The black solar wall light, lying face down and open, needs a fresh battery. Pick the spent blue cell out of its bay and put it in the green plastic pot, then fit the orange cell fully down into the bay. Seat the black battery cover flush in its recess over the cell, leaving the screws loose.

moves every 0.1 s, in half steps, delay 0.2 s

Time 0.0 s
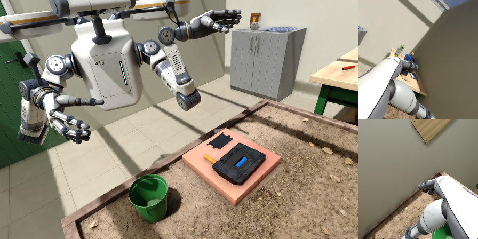C531 R440552355596527505503508400096t515488623i521606624m504606625r487607622l472604602e353588398 L543514426587511452451529418096t515512623i521394624m504394625r487393622l472396602e502583432

hold
R500504500 L500504500
R500514500e500514500 L500514500e500514500
R500530500e500530498 L500530500e502530498
R500542500e500542500 L500542500e500542500
R500550500e497546507 L500550500e495550507
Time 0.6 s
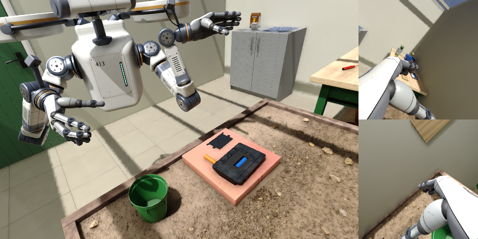C531 R440555356596527505503508400096t515488623i521606624m504606625r487607622l472604602e353591398 L543517426587512452451529418096t515512623i521394624m504394625r487393622l472396602e501587432

R500550500e497546507 L500550500e495552507
R500544500e498542502 L500544500e498544502
R500540500e500540500 L500540500e500540500
R500538500e500540500 L500538500e502538498
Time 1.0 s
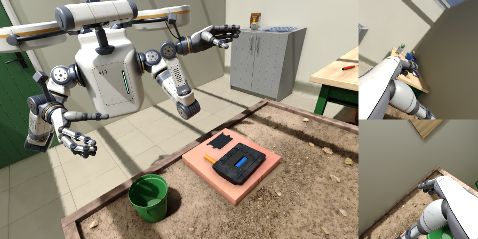C531 R440567355596527505503508400096t515488623i521606624m504606625r487607622l472604602e352601399 L543529426587511452451529418096t515512623i521394624m504394625r487393622l472396602e501597434

R500540500e500540500 L500540500e500540500
R500538500e500538498 L500538500e500538498
R500538500e500540498 L500540500e500538498
R500542500e502542500 L500542500e500542500
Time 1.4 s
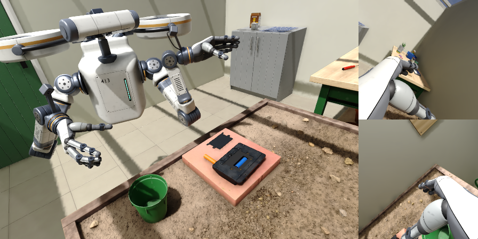C531 R440574355596527505503508400096t515488623i521606624m504606625r487607622l472604602e352610399 L543536426587511452451529418096t515512623i521394624m504394625r487393622l472396602e501606433

R500536500e502540498 L500538500e504536497
R500524500e504532489 L500524500e508524488
R500510500 L500510500
hold
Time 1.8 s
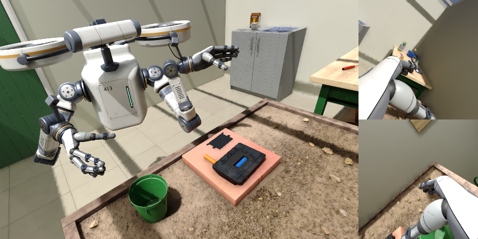C531 R440582355596527505503508400096t515488623i521606624m504606625r487607622l472604602e353618398 L543544426587511452451529418096t515512623i521394624m504394625r487393622l472396602e501613432

L500500500
hold
hold
hold
Lt500503499i500496498m500498499
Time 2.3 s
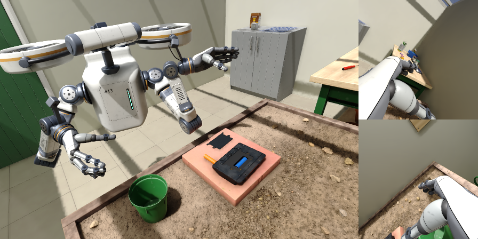C531 R440582355596527505503508400096t515488623i521606624m504606625r487607622l472604602e353618398 L543544426587511452451529418096t515512623i521394624m504394625r487393622l472396602e502614432

Lt500511495i500486493m500491496r500495498l500498499
Lt500518489i500481488m500485491r500489494l499493495
Lt504521485i500480486m500484489r500480487l498485488
Lt500514488i500486487m500485487r500484488l498483485
Lt501508493m500489491r500491492l499488488
Lt497503497r500494494
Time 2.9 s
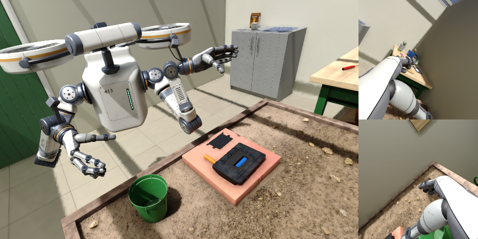C531 R440582355596527505503508400096t515488623i521606624m504606625r487607622l472604602e353618398 L543544426587511452451529418096t517532611i521376613m504378616r487378613l471386595e502614432

Lt499501499l499496495
Lt499500499l499497496
Ri499500500m500493500r500499500
Ri497500500m500467494r500480501l501492504 Ll499497496
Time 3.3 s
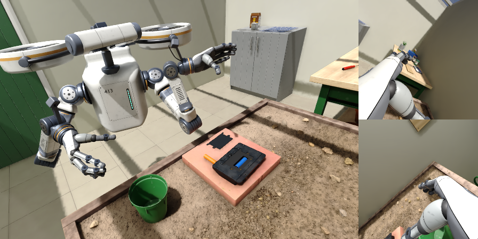C531 R440582355596527505503508400096t515488623i521606624m504606625r487607622l472604602e353618398 L543544426587511452451529418096t515536607i521370607m504370609r487370605l470378587e502614432

Ri495500500m501444473r501448487l503463506 Ll499497496
Ri495500500m502448456r502437457l507439486
Rm501471460r502456447l507445457
Rm501491478r502484459l505472452
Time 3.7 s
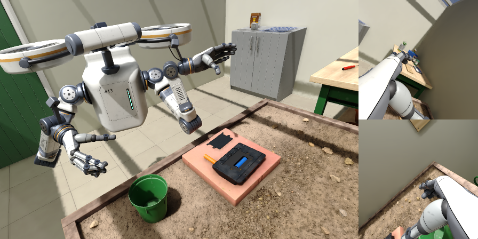C531 R440582355596527505503508400075t515488623i517605624m505552601r488556608l474567608e353618398 L543544426587511452451529418096t515536606i521370607m504370609r487370605l470377586e502614432

Rm501498493r501498486l501496471
Rm501499494r500500498l500501491
Rm500500495r500500498l500500498
Rr500500498l500500498
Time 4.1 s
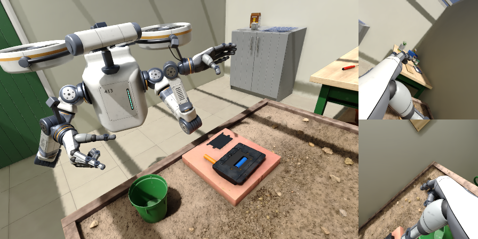C531 R440582355596527505503508400071t515488623i515605624m506543579r490539569l479539562e353618398 L543544426587511452451529418096t515536606i521370607m504370609r487370605l470377586e502614432

Rr500500498
Rt500504501i500492501r500501498
R511504502494496503500t500512501i500483498 L509506492502504502500e487508496
R521510504487492508500t500511501i500484497 L518514485507508503500e475516494
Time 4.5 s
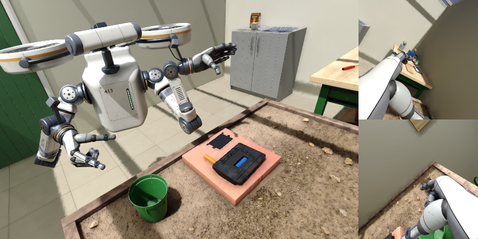C531 R440582355596527505503508400070t515488623i515604624m506544574r490540567l479539560e353618398 L543544426587511452451529418096t515536606i521370607m504370609r487370605l470377586e502614432

R533516504480490512500t500512499i500489493 L524522477509512505500e478520504
R542520507474486515500t500510494i500495494 L528526475511514504500
R548522508473484517500t500510496i500497499 L532532472513516506500
R548522508473484517500t500513502i501488497m500500498r500500498l500500499 L533536470514518508500
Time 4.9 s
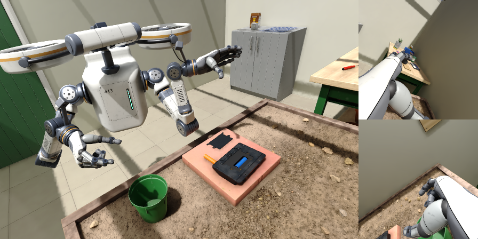C531 R448586357592538509513492401043t515506622i515585618m506544574r490540566l479539559e355618396 L548549421581518445442533426096t515536606i521370607m504370609r487370605l470377586e498617433

R550522507473484517500t500499501i500500499m501500500r500499500l500500501 L535540465516520507500
R548522508471486517500t500500495i500502499m500500501l500500501 L535542465516522507500
R548522510471486517500t500506495i500498501m500500499r500500499l500500499 L533546466518524509500
R548522510473484517500t499499496i499502500m499500500r500501500l501500500 L533550466518524509500
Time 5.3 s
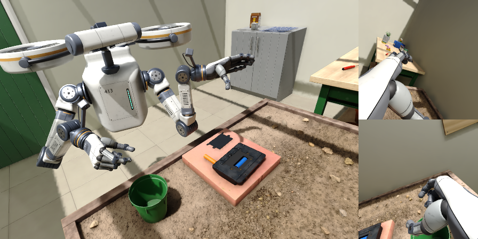C531 R457591358586550510525476406038t516510622i515582617m507544574r490540566l479539560e359616393 L555557414572528436431537438096t515536606i521370607m504370609r487370605l470377586e497622438

R548522508473484517500t500501500i500497499l500500499 L531554466520526509500
R550522509473484517500t500495497i500505499m500500501r500500501l500500501 L529560467520528511500e508514535
R548522510473484517500 L527562469520528511500e509512537
R548522510471484517500 L525564471522528510500e508510535
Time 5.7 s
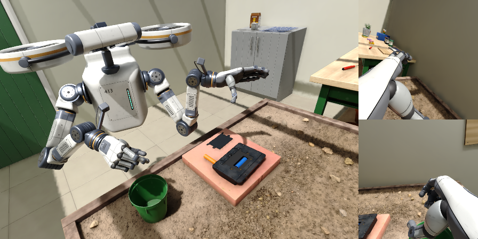C531 R468596360578562508540462417036t515511618i515581617m506544574r490540566l478539559e365614389 L561570406556543429418539459096t515536606i521370607m504370609r487370605l470377586e498625445

R548522510473484517500 L520564474522528510500e508508533
R551524511473484517500 L516568477522528510500
R548522510473484517500 L513566483522528510500
R548522510473484517500 L510568488522530510500
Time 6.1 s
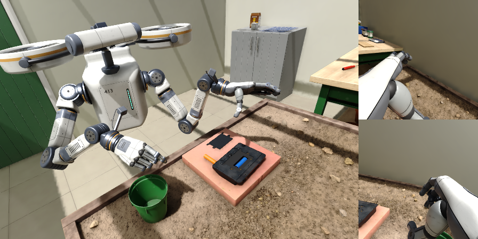C531 R478602362568573503555452432040t515509615i515584617m506544574r490540566l478539560e372611385 L565584400536558427408537484096t515536606i521370607m504370609r487370605l470377586e499627452

R549524512471484517500 L509568492522530510500
R549524512472484515500e542488495 L506566497520528511500
R549522512472484515500 L502564502520528511500
R551524511471484517500e543472488 L501564504522528510500
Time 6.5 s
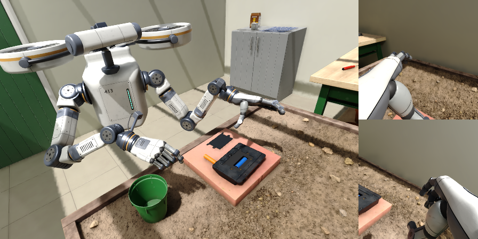C531 R488607364558581494569447451040t515509615i515584617m506544574r490540566l478539560e381607383 L566599399516572432405530510096t515536606i521370607m504370609r487370605l470377586e502627460

R551524511473486517500e540456483 L499560508520526511500
R553526513473484517500e542448482 L498558513520524511500
R553526513472484515500e547450488 L497554517518522509500
R553526511472484515500e550454495 L495550519517522507500
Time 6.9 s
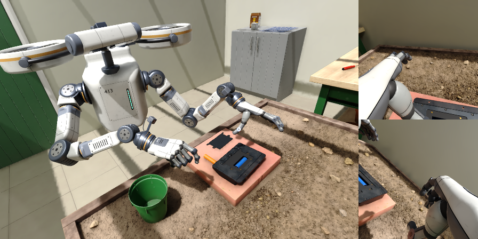C531 R499613366549586483581448471040t515509615i515584617m506544574r490540566l478539560e390598380 L565613400497582443408519533096t515536606i521370607m504370609r487370605l470377586e504626466

R553526513471484517500e555456502 L495546519516522507500
R553526513473484517500e559460510 L497542519516520507500
R553528513473484517500e564458515 L495538519514518508500
R551526511474486515500e563466521 L495532519511516506500
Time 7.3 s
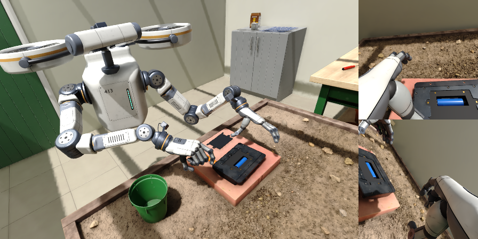C531 R511619368541586470589455492040t515509615i515584617m506544574r490540566l478539560e402589380 L564623405483588455414509550096t515536606i521370607m504370609r487370605l470377586e506624470

R543522511478488512500 L497526517511512504500
R532516509483492509500 L497520515509510505500
R517508505491496506500 L497512509505506503500
hold
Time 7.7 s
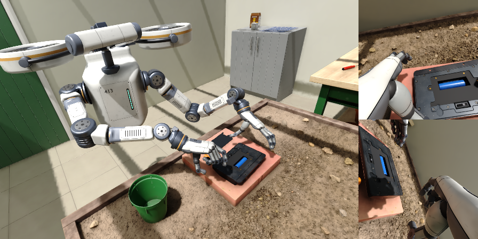C531 R520624370535584459593464507040t515509615i515584617m506544574r490540566l478539560e414583385 L562629409476590464419502559096t515536606i521370607m504370609r487370605l470377586e507623473

hold
L500500500
R500502500 L500502498t500497504i500505504m500505504r500505504l502505506
L504516489t500489510i500512510m500513510r500512510l502512511
R502504500 L508532478498500498500t500488509l502512511
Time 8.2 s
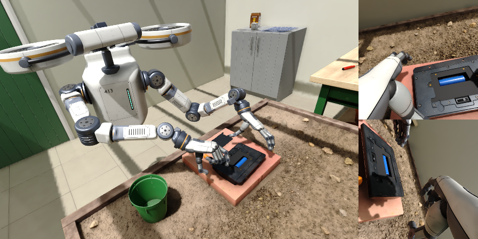C531 R521625370535584458593465508040t515509615i515584617m506544574r490540566l478539560e415583385 L563631409475590465420501559096t515535608i521373609m504372610r487372607l471380590e507623473

R502506500 L507534483t500489508i500511509m500512509r500512509l500507506
R502506500 L501530492t500493504i500512508m500511507r500511507l499504503
R500504500 L498522498t500497502i500506503m500505503r500506503
R502506500 L498518498t499506496i500503501m500505503r500505503
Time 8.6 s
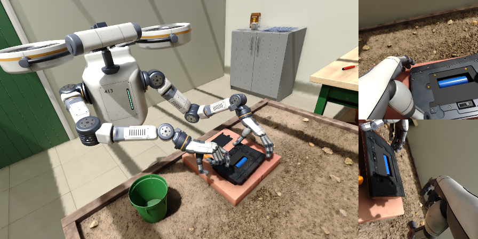C531 R521625370535584458593465508040t515509615i515584617m506544574r490540566l478539560e415583386 L564636406476590464420502559096t516525616i521384619m504386621r487385617l472392600e506625472

R502506500 L498516498t498499499i499507502m500500499r500505503l500502501
R502504500 Lt498497501
R502504500 L495508493500502500500t499490504i499509504m500502500r500505502l500502501
R502506500 L491508483t499493503i499510504r500504501
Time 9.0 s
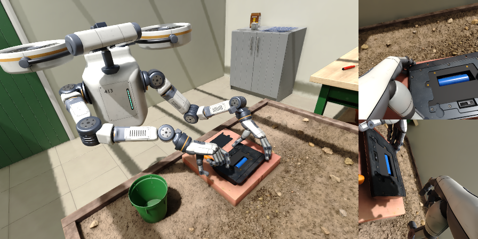C531 R521626370535584458593465508040t515509615i515584617m506544574r490540566l478539560e415584386 L564638406476590463420503559096t516527614i522385619m504389622r488391621l472397603e505625472

R502506500 L483508471500504502500i499512505
R502504500 L477508459500508502500i499516507m500502501
R502504500 L469508451500514502500t499497502i499517507m500503501
R502506498 L462508446501518504500
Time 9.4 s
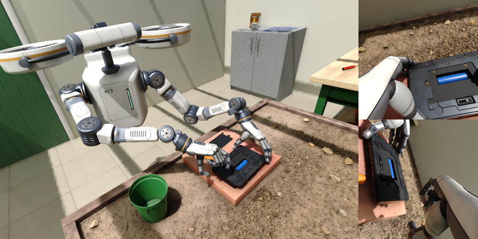C531 R521627370535584458593465508040t515509615i515584617m506544574r490540566l478539560e416585387 L561638400476590464421504562096t516522617i522382618m504390623r487393621l473400604e505625469

R502506498 L457508443503524504500t499494502i499519507
R502504498 L458510445502528502500t499492502r500500499
R502504500 L456510449502532502500t499491503m501502500
R502506500 L457512453503534504500t499491503i498520507
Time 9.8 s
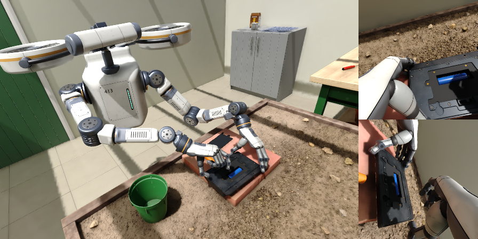C531 R522628370535584458593465508040t515509615i515584617m506544574r490540566l478539560e416585387 L553638389470590468432504573096t516522617i522383619m504392623r487394621l473400604e506624463

R504506499 L462512460503532504500t498490503i498521507r500501501
R504506499 L468512467502528502500
R502506500 L473514474502524502500t498488504i498523508m501503501
L478514481502518502500
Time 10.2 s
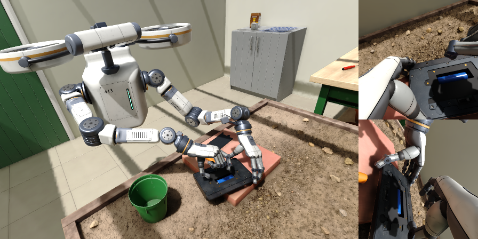C531 R522629370535584458593465508040t515509615i515584617m506544574r490540566l478539560e417585388 L546638380464590475450504586096t517521618i522382619m504392623r487395621l473399604e508621457

R502504500500498500500 L486514490t498487504i497525508m501504501
R502506498 Lt497486504i497527508
R502506498 Lt497486504i497525508m501505501
R502506500 Lt497485504i497526508
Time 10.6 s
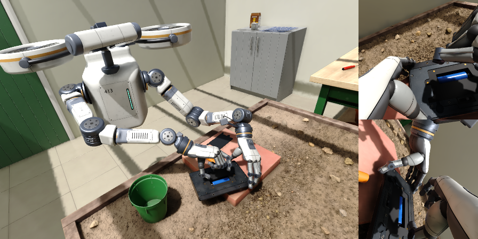C531 R522630370535584458593465509040t515509615i515584617m506544574r490540566l478539560e417586388 L544638378462590478456504590096t517521619i522382618m504392623r488395622l473399604e509620455

L496514499502502502500t497486504i497525508
Lt497488503m501504501
R502502498 Lt496490502i497524508
Lt496491502m502503500
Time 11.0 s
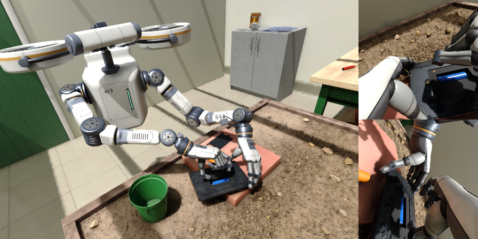C531 R522631370535584458593465509040t515509615i515584617m506544574r490540566l478539560e417586388 L544638378462590478457504590096t517521619i522382618m504392623r488395622l472399604e509620455

Lt496493501
Lt496491502
R506510491 Lt496488504i497528509m501504501
R511520484502498500500 Lt497483505i497531509m501505501
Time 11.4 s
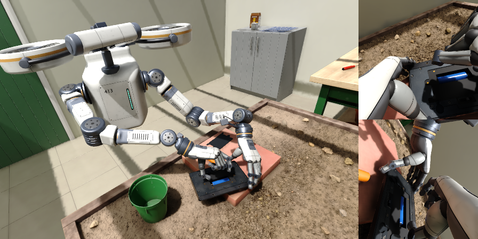C531 R523631370535584458593465509040t515509615i515584617m506544574r490540566l478539560e417586388 L544638378462590478457504590096t517521618i522382618m504392623r488395622l472399604e509620455

R510522486 Lt497481505
R507518495 Lt497483505i497528508m502504501
R504516499 Lt496487503i497527508m502503501
R504514501 Lt496490502i497526508
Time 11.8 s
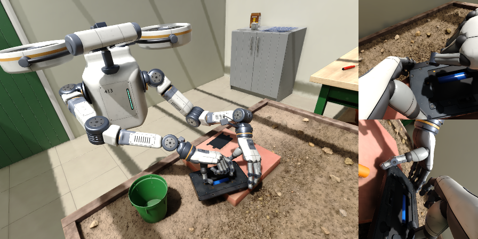C531 R525635368536584459593465510039t515510615i515584617m506544574r490540566l478539560e420587391 L544638378462590478457504590096t517521619i522382618m504392623r488395622l472399604e509620455

R504514501500500500500t501499501 Lt496492501i497525508m502503500
R506514501 Lt496494501
R508514499 L494514501t496493502i497526508
R510512500t504498501 L492514501t497487504i497531509m502504501
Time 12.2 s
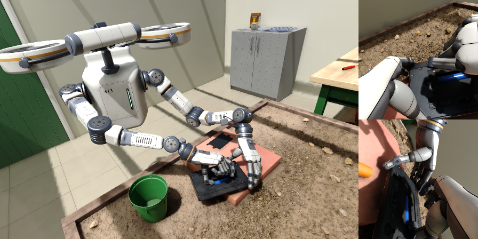C531 R525636368536584459593465510039t512510615i515584617m506544574r490540566l478539560e421587392 L544638378462590478456504590096t516521618i522382619m504392623r488395622l472398604e509620455

L488514500t497483505i497533509m502505501
R504512499t505498502 L481514497
R502512500t506497502 L477514496t498487504i497530509
R502512502 L473516495t499490503i497529509m504505501
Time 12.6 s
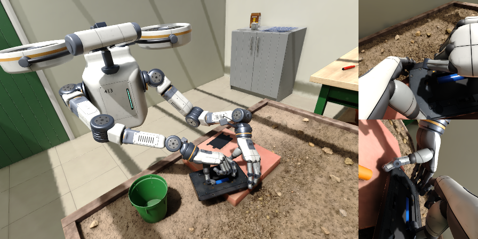C531 R527636368535584459593465510039t512510615i515584617m506544574r490540566l478539560e423587393 L543638378462590477456504590096t515520619i522382618m503392623r488395622l472398604e508620455

Rt508498502 L472516493t499492502
R502512502t509499501 L472516493t499494501i498528509m505504501
R502510502t510499501 L473516495t500496500i498526508
R500508502 L473516495t500496500
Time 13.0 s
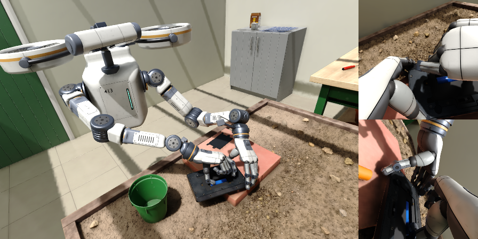C531 R527636369535584458593466510040t511508616i515584617m506544574r490540566l478539560e423587393 L540638377462590478456504590096t514521618i521382618m503391623r488395622l472398604e507622455

R500504502t510499501 Lt501492503i498530509m504504501
R502500502 L486514498t501484506i498533509m503505501
R502498502t509499500 L487514498t502481506i497534508m502506501
R502496502 Lt502481506i496531508
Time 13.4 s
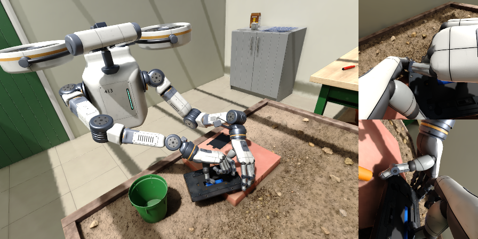C531 R526635369535584459593466510041t516508616i515584617m506544574r490540566l478539560e422586393 L537638376462590477456504590096t514523618i522384619m504393624r488395622l472398604e506623456

R502494502t506500500 L490516500t502485504i496529507m502503500
R502492500t499501500 Lt500490503i495529508m502502500
R502492498t494501500 L492514499t498493501i496527508
R502492498t493501499 Lt498494501
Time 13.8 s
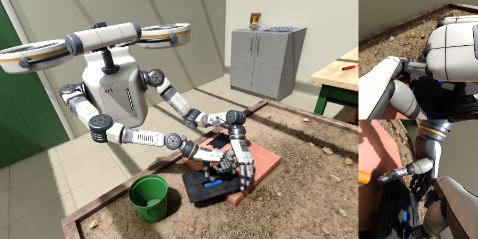C531 R527633369536584459593465510041t522508616i515584617m506544574r490540566l478539560e422586392 L537638376462590478457504590096t517521619i522383619m504392623r487395622l472398604e506623456

R500492500
R500492500 L492514501t498488504i496531508m502503501
R500492500 Lt499484505i496533508m502504501
R500492500 Lt499483505i496534508
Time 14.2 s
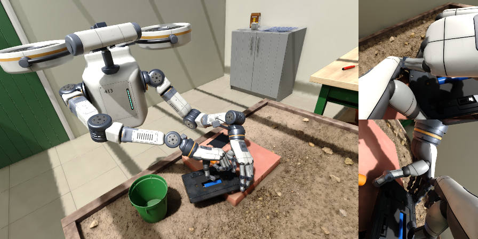C531 R527632369536584459593465510040t515509615i515584617m506544574r490540566l478539560e422585392 L536638375463590477456505590096t516523618i522384619m504393623r487395622l472398604e505623456

Lt499485504i496531508
Lt498488503i496531508m503504500
Lt497491502i496530508m503503500
Lt497492502i496529508
L494514501
Lt497490503i496530508
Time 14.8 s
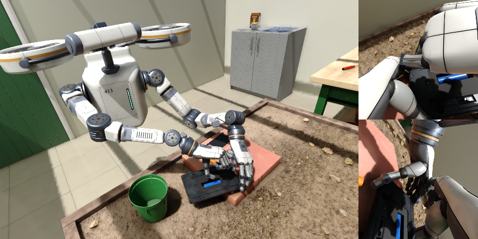C531 R527630369536584459593465510040t515509615i515584617m506544574r490540566l478539560e422584391 L536638375462590477457505590096t516522618i522383619m504393623r488395622l472398604e505623456

Lt497489503i496532508
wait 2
R495498495 L507514505
R488494490 L517514507
R484498489 L526514510
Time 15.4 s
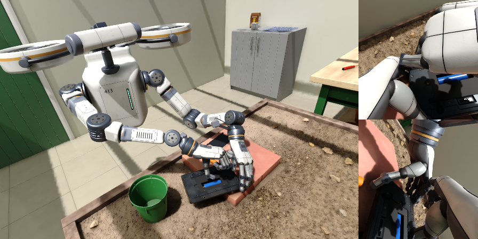C531 R526630369536584459593465510040t515509615i515584617m506544574r490540566l478539560e421584391 L537638375462590477457505590096t516522618i522383619m504393623r488395622l472398604e506623456

R486506492 L526514512
R491508495 L524512510t497488503
L522512508
L516514507
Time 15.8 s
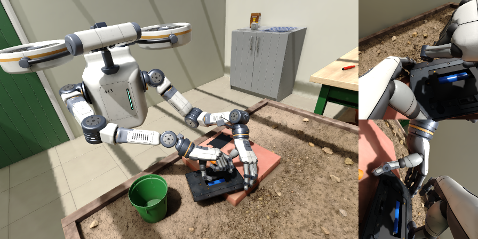C531 R523630367536584459593465510040t515509615i515584617m506544574r490540566l478539560e418584388 L541638377462590477457505590096t517522618i523383619m505393623r488395622l472398604e508621455

Li495533508
hold
hold
R500514500500502500500 Lt497487504i494534508m502503501
R498526500
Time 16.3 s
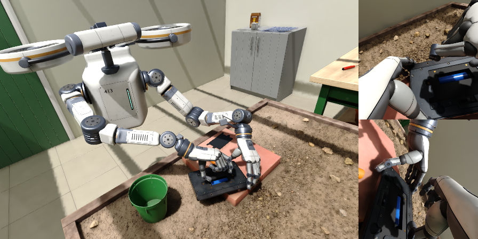C531 R523630367536584459593465510040t515509615i515584617m506544574r490540566l478539560e418584388 L543638377462590477457505590096t517522618i523383619m505393623r488395622l472398604e509620455

R500526500500502500500
R504520499
R506516501 Lt496489503i495532508
R506514501 Lt496490503i495530508m502502500
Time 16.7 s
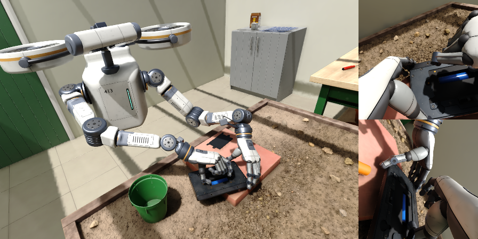C531 R523635368536584459593464508039t514510615i515584617m506544574r490540566l478539560e418588389 L543638377462590477457505590096t517522618i523383619m505393624r488395622l472398604e509620455

R504516501500500502500t501499501 Lt496491502i495529508
R506514499 Lt496492502i495528508
R508512499t503498501 L498514502m502502500
R510512500t504497502 Lt496491503i495529508
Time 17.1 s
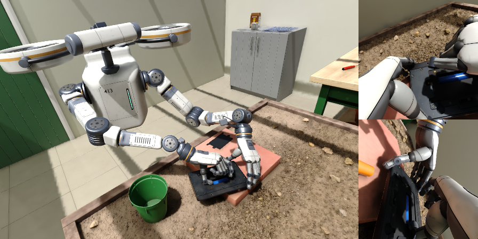C531 R524636368535584459593465509038t512511615i515584617m506544574r490540566l478539560e420588391 L543638377462590477457505590096t517522618i523383619m505393624r488395622l472398604e509620455

R508512501 L492514499t497489503i495531508m502503500
Rt506497502 L486514498t497488503i495532508
R502514500 L479514498i496531508
R502514500t508499501 L475514496t499488504m503504501
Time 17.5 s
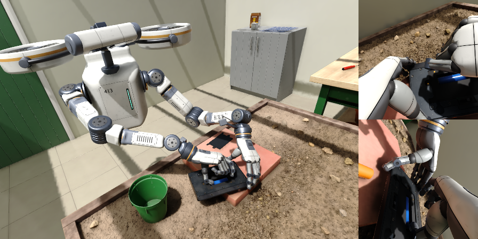C531 R525636369535584458594466509040t511509615i515584617m506544574r490540566l478539560e421587392 L543638377463590477456505590096t515522618i522383619m504393623r488395622l472398604e508621455

R502514502 L473514495t501486504i497533508m504505501
Rt509499501 L473514495t501485505i497535509m504506501
R503510504t510498501 L475514494t502486504i497534508
R503506504 L475514494t502488504i497533509m504505501
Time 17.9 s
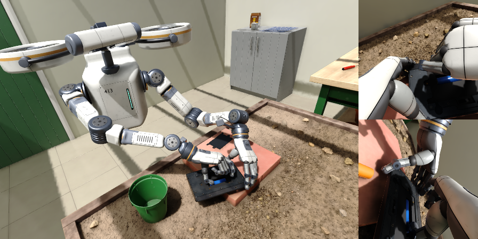C531 R525636369534584458594466509039t511510615i515584617m506544574r490540566l478539560e421587392 L540638377463590477456504590096t514521618i521383619m503392623r488395622l472398604e507622456

R502502502t511498501 L479514496t502489503
R503500504 L485514497t502490503i497532509m504504501
R503498504t510499500 Li497531508m504503500
R503496504 L489514498t502491503i496529508
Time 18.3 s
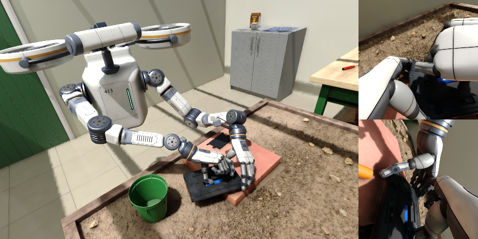C531 R525635369535584458594466509041t515508616i515584617m506544574r490540566l478539560e421587391 L538638376462590478457504590096t514522618i522383619m504393623r487395622l472398604e506623456

R502494502 L489514498m503502500
R500492498t497501500
R500490500t494501500 Lt499491503
R502490500t493501500 L492514501
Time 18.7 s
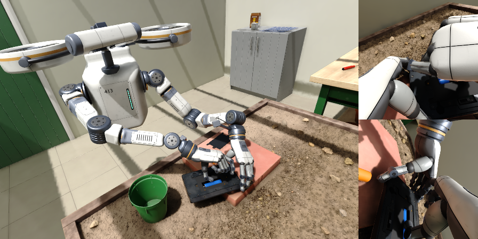C531 R525634369535584459593465509041t523508616i515584617m506544574r490540566l478539560e421586391 L537638376462590477457505590096t517523618i522384619m505393623r487395622l472398604e506623456

R502492500t495501500
R500492500
R500492498 L492514499
R500494500
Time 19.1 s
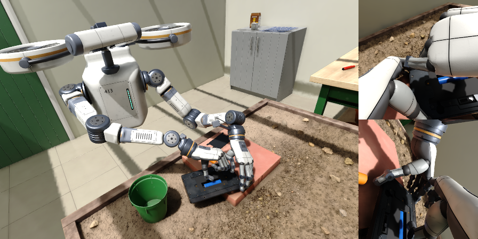C531 R525631369535584459593465508040t515509616i515584617m506544574r490540566l478539560e420585390 L536638376462590477457505590096t517523618i522384619m505393623r487394622l472398604e506623456

R500496500 Lt497491503r501501500
hold
hold
hold
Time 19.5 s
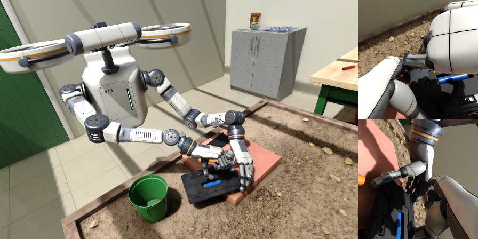C531 R525630369535584459593465508040t515509616i515584617m506544574r490540566l478539560e420584390 L536638375462590477457505590096t517523618i522384619m505393623r488395622l472398604e505623456

R498504498499496504500 L507514505
R491506497500492510500 L520514509
R491508497500490510500 L526514512t497491502i496527507m502501500r499500500
R491510497499492508500e504478497 L526514512
R493510497 L524514510
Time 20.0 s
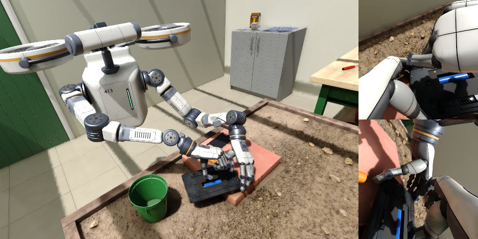C531 R524631369533585460594469512039t515509616i515584617m506544574r490540566l478539560e420581389 L539638376462590477457505590096t517523618i523384619m506393623r489395622l472398604e507622456

R495510495500498502500 L522512508t497487504i495531508m501502500
L513512506t497481506i495535508m501504501
R498504498500500502500 Lt498479506i495536508m501505501
R500502500 Lt498480506
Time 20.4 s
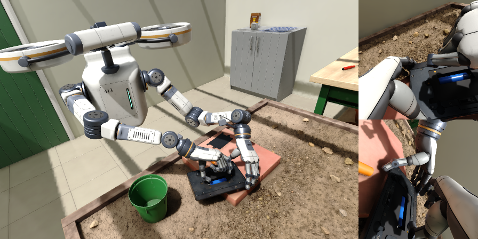C531 R522633368532586461595472515039t515509616i515584617m506544574r490540566l478539560e420580389 L543638377462590477457505590096t517523618i523384619m506393623r488395622l472398604e509620456

Lt498483505i495533508m501503500
Lt497486503i495532508
R502502500 Lt497490502i494530508m502501500
R504508501 Lt497491502i495529508
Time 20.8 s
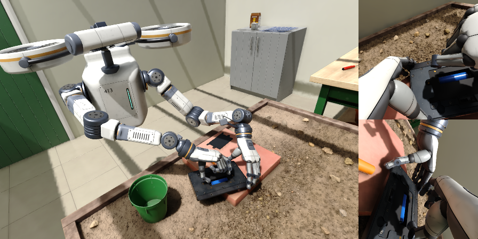C531 R522633368531586461595472515039t515509616i515584617m506544574r490540566l478539560e420580389 L543638378462590478457504590096t518522619i523383619m505394623r488395622l472398604e509620455

R504514501
R504516501 Lt497488504i495533509m501503501
R504516501 Lt497485504i495534508
R504514501
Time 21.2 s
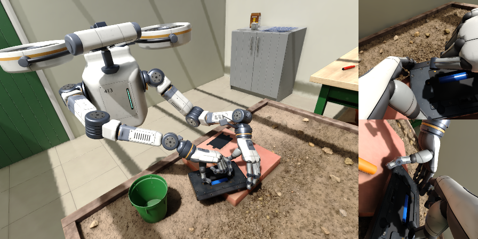C531 R523635369531586461595472515039t515509616i515584617m506544574r490540566l478539560e421580390 L543638377462590477457505590096t517522618i523384619m506393623r488395622l472398604e509620456

R504514501t501499500 Lt497487504i495532508
R504514499 Lt497489503i494531508m502502500
R504512497 Lt497490503i494530508
Rt503498500 Lt497491502i495529508
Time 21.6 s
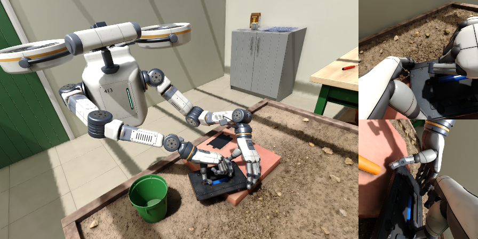C531 R524636369531586460595473515038t513510615i515584617m506544574r490540566l478539560e423581392 L543638377462590477457505590096t517522618i523383619m505393624r488395622l472398604e509620456

R502512498t504498500 Li495528508m502502500
Lt497492502m502501500
Rt505498501 Lt497490503i495529508m502502500
Lt497486504i495533508m502503500
R500504500t506497501 Li495534508
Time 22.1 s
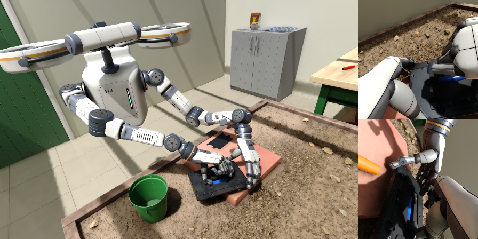C531 R524637369531586460595473515039t513510615i515584617m506544574r490540566l478539560e423580392 L543638377462590477457505590096t517522618i523384619m506393623r488395622l472398604e509620456

R496498503t506497501 Li495532508
hold
Rt504497501
R500508498 Lt498488504
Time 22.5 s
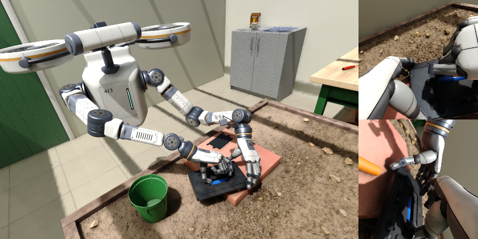C531 R523636370531586460595473515039t517510616i515584617m506544574r490540566l478539560e422579391 L543638377462590477457505590096t517522618i523383619m506393623r488395622l472398604e509620456

R500512498t502497501e494520499
R502516500e496520503 Lt498489503
R504518499t502496500e507510507
R508518499e514500512 Lt497490503i495530508m502501501
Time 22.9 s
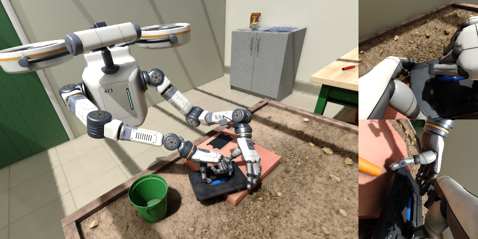C531 R523636370531586460595473515039t515510616i515584617m506544574r490540566l478539560e422581391 L543638378462590477457505590096t518522618i523383619m506393623r488395622l472398604e509620455

R510516498e517498513 L496514501i495529508
R510514498t504498501 L492514499
L487514498t498491502
R506514499501498496500t505501501 L487514498
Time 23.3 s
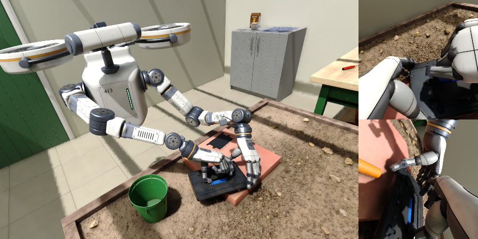C531 R524636370530587460595474515043t514506616i515584617m506544574r490540566l478539560e425579393 L543638377462590477457505590096t516522618i523383619m505392624r488395622l472398604e509620456

Lt500492502i496527508
Rt505503500 Lt501491503i496528508m503503500
Lt502488504i497532508m503504500
Rt505504500 L490514500t502487504i497533508m503505500
Rt505505500 L484514499t503487504i497532508
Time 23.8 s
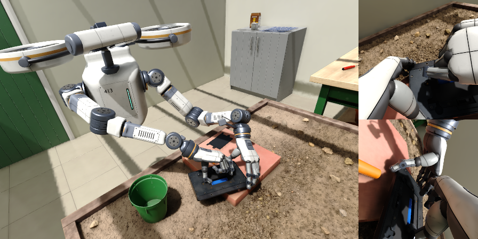C531 R525636370530587460595474515043t514506616i515584617m506544574r490540566l478539560e425579393 L543638377463590477456505590096t514522618i522383619m504392623r488395622l472398604e508621456

L477514496
R506516501t506505499 L472514493t503488504
R507514503t506506499 L470516491t502480506i500523508m501506501
R509512505t506507498 L466516492
R509508506 L466516492
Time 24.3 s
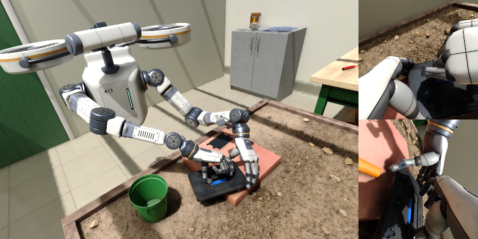C531 R524636370529587459596475515042t514506616i515584617m506544574r490540566l478539560e424579393 L541637377463590477455504589096t512521618i520382618m501391623r488395622l472398604e508621456

R512504508t506508498 L468516491t505484505i500524509m504507502
R512500508 L472516491t506487504i500523509m505507502
R514496510t506509497e498514502 Lt507490503i500522508m505507502
R514492512t506510497e500510502 L474516492t507492502i500521508m505506501
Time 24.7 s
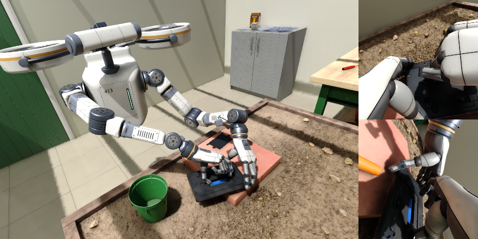C531 R523636369529587459596475515043t514506617i515584617m506544574r490540566l478539560e424578392 L539637377463590478455504589096t508518619i520380617m499389622r487395622l472398604e507622456

R514490512t505511496 L475516494t507493502i500520508
R515488514t504512496
R515484516t503513495 Lt507489504i500523509m505508502
R515484516t502514495 L475516494t508485505i500525509m505509502
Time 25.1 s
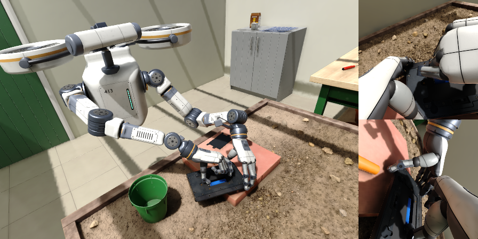C531 R523635369529587459596475515044t518505617i515584617m506544574r490540566l478539560e423579391 L539638376463590478455504589096t507517619i520379617m499388622r487395622l472398604e507622456

R507490503t498502499 Lt502483505i498525509r501505501
R502492498t496494502 Lt497483504m501505501
R502492498t496492503 L492512501t495485503i497523508m501504501
R500492498 Lt494486503i497522508m501503501
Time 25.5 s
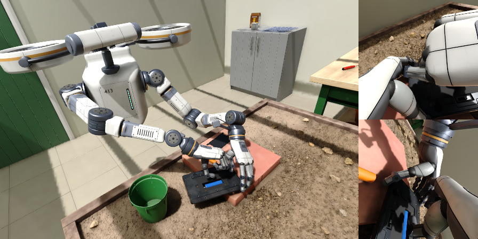C531 R525632371532586461595472516033t519516613i515584617m506544574r490540566l478539560e424578392 L537638375462590477456504590096t515519620i523380617m502391623r487394621l472398604e506623456

Lt495488503r502506502
Lt496489502r501501501
Lt496490502i497522508
Lt495491502i497521508r501501500
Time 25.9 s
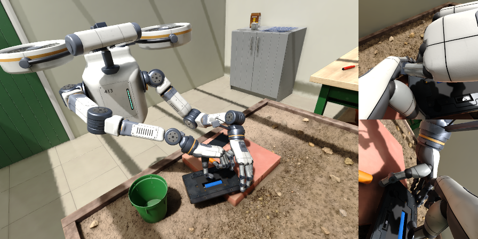C531 R525631371532586461595472516040t515509616i515584617m506544574r490540566l478539560e423577391 L536638375462590478456504590096t512518620i523380617m502390623r489396622l472398604e506623456

L496514503m502504501
R495502497 L507514505t495492501
R491504495 L520514509
R491506494e486510490 L528514511t494493501i496520508r499500500
R493508493e488516492 L528514511t495492502i496521508
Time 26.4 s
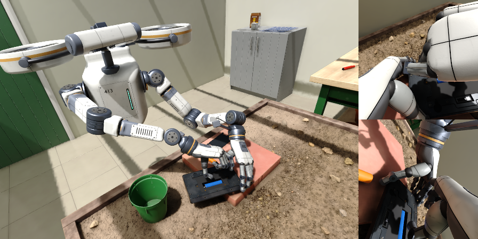C531 R524631370532586461595472516040t515509616i515584617m506544574r490540566l478539560e422577390 L539638376462590478457504590096t512518619i524380617m503390623r490397622l472398604e507622456

R493512493e489516494 L524514510t496489503i496522508m501504501r497500500
R495512495 L520512509
R498508498 L513514506t496490502
R500504500
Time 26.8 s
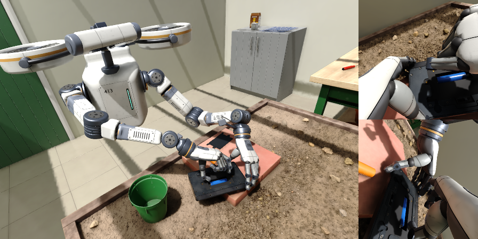C531 R522633369532586461595472516040t515509616i515584617m506544574r490540566l478539560e420580389 L543638377462590478457504590096t512519620i525380618m503391623r488397622l472398604e509620455

Lt496492501i496520507m501502500
Lt496493501i496520508
R502502500
R506506499502504502500 Lt496487503i495523508m501503500
R508512499502506502500 Lt496485504i495524509m500504501
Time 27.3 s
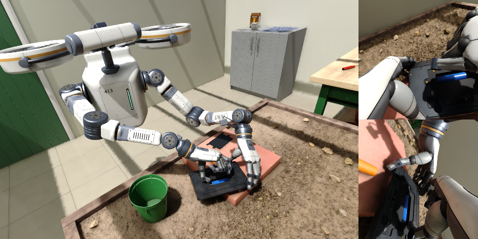C531 R522633369532586461595472516040t515509616i515584617m506544574r490540566l478539560e420580389 L543638377462590478457504590096t512518619i525380617m504391623r487397622l472398604e509620455

R508516501
R506514499500502500500 Lt496486503
R504512499 Lt497488503i495523508m501503501
R504514499 Lt497491502i495522508
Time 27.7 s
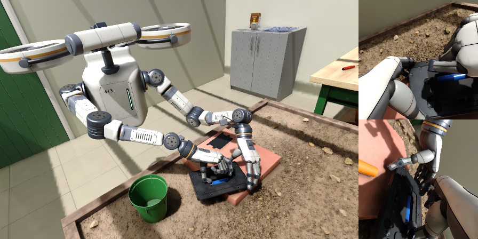C531 R524636369530587461595472513039t515510615i515584617m506544574r490540566l478539560e422582391 L543638378462590478457504590096t512518620i525380617m503391623r487397622l472398604e509620455

R504516499 Lt497493501i495521508m501502500
R504518499t502498501 Lt497495501i495520508r500499500
R506514499 Lm501502500
R510514500t504498501 L498512500t497493502i495521508
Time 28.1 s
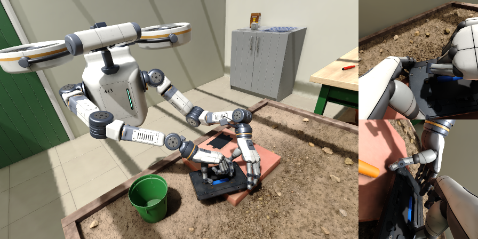C531 R524637370530587460595473513039t512510615i515584617m506544574r490540566l478539560e423582392 L543638378462590478457504590096t512518619i525380617m503390623r487396622l472398604e509620455

L492512499t497491502r500501500
R506512499t506499501 L486512498
R504512501t506500501 L481514497t498492502
Rt507501500 L477514494
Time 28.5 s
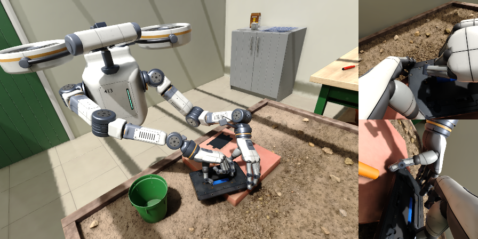C531 R525637370529587460596474512041t512508616i515584617m506544574r490540566l478539560e425581394 L543638377462590478456504590096t509518619i524380617m502390622r487397622l472398604e509621456

L472514493t502492502i496522508m503505501r500499500
R504512501t508502500 L468514493
R507512503t509503500 L468514493t506492503
Rt509504500 L470514493t509490503i500523509m505507502r500501500
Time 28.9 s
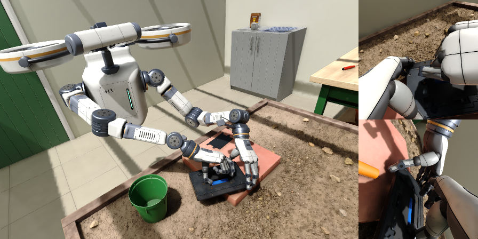C531 R525637370528587459596475512043t512506616i515584617m506544574r490540566l478539560e425581394 L541638377463590478455504589096t505516619i521379616m499388622r487396622l472398604e508621456

Rt510506499 L472516493t510488504i500525509m505508502r500502500
Lt509487504m505509502
R512512508t510508498 Lr501500500
Lt509486505i500526510r501499500
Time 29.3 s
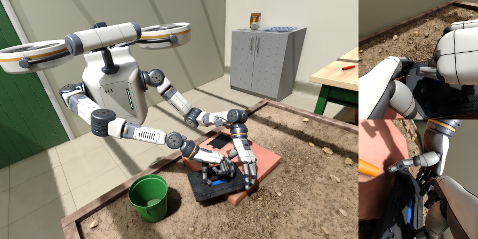C531 R524637369527587459596476512043t513505616i515584617m506544574r490540566l478539560e425581393 L540638377463590478455504589096t505516619i521379616m498388622r487396622l472398604e507622456

Rt510509498 L475516494t509485505
R514512512t510509498 L470516491r500501500e485512495
Rt510510497 L466516490t509485505e481514495
R517510515t510511497 L459516489t509487504i500525509
R517506517 L457518489t510488504m506508502r501500500
R520502519t510512496 L460518491t510489504
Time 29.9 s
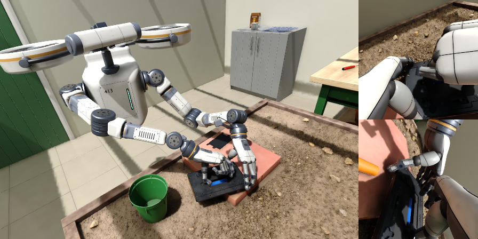C531 R524637369526587458596476512043t514505617i515584617m506544574r490540566l478539560e425581393 L539637376464590477454504589096t504516619i521379616m497388621r486396621l472398604e506623455

R522500519t510514495 L462518491
Lt511488505
Rt509515494
Rt508516494
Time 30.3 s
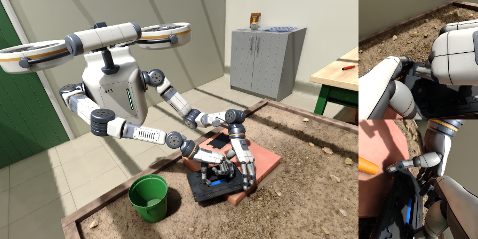C531 R524636369526587458597477512045t515504617i515584617m506544574r490540566l478539560e425580393 L538637376464590478454504589096t502515619i521379616m496387621r485395621l472398604e506623455

hold
Rt507516494
R522498522t507517494
R522494522t506517494 L462518492
R524490522 L462516492
R524488522t505518494 L462514492
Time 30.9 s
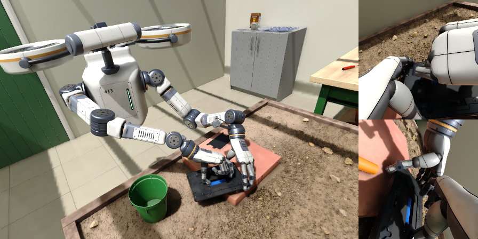C531 R524636369526587458597477512045t516504617i515584617m506544574r490540566l478539560e424580393 L537638376464590477454504588096t501516619i521379616m496387621r485395621l472398604e505623456

R523486524t504519493 L462514492
R523482524t503520493 L460514493
R522480522t502520493 L462514492
R500502500500500500500t501520493 L500500500500500500500t514485506i499526510m508511503r502504501
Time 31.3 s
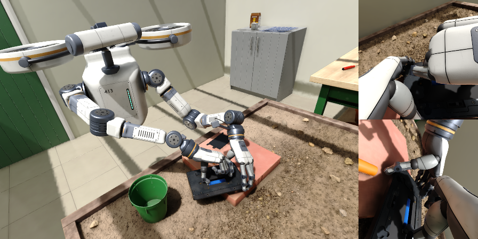C531 R524635369526587459596476512047t518502617i515584617m506544574r490540566l478539560e424579392 L537638376464590477454504589096t500517618i521379616m496386621r485394621l472398604e505624456

Rt500520493
Rt500516494 Lt511484505i498525509r501501501
Rt500511496 Lt506483505i497524509m505508502r501499500
Rt500511497 Lt504484505r501500500
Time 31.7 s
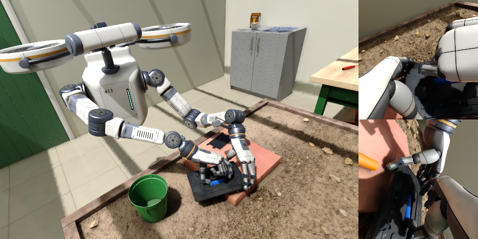C531 R522636368524587458597478511037t516512613i515584617m506544574r490540566l478539560e423579392 L539637376465591476452505588096t506517619i523380617m498388622r487395622l472398604e505623456

Rt500510497 Lt504486504i497524509r501503501
Rt500510498 Lt503488503i497523508
Rt500509499 Lt503491503i498522508m506507502r501502500
Lt503493502i498521508
Lr502502500
Rt501510499 Lt502492502r502500500
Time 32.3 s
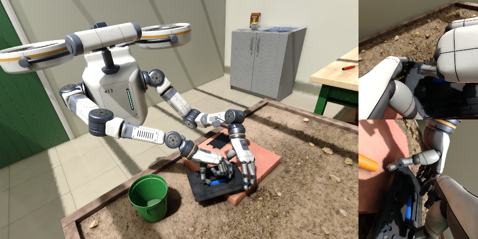C531 R522636368525587458597478511039t515510614i515584617m506544574r490540566l478539560e424579392 L539637376465591476452505588096t505517619i524380617m498387622r487396622l472398604e505623456

R503496506501500496500 L489508498
R498494502501502494500t502510499 L492512501t501491503i497522509m505508502
R496492499499504492500t502509500e483510487 L494514503503508504500t501490503r501502501
R494490499499506492500e479514485 L496514503505514505500
R496492501e486510490 L496516503505512505500t499491502i496522508
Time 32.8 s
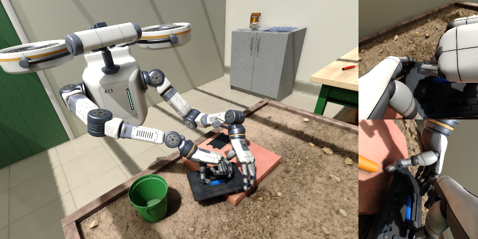C531 R522635368526587458597476510037t515511614i515584617m506544574r490540566l478539560e421580390 L539638376464590476453505588096t506517619i525379617m499387622r489396622l472398604e506623456

R500496498500502498500t500499501 Lt498493501i496521508m503506501
Rt499493501 Lt497494501
Rt499492501
R500502500t499494500 Lt497489503i495523509m503507502r501502500
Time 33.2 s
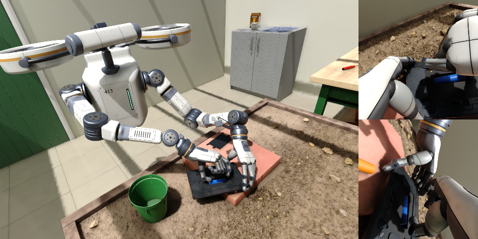C531 R521634368528586457596473508032t516517615i515584617m506544574r490540566l478539560e420581389 L539638376462590477457505590096t507517619i526379617m501388622r489396622l472398604e507622455

R498500502504502497500 Lt496488503
R496498503505504495500
R496498503e491516495 Lt496489502m502506501r501501500
R497502505502502500500e489516498 Lt497491502i495522508m502505501
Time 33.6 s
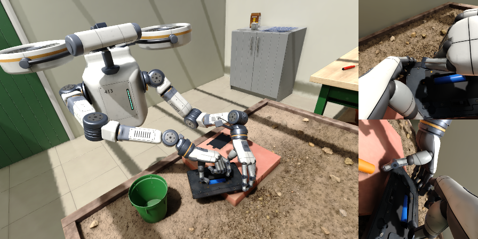C531 R521634368529586458596471506039t515510615i515584617m506544574r490540566l478539560e419582388 L539638376462590477457505590096t506518619i526380617m501388622r489396622l472398604e507622455

Re494508499 Lt497493501i495521508
Lt497494501
Lt497493501
Lt497491502i494522508
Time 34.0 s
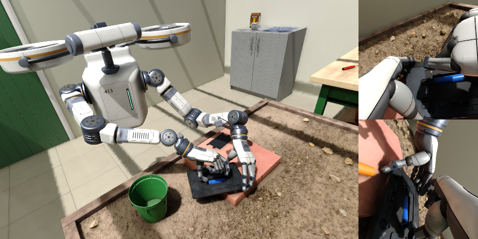C531 R520634369529586458595470505040t515509615i515584617m506544574r490540566l478539560e418584388 L539638376462590478457504590096t505517619i526380617m501388622r490396622l472398604e507622455

Lt497490502m502506501
R502506502 Lt497489503i494523509
R505510505500500498500
R505510505
R504508501 Lt497490502
R506506501 Lt498491502i494522508r501501500
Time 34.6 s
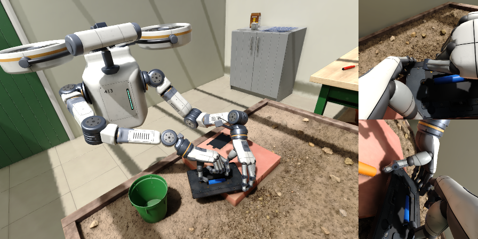C531 R521635370530586458595470505040t515509615i515584617m506544574r490540566l478539560e418585388 L539638376462590478457504590096t505518619i526380617m501388622r490396622l472398604e507622455

R511504502 L494514503t498492502i494521508m502505502
R513504504 L490514502t498493501
R513502506 L482514499
R513498506t502503500 L477514498
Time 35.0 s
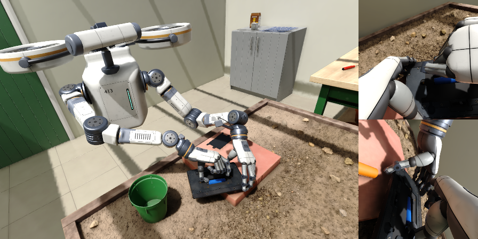C531 R522636370529586458595470505042t514507615i515584617m506544574r490540566l478539560e420586390 L539638376462590478457504590096t505517619i526380617m501388622r490396621l472398604e507622455

R514498508 L473514497t501493502i495522508m503507501r502502501
R514496510t503506500 L469514497t503491504i496523509m503508502
R514496510t504508499 L465516496t513490505m505510502r499502501
R516492509t504510498 L462516494t514488505i497524509r500504501
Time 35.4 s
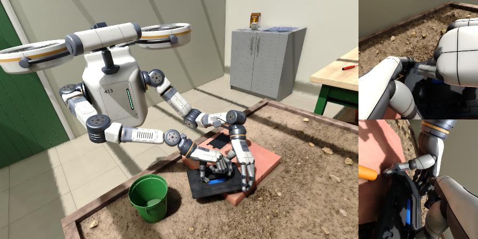C531 R523635370528586458596471504045t513503617i515584617m506544574r490540566l478539560e421585391 L537638376463590477456504590096t500516618i524379617m499386622r488395621l472398604e506623456

R516490511t505513497 L462516494t515489505
R519488515t505515496 L462516494t513491504i497523509m506509502r501504501
R519484517t505518495 L462516494
R520480519503496493500t505520494
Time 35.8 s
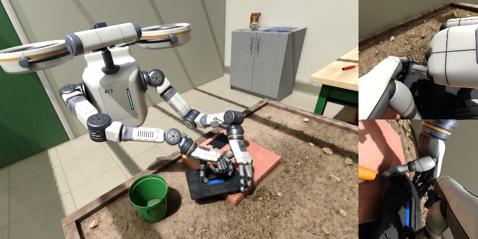C531 R523635370526586457596473504049t513500618i515584617m506544574r490540566l478539560e421584391 L536638375464590477455504589096t501516619i523379617m497386621r487394621l472398604e505624456

R520480519t505521493 L464516494
R522482519 L464516494
R524482520t505521492
R524480522 L462516492
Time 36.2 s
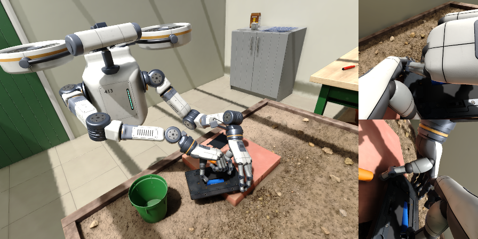C531 R523633370526587457596473504048t513500618i515584617m506544574r490540566l478539560e421583391 L535638375464590477455505589096t501516619i522379617m496385621r486394621l472398604e505624456

R500500500500500500500t505521493 L500500500500500500500
Rt505521493
hold
Rt500497502i500500501 Lt499491502i496521508m503505501r501500500
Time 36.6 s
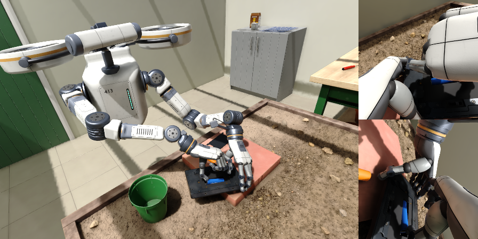C531 R521633369524587457597475504037t516512615i515584617m506544574r490540566l478539560e421582390 L537637376464590476454505589096t507517619i524379617m498387622r487396622l472398604e505624456

Rt497490505 Lt495490502m503505501r500499500
Rt497489505 Lt494491502i496521508
R498494500502500498500 L503506504
R494484503503498493500 L511510506t495492502i496520508r500501500
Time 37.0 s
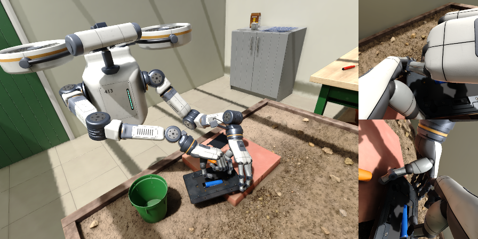C531 R523632370526587457596473504036t516513615i515585617m506544574r490540566l478539560e421582391 L535637375464590476455505589096t511517620i525380617m500389622r488397622l472398604e505624456

R488484500503498493500 L517512507504502501500i496520508m504505502
R483498495 L519514507507504505500t497493501i496519507m503504501
R484510491 L515514505507504505500t498494501i495518507r498500500
R491516494 Lt500495501r497498500
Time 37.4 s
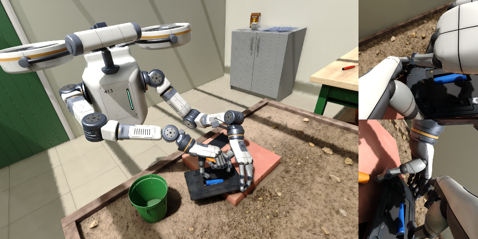C531 R521630370529586459595470504040t515509616i515584618m506544574r490540566l478539560e417582387 L537638376463590477456505590096t507518619i527380617m502388622r490397622l472398604e506623456

R495514497 L505514505t500493502i494518507
Lt500488503i494520508m501505501
Lt500487504i494521508r496499500
Lt500488503
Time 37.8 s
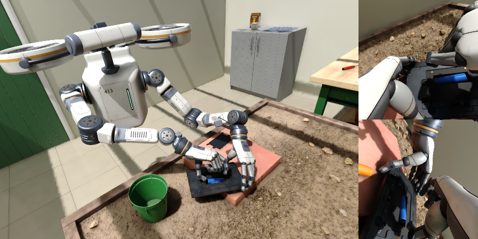C531 R518632369529586459595470504040t515509616i515584618m506544574r490540566l478539560e416583386 L538638376462590478458505591096t507517619i528380617m502388622r491397622l472398604e507622456

Lt499490502r497501501
R502508502501498504500 L504514501507498503500t499491502i494521508r497500501
R505516505502496510500e512500510 Lt499492502r497501501
R507518505501496508500e514508512 Lr497501500
R507516503e508514509 Li493520508
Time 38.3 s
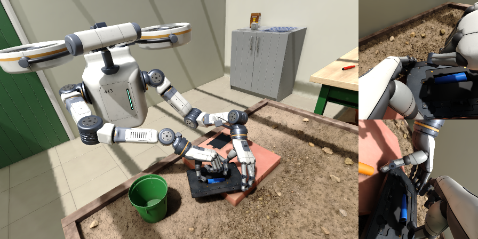C531 R519633369528587459596472505040t515509616i515584618m506544574r490540566l478539560e417583387 L539638376462590478458505591096t507517620i528380617m502388622r492397622l472398604e507622456

R506514501e505512507 Lt500492502
R506512501t500499500e507510507 Lt500493502m501505501r497499500
R508510501 L500514502
R512508500 L496514503
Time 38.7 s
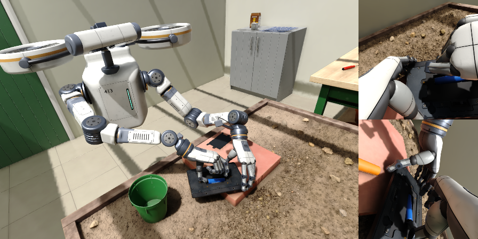C531 R520636370526588460596474506039t514510616i515584618m506544574r490540566l478539560e419585389 L539638376462590478458505591096t507517619i528380617m502388622r491397622l472398604e507622456

R512506500502500500500t503498501 L492514499t500494501i494519508r498500501
R512504500 L485514497t500494501m501505501
R510502500 L479514496r499501501
R510500500t504502500 L475514496t502492503i494520508r500503501
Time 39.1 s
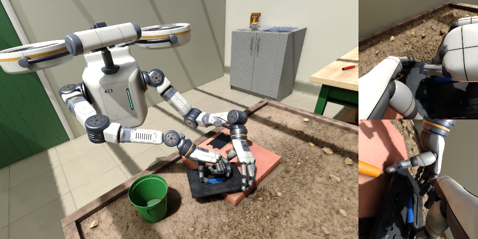C531 R521636370525588460597475506042t513507616i515584618m506544574r490540566l478539560e421585391 L538638376463590478457504590096t505517619i527380617m501388622r490396622l472398604e506623456

R510498500 L473516495t504490504i495521508m503506502
R511494502t504505499 L473516495t506490504r502504501
R511490506t503507499 L473516495t513490504i496523508m505509502r500502500
R512488508 L473516495t513492503i496522508
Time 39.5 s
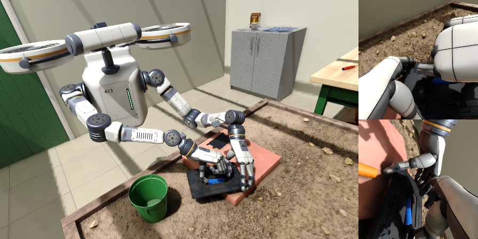C531 R522635369525588460597476506045t515504617i515584618m506544574r490540566l478539560e422584391 L537638376464590477455505589096t501517618i524379617m498386622r488395622l472398604e505624456

R514484510t502510498
R514482512t502512497 Lt510491503i497523509r500502501
R517482513t502513497 L475516494t510487504i497525509m506510502r500501501
R519480515t502514496 Lt510485505i497527510m506511503
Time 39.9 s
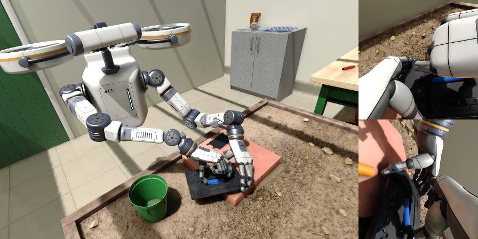C531 R522633368524588460597476506047t515502618i515584618m506544574r490540566l478539560e421583391 L536638376464590477455504589096t505515619i524378616m498387622r487395621l472398604e505624456

R519480515t502515496 Lr500503501
R517482515t502516495 Lr500504501
R511488514t501517495 L481518497
R500492514t502517494 L490518502t510486505i497526510
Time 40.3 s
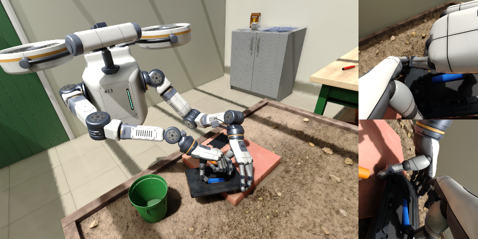C531 R522631368524588459597476505045t515504618i515584618m506544574r490540566l478539560e422582391 L536638376463590478455504589096t505516619i524378616m497386622r487396622l472398604e505623456

R489500508e481510485 L501518504t509488504i496525509m506509502r500502501
R482502503 L507516505t507489504i496524509
R484500501t504503499 L507516505t503490503i495523509m504507502r498500500
R483498495t500492504 L507516503t497491502i495521508m503505501
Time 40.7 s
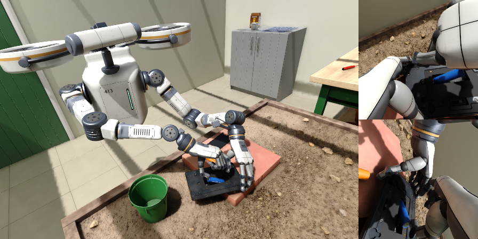C531 R520630370526588460596474507030t516519612i515584618m506544574r490540566l478539560e418582388 L537638376462590477457505590096t513517620i526380617m500389623r490397622l472398604e506623456

R491498497t499490504 L505514503t496491502
Rt498491503 Lt495493501i495520508m503504501r497498500
Lt496494501
Li495519508
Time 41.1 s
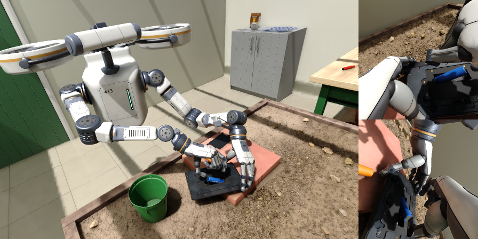C531 R517629369526588460596474506038t516511616i515584618m506544574r490540566l478539560e415582386 L538638376462590478458505591096t511517620i527380617m501389623r491397622l472398604e506623456

hold
Rt500499501i500502501 Lr496498500
Rt500494505i499508505
Rt502487507i499515507
Rt498483506i500516505
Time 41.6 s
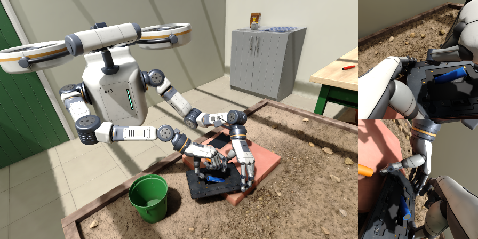C531 R517629369526588460596474506041t515508617i515586618m506544574r490540566l478539560e415582386 L538638376462590478458505591096t509518619i527380617m501388623r491397622l472398604e507623456

Rt497486502i501512501
Rt500492500
Rt501496499
hold
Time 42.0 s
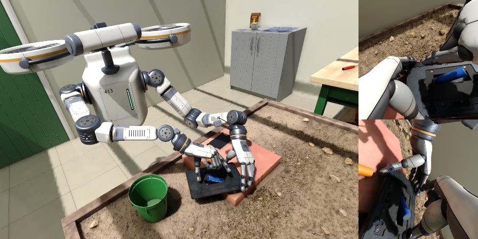C531 R517629370526588460596474506070t514489623i515605624m506544574r490540566l478539560e415582386 L538638376462590478458505591096t509518619i527380617m501388623r491397622l472398604e507623456

hold
R500502498t500502501i500498501
R497500496508508497500t500517502i500483502 Lt499495501i495518508m502504501
R497498496515518493500 Li495518507
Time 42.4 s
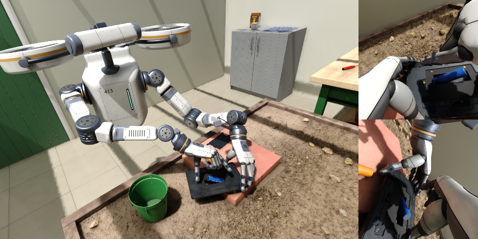C531 R517629369526588460596474506071t515488623i515605624m506544574r490540566l478539560e415582386 L538638376462590478458505591096t509518619i527380617m501388623r491397622l472398604e507623456

R495496497521524492500t500513500
R495496495523528492500i500491499 L503514504t499496501i495517507
R495496495523528490500t500500498i500490499 Lt499493502i495517507r496499500
R495496497523526490500t500501498i500490500 Lt499489503i495519507m501505500
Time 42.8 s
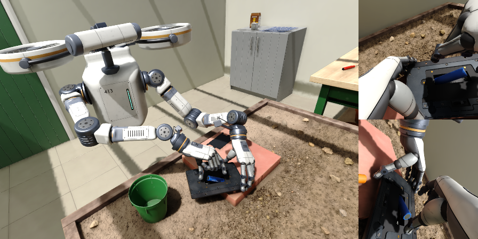C531 R516628369525592469594469486045t515505626i515587626m506544574r490540566l478539560e414584385 L538638376462590478458505591096t509518619i528380617m502388623r491397622l472398604e507623456

R495498497523528490500t500510500i500495500e496504499 Lt499488503
R495498497523528490500t500512500i500497500 Lt500490503i495519508m501505501
R495498495523526490500t500504500i500495500l501500499 Li495520508
R495500495525526490500t501513498i501483497m500500498r500500498l501500498e498500498 Lt500489503i495521509m501506502
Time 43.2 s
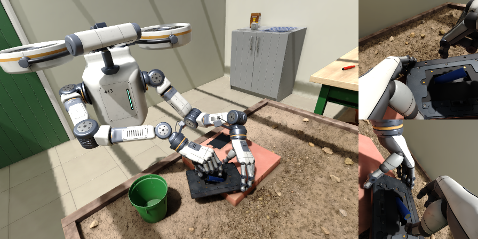C531 R515627369527594479586466462034t515512625i515578625m506544574r490540566l478539560e413586385 L538638376462590478458505591096t508517620i528380617m501388622r491396621l472398604e507623456

R497500496525528490500t500501500i500498500m501500500r499500500l501500500e500492498 Lt500490502i495521508
R497500496523528492500t501514498i501491498m500500498r500500498l500500499 Lt500491502i495520508m501506501
R497500496523528492500t499497501i499510502m500500501r500500501l500500501e500492500 Lt500493502i494519508m501505501
R495500497523526490500 Lt501494502i494518508
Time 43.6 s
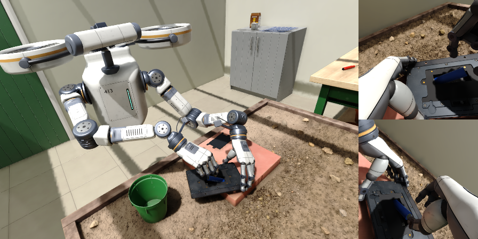C531 R514627369531594490573469439022t515519624i516570625m507544573r490540565l479539559e413586385 L538638376462590478458505591096t508516620i528380617m501388623r491396621l472398604e507623456

R495500497523526490500t499494501i499509501
R495504497523528490500e502498500 Lt501495501i495518507
R497504496523528490500 Lt501496501i495517507m501504501
R497502496523528490500e504496501 Lt500497501i495516507
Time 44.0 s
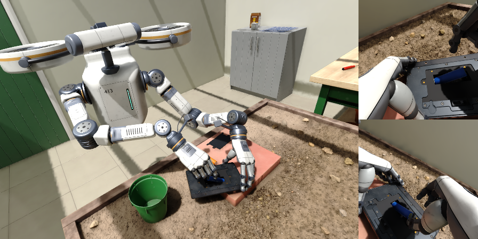C531 R513627368537593499557476421028t515517625i515577625m506544574r490540566l479539560e413586385 L538638376462590478458505591096t509517620i528380617m501388623r491396621l472398604e507623456

R498504498525528490500 Lt500494502i495517507
R498504498523526492500e504492501 Lt499490502i495518507
R498504498523526492500
R497504496523526490500 Lt500492502i495517507
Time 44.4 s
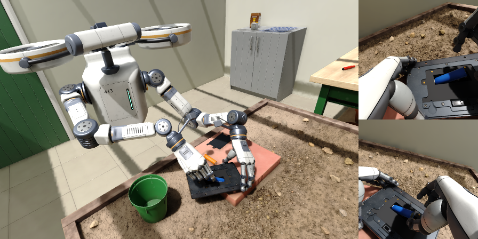C531 R512627368545589507537488408028t515517625i515577625m506544574r490540566l479539560e413585385 L538638376462590478458505591096t509518619i528380617m501388623r491397621l472398604e507622456

R498506498521526490500e502498502 Lt500492503i495519508m501505501
R498504498517522493500e504488499 Lt500489503i494520508m501506501r496500501
R500502500511512496500
Lt500490503i495519508m501505501
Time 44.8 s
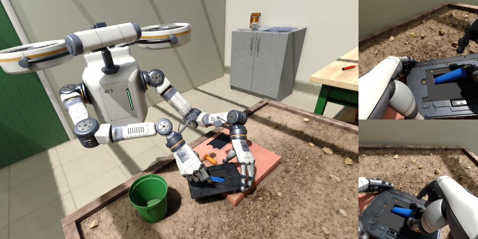C531 R512628368553584511518501402028t515517625i515577625m506544574r490540566l479539560e414584385 L538638376462590478458505591096t508517620i528380617m501388623r491396622l472398604e507622456

Lt500492502i495518508r496502501
Lm501504501
R502504500t500506500i500495500 Lt501489503i494519508m501505501
R507518503496500501500 Lt501476505i494525509m501509501r496504501
R512530508494502501500t500506500i500495500 Lt502473505i494527509m501510501
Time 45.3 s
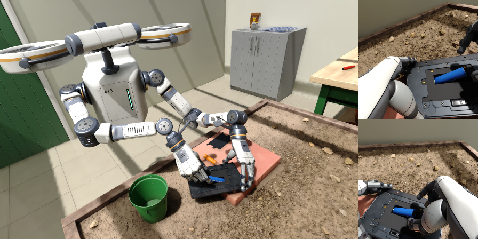C531 R512628368553584511517502402027t515518625i515576625m506544574r490540566l479539560e414584385 L538638376462590478458505591096t508517620i528380617m501388623r491396622l472398604e507623456

R511532506t500505500i500495500
R509528503t500505500i500495500 Lt502473505i494527509r497503501
R506520499t500505500i500495500 Li494528509
R506516501t500505500i500495500
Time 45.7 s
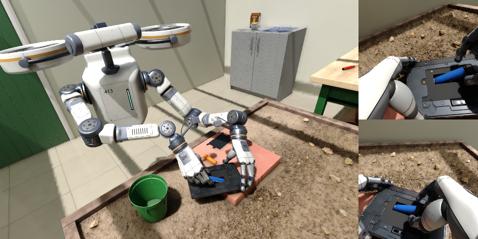C531 R514633369553584509516500401018t515524625i515571625m506544574r490540566l479539560e417587388 L538638376462590478458505591096t509516620i528380617m501388622r491397622l472398604e507623456

Rt500505500i500495500
Rt500505500i500495500
Rt500505500i500495500 Lt501475505m502511502r497504501
Rt500505500i500495500
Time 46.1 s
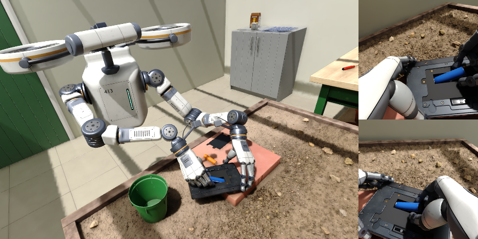C531 R514636370553584509516500401008t515531625i515564626m506544574r490540566l479539560e417588389 L538638376462590478458505591096t509515621i528379617m501388622r491396622l472398604e507622456

Rt500501500i500498500
Rt501514495i502486495m500500499r500500499l500500499
R498502498t503527488i505474488m500500497r500500497l500500497 Lr497502501
R496500499t504531486i506471486l501500497
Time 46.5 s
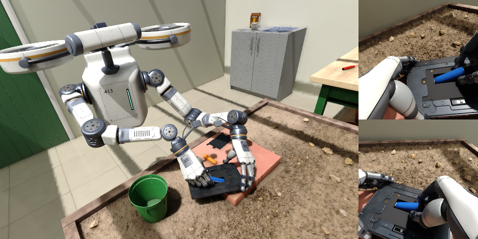C531 R514636370553584509516500401006t515532625i515562626m506544574r490540566l479539560e417588389 L538638376462590478458505591096t509516620i528380617m501388622r491397622l472398604e507622456

R491496497t502527489i505475489m500500497r500500497
R485494495t502529487i505472486m500500497r500500497l501501497
R481490493t502532485i506469484m500500497 Lt499473505r497503501
R479490494t503534483i507468483m500500497r500500497
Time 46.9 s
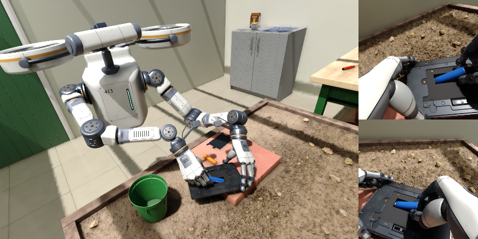C531 R513636370553584509517500401002t516534624i515560625m506544571r490540563l479539557e416588387 L538638376462590478458505591096t510517620i529380617m501389623r490397622l472398604e507623456

R485492497m500500497r500500497l500500498
Rm500500497l500500498
Rt503533484m500500497r500501497l500500498
hold
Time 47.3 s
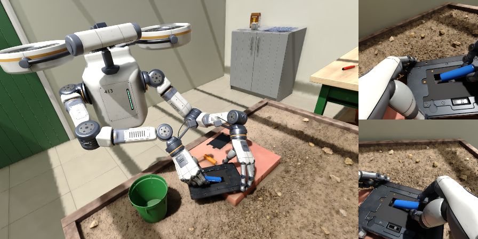C531 R510634369553584509517500401002t516535624i516560625m506544567r490540559l479540554e413588385 L538638376462590478458505591096t510517620i529380617m501389623r490397622l472398604e507623456

R497498494t502532484m500501497l500501499
R491496494
R483492493r499501499l500501499 Lt497473504i492528509r498504501
R476486492498502500500
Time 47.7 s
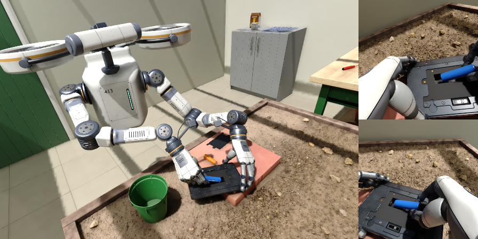C531 R510634369553584509517500401002t516535624i516560625m507545563r490541557l478541552e412588385 L538638376462590478458505591096t510516620i529380617m501389623r490397622l472398604e507623456

R474484492
R477480494t502529486i506470485r500502499
R479476496500498502500t501522491i504477490m500500499l500501499 Lt500476505m502512502
R474462492497494509500t501514495i503485494 L508516511509492503500
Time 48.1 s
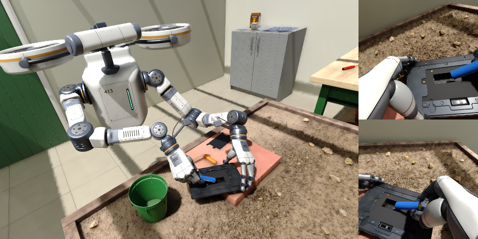C531 R505631368553584508516499401002t515535624i516560625m507545563r490542556l478541551e408586382 L538638376462590477458505591096t507515621i529380617m501388622r490397622l472398604e507623456

R467448486493490517500 L515514518509486503500
R458436483488488522500t507515495i496483493 L523514528508480501500
R452432482486484527500t508515495i499485494 L529514538506472501500t502474505r498502501
R448438479485482529500t507518494i501484494m500500501 L534514545507466503500
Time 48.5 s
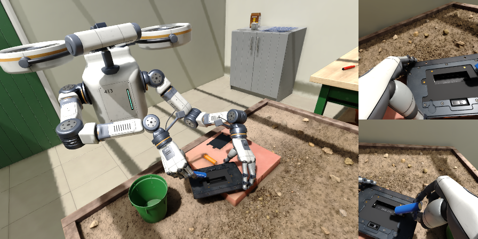C531 R497620365544590506522496403003t512534624i517560625m507545562r490543555l478542550e403577378 L540638379464590475451505587096t507516620i529380617m501388623r490397622l472398604e506623458

R448448479485484529500t504516494i502486495 L537514548507464503500
R448460479485484529500t502516495 L540514552509462503500i491528509m502511501r498504501
R448468479485482531500l500500501 L542514555509462503500
R447478477485484531500 L543514559507466503500
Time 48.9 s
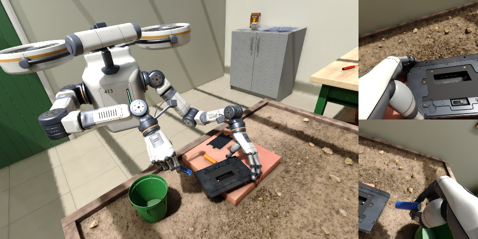C531 R484608360523597499536491407003t516534624i516560625m507545562r490543555l478542550e396565376 L548638388471590466431505572096t508516620i529380617m501388623r491397622l472398604e504627465

R447484477485484529500 L543514561507472505500
R449490478484484527500 L544514551
R450494480484484527500 L543514539
R458496483488486524500 L537514524507504505500i491529510r498501500
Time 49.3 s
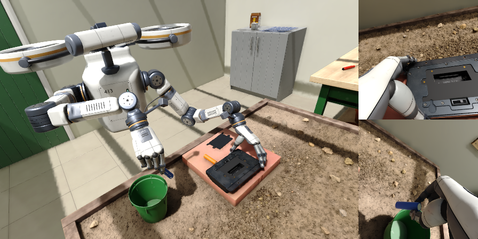C531 R471605355502599489550490414003t516534624i516560625m507545563r490543556l478542551e390559375 L557638398477589462420505559096t508516620i528380617m501388623r491398623l472398604e503627471

R469498485491490520500 L526514512507508505500
R484500493494494511500 L517514505t501475505r498499500
Lr498497500
hold
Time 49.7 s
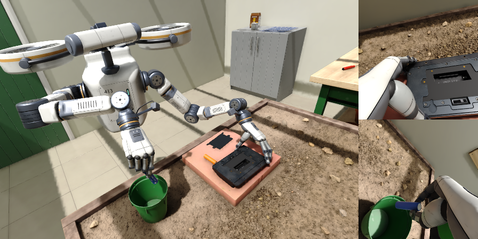C531 R464604352489598481558491419003t516534624i516560625m507545563r490543556l478542551e386556375 L563638401475590463422504563096t509516621i528380617m501388623r491399622l472398604e507624471

hold
R502500500 L500514502505500503500t500475505r499501500
R500504500 Lt499477505i495521508m502508501
R498518502 L500512502t499494502i498507504m501503501r500501500l500499500
R497536505 L500508502t500501499i500499499m500499499r500499500
R497554505 L500506502t500503498i500497498m500497498r500496500l500498499
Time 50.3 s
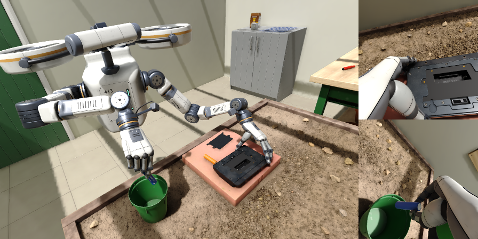C531 R463604352489598481558491419003t516534624i516560625m507545563r490543556l478542551e386557375 L563638401476590463422505563096t509516620i528380617m501388623r490399622l472398604e507624471

R498564502 L500504502t500505497i499495496m500495496r499494499l500496498
R500574500t500516495 L503504504t502512493i496489488m502488490r498478488l499483486
R502576500 L505504503t506517488i494487486m503483486r497471481l498481483
R500574500 L507500503t504513490i492494490m502487489r496476482
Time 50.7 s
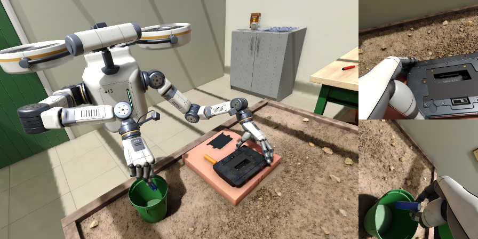C531 R463616353489598482558491419003t516534624i516560625m507545563r490543556l478542551e386563374 L563638402475590464422504563096t509521618i529377615m501384620r491395622l472395602e507624471

R500570498 L507492503t503507494i496499497m501494495r498491492
R500564498 L505474503t501502497i498503502r499498498
R500552500 L500454500502498500500l499496496
R500536500 L490442500504490499500t503500499
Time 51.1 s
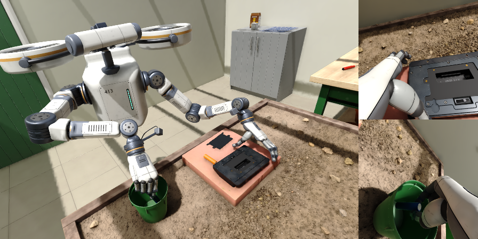C531 R463634353489598482558491419003t515534624i516560625m507545563r490543556l478542551e388572373 L564636403474590465422502563096t514537608i521369605m503369608r487369604l471379588e509623471

R500526500 L478442500506480499500t498500499i500501501l499496496e503496491
R500512500 L465462500510472498500t500500499r500501500e490508492
L459484499511468496500
L458496501511466496500t501500500
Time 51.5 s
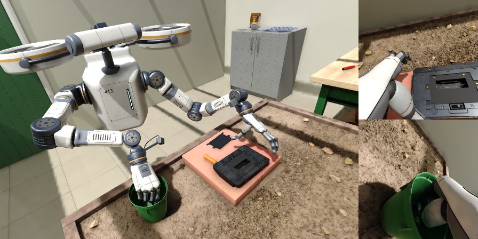C531 R463640353489598482558491419003t515534624i516560625m507545563r490543556l478542551e388575374 L561626403478591466416501554096t514536606i521370606m503370608r487369604l469375584e509622469

L460500501509468496500
L459500499511468496500
L457500499512466498500
L459498499512466498500
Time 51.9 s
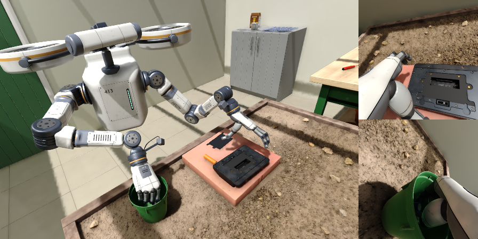C531 R463640353489598482558491419003t515534624i516560625m507545563r490543556l478542551e388575374 L553625403490595470405500532096t515536606i521370607m503370608r487370604l470376585e506625468

L462500501510468498500
L470500501508476501500
L478500500506484501500
L484492489502488498500e534474506
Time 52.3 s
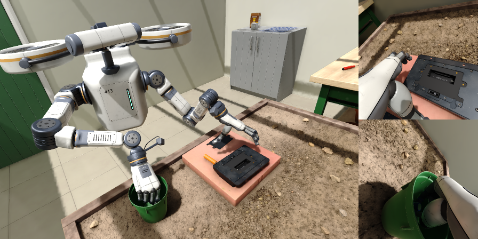C531 R463640353489598482558491419003t515534624i516560625m507545563r490543556l478542551e388575374 L544625403498597476400500507096t515536606i521370607m503370608r487370604l470376585e504626463

L483490487502490498500e583430544
L482502501507488503500e602394559
L479510508509484505500e582394536
L476506504507480503500e560402508
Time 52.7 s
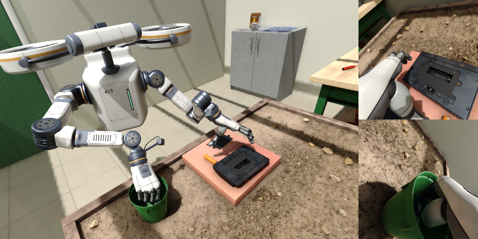C531 R463640353489598482558491419003t515534624i516560625m507545563r490543556l478542551e388575374 L540624402502598478400501497096t515536606i521371607m503370608r487370604l470376585e518613470

L476502502507480503500e547408490
Rt502516494 L478502502507482503500e535416482
L482500503507482503500e524426477
L482500501507482503500e515438471
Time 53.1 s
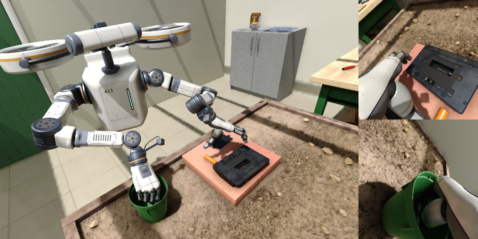C531 R463640353489598482558491419003t515534624i516560625m507545563r490543556l478542551e388575374 L535625403503599485402500481096t515536606i521371607m503370608r487370604l470376585e529593468

L482500501507482503500e511440470
L480502500507482503500e506444464
L478500502507480503500e501446461
L476498502506478501500e499448462
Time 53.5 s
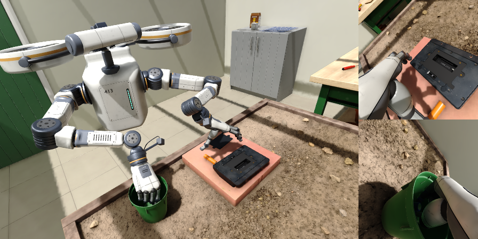C531 R463640353489598482558491419003t515534624i516561625m507545563r490543556l478542551e388575374 L530626403502599490406498467096t515536606i521371607m503370608r487370604l470376585e531580462

Re500502500 L472498501508474501500e494450452
Re502502500 L467500500511470502500e488456445
L467500500511468504500e485460450
L470500501511470504500e484474454
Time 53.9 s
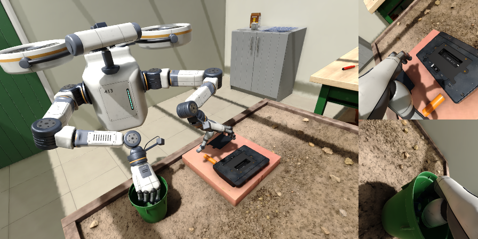C531 R463640353489598482558491419003t515534624i516561625m507545563r490543556l478542551e388575374 L525626404502600495412499452096t515536606i521371607m503370608r487370604l470376585e530570452

L480500502507482503500e489486472
L492500499502494502500
L498500500
L500500500500500500500
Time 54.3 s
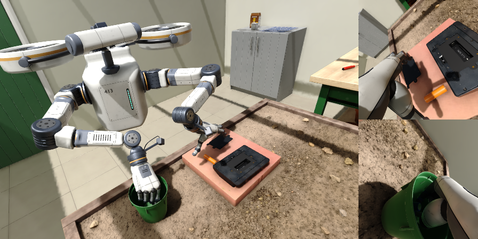C531 R463640353489598482558491419003t515534624i516561625m507545563r490543556l478542551e388575374 L519626404500600501422500437096t515536606i521371607m503370608r487370604l470376585e527565446

hold
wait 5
Li500500501
Lt500497503i500504505m501502502r500503502
Lt503490509i501510510m502508508r499527510l501511510
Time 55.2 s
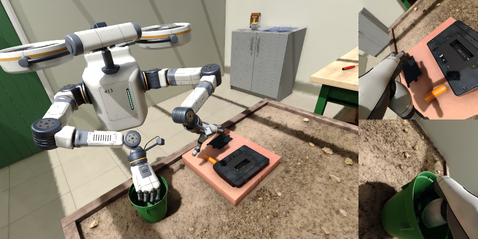C531 R463640353489598482558491419003t515534624i516561625m507545563r490543556l478542551e388575374 L519626404500600501422500437096t515536606i521370607m503370608r487370604l470376585e527566446

Lt500483513i502520514m502517513r500572499l504546521
Lt499480513i502519512m502519513r502582471l508577500
Lt501485509m501515510r503559453l508572464
Li501507503m501509505l503540457
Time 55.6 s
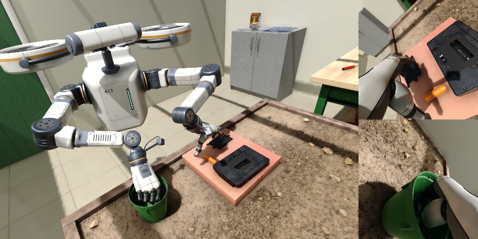C531 R463640353489598482558491419003t515534624i516561625m507545563r490543556l478542551e388575374 L519626404500600501423500437096t515521619i523387621m506384620r487437605l475421606e527566446

Lt500496502i500503502l502509474
Lr501501496l501500492
Rt502514496i502486496 Lt498497501i500503502m500504501r501501498l501499495
Rt501506498i501494498 L498504500t499486501i500516501m500513500
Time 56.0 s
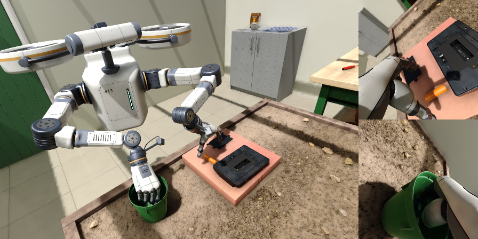C531 R463640353489598482558491419003t515534624i516561625m507545563r490543556l478542551e388575374 L519626404500600501423500437096t516513623i524394624m506393625r490459567l478462563e527566446

Rt500499500i500501500 L496508501t500486501i500515501r500500499e497496494
Rt500497500i500502500 L496510503500498500500t500488500m500512500e497490496
Rt500496500i500504500 L498508502t500490499i500510499m500512500e497490496
Rt500493500i500506500m500500502r500499502l500499501 L498508500500498500500t500487500i500512500m500512500e497494494
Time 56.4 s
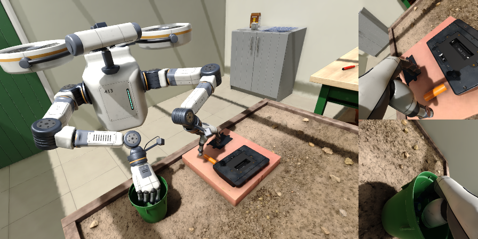C531 R463640353489598482558491419007t515532624i515563625m507545563r490543556l478542551e388575374 L519627404500600501423500436074t515497624i524409625m506407625r490460566l479460559e527565445

Ri500505500m500498506r500498506l501498504 L498510500t500485500i500513500m500512500e497494494
R500488500m500500507r500498504l501497505 L498510500500498500500t500487500i500512500m500512500e497494494
R500470502m500500506r500497504l501499504 L498510500t500490500i500510500m500512500e497494494
R500448502m500500503r500498504l500500503 L498510500t500497500i500505500m500505500
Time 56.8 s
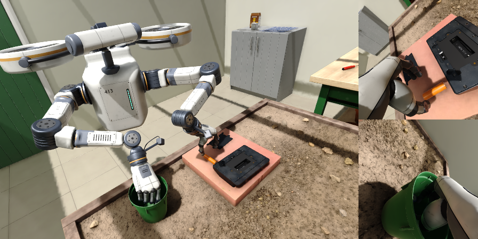C531 R463639353489598482558491419015t515526624i515568625m507544568r490541560l478540554e388574374 L518629404500600501424500435046t515483624i524423625m506421625r490460566l479460559e527563444

R500430500m500500502l500500503 L500510500t500498500i500503500m500505500
R500420500m500500502l500500502 L500510502t500498500
R498414500r500500502 L500512502t500496499i500503499m500503499
R498422502m499500502l501500501 L500512500t500500501i500501500m500501500
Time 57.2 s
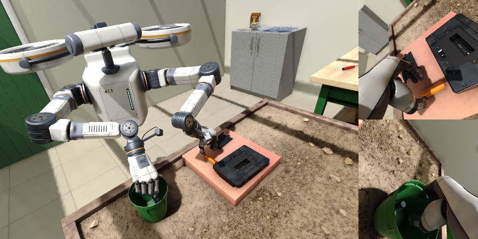C531 R463625353489598482558491419016t515526624i515569625m507544571r490539564l478540558e387567373 L518631404500600501424500435034t515478624i524429625m506429625r490460566l479460559e526564443

R500438502r500501501 L500510500t500495500i500502500m500503500
R500462500m500500502r500501501 L500510500t500501501i500499501m500500501
Rl500499501 L500510500t500499500
R500498500 L500510500t500501500i500499500m500499500
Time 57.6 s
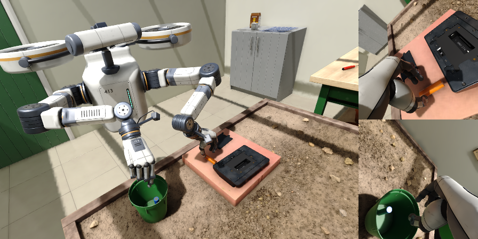C531 R463611353489598482558491419016t515526624i516569625m506544573r490540565l479540559e386559374 L518634404500600501424500435029t515475625i524431625m506431625r490460566l479460559e526565443

L500510500
L500510500
L500510500
L500510500
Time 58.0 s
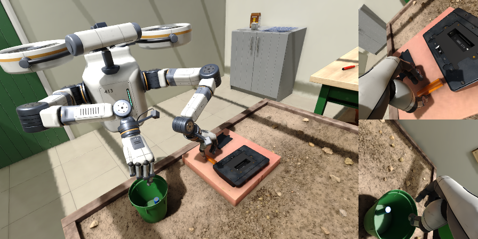C531 R463611353489598482558491419016t515526624i516569625m507544574r490540566l478539560e386559374 L518636404500600501424501435031t515476625i524430625m506430625r490460566l479460559e526566442

L498510500
L498512500
L500512500
hold
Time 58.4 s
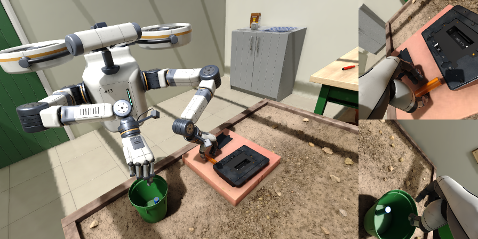C531 R463611353489598482558491419016t515526624i516569625m507544574r490540566l478539560e386559374 L518639404500600501424500435031t515476625i524430625m506430625r490460566l479460559e526567442

hold
L500500500t500497500i500502500m500502500
Lt500494500i500505500m500505500
hold
Lt500495500i500505500m500505500
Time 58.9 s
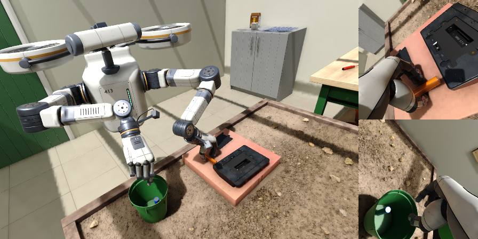C531 R463611353489598482558491419016t515526624i516569625m507544574r490540566l478539560e386559374 L518639404500600501424500435026t515474625i524432625m506432625r490460566l479460559e526567442

Lt500495500i500505500m500505500
Lt500495500i500505500m500505500
Lt500495500i500505500m500505500
Lt500498499i500501499m500501499
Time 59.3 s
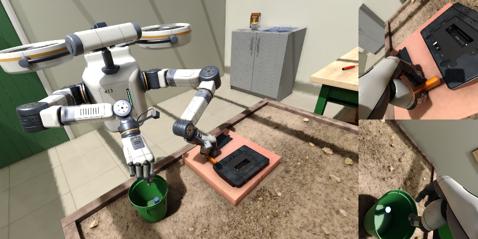C531 R463611353489598482558491419016t515526624i516569625m507544574r490540566l478539560e386559374 L518639404500600501424500435016t515469625i524438625m506438626r490460566l479460559e526567442

Lt501491497i499503499m500504498r500500499l500500499
Lt501484495i499506498m499506497r500500497l500500497
Lt502481494i499508498m499508497
Lt501483494i499508497r500500497
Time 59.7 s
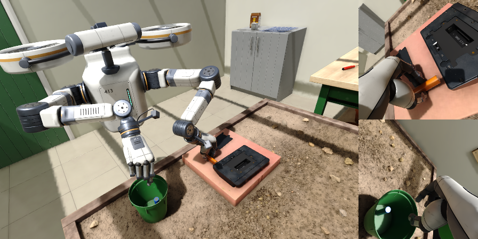C531 R463611353489598482558491419016t515526624i516569625m507544574r490540566l478539560e386559374 L518639404500600501424500435014t515467624i524438625m506438625r490460565l479460558e526567442

Li499509497m500509496r500500497l501499498
Lt501483494l501499498
Lr500500497l501499498
Lr500500497l500500498
hold
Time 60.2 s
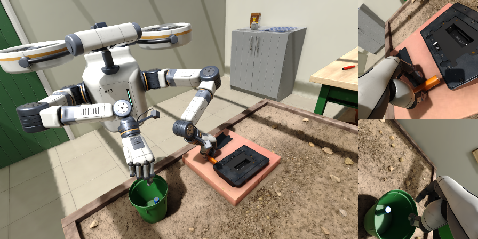C531 R463611353489598482558491419016t515526624i516569625m507544574r490540566l478539560e386559374 L518639404500600501424500435013t515466624i524439625m506439625r490460561l479460555e526567442

L500488500r500499497l500500498
L500470500
L502452500
L502440498r499499499l500499499
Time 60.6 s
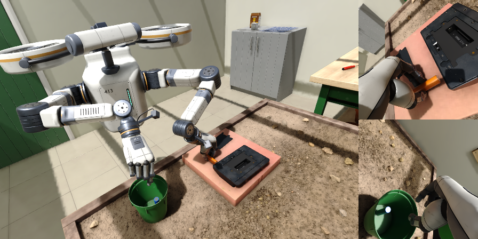C531 R463611353489598482558491419016t515526624i516569625m507544574r490540566l478539560e386559374 L518636404500600501424500435013t515466624i524439625m507439625r490459557l479459552e526566442

L507446495504508501500
L515462493506520501500e499478506
L525478490509530503500t502483494r500498499
L526490487509534503500
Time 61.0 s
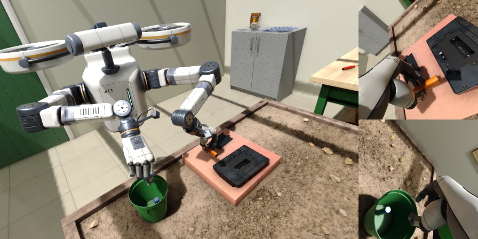C531 R463611353489598482558491419016t515526624i516569625m507544574r490540566l478539560e386559374 L519626404499600503421501439013t515467624i524439625m507439625r490458556l478458552e527561445

L528496487511534502500
L528500489511534502500
L527500489509534505500
L524500488509534505500
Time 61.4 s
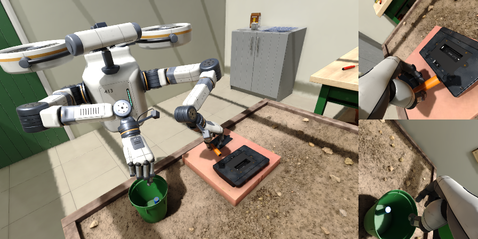C531 R463611353489598482558491419016t515526624i516569625m507544574r490540566l478539560e386559374 L525624402499600510408503460013t515467624i524439625m507439625r490457556l478458551e527560447

L526500487511536502500
L526500487510534500500
L527500489510534500500
L527500489508534501500
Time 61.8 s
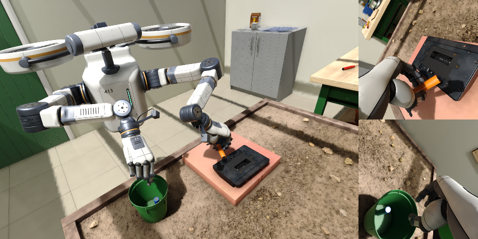C531 R463611353489598482558491419016t515526624i516569625m507544574r490540566l478539560e386559374 L531624399500599517401502486013t515467624i524439625m507439625r490457556l478458551e528560449

R513498502500494498500 L526500487508536501500e502494512
R527496505499488492500 L524498488510536500500
R544494508498480488500 L524498488510534498500
R557492512497472484500 L525500490508534499500
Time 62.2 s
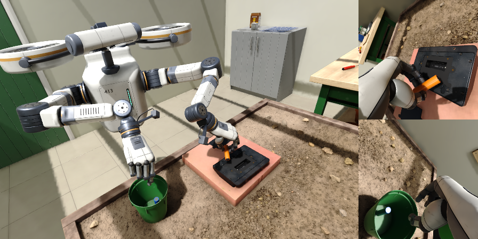C531 R465611354491598481560490421016t515526624i516569625m507544574r490540566l478539560e386560374 L537624397505597523401502512013t515467624i524439625m507439625r490457556l478458551e529560452

R563494513497470482500 L525500490508534499500
R565502511499468482500 L524500488509534496500
R569512512499468482500 L524502488509534496500
R569520512497468480500 L525502490508534497500e505512517
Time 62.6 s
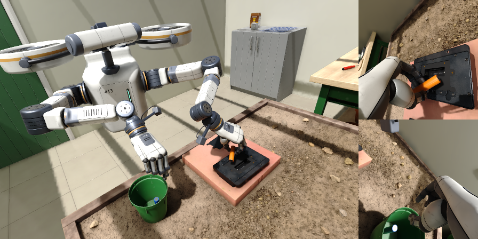C531 R478610356507598479573481434016t515526624i516569625m507544574r490540566l478539560e389563374 L542624395513595527407502538013t515467624i524439625m507439625r490457556l478458551e530560455

R569526512497468480500 L525500490508534497500e505512519
R569532512497468480500 L525500490509534496500
R569530512497468482500 L525500490509536494500
R571528512497468482500 L525500492507536495500
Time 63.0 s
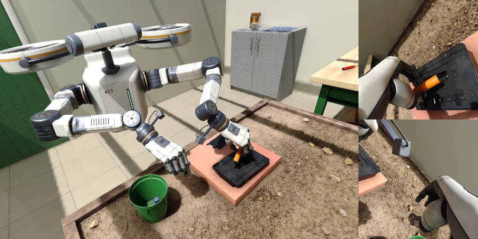C531 R493614359525595482583469454016t515526624i516569625m507544574r490540566l478539560e394571375 L548624392523593529420501560013t515467624i524439625m507439625r490457556l478458551e530562458

R563520509497474484500 L521500492506530497500
R548512508500480488500 L517500493506524497500
R529506505501488492500 L511500494504516497500
L506500499502508500500
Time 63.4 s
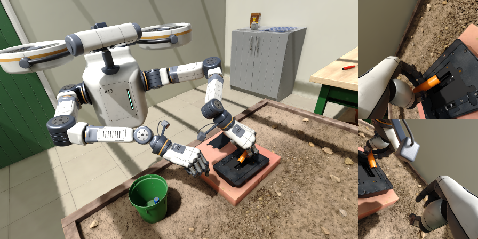C531 R508619361539591487587458473016t515526624i516569625m507544574r490540566l478539560e402575378 L554624390533590527437500578013t515467624i524439625m507439625r490457556l478458551e531563462

hold
R500500498
hold
Li498510497
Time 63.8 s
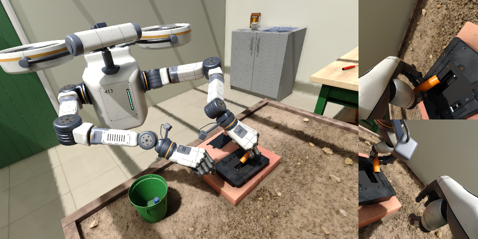C531 R511620362542590488587456476016t515526624i516569625m507544574r490540566l478539560e403576378 L555624390535590526441499581013t515467624i524439625m507439625r490457556l478458551e531563463

L496508503498498500500t503474490i497514495m499513495
L493518505498494498500t503473489m499513494
L493522505498494498500i497514494m499513494
L496518503t503472488
L498518502e502516498
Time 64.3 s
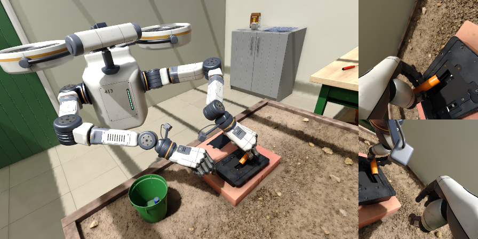C531 R511620362542590488587456476016t515526624i516569625m507544574r490540566l478539560e404576378 L554627391535590526439501579012t515466624i523440625m506439625r490457556l478458551e531564462

L498516502e502514500
L500516502e500504500
L500514500
L500508500
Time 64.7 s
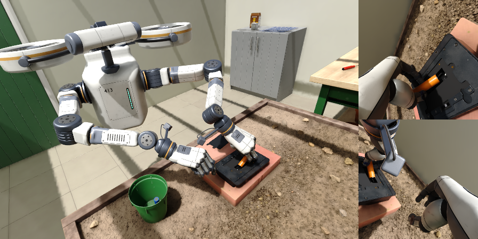C531 R511620362542590488587456476016t515526624i516569625m507544574r490540566l478539560e404575378 L554631391535590526439501579012t515466624i522439625m506439625r490457556l478458551e532566462

R500498500 L500504500
hold
hold
L500506498502500500500t504470487i499515495m499514494
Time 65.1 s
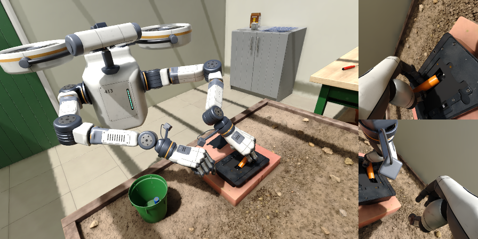C531 R511620362542590488587456476016t515526624i516569625m507544574r490540566l478539560e404576378 L554631391535590526439501579012t515466624i522439625m506439625r490457556l478458551e531567462

L500510498504502497500t504468486i499516494m499515493
L498512498504502497500t504468485
L498514500t505468485m500516492
hold
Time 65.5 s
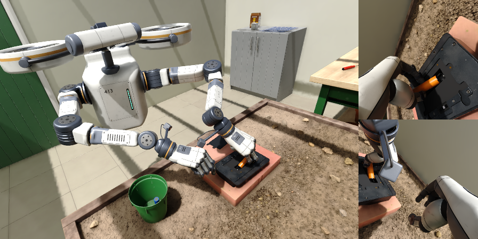C531 R511619362542590488587456476016t515526624i516569625m507544574r490540566l478539560e404576378 L554632390537589527439501579011t513466624i524440625m506439625r490457556l478458551e531566461

hold
hold
L495514507504498499500t507467484i496516493m497518491
L493516507506496497500t507466484
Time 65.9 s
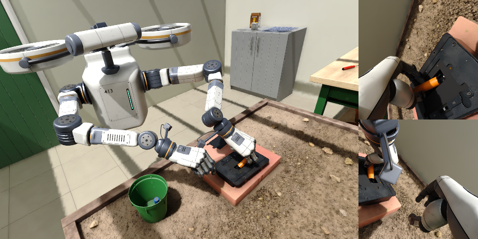C531 R511620362542590488587456476016t515526624i516569625m507544574r490540566l478539560e404576378 L554632390538589527439502579011t513466624i525440625m508438625r490457556l478458551e531567460

L491518508506496497500t508466483i496517493
L493520507506496497500
L495522507506498497500
L497524507
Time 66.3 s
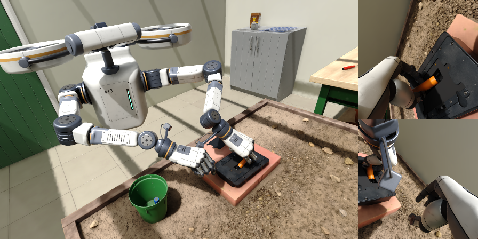C531 R511619362542590488587456476016t515526624i516569625m507544574r490540566l478539560e404576378 L553632391540587530437502578011t513466624i522440625m504439625r490457556l478458551e531567458

L497524507504500501500
hold
hold
hold
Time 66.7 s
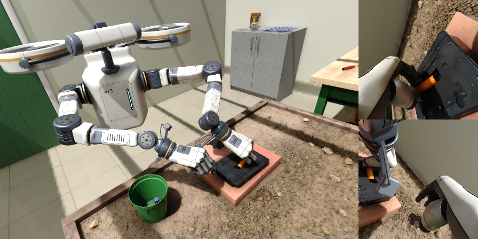C531 R511619362542590488586456476016t515526624i516569625m507544574r490540566l478539560e404576378 L553633391541586531437502577011t512466624i522440625m504439625r490457556l478458551e531567457

L498512502501500506500
L500504500
L500504500501500504500
hold
hold
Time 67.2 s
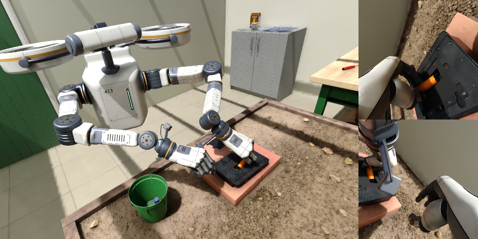C531 R511620362542590488587456476016t515526624i516569625m507544574r490540566l478539560e404576378 L553633391539587531437501577011t513466624i522440625m504440625r490457556l478458551e531567458

Rt500504500i500496500 Lt504482493i500509497m501509496
Lt499500500i500501500m500501500
Ri500496500 Lt500502500i500498500m500498500
Rt500503500i500496500 Lt500503500i499495500m499496500
Rt500503500i500496500 Lt501506500i500493500m500493500r500501502l500501502
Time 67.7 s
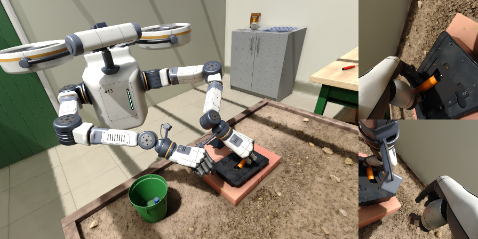C531 R511619362542590488587456476011t515529624i516565625m507544574r490540566l478539560e404576378 L553633391539587531437501577014t513468624i522440625m504439625r490457556l478458551e531567458

Rt500503500i500496500 Lt502507500i501491500m501493500r500503503l500502504
Rt499503500i500495500 Lt502504500i502491501m502497500r500501505l500501503
Rt499503500i500495500 Li502491501m502500500r500501503l501502503
Rt500503500i501495500 Lt501499500i503493501r500499505l501502503
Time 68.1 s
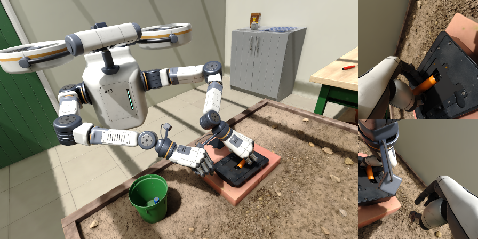C531 R511619362542590488587456476005t515532624i516561625m507544574r490540566l478539560e404576378 L553633391539587531437501577026t514474624i522434624m504432625r490459558l478460554e531567458

Rt500504500i501495500 Li503493501r500501505
Rt500504500i500495500 Lr500501505l500500502
Rt500504500i500495500 Li502494502
Rt500504500 Ll501499501
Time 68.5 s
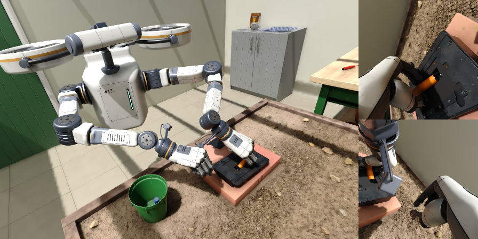C531 R511619362542590488587456476000t515536624i516555626m507544574r490540566l478539560e404576378 L553633391539587531437501577027t515474624i524430624m506433625r490459564l479462557e531567458

Rt500504500 Li502495502l501500501
Rt500504500 Ll500500502
Rt500503499i501495498
Rt502514495i503484494m500500498r500500498l501501498 L505498503500500502500
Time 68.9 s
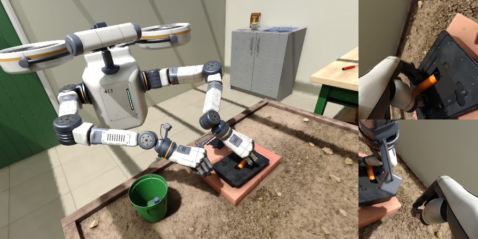C531 R511619362542590488587456476000t515540625i516552626m507544574r490540566l478539560e404576378 L553633391539587531437501577027t515474624i524431625m506433625r490460566l479461559e531567458

Rt501507497i502491497m500500497r500500497l501501497 L512482510499496504500
Rt500504499i500495499m500500497 L521472513493488505500
Rt500503499m500500497r500500497l500500498 L521474515485478507500i499505499
R507506505i500496499m500500497r500500497l500500498e503514504 L521482515479472508500i498507499
R519518517500498500500t501504498i501498499m500500497r500501498e514528510 L519488513477472510500
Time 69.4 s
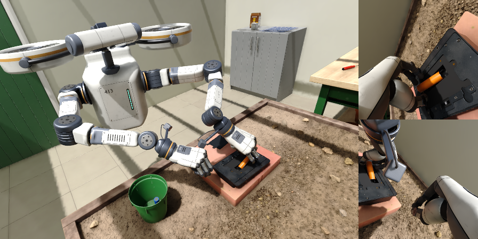C531 R511620362542590488587456476000t515539625i517550625m507544571r490540563l479540557e404576378 L556628393533590529430503571029t515474624i526426626m506433625r490460566l478461560e531566462

R532532529500494500500m500500499r500501500e532534519 L517490513479472510500
R541540535498492500500i501497499r500501500e543532527 L517492513479472510500
R541540535500492500500t500504499 L517492513479472510500
R534534531500494500500 L517494513481472509500
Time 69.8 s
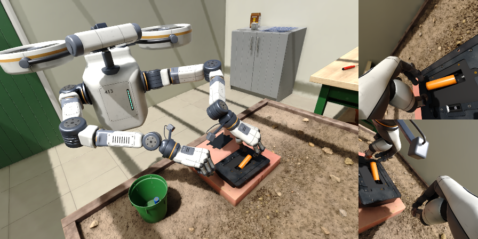C531 R516624366542590490587456478000t515540624i517551625m507544568r490541561l479540555e409582382 L559626396522595520418507556026t515474624i524432626m506433625r490460566l478461560e532567467

R524520520 L512494508485480507500
R510510508m500500499 L505496503
L500500502498498500500
L500500500
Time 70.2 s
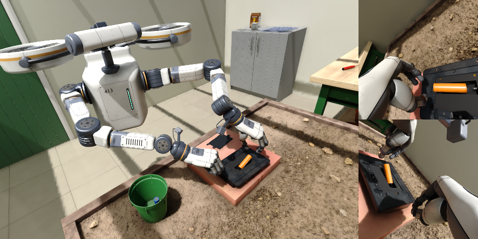C531 R522630372543590491588456481000t515540624i518551626m507544569r490541561l479540555e415584386 L562625398514598511409508541026t515474624i524432626m506433625r490460566l478461560e532567470

hold
R504512501 L500504498t500496500i500506500m500504500
R512534500 L499514496
R517546503e523530526 L499522494t500496500i500506500m500504500
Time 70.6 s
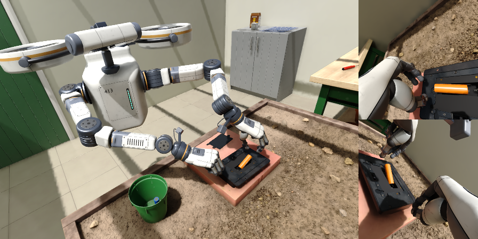C531 R523632372543590491588456481000t515540624i518551626m507544568r490541561l479540555e415585386 L562626397514598511409508540022t515472624i524435626m506435625r490460566l478461560e532567470

R513544504e519532525 L499522494t500496500i500506500m500505500
R507532503 L499514496t500496500i500506500
R504514501 L500506498t500496500i500506500m500505500
Lt500496500i500506499m500505500
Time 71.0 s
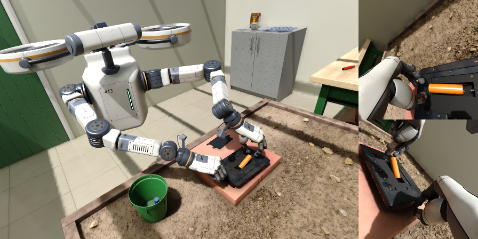C531 R525640373543590491588456481000t515540624i518551626m507544568r490541561l479540555e419590391 L562629396514598511409508540013t515468624i524441626m506439625r490460566l478461560e532568468

Lt500496500i500506500m500505500
L498502498t500496500i500505500m500505500
Rt500503499 L493504495t500496500m500505500
R500500502 L491506494t500496500m500504500
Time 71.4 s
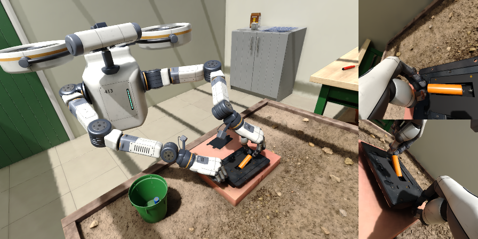C531 R525641373543590491588456481000t515540624i518551626m507544568r490541561l479540555e420590392 L561630396514598511409508540002t515463624i524448626m506445625r490460566l478461560e532568468

R502500502 L488506492t500495500
R503500504 L488506492t500497500m501500500
R505500507i500498499 L486508490t501487495i498507497m500506497r500500499l501499499
R508502509 L484510489t503476488i495517493m499513493r500500497l501500497
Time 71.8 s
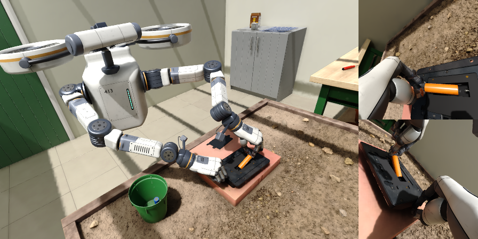C531 R525641372543590490588456481000t515539624i518549625m507544568r490541561l479540555e420590392 L560630395514598511409509540000t515458624i524448626m506448626r490460566l478461560e532568466

R510502512 L482512489t505468481i493522489m498518489
R513502514i500501500 L480514489t504471483i493522490r500500497l501500497
R515502516t500505498 L478518488m499514491r500500497l501499497
Rt501505498 L479522487t504475485i493519491r500500497
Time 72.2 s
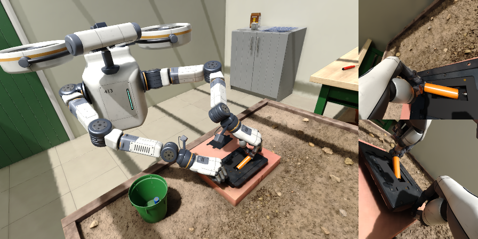C531 R526641372542590490588456481000t514537625i518546624m507544568r490541561l479540555e421590392 L558630393515598511408510539000t516451621i525450626m505453623r490460563l479461557e532568464

R513502518i500504501 L482526489r500500497l500500498
L482528491r500500497l500500498
Rt500505498 L484526491l500500498e498496488
R511502516i500505502 L488518492r500499498l500499498
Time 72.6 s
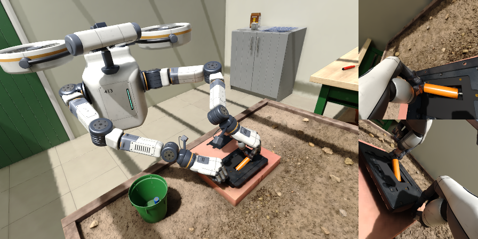C531 R526641372543590490588456481000t514536624i518545623m507544568r490541561l479540555e421590392 L558633393515598511408510538000t516452621i524450626m505453623r490460560l479460554e532569463

R504502511 L495504497t503481490i495516493m499509495r500499497l500499498
R501502508 L502496502t501489494i497511495m499505497l500499498
R499502504i500504501 L509486506500502502500t499498498i499507498m499501500r499499497l500499498
R496500503 L512480508t499496498l500499498
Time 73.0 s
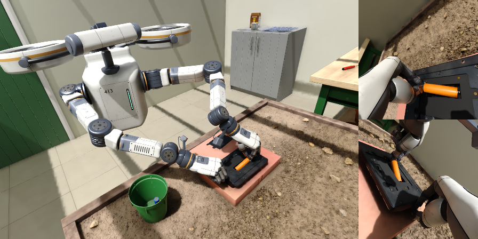C531 R525641372543590490588456481000t514537623i518548624m507544568r490541561l479540555e420590392 L558633394514598511409508540000t517453622i524449626m506454623r491459557l479459551e532568464

R498500500 L509480505t502483491i495511495m500507496r499498500l500499500
Rt502514494i503488494m500500501 L505486503t504473485i494513493m499512492
Rt500496501i499504501m500499507r500499505l500499504 Lm500512492
Lt505474486i495513493r500499500
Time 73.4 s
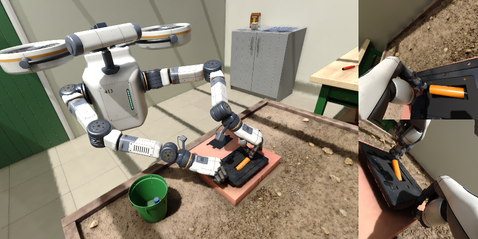C531 R525641373543590491588456481000t514540622i520550624m507544568r490541561l479540555e419590391 L560629395514598511409508540000t514452621i524454624m504454623r490458556l478458551e532567466

Ri495506502 Li495515492
Rt500498501i498501501 Lt503479487i497514493m498510493r500499499l500500499
R500500502500498500500t501501500 L498500500t501487492i498509496m499507496r500499498l500499498
R501502506500496500500i500498499 L494498503500498500500t500495496i500506498m498503499
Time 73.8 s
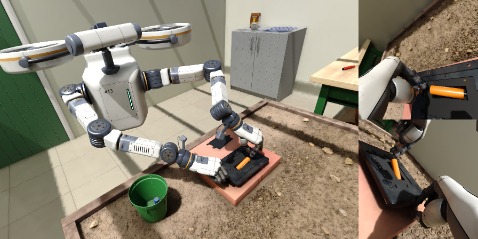C531 R525641373543590491588456481000t514536624i518555626m507543575r490540566l479539559e419590391 L560629395514598511409508540000t515451621i522451625m506453623r490457556l478458551e532567466

R503502508500496500500t502507497i501490496m500500499r500500499e503502504 L491500504500496500500t499502499i505504499m498498501r500499498l500499498
R505502505t503520492i504478489m500500497r500500497l501501498e503508508 L490506500t499507501i502499500m500496503r500499500l500500501
R507500505t504531484i506469481e506508509 L487512498t498507501r500501503l501502503
R507500503t503523489i505477487m500500497r500500497l501501497 L487514498r500502504l501502504
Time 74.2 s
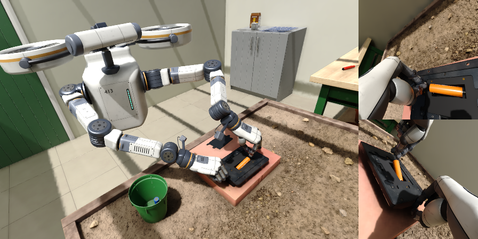C531 R526641374543590492588456483000t515539622i517549624m507543574r490540565l479539559e420591392 L558629395513598511408508538000t515453620i525450625m504453623r490456554l477457549e532567466

R507500505t503514494i504487493m500500497r500500497l501500497 L487514498i500502500r500502504l501502504
R507502505t503505498i502496498m500500497 L485518497i499504499r500501503
R509502506t502497500i500505501m500500497r500500497l500500498 L485522495t500490496i497511496m499505497r500501503l501501502
Ri500506502m500500497r500500497l500500498 L483524495t502477489i493518493m500512492r500500501l501500501
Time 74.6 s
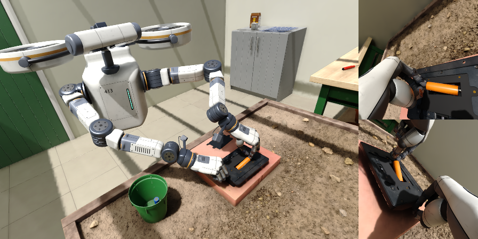C531 R526641373543590491588456483000t513538623i518546623m507543570r491540561l479540555e421591393 L557631395515598511408510537000t514458621i526446627m504450626r490458559l478459553e532568465

Rt501499500m500500497r499501498l500501498 L483526495t503472485i493521491m499514491r500499499l500499499
Ri500507503m500501498l500501499 L486524498t501482491i494515493m499511493r500499497l500499498
R506502509m500501500r499502501l500501501 L490518500t498490495i497511496m495505497
R501502508r500501501l500500501 L498506502t497498498i500507498m496501500r500499497l500499498
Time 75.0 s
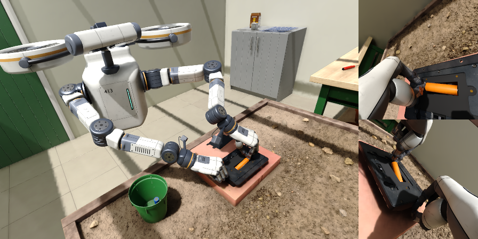C531 R526641373543590491588456483000t514534623i518546623m507543566r490541559l479540553e421591393 L556633395515598511408510537000t516454620i523449626m508451624r490458559l478459553e532568464

R497500505m500500502 L505494503t496506501i502503499m496497502l500499498
R494500503t501501500r500500501 L509484505
R494500499t502514495i502491495l501500501 L511478506r500501501l501501501
Rt503526488i504476486m500500499r500501500l501500500 L509482505i500498500r500501503l501501503
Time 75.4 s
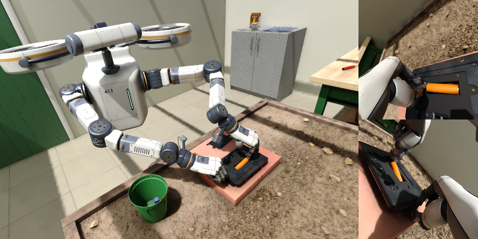C531 R525641373543590492588456483000t514535623i518550624m507544568r490541560l478541554e420591392 L558631396513598512408508538000t513457620i525452625m504449626r490457556l478458551e532568466

Rt504530484i505471481m500500497r500501498l500500498 L505490503t501496498i499499500m500503498r500501504l501501503
Rt503520491i502480489 Lt503483492i498505498m500510494
Rt505510496i502489494m500500497r500501497 Lt505472485i496511494m499516490r499500500
Rt506499501i501502501m500500497l500501498 Lt503479490i498507496m501512493r499499497l500500498
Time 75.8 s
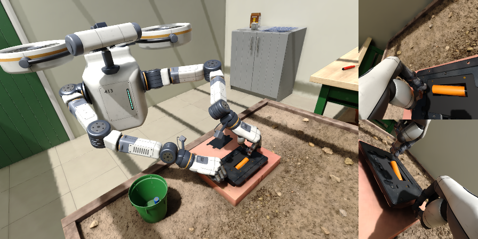C531 R525641373543590492588456483000t509548618i519538619m507544565r490542558l478541553e419591391 L559628397513598512408508538000t512456619i523454624m503451625r490458560l479459554e532568467

Rt504488505i499514507r500501498l500501498 Lt502489495i500502499m500507496
Ri500514507m500501499 L498500500500502502500t502492495i502499500m496505496r500500499l500500499
Rt504490503m500500502r500499501l501500501 L496500499501506504500t500503499i502493502m497498499r500500502l500500502
Rm500500503r500499502l501499503 L493500497501514508500t500515502i503485503m500489501r500502506l501501506
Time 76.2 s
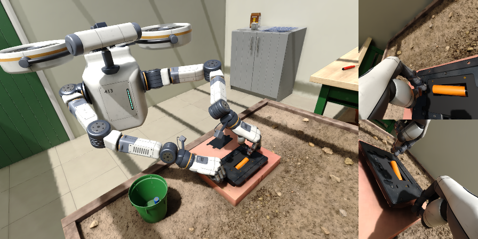C531 R525641373543590492588456483000t509544620i519543622m507544563r490543556l478541551e419591391 L558629397513598512408507539000t512454619i524454624m504449625r490457557l478459552e532568468

Rt503496501i500503501m500499504r500499503 L491500495502520514500t500519503i502487502m501486502r500501504l500501504
Rt502512496i502487494m500500503l500499502 L489500494501522518500t500516504i501486502m501489502
Rt504525490i504474486m500500501 L487500494501524518500t501507502i500493500m501495500r500500502l500500502
Rt505530485i504471481m500501498r500500499l500501499 L485500495501526518500t501501502i499496500m501499500
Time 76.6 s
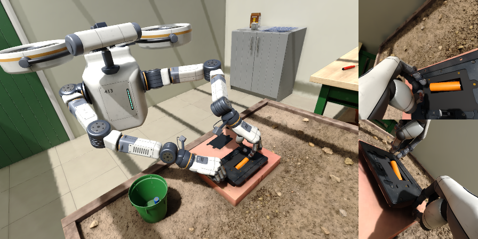C531 R525641373543590492588456483000t513540621i522546623m507544567r490542559l479540554e419591391 L556628395504599511415498553020t513472622i526438627m505436627r490459562l478460557e532568470

Rt505518492i501483490m500500497r499501497l501501498 L485500495503526520500m501501499r500500502
Rt505503499i501498499m500500497 L487500494503524518500t501498501i499500499r500500502l501500501
Rt504493504i500510506m500500497l500501498 L487500494501524516500
Rt504486506i500516507r500501498l500500498 L489506496500520514500
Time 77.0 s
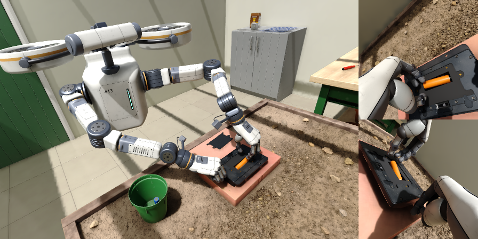C531 R525641373543590492588456483000t509550617i520535617m507544564r490543557l479541552e419591391 L553628394494599513426487566020t514471623i525436626m506436626r490459564l478460558e532568472

Rt503488505m500501499l500500499 L493514497502512510500t501499501i499501500r500501501l500501501
Rm500500502r500499501l500499501 L496518499501506504500
Ri501509504m500500504r500499503l501499503 L498518500500502502500t501499501
Rm500499504 L499520504
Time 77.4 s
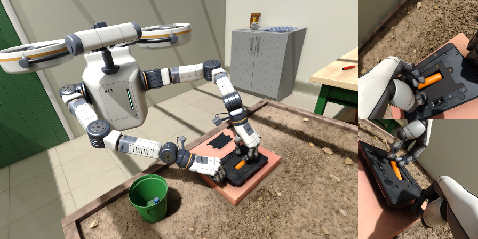C531 R525641373543590492588456483000t509543620i520545622m507545563r490543556l478541551e419591391 L551630394489598514435482574017t514470624i524437626m506438625r490460566l479461560e532568472

Rt503504499i501495499m500499503r500499503l501500503 L499524506m501497501
Rt503518493i502481491 L497528509m501495503
Rt505530485i504470481m500500499r500500499l500501500 L496534511
R502502500t505525488i505476485m500500497r500501497l500500498 L496538513i500499500m501493503
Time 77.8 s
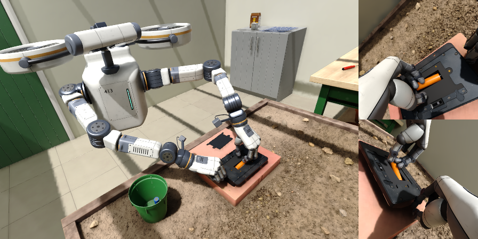C531 R525641373543590492588456483000t512540622i519547624m507544567r490541560l479540554e419591391 L551631393489599512435484574015t515469624i524438625m506441623r490460566l478461560e532569472

Rt506516493i505485492l500500498 L496536513m501494503
R500502500500498500500t504497502i501507504m500500497r500501497l500501498 L494536513m501493503
R500502498500496500500t503489506i500515507m500500497l500501498 Lm501493503
R497492494t503487506i500516507m500501498r500501498l500501498 L496524511m501492503
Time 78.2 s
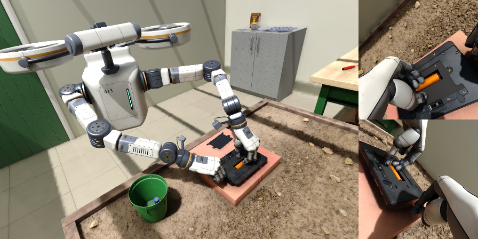C531 R525641373543590492588456484000t509550617i520535617m507544564r490542557l478541552e419591391 L551634393490599511435485574015t515469624i523438625m506440624r490460566l478461560e532569472

R492478489m500501501r500500501l501500500 L497512509i501499501m501491504
R483466487500504502500i501509504m500500503r500499502l501499502 L499496506
R479454485500510500500t503493502m500500504r500499503l501499503 L501480504504500501500m500491503
R475446482500518500500t502500500i501499500m500499504r500499503 L507468507497500496500i500502500
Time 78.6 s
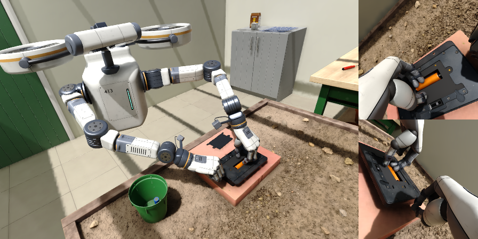C531 R523637372543590492589456484000t510540623i520549624m507544564r490542557l478542552e416589388 L551633394489598513435483574018t515469624i524436626m507437626r490460566l478461560e532569472

R472442479500522500500t502516493i501483492l500499502 L517466517488500490500m499501499
R472446481500522500500t505528486i504473484m499500500r499500500l500499500 L523474526483502487500m500506498
R477456484500518500500t505527486i506474484m500500497r500501498l500501498 L523482526483502487500m500506498
R484470489500512500500t506518492i506484491l501501498 L516488520488500490500
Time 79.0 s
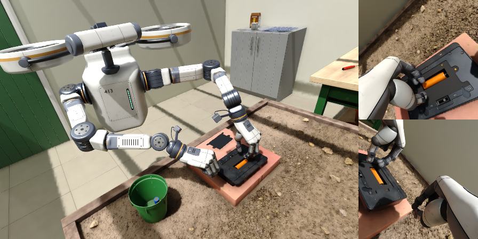C531 R517625367541590486585456472000t509541621i518546622m506544567r490542560l478540554e409587383 L554627397495600506434492575019t515469624i524437626m506433627r490460566l478461560e531570479

Rt504500500i502504502m500500497r500501497l500501498 L508494509m500502499
R500498498t503490505i501513507m500500497l500501498
Rt503486506i501516507r500501498 L500502500500500500500
Ri501514506m500501500r499500500l501500500
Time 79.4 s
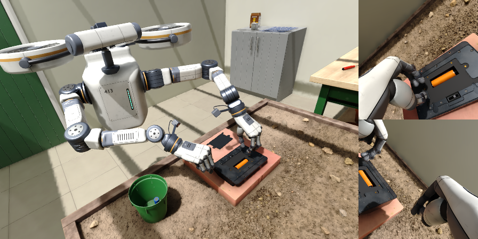C531 R515621366541590483584456467000t510550618i520537618m506544563r490543556l478541551e407586382 L557625400500600501434499575017t515469624i524438626m507437625r490460566l478461560e530571485

Rm500500503r500499502l501499502
Rt502494502m500500504r500499503l501499503 L500500500
Rt502509497i501491496m500500504r500499503l500499503
Rt504523490i503478489m500500502
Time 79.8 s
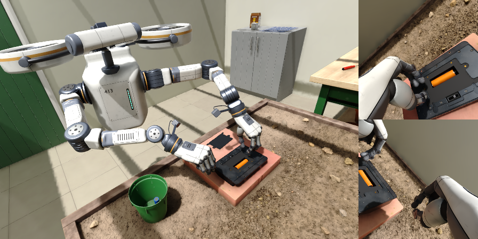C531 R515621366540590483584456467000t512537623i521551624m506544566r490542558l479541553e407586382 L556625400500600501434499575017t515469624i524438626m507437625r490460566l478461560e530571485

Rt505530485i503471483m500500499r500500499l500500499
Rt505524488i503478487m500500497r500501497
Rt506511495i504492495l501501498
R500500502t504497502i501507503m500500497r500501497l500501498e503478495
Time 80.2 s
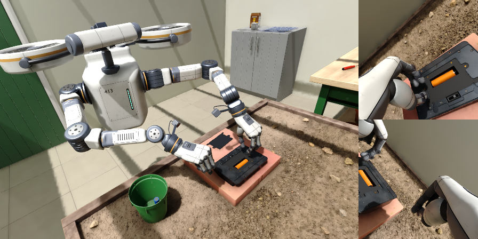C531 R515621366540590483584456467000t509553617i520533616m506544566r490542558l478541553e407586382 L556625400500600501434499575017t515469624i524438626m507437625r490460566l478461560e530571485

Rt503489506i500514507m500500497l500501498e501456492
Rt503486507i500516507r500501498e501452494
Ri501514506m500500501r500500501l501500501e504456497
Rm500500503r500499503l501499502e508454501
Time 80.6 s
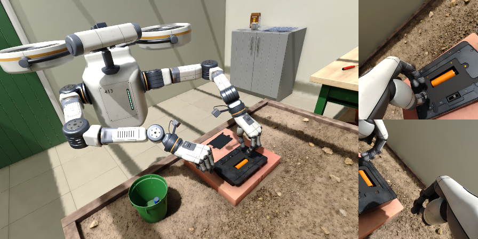C531 R515621366540590483584456467000t509545621i520544621m506544562r490543555l478542550e408579381 L556625400500600501434499575017t515469624i524438626m507437625r490460566l478461560e530572485

R502500500m500500504r500499504l501499503e511456502
R498496500500498498500t503506498i501494498m500500504r500499503l500499503e507458503 L497500505t500507500i500493499m500493500
R478492500504494499500t504520491i503480491e484460493 L487500517t500519500i500481499m500481500
R459486499506488499500t506531483i504471483m500500499r500500499l500500499e463458484 L479498530500498500500t500526500i500474500m500478501
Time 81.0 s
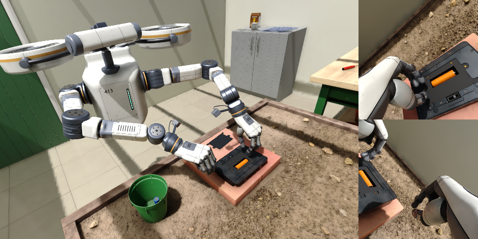C531 R514620366541590484584456468000t512540623i521548623m506544567r490542559l478541554e409570381 L556625401500600501434499575023t515472624i524434625m507434625r490460566l478461560e530571485

R447482499506484499500t505524487i504477486m500500497r500501497e450460480 L472498537m500480500
R443480500508480501500t507514494i505489494e446458483 L468500540500498500500
R441482500508480501500t503487508i499519509m500499509r500498508l501498507e452452490 L468500540e483520544
R443482500508482501500e457448497 L469500542500498500500
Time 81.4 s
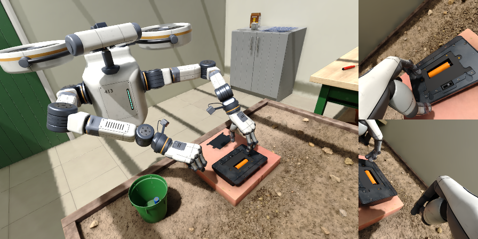C531 R504617366543590493587457475000t509551618i520534616m506544565r490542557l478541553e399561377 L550625407500600501433499574068t515495625i524411626m507412625r490460566l478461560e528573493

R443480502508482501500t503491506i500516507 L469500542
R445480500508480501500t504494502i501511503m500501502r500500502l500500501 L468502540
R449484499508482501500t504498500i502505501m500500498r500501498l500501498 L468506540
R459486499506486501500t503508497i502494497m500500497r500500497 L468508540500498502500
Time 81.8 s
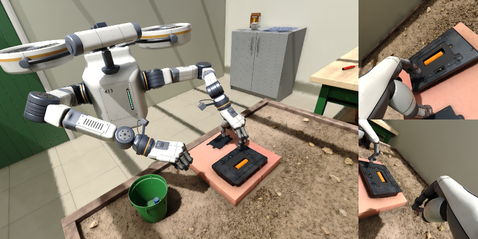C531 R492613367543590505589458484000t510541625i520551624m506543574r490540566l479539560e391550378 L543625417500600501433500574071t515496624i524411626m507410625r490460566l478461560e523578502

R476492502t503521490i504481490m500500497r500500497l501500497 L468510540
Rt505531483i505471482m500500497r500500497l501500497 L470510538e470514540
R500502500t504521489i505481489m500500497r500500497 L472512537e468516538
Rt506507498i504498499m500500497r500500497l501500498 L477512530e473512529
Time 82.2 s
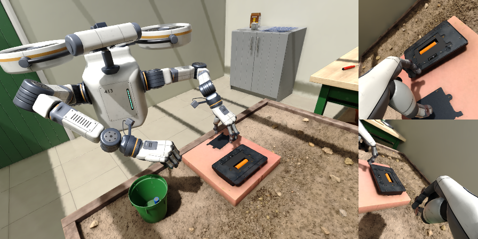C531 R486611367543590510590458489000t507551620i519541619m506544571r490540562l479539556e389545379 L537627425500600501432499573071t515496624i524411626m507410625r490460566l478461560e517580511

Rt504495504i502511506m500500497r500500497l500500498 L487508517
Rt503488506i502516507m500500497l500500498
Ri501514506m500500497r500501498l500501498
Rl500501499
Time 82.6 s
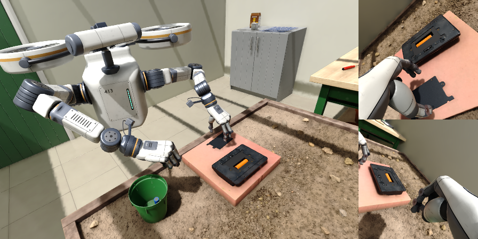C531 R486611367543590510590458489000t511551621i522543620m506545568r491540559l479539554e389545379 L534629429500600501432499573071t515496624i524411626m507410625r490460566l478461560e513582515

Rt501495502i499504501r499502500l500501500 L500504500
Rt502506498i501494497m500499501r499501502l500500502 L500520500500498500500
Rt503520491i502480491l500500501 L498534500
Rt505531482i504472483m500499500r500501500 L498534500
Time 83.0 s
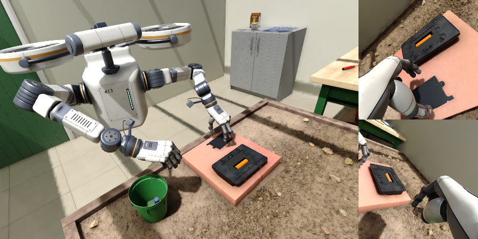C531 R486611367543590510590458489000t511543624i522551622m506544566r490542559l479540553e389545379 L533631429500600501431499573071t515496624i524411626m507410625r490460566l478461560e513582515

Rt505524487i505478487m500500497r500501497l500501498 L500528502
Rt506511495i504492495 L500522500500498500500
Rt504498502i503508504m500500497l500501498 L500520500
Rt503490506i501515507m500500497r500501498l500501498 L500522500
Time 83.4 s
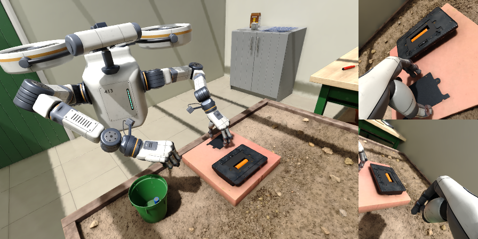C531 R486611367543590510590458489000t508554618i520535615m506545565r490542557l478541552e389545379 L533637429500600501431499572071t515496624i524411626m507410625r490460566l478461560e514581515

Rt503489506i502515507r500501498 L500518500
Rt501490505m500499500r500500501l501500500 L500510500e498510500
Rm500499503r500499502l501499502 Le498508500
Rm500499504r500499503l501499503 Li500498500
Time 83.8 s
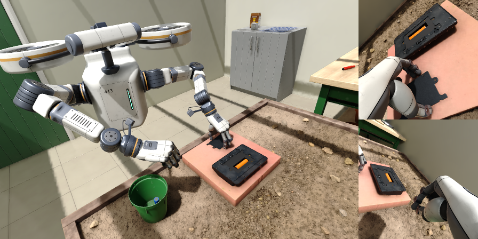C531 R486611367543590510590458489000t509544624i522550622m506545563r490543556l478542551e389545379 L533640429500600500431500572070t515496624i524412626m507411625r490460566l478461560e514582514

Rt503514494i501487495m500500504r500499503l500499503
Rt505527485i503475487m500500501r500500501l500499501 Lt500495500i500504500m500505500
Rt506530482i501474485m500500499r500500499l500500499
Rt504517490i501488493m500500497r500501497l500501498 Lt500495500
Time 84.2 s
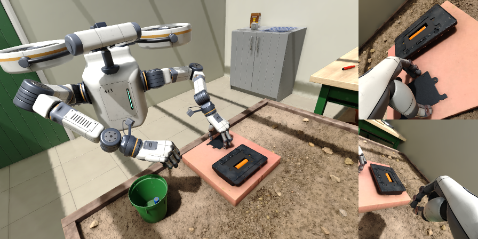C531 R486611367543590510590458489000t512553620i522542619m506544567r490542559l478541554e389545379 L533640429501600500431501572069t515496624i523412625m507411625r490460566l478461560e514582515

Rt505505498i503496498m500501497 Lt500495500i500505500m500505500
Rt504498503i502505502r500501498l500501498 Lt500501500m500505500
Rt503490506i501512504m500500497r499501498l500501498 Lt500501500i500501500
Rt503489506i501513505 L497506505t500496500i500502500m500501500
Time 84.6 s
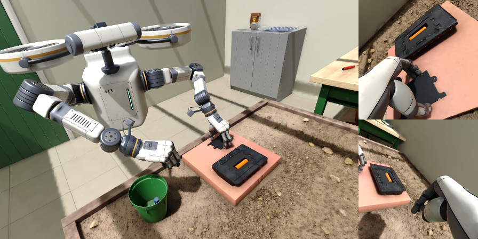C531 R486611367543590510590458489000t508553619i519538618m506546564r490543557l478542552e389545379 L534640429501600500431501572064t515493624i523413625m507414625r490460566l478461560e514582514

Rm500498500r500500501l501499501 Lt501491500i500504500m500503500r500500498l501499498
Ri500507503m500498503r500499503l501499503 Lr500500497
Ri501504502m500498504r500498504l501499503 Lt500493500i500505500m500504500l501500497
Rl501499502 Lt500494500i500505500m500505500r500500497l500500497
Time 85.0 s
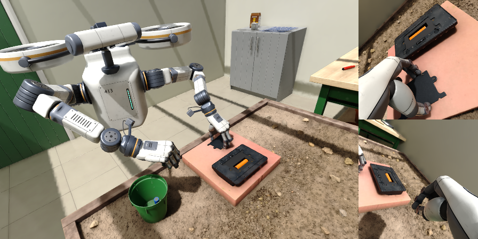C531 R486611367543590510590458489000t510543625i520551622m506544565r490542558l478541552e389545379 L534640429500600500431500572061t515489624i524413625m507414625r490460564l479461558e514582514

Rt502507498i501494498m500500503r500499502l501499502 Lt500494500i500505500
Rt503520490i503481490m500500501 Li500505500m500505500r500499498l500499498
Rt505531482i505472482m500500499r500501499l500500499 Li500505500
Rt505524486i506478486m500500497r500501497l500501498
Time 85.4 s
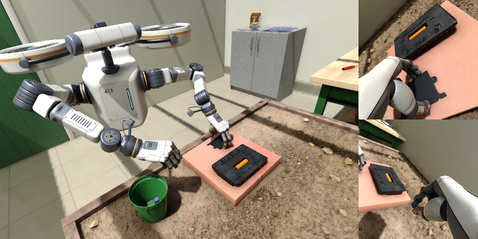C531 R486611367543590510590458489000t510546624i520548622m506544568r490541560l479540554e389545379 L533640429500600500431500572058t515488625i524414625m507415625r490460561l479460555e514582514

Rt506511496i505493496m500500497
Rt503499503i503507504m500500497r500501497l500501498 L498506502
Rt503491506i502514506m500500497l500501498 L498504502t500494499i500505500m500505499r500499499
Rt502490505i502515506r500501498
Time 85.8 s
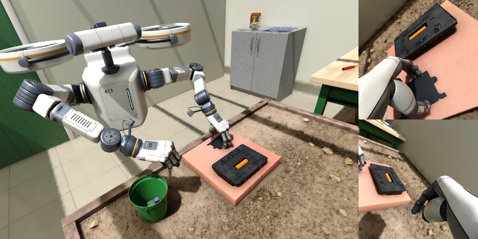C531 R486611367543590510590458489000t508552620i520537616m506545566r490542557l478541552e389545379 L534640429500600500431500572058t515488625i524415625m507415625r490459561l479460555e514582514

Rm501499499r500500501l501500500
Ri500506503m501498502r500499502l501499502 L498502502
Rt501500500r500499503l501499503
Rt502515494i501487495m500499503r500499503 Lt501493500i499505500m499504500
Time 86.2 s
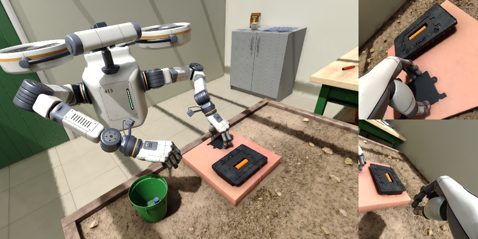C531 R486611367543590510590458489000t510542625i522552622m507545564r490542557l479541552e389545379 L533640429500600501431500572057t515488624i524415625m507416625r490458560l479460555e514582514

Rt502517493i500483494m500500499r500500499l500500499 L500500502
Rt503526486i500477488l500500499 L500498502
Rt501512494i499491496m500500497l500501498 L500498502t501492500i500505500m500505500
Rt502502500i502499500m500501498r500501498l500501498 L500496500t501491499i500505500r500500499l500499499
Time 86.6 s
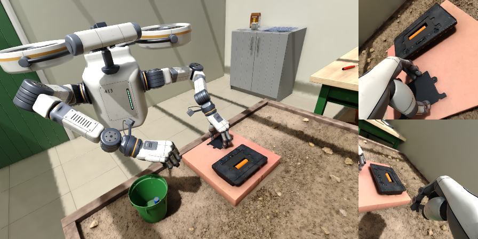C531 R486611367543590510590458489000t508553620i519539618m507545564r490542557l478541552e389545379 L533639429500600501431499572054t515487624i523418625m506417625r490458560l479460555e514582514

Rt501493504i501508504m500501498r500501498 L500492500
Rt501491504i501510505m500500498 L500488500t501489499i500504500m500507499r500499498l500499498
Rt500493503i500509504m500498500r500500501l501500501 L500484500
Rt500497501i500504503m500498502r500499503l501499503 L500482500t501488499r500499497l500499498
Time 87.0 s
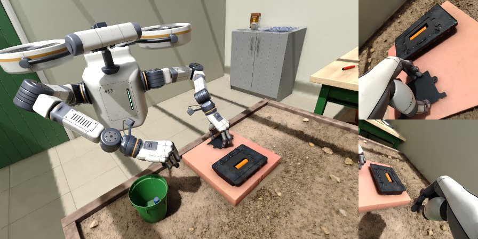C531 R486611367543590510590458489000t508547624i520544621m506547564r490543556l478542551e389545379 L533638429500600501431499572053t515486624i524419625m506417626r490458559l478459554e514582515

Rt501500500i500501501m500498503 L500488500
Rt501503499i500498500m500499503r500499503 L500496500
Rt501501499i500499500m500499504r500499503l500499502
Rm500499504r500499503l500499503
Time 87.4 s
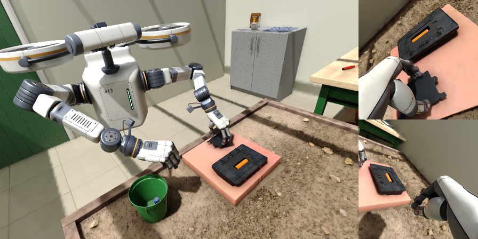C531 R486611367543590510590458489000t508543625i520549624m506544566r490542559l479541553e389545379 L533636429500600501431499572053t515486625i524419625m506417626r490457556l478458552e514582515

Rt501503500i500498499
Rt501507498i500494497 L500492500
Rt503521493i503481491m500500499l501500500 L500476500
Rt502509497i500494498m500500497r500500497l501501498 L503464491
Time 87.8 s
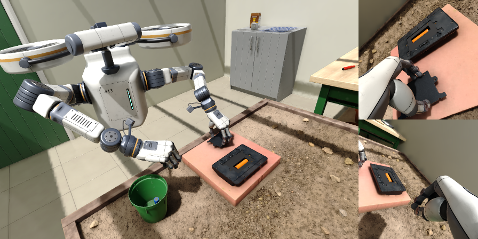C531 R486611367543590510590458489000t508544625i521547623m506544570r490541562l478540556e389545379 L533635429500600501431499572053t515486625i524419625m506417626r490457556l478458552e514582515

Rt501500501i500502501 L506458477500502500500
Rt502495502i501509503r499501498l500501498 L511464457
Rt502496501i500507502m500499501r499500502l500499502 L516480440498504500500
Rt502499500i500505502m500498503r500500504l500499503 L518494430498504500500
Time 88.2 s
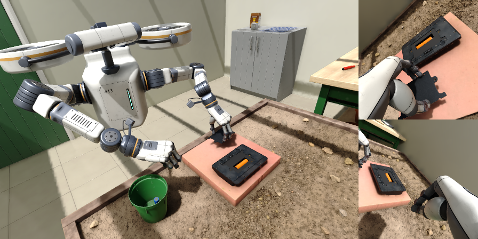C531 R486611367543590510590458489000t507545624i520544622m506545568r490541559l479541554e389545379 L535627425500600501431499573053t515486625i524419625m506417626r490457556l478458552e518580510

Rt502501499i500501501l500499503 L518502428498506500500
Rt502501499i500499500m500500502r500500502 L518502428
Rt501503499i500498499m500501500r499500500 L518502430498504500500
Rt501503500i500498499m500500498r500500499l500500499 L516502430498506500500
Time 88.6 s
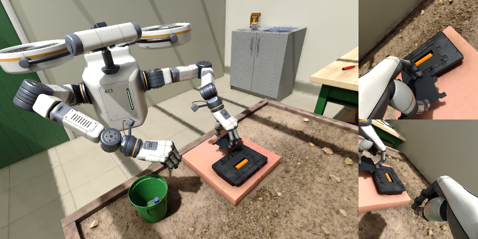C531 R486611367543590510590458489000t508544624i520547624m506543571r490541563l478540557e389545379 L539626407499600500434499575053t515486625i524419625m506417626r490457556l478458552e527575496

Rm500500498r500500498l500500498 L518502430498506498500
Rt502502500m500500498 L517504434498504498500
Rt502500500i500501500 L514508443
Rm500500501r500500501l501500501 L511516459498502500500
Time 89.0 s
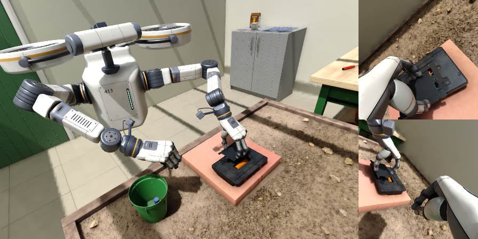C531 R486611367543590510590458489000t508544624i520547623m506544569r490541561l478540556e389545379 L543627392499600499437500578053t515486625i524419625m506417626r490457556l478458552e531570481

Rt502503499i500498500 L504520479
Rm500500501l501500500 L501520494
Rm500500499r500501499
hold
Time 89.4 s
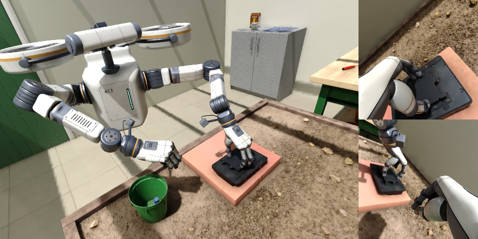C531 R486611367543590510590458489000t508545624i520547624m506544570r490541562l479540556e389545379 L544631388498600498438500578053t515486625i524419625m506417626r490457556l478458552e532570475

Rt502502500i500499499 L500500500
Rm500500499
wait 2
L500504500499502496500
Rr500500499l500501499 L498506500
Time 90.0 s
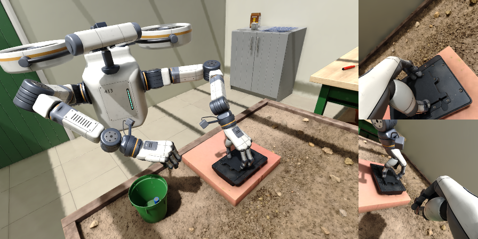C531 R486611367543590510590458489000t508545624i520547623m506544569r490541561l479540556e389545379 L544631388499600498438501578053t515486625i524419625m506417626r490457556l478458552e532570475

L498506500500500498500
L500506500
hold
Rm500500499 L500504500
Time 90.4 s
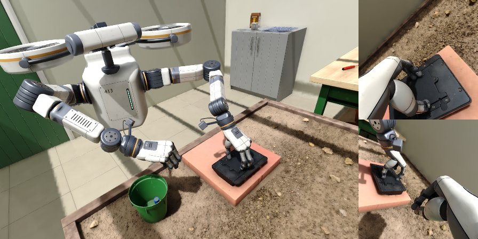C531 R486611367543590510590458489000t508545624i520547623m506544569r490541561l479541555e389545379 L544632388501600498438502578053t515486625i524419625m506417626r490457556l478458552e532570475

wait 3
L502500502
hold
L500498502500498498500
L500498500
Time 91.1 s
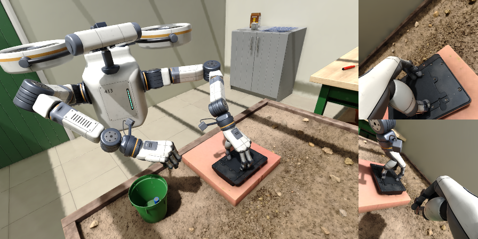C531 R486611367543590510590458489000t508545624i520547623m506544568r490541560l479541555e389545379 L544632388501600498438502578053t515486625i524419625m506417626r490457556l478458552e532570475

Rt502503499 L500500500
L500504500
hold
hold
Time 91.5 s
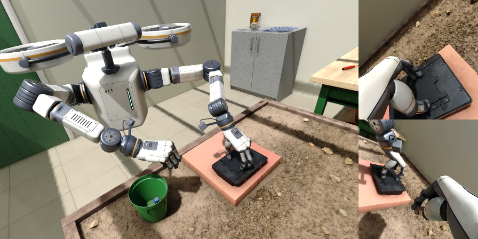C531 R486611367543590510590458489000t508545624i520547623m506544568r490541560l479541555e389545379 L544632388501600498437503578053t515486625i524419625m506417626r490457556l478458552e532570475

Ri499498499
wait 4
Ri501499500
hold
hold
L500500498
L500498498
hold
Rt502502500 L500498500
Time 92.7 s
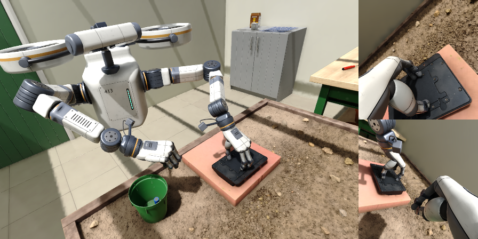C531 R486611367543590510590458489000t508545624i520547624m506544568r490541560l479541555e389545379 L544632388501600498437502578053t515486625i524419625m506417626r490457556l478458552e532570475

L500500500
L500502500
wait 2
Lt501489499l500500499
Lt501493499i500502500m500505499r500501502l501501501
Lt501500500i500498500m500501500r500503504l501501503
Lt500505500i500496500m500498500r500502508l501503506
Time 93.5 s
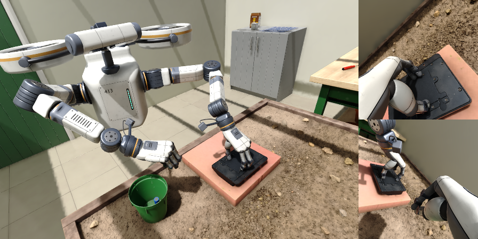C531 R486611367543590510590458489000t508545624i520547624m506544568r490541560l479541555e389545379 L544632388501600498437503578053t515486625i524419626m506417626r490458557l478458551e532570475

Ri499498499 Lt500506500i500495500r500501507l501502506
Lt500507500m500497500
Lt500505500m500499500l500500502
Lt500504500r500500501l500500502
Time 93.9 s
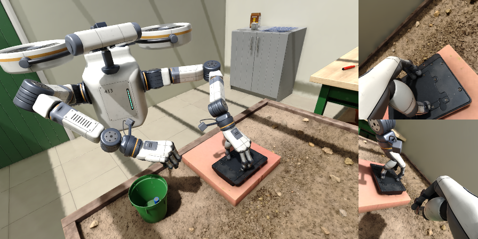C531 R486611367543590510590458489000t508545624i519546623m506544568r490541560l479541555e389545379 L544633388501600498437503578062t515492624i524414626m507415626r490460565l479461558e532570475

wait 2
Ri501499499
L504492501t500499500
Rt502502499 L509484505502500502500
Ri500499500 L518488509505500503500t500498500
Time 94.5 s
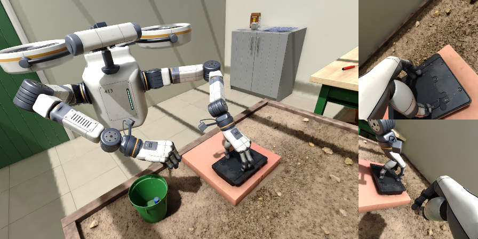C531 R486611367543590510590458489000t508545624i520546623m506544568r490541560l479541555e389545379 L544632388501600498437502578065t515494624i524414626m507414626r490460566l479461560e532570475

Rt502502499 L524496512505502503500
L518500509
L507500503502500500500t500499500
hold
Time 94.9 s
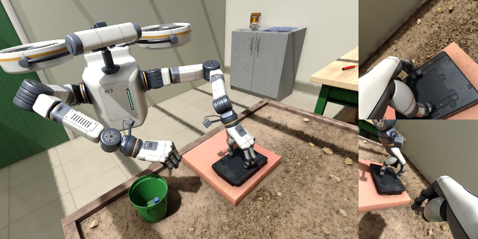C531 R486611367543590510590458489000t508545623i520546623m506544568r490541560l479541555e389545379 L548631390499600500438499579063t515493624i524414626m507414626r490460566l479461560e532570476

hold
Rt502501500 L502502502t500495500i500506500m500506500
Rt501493502i499507502m500500502r500500501l500499501 L503504504t500489500i500512500m500511500
Rt499478504i498522503m500499504r500499503l501499503 L503506504t500499500i500501500m500501500
Rt499470504i498532501m500500505r500498504l500499504 L502506502t501489499i500504500m500505499r500500499l500500499
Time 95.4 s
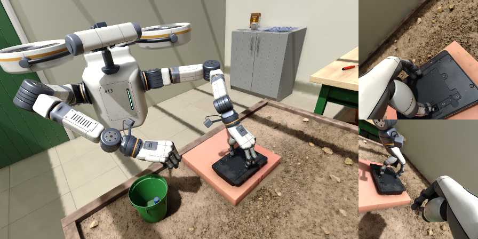C531 R486611367543590510590458489000t508545623i520546623m506544568r490541560l479541555e389545379 L548631390500600501438499578058t515490625i524417626m507417626r490460566l479461560e532570476

Rt503475502i497529499m500500505l500499504 L502510502t500497500i500504500m500504500r500500501l500500499
Rt504482499m500500503r500500502l500500502 L502512502i500505500l500501500
Rt504492499i498507500r500500502 L500514500t500495499i500504499m500503499r500500501l500500501
Rt503496498r500501501e500502500 L498516502t501481496i499509498m500509497r500500497l500499498e501494496
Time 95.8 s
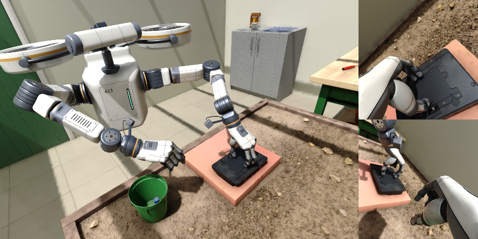C531 R486611367543590510590458489029t509517627i517578625m506544574r490539564l479539559e389545379 L549632391500600501438499578043t515482624i524424626m506424625r490460566l479461559e532570476

Ri499501501 L497520505t502474493i499512497m499512496l501500497
Rt502499499 L497524505t500504501i500500501m500498501r499500500l501500500
L497524507t499514503r500500502l500500502
Li501492503l500500502
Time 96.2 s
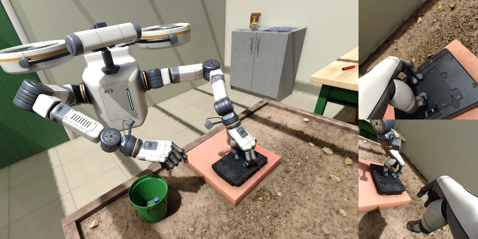C531 R486611367543590510590458489036t513511625i516583625m506543575r490540566l479539559e389545379 L549633390501600499438501578015t516463620i523431623m506435622r490460564l479461557e532570476

Rt501500500 L497518509t499513502i501491502r500500501
L499510506t499513502i501490502m500497501
Rt502500499 L501492506t499511502i502490502m500497501
Rt501500499 L505472507502500500500t499508501i502490502
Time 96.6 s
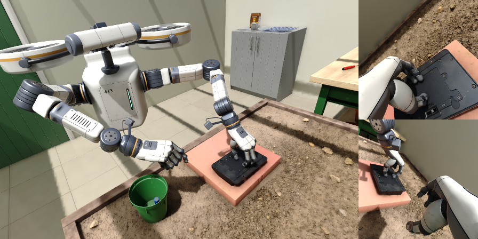C531 R486611367543590510590458489037t514511625i515583625m506543575r490540566l479539559e389545379 L549633390500600499438501578033t515477624i523430625m506427625r490460566l479461559e532570476

L516452522491500495500t500499500i501497500m499500500
L530444541483500493500t500496499i499503499m500501499
L543450557474502490500i499505499m500501500
L550456564470502489500t500497500
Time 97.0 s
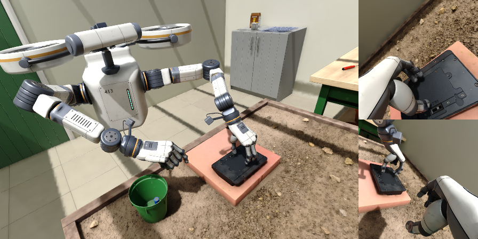C531 R486611367543590510590458489037t515511624i515583625m506543575r490540566l479539559e389545379 L552624396503600494438506578045t515483625i525422626m506425625r490460566l479461560e530572485

L551460568470502489500
L546464563474502490500i500501500
L538472552478502492500e461530558
L529480540483502493500e472526535
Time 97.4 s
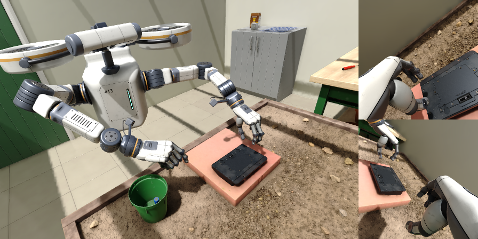C531 R486611367543590510590458489037t515511624i515583625m506543575r490540566l479539559e389545379 L563615409511595472441529575040t515481625i524425626m506425626r490460566l479461560e522579504

L516490520
hold
hold
hold
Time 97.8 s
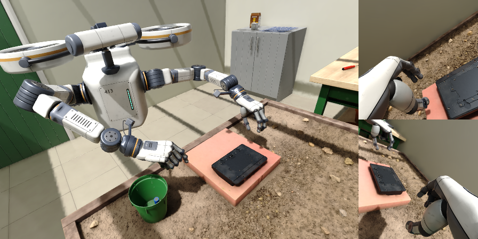C531 R486611367543590510590458489037t515511624i515583625m506543575r490540566l479539559e389545379 L567612414514593465442537573040t515481625i524426626m506425626r490460566l479461560e518582509

L500500500
hold
hold
hold
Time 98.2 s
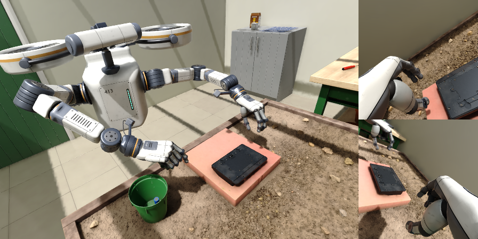C531 R486611367543590510590458489037t515511624i515583625m506543575r490540566l479539559e389545379 L567612414514593465442536573040t515481625i524426626m506425626r490460566l479461560e518582509

hold
hold
hold
hold
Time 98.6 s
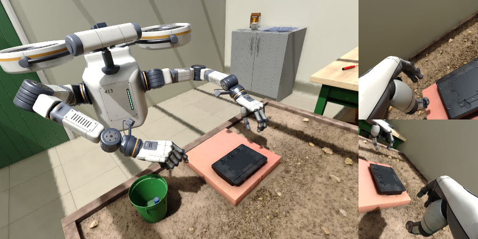C531 R486611367543590510590458489037t515511624i515583625m506543575r490540566l479539559e389545379 L567612414514593465442536573040t515481625i524426626m506425626r490460566l479461560e518582509

done
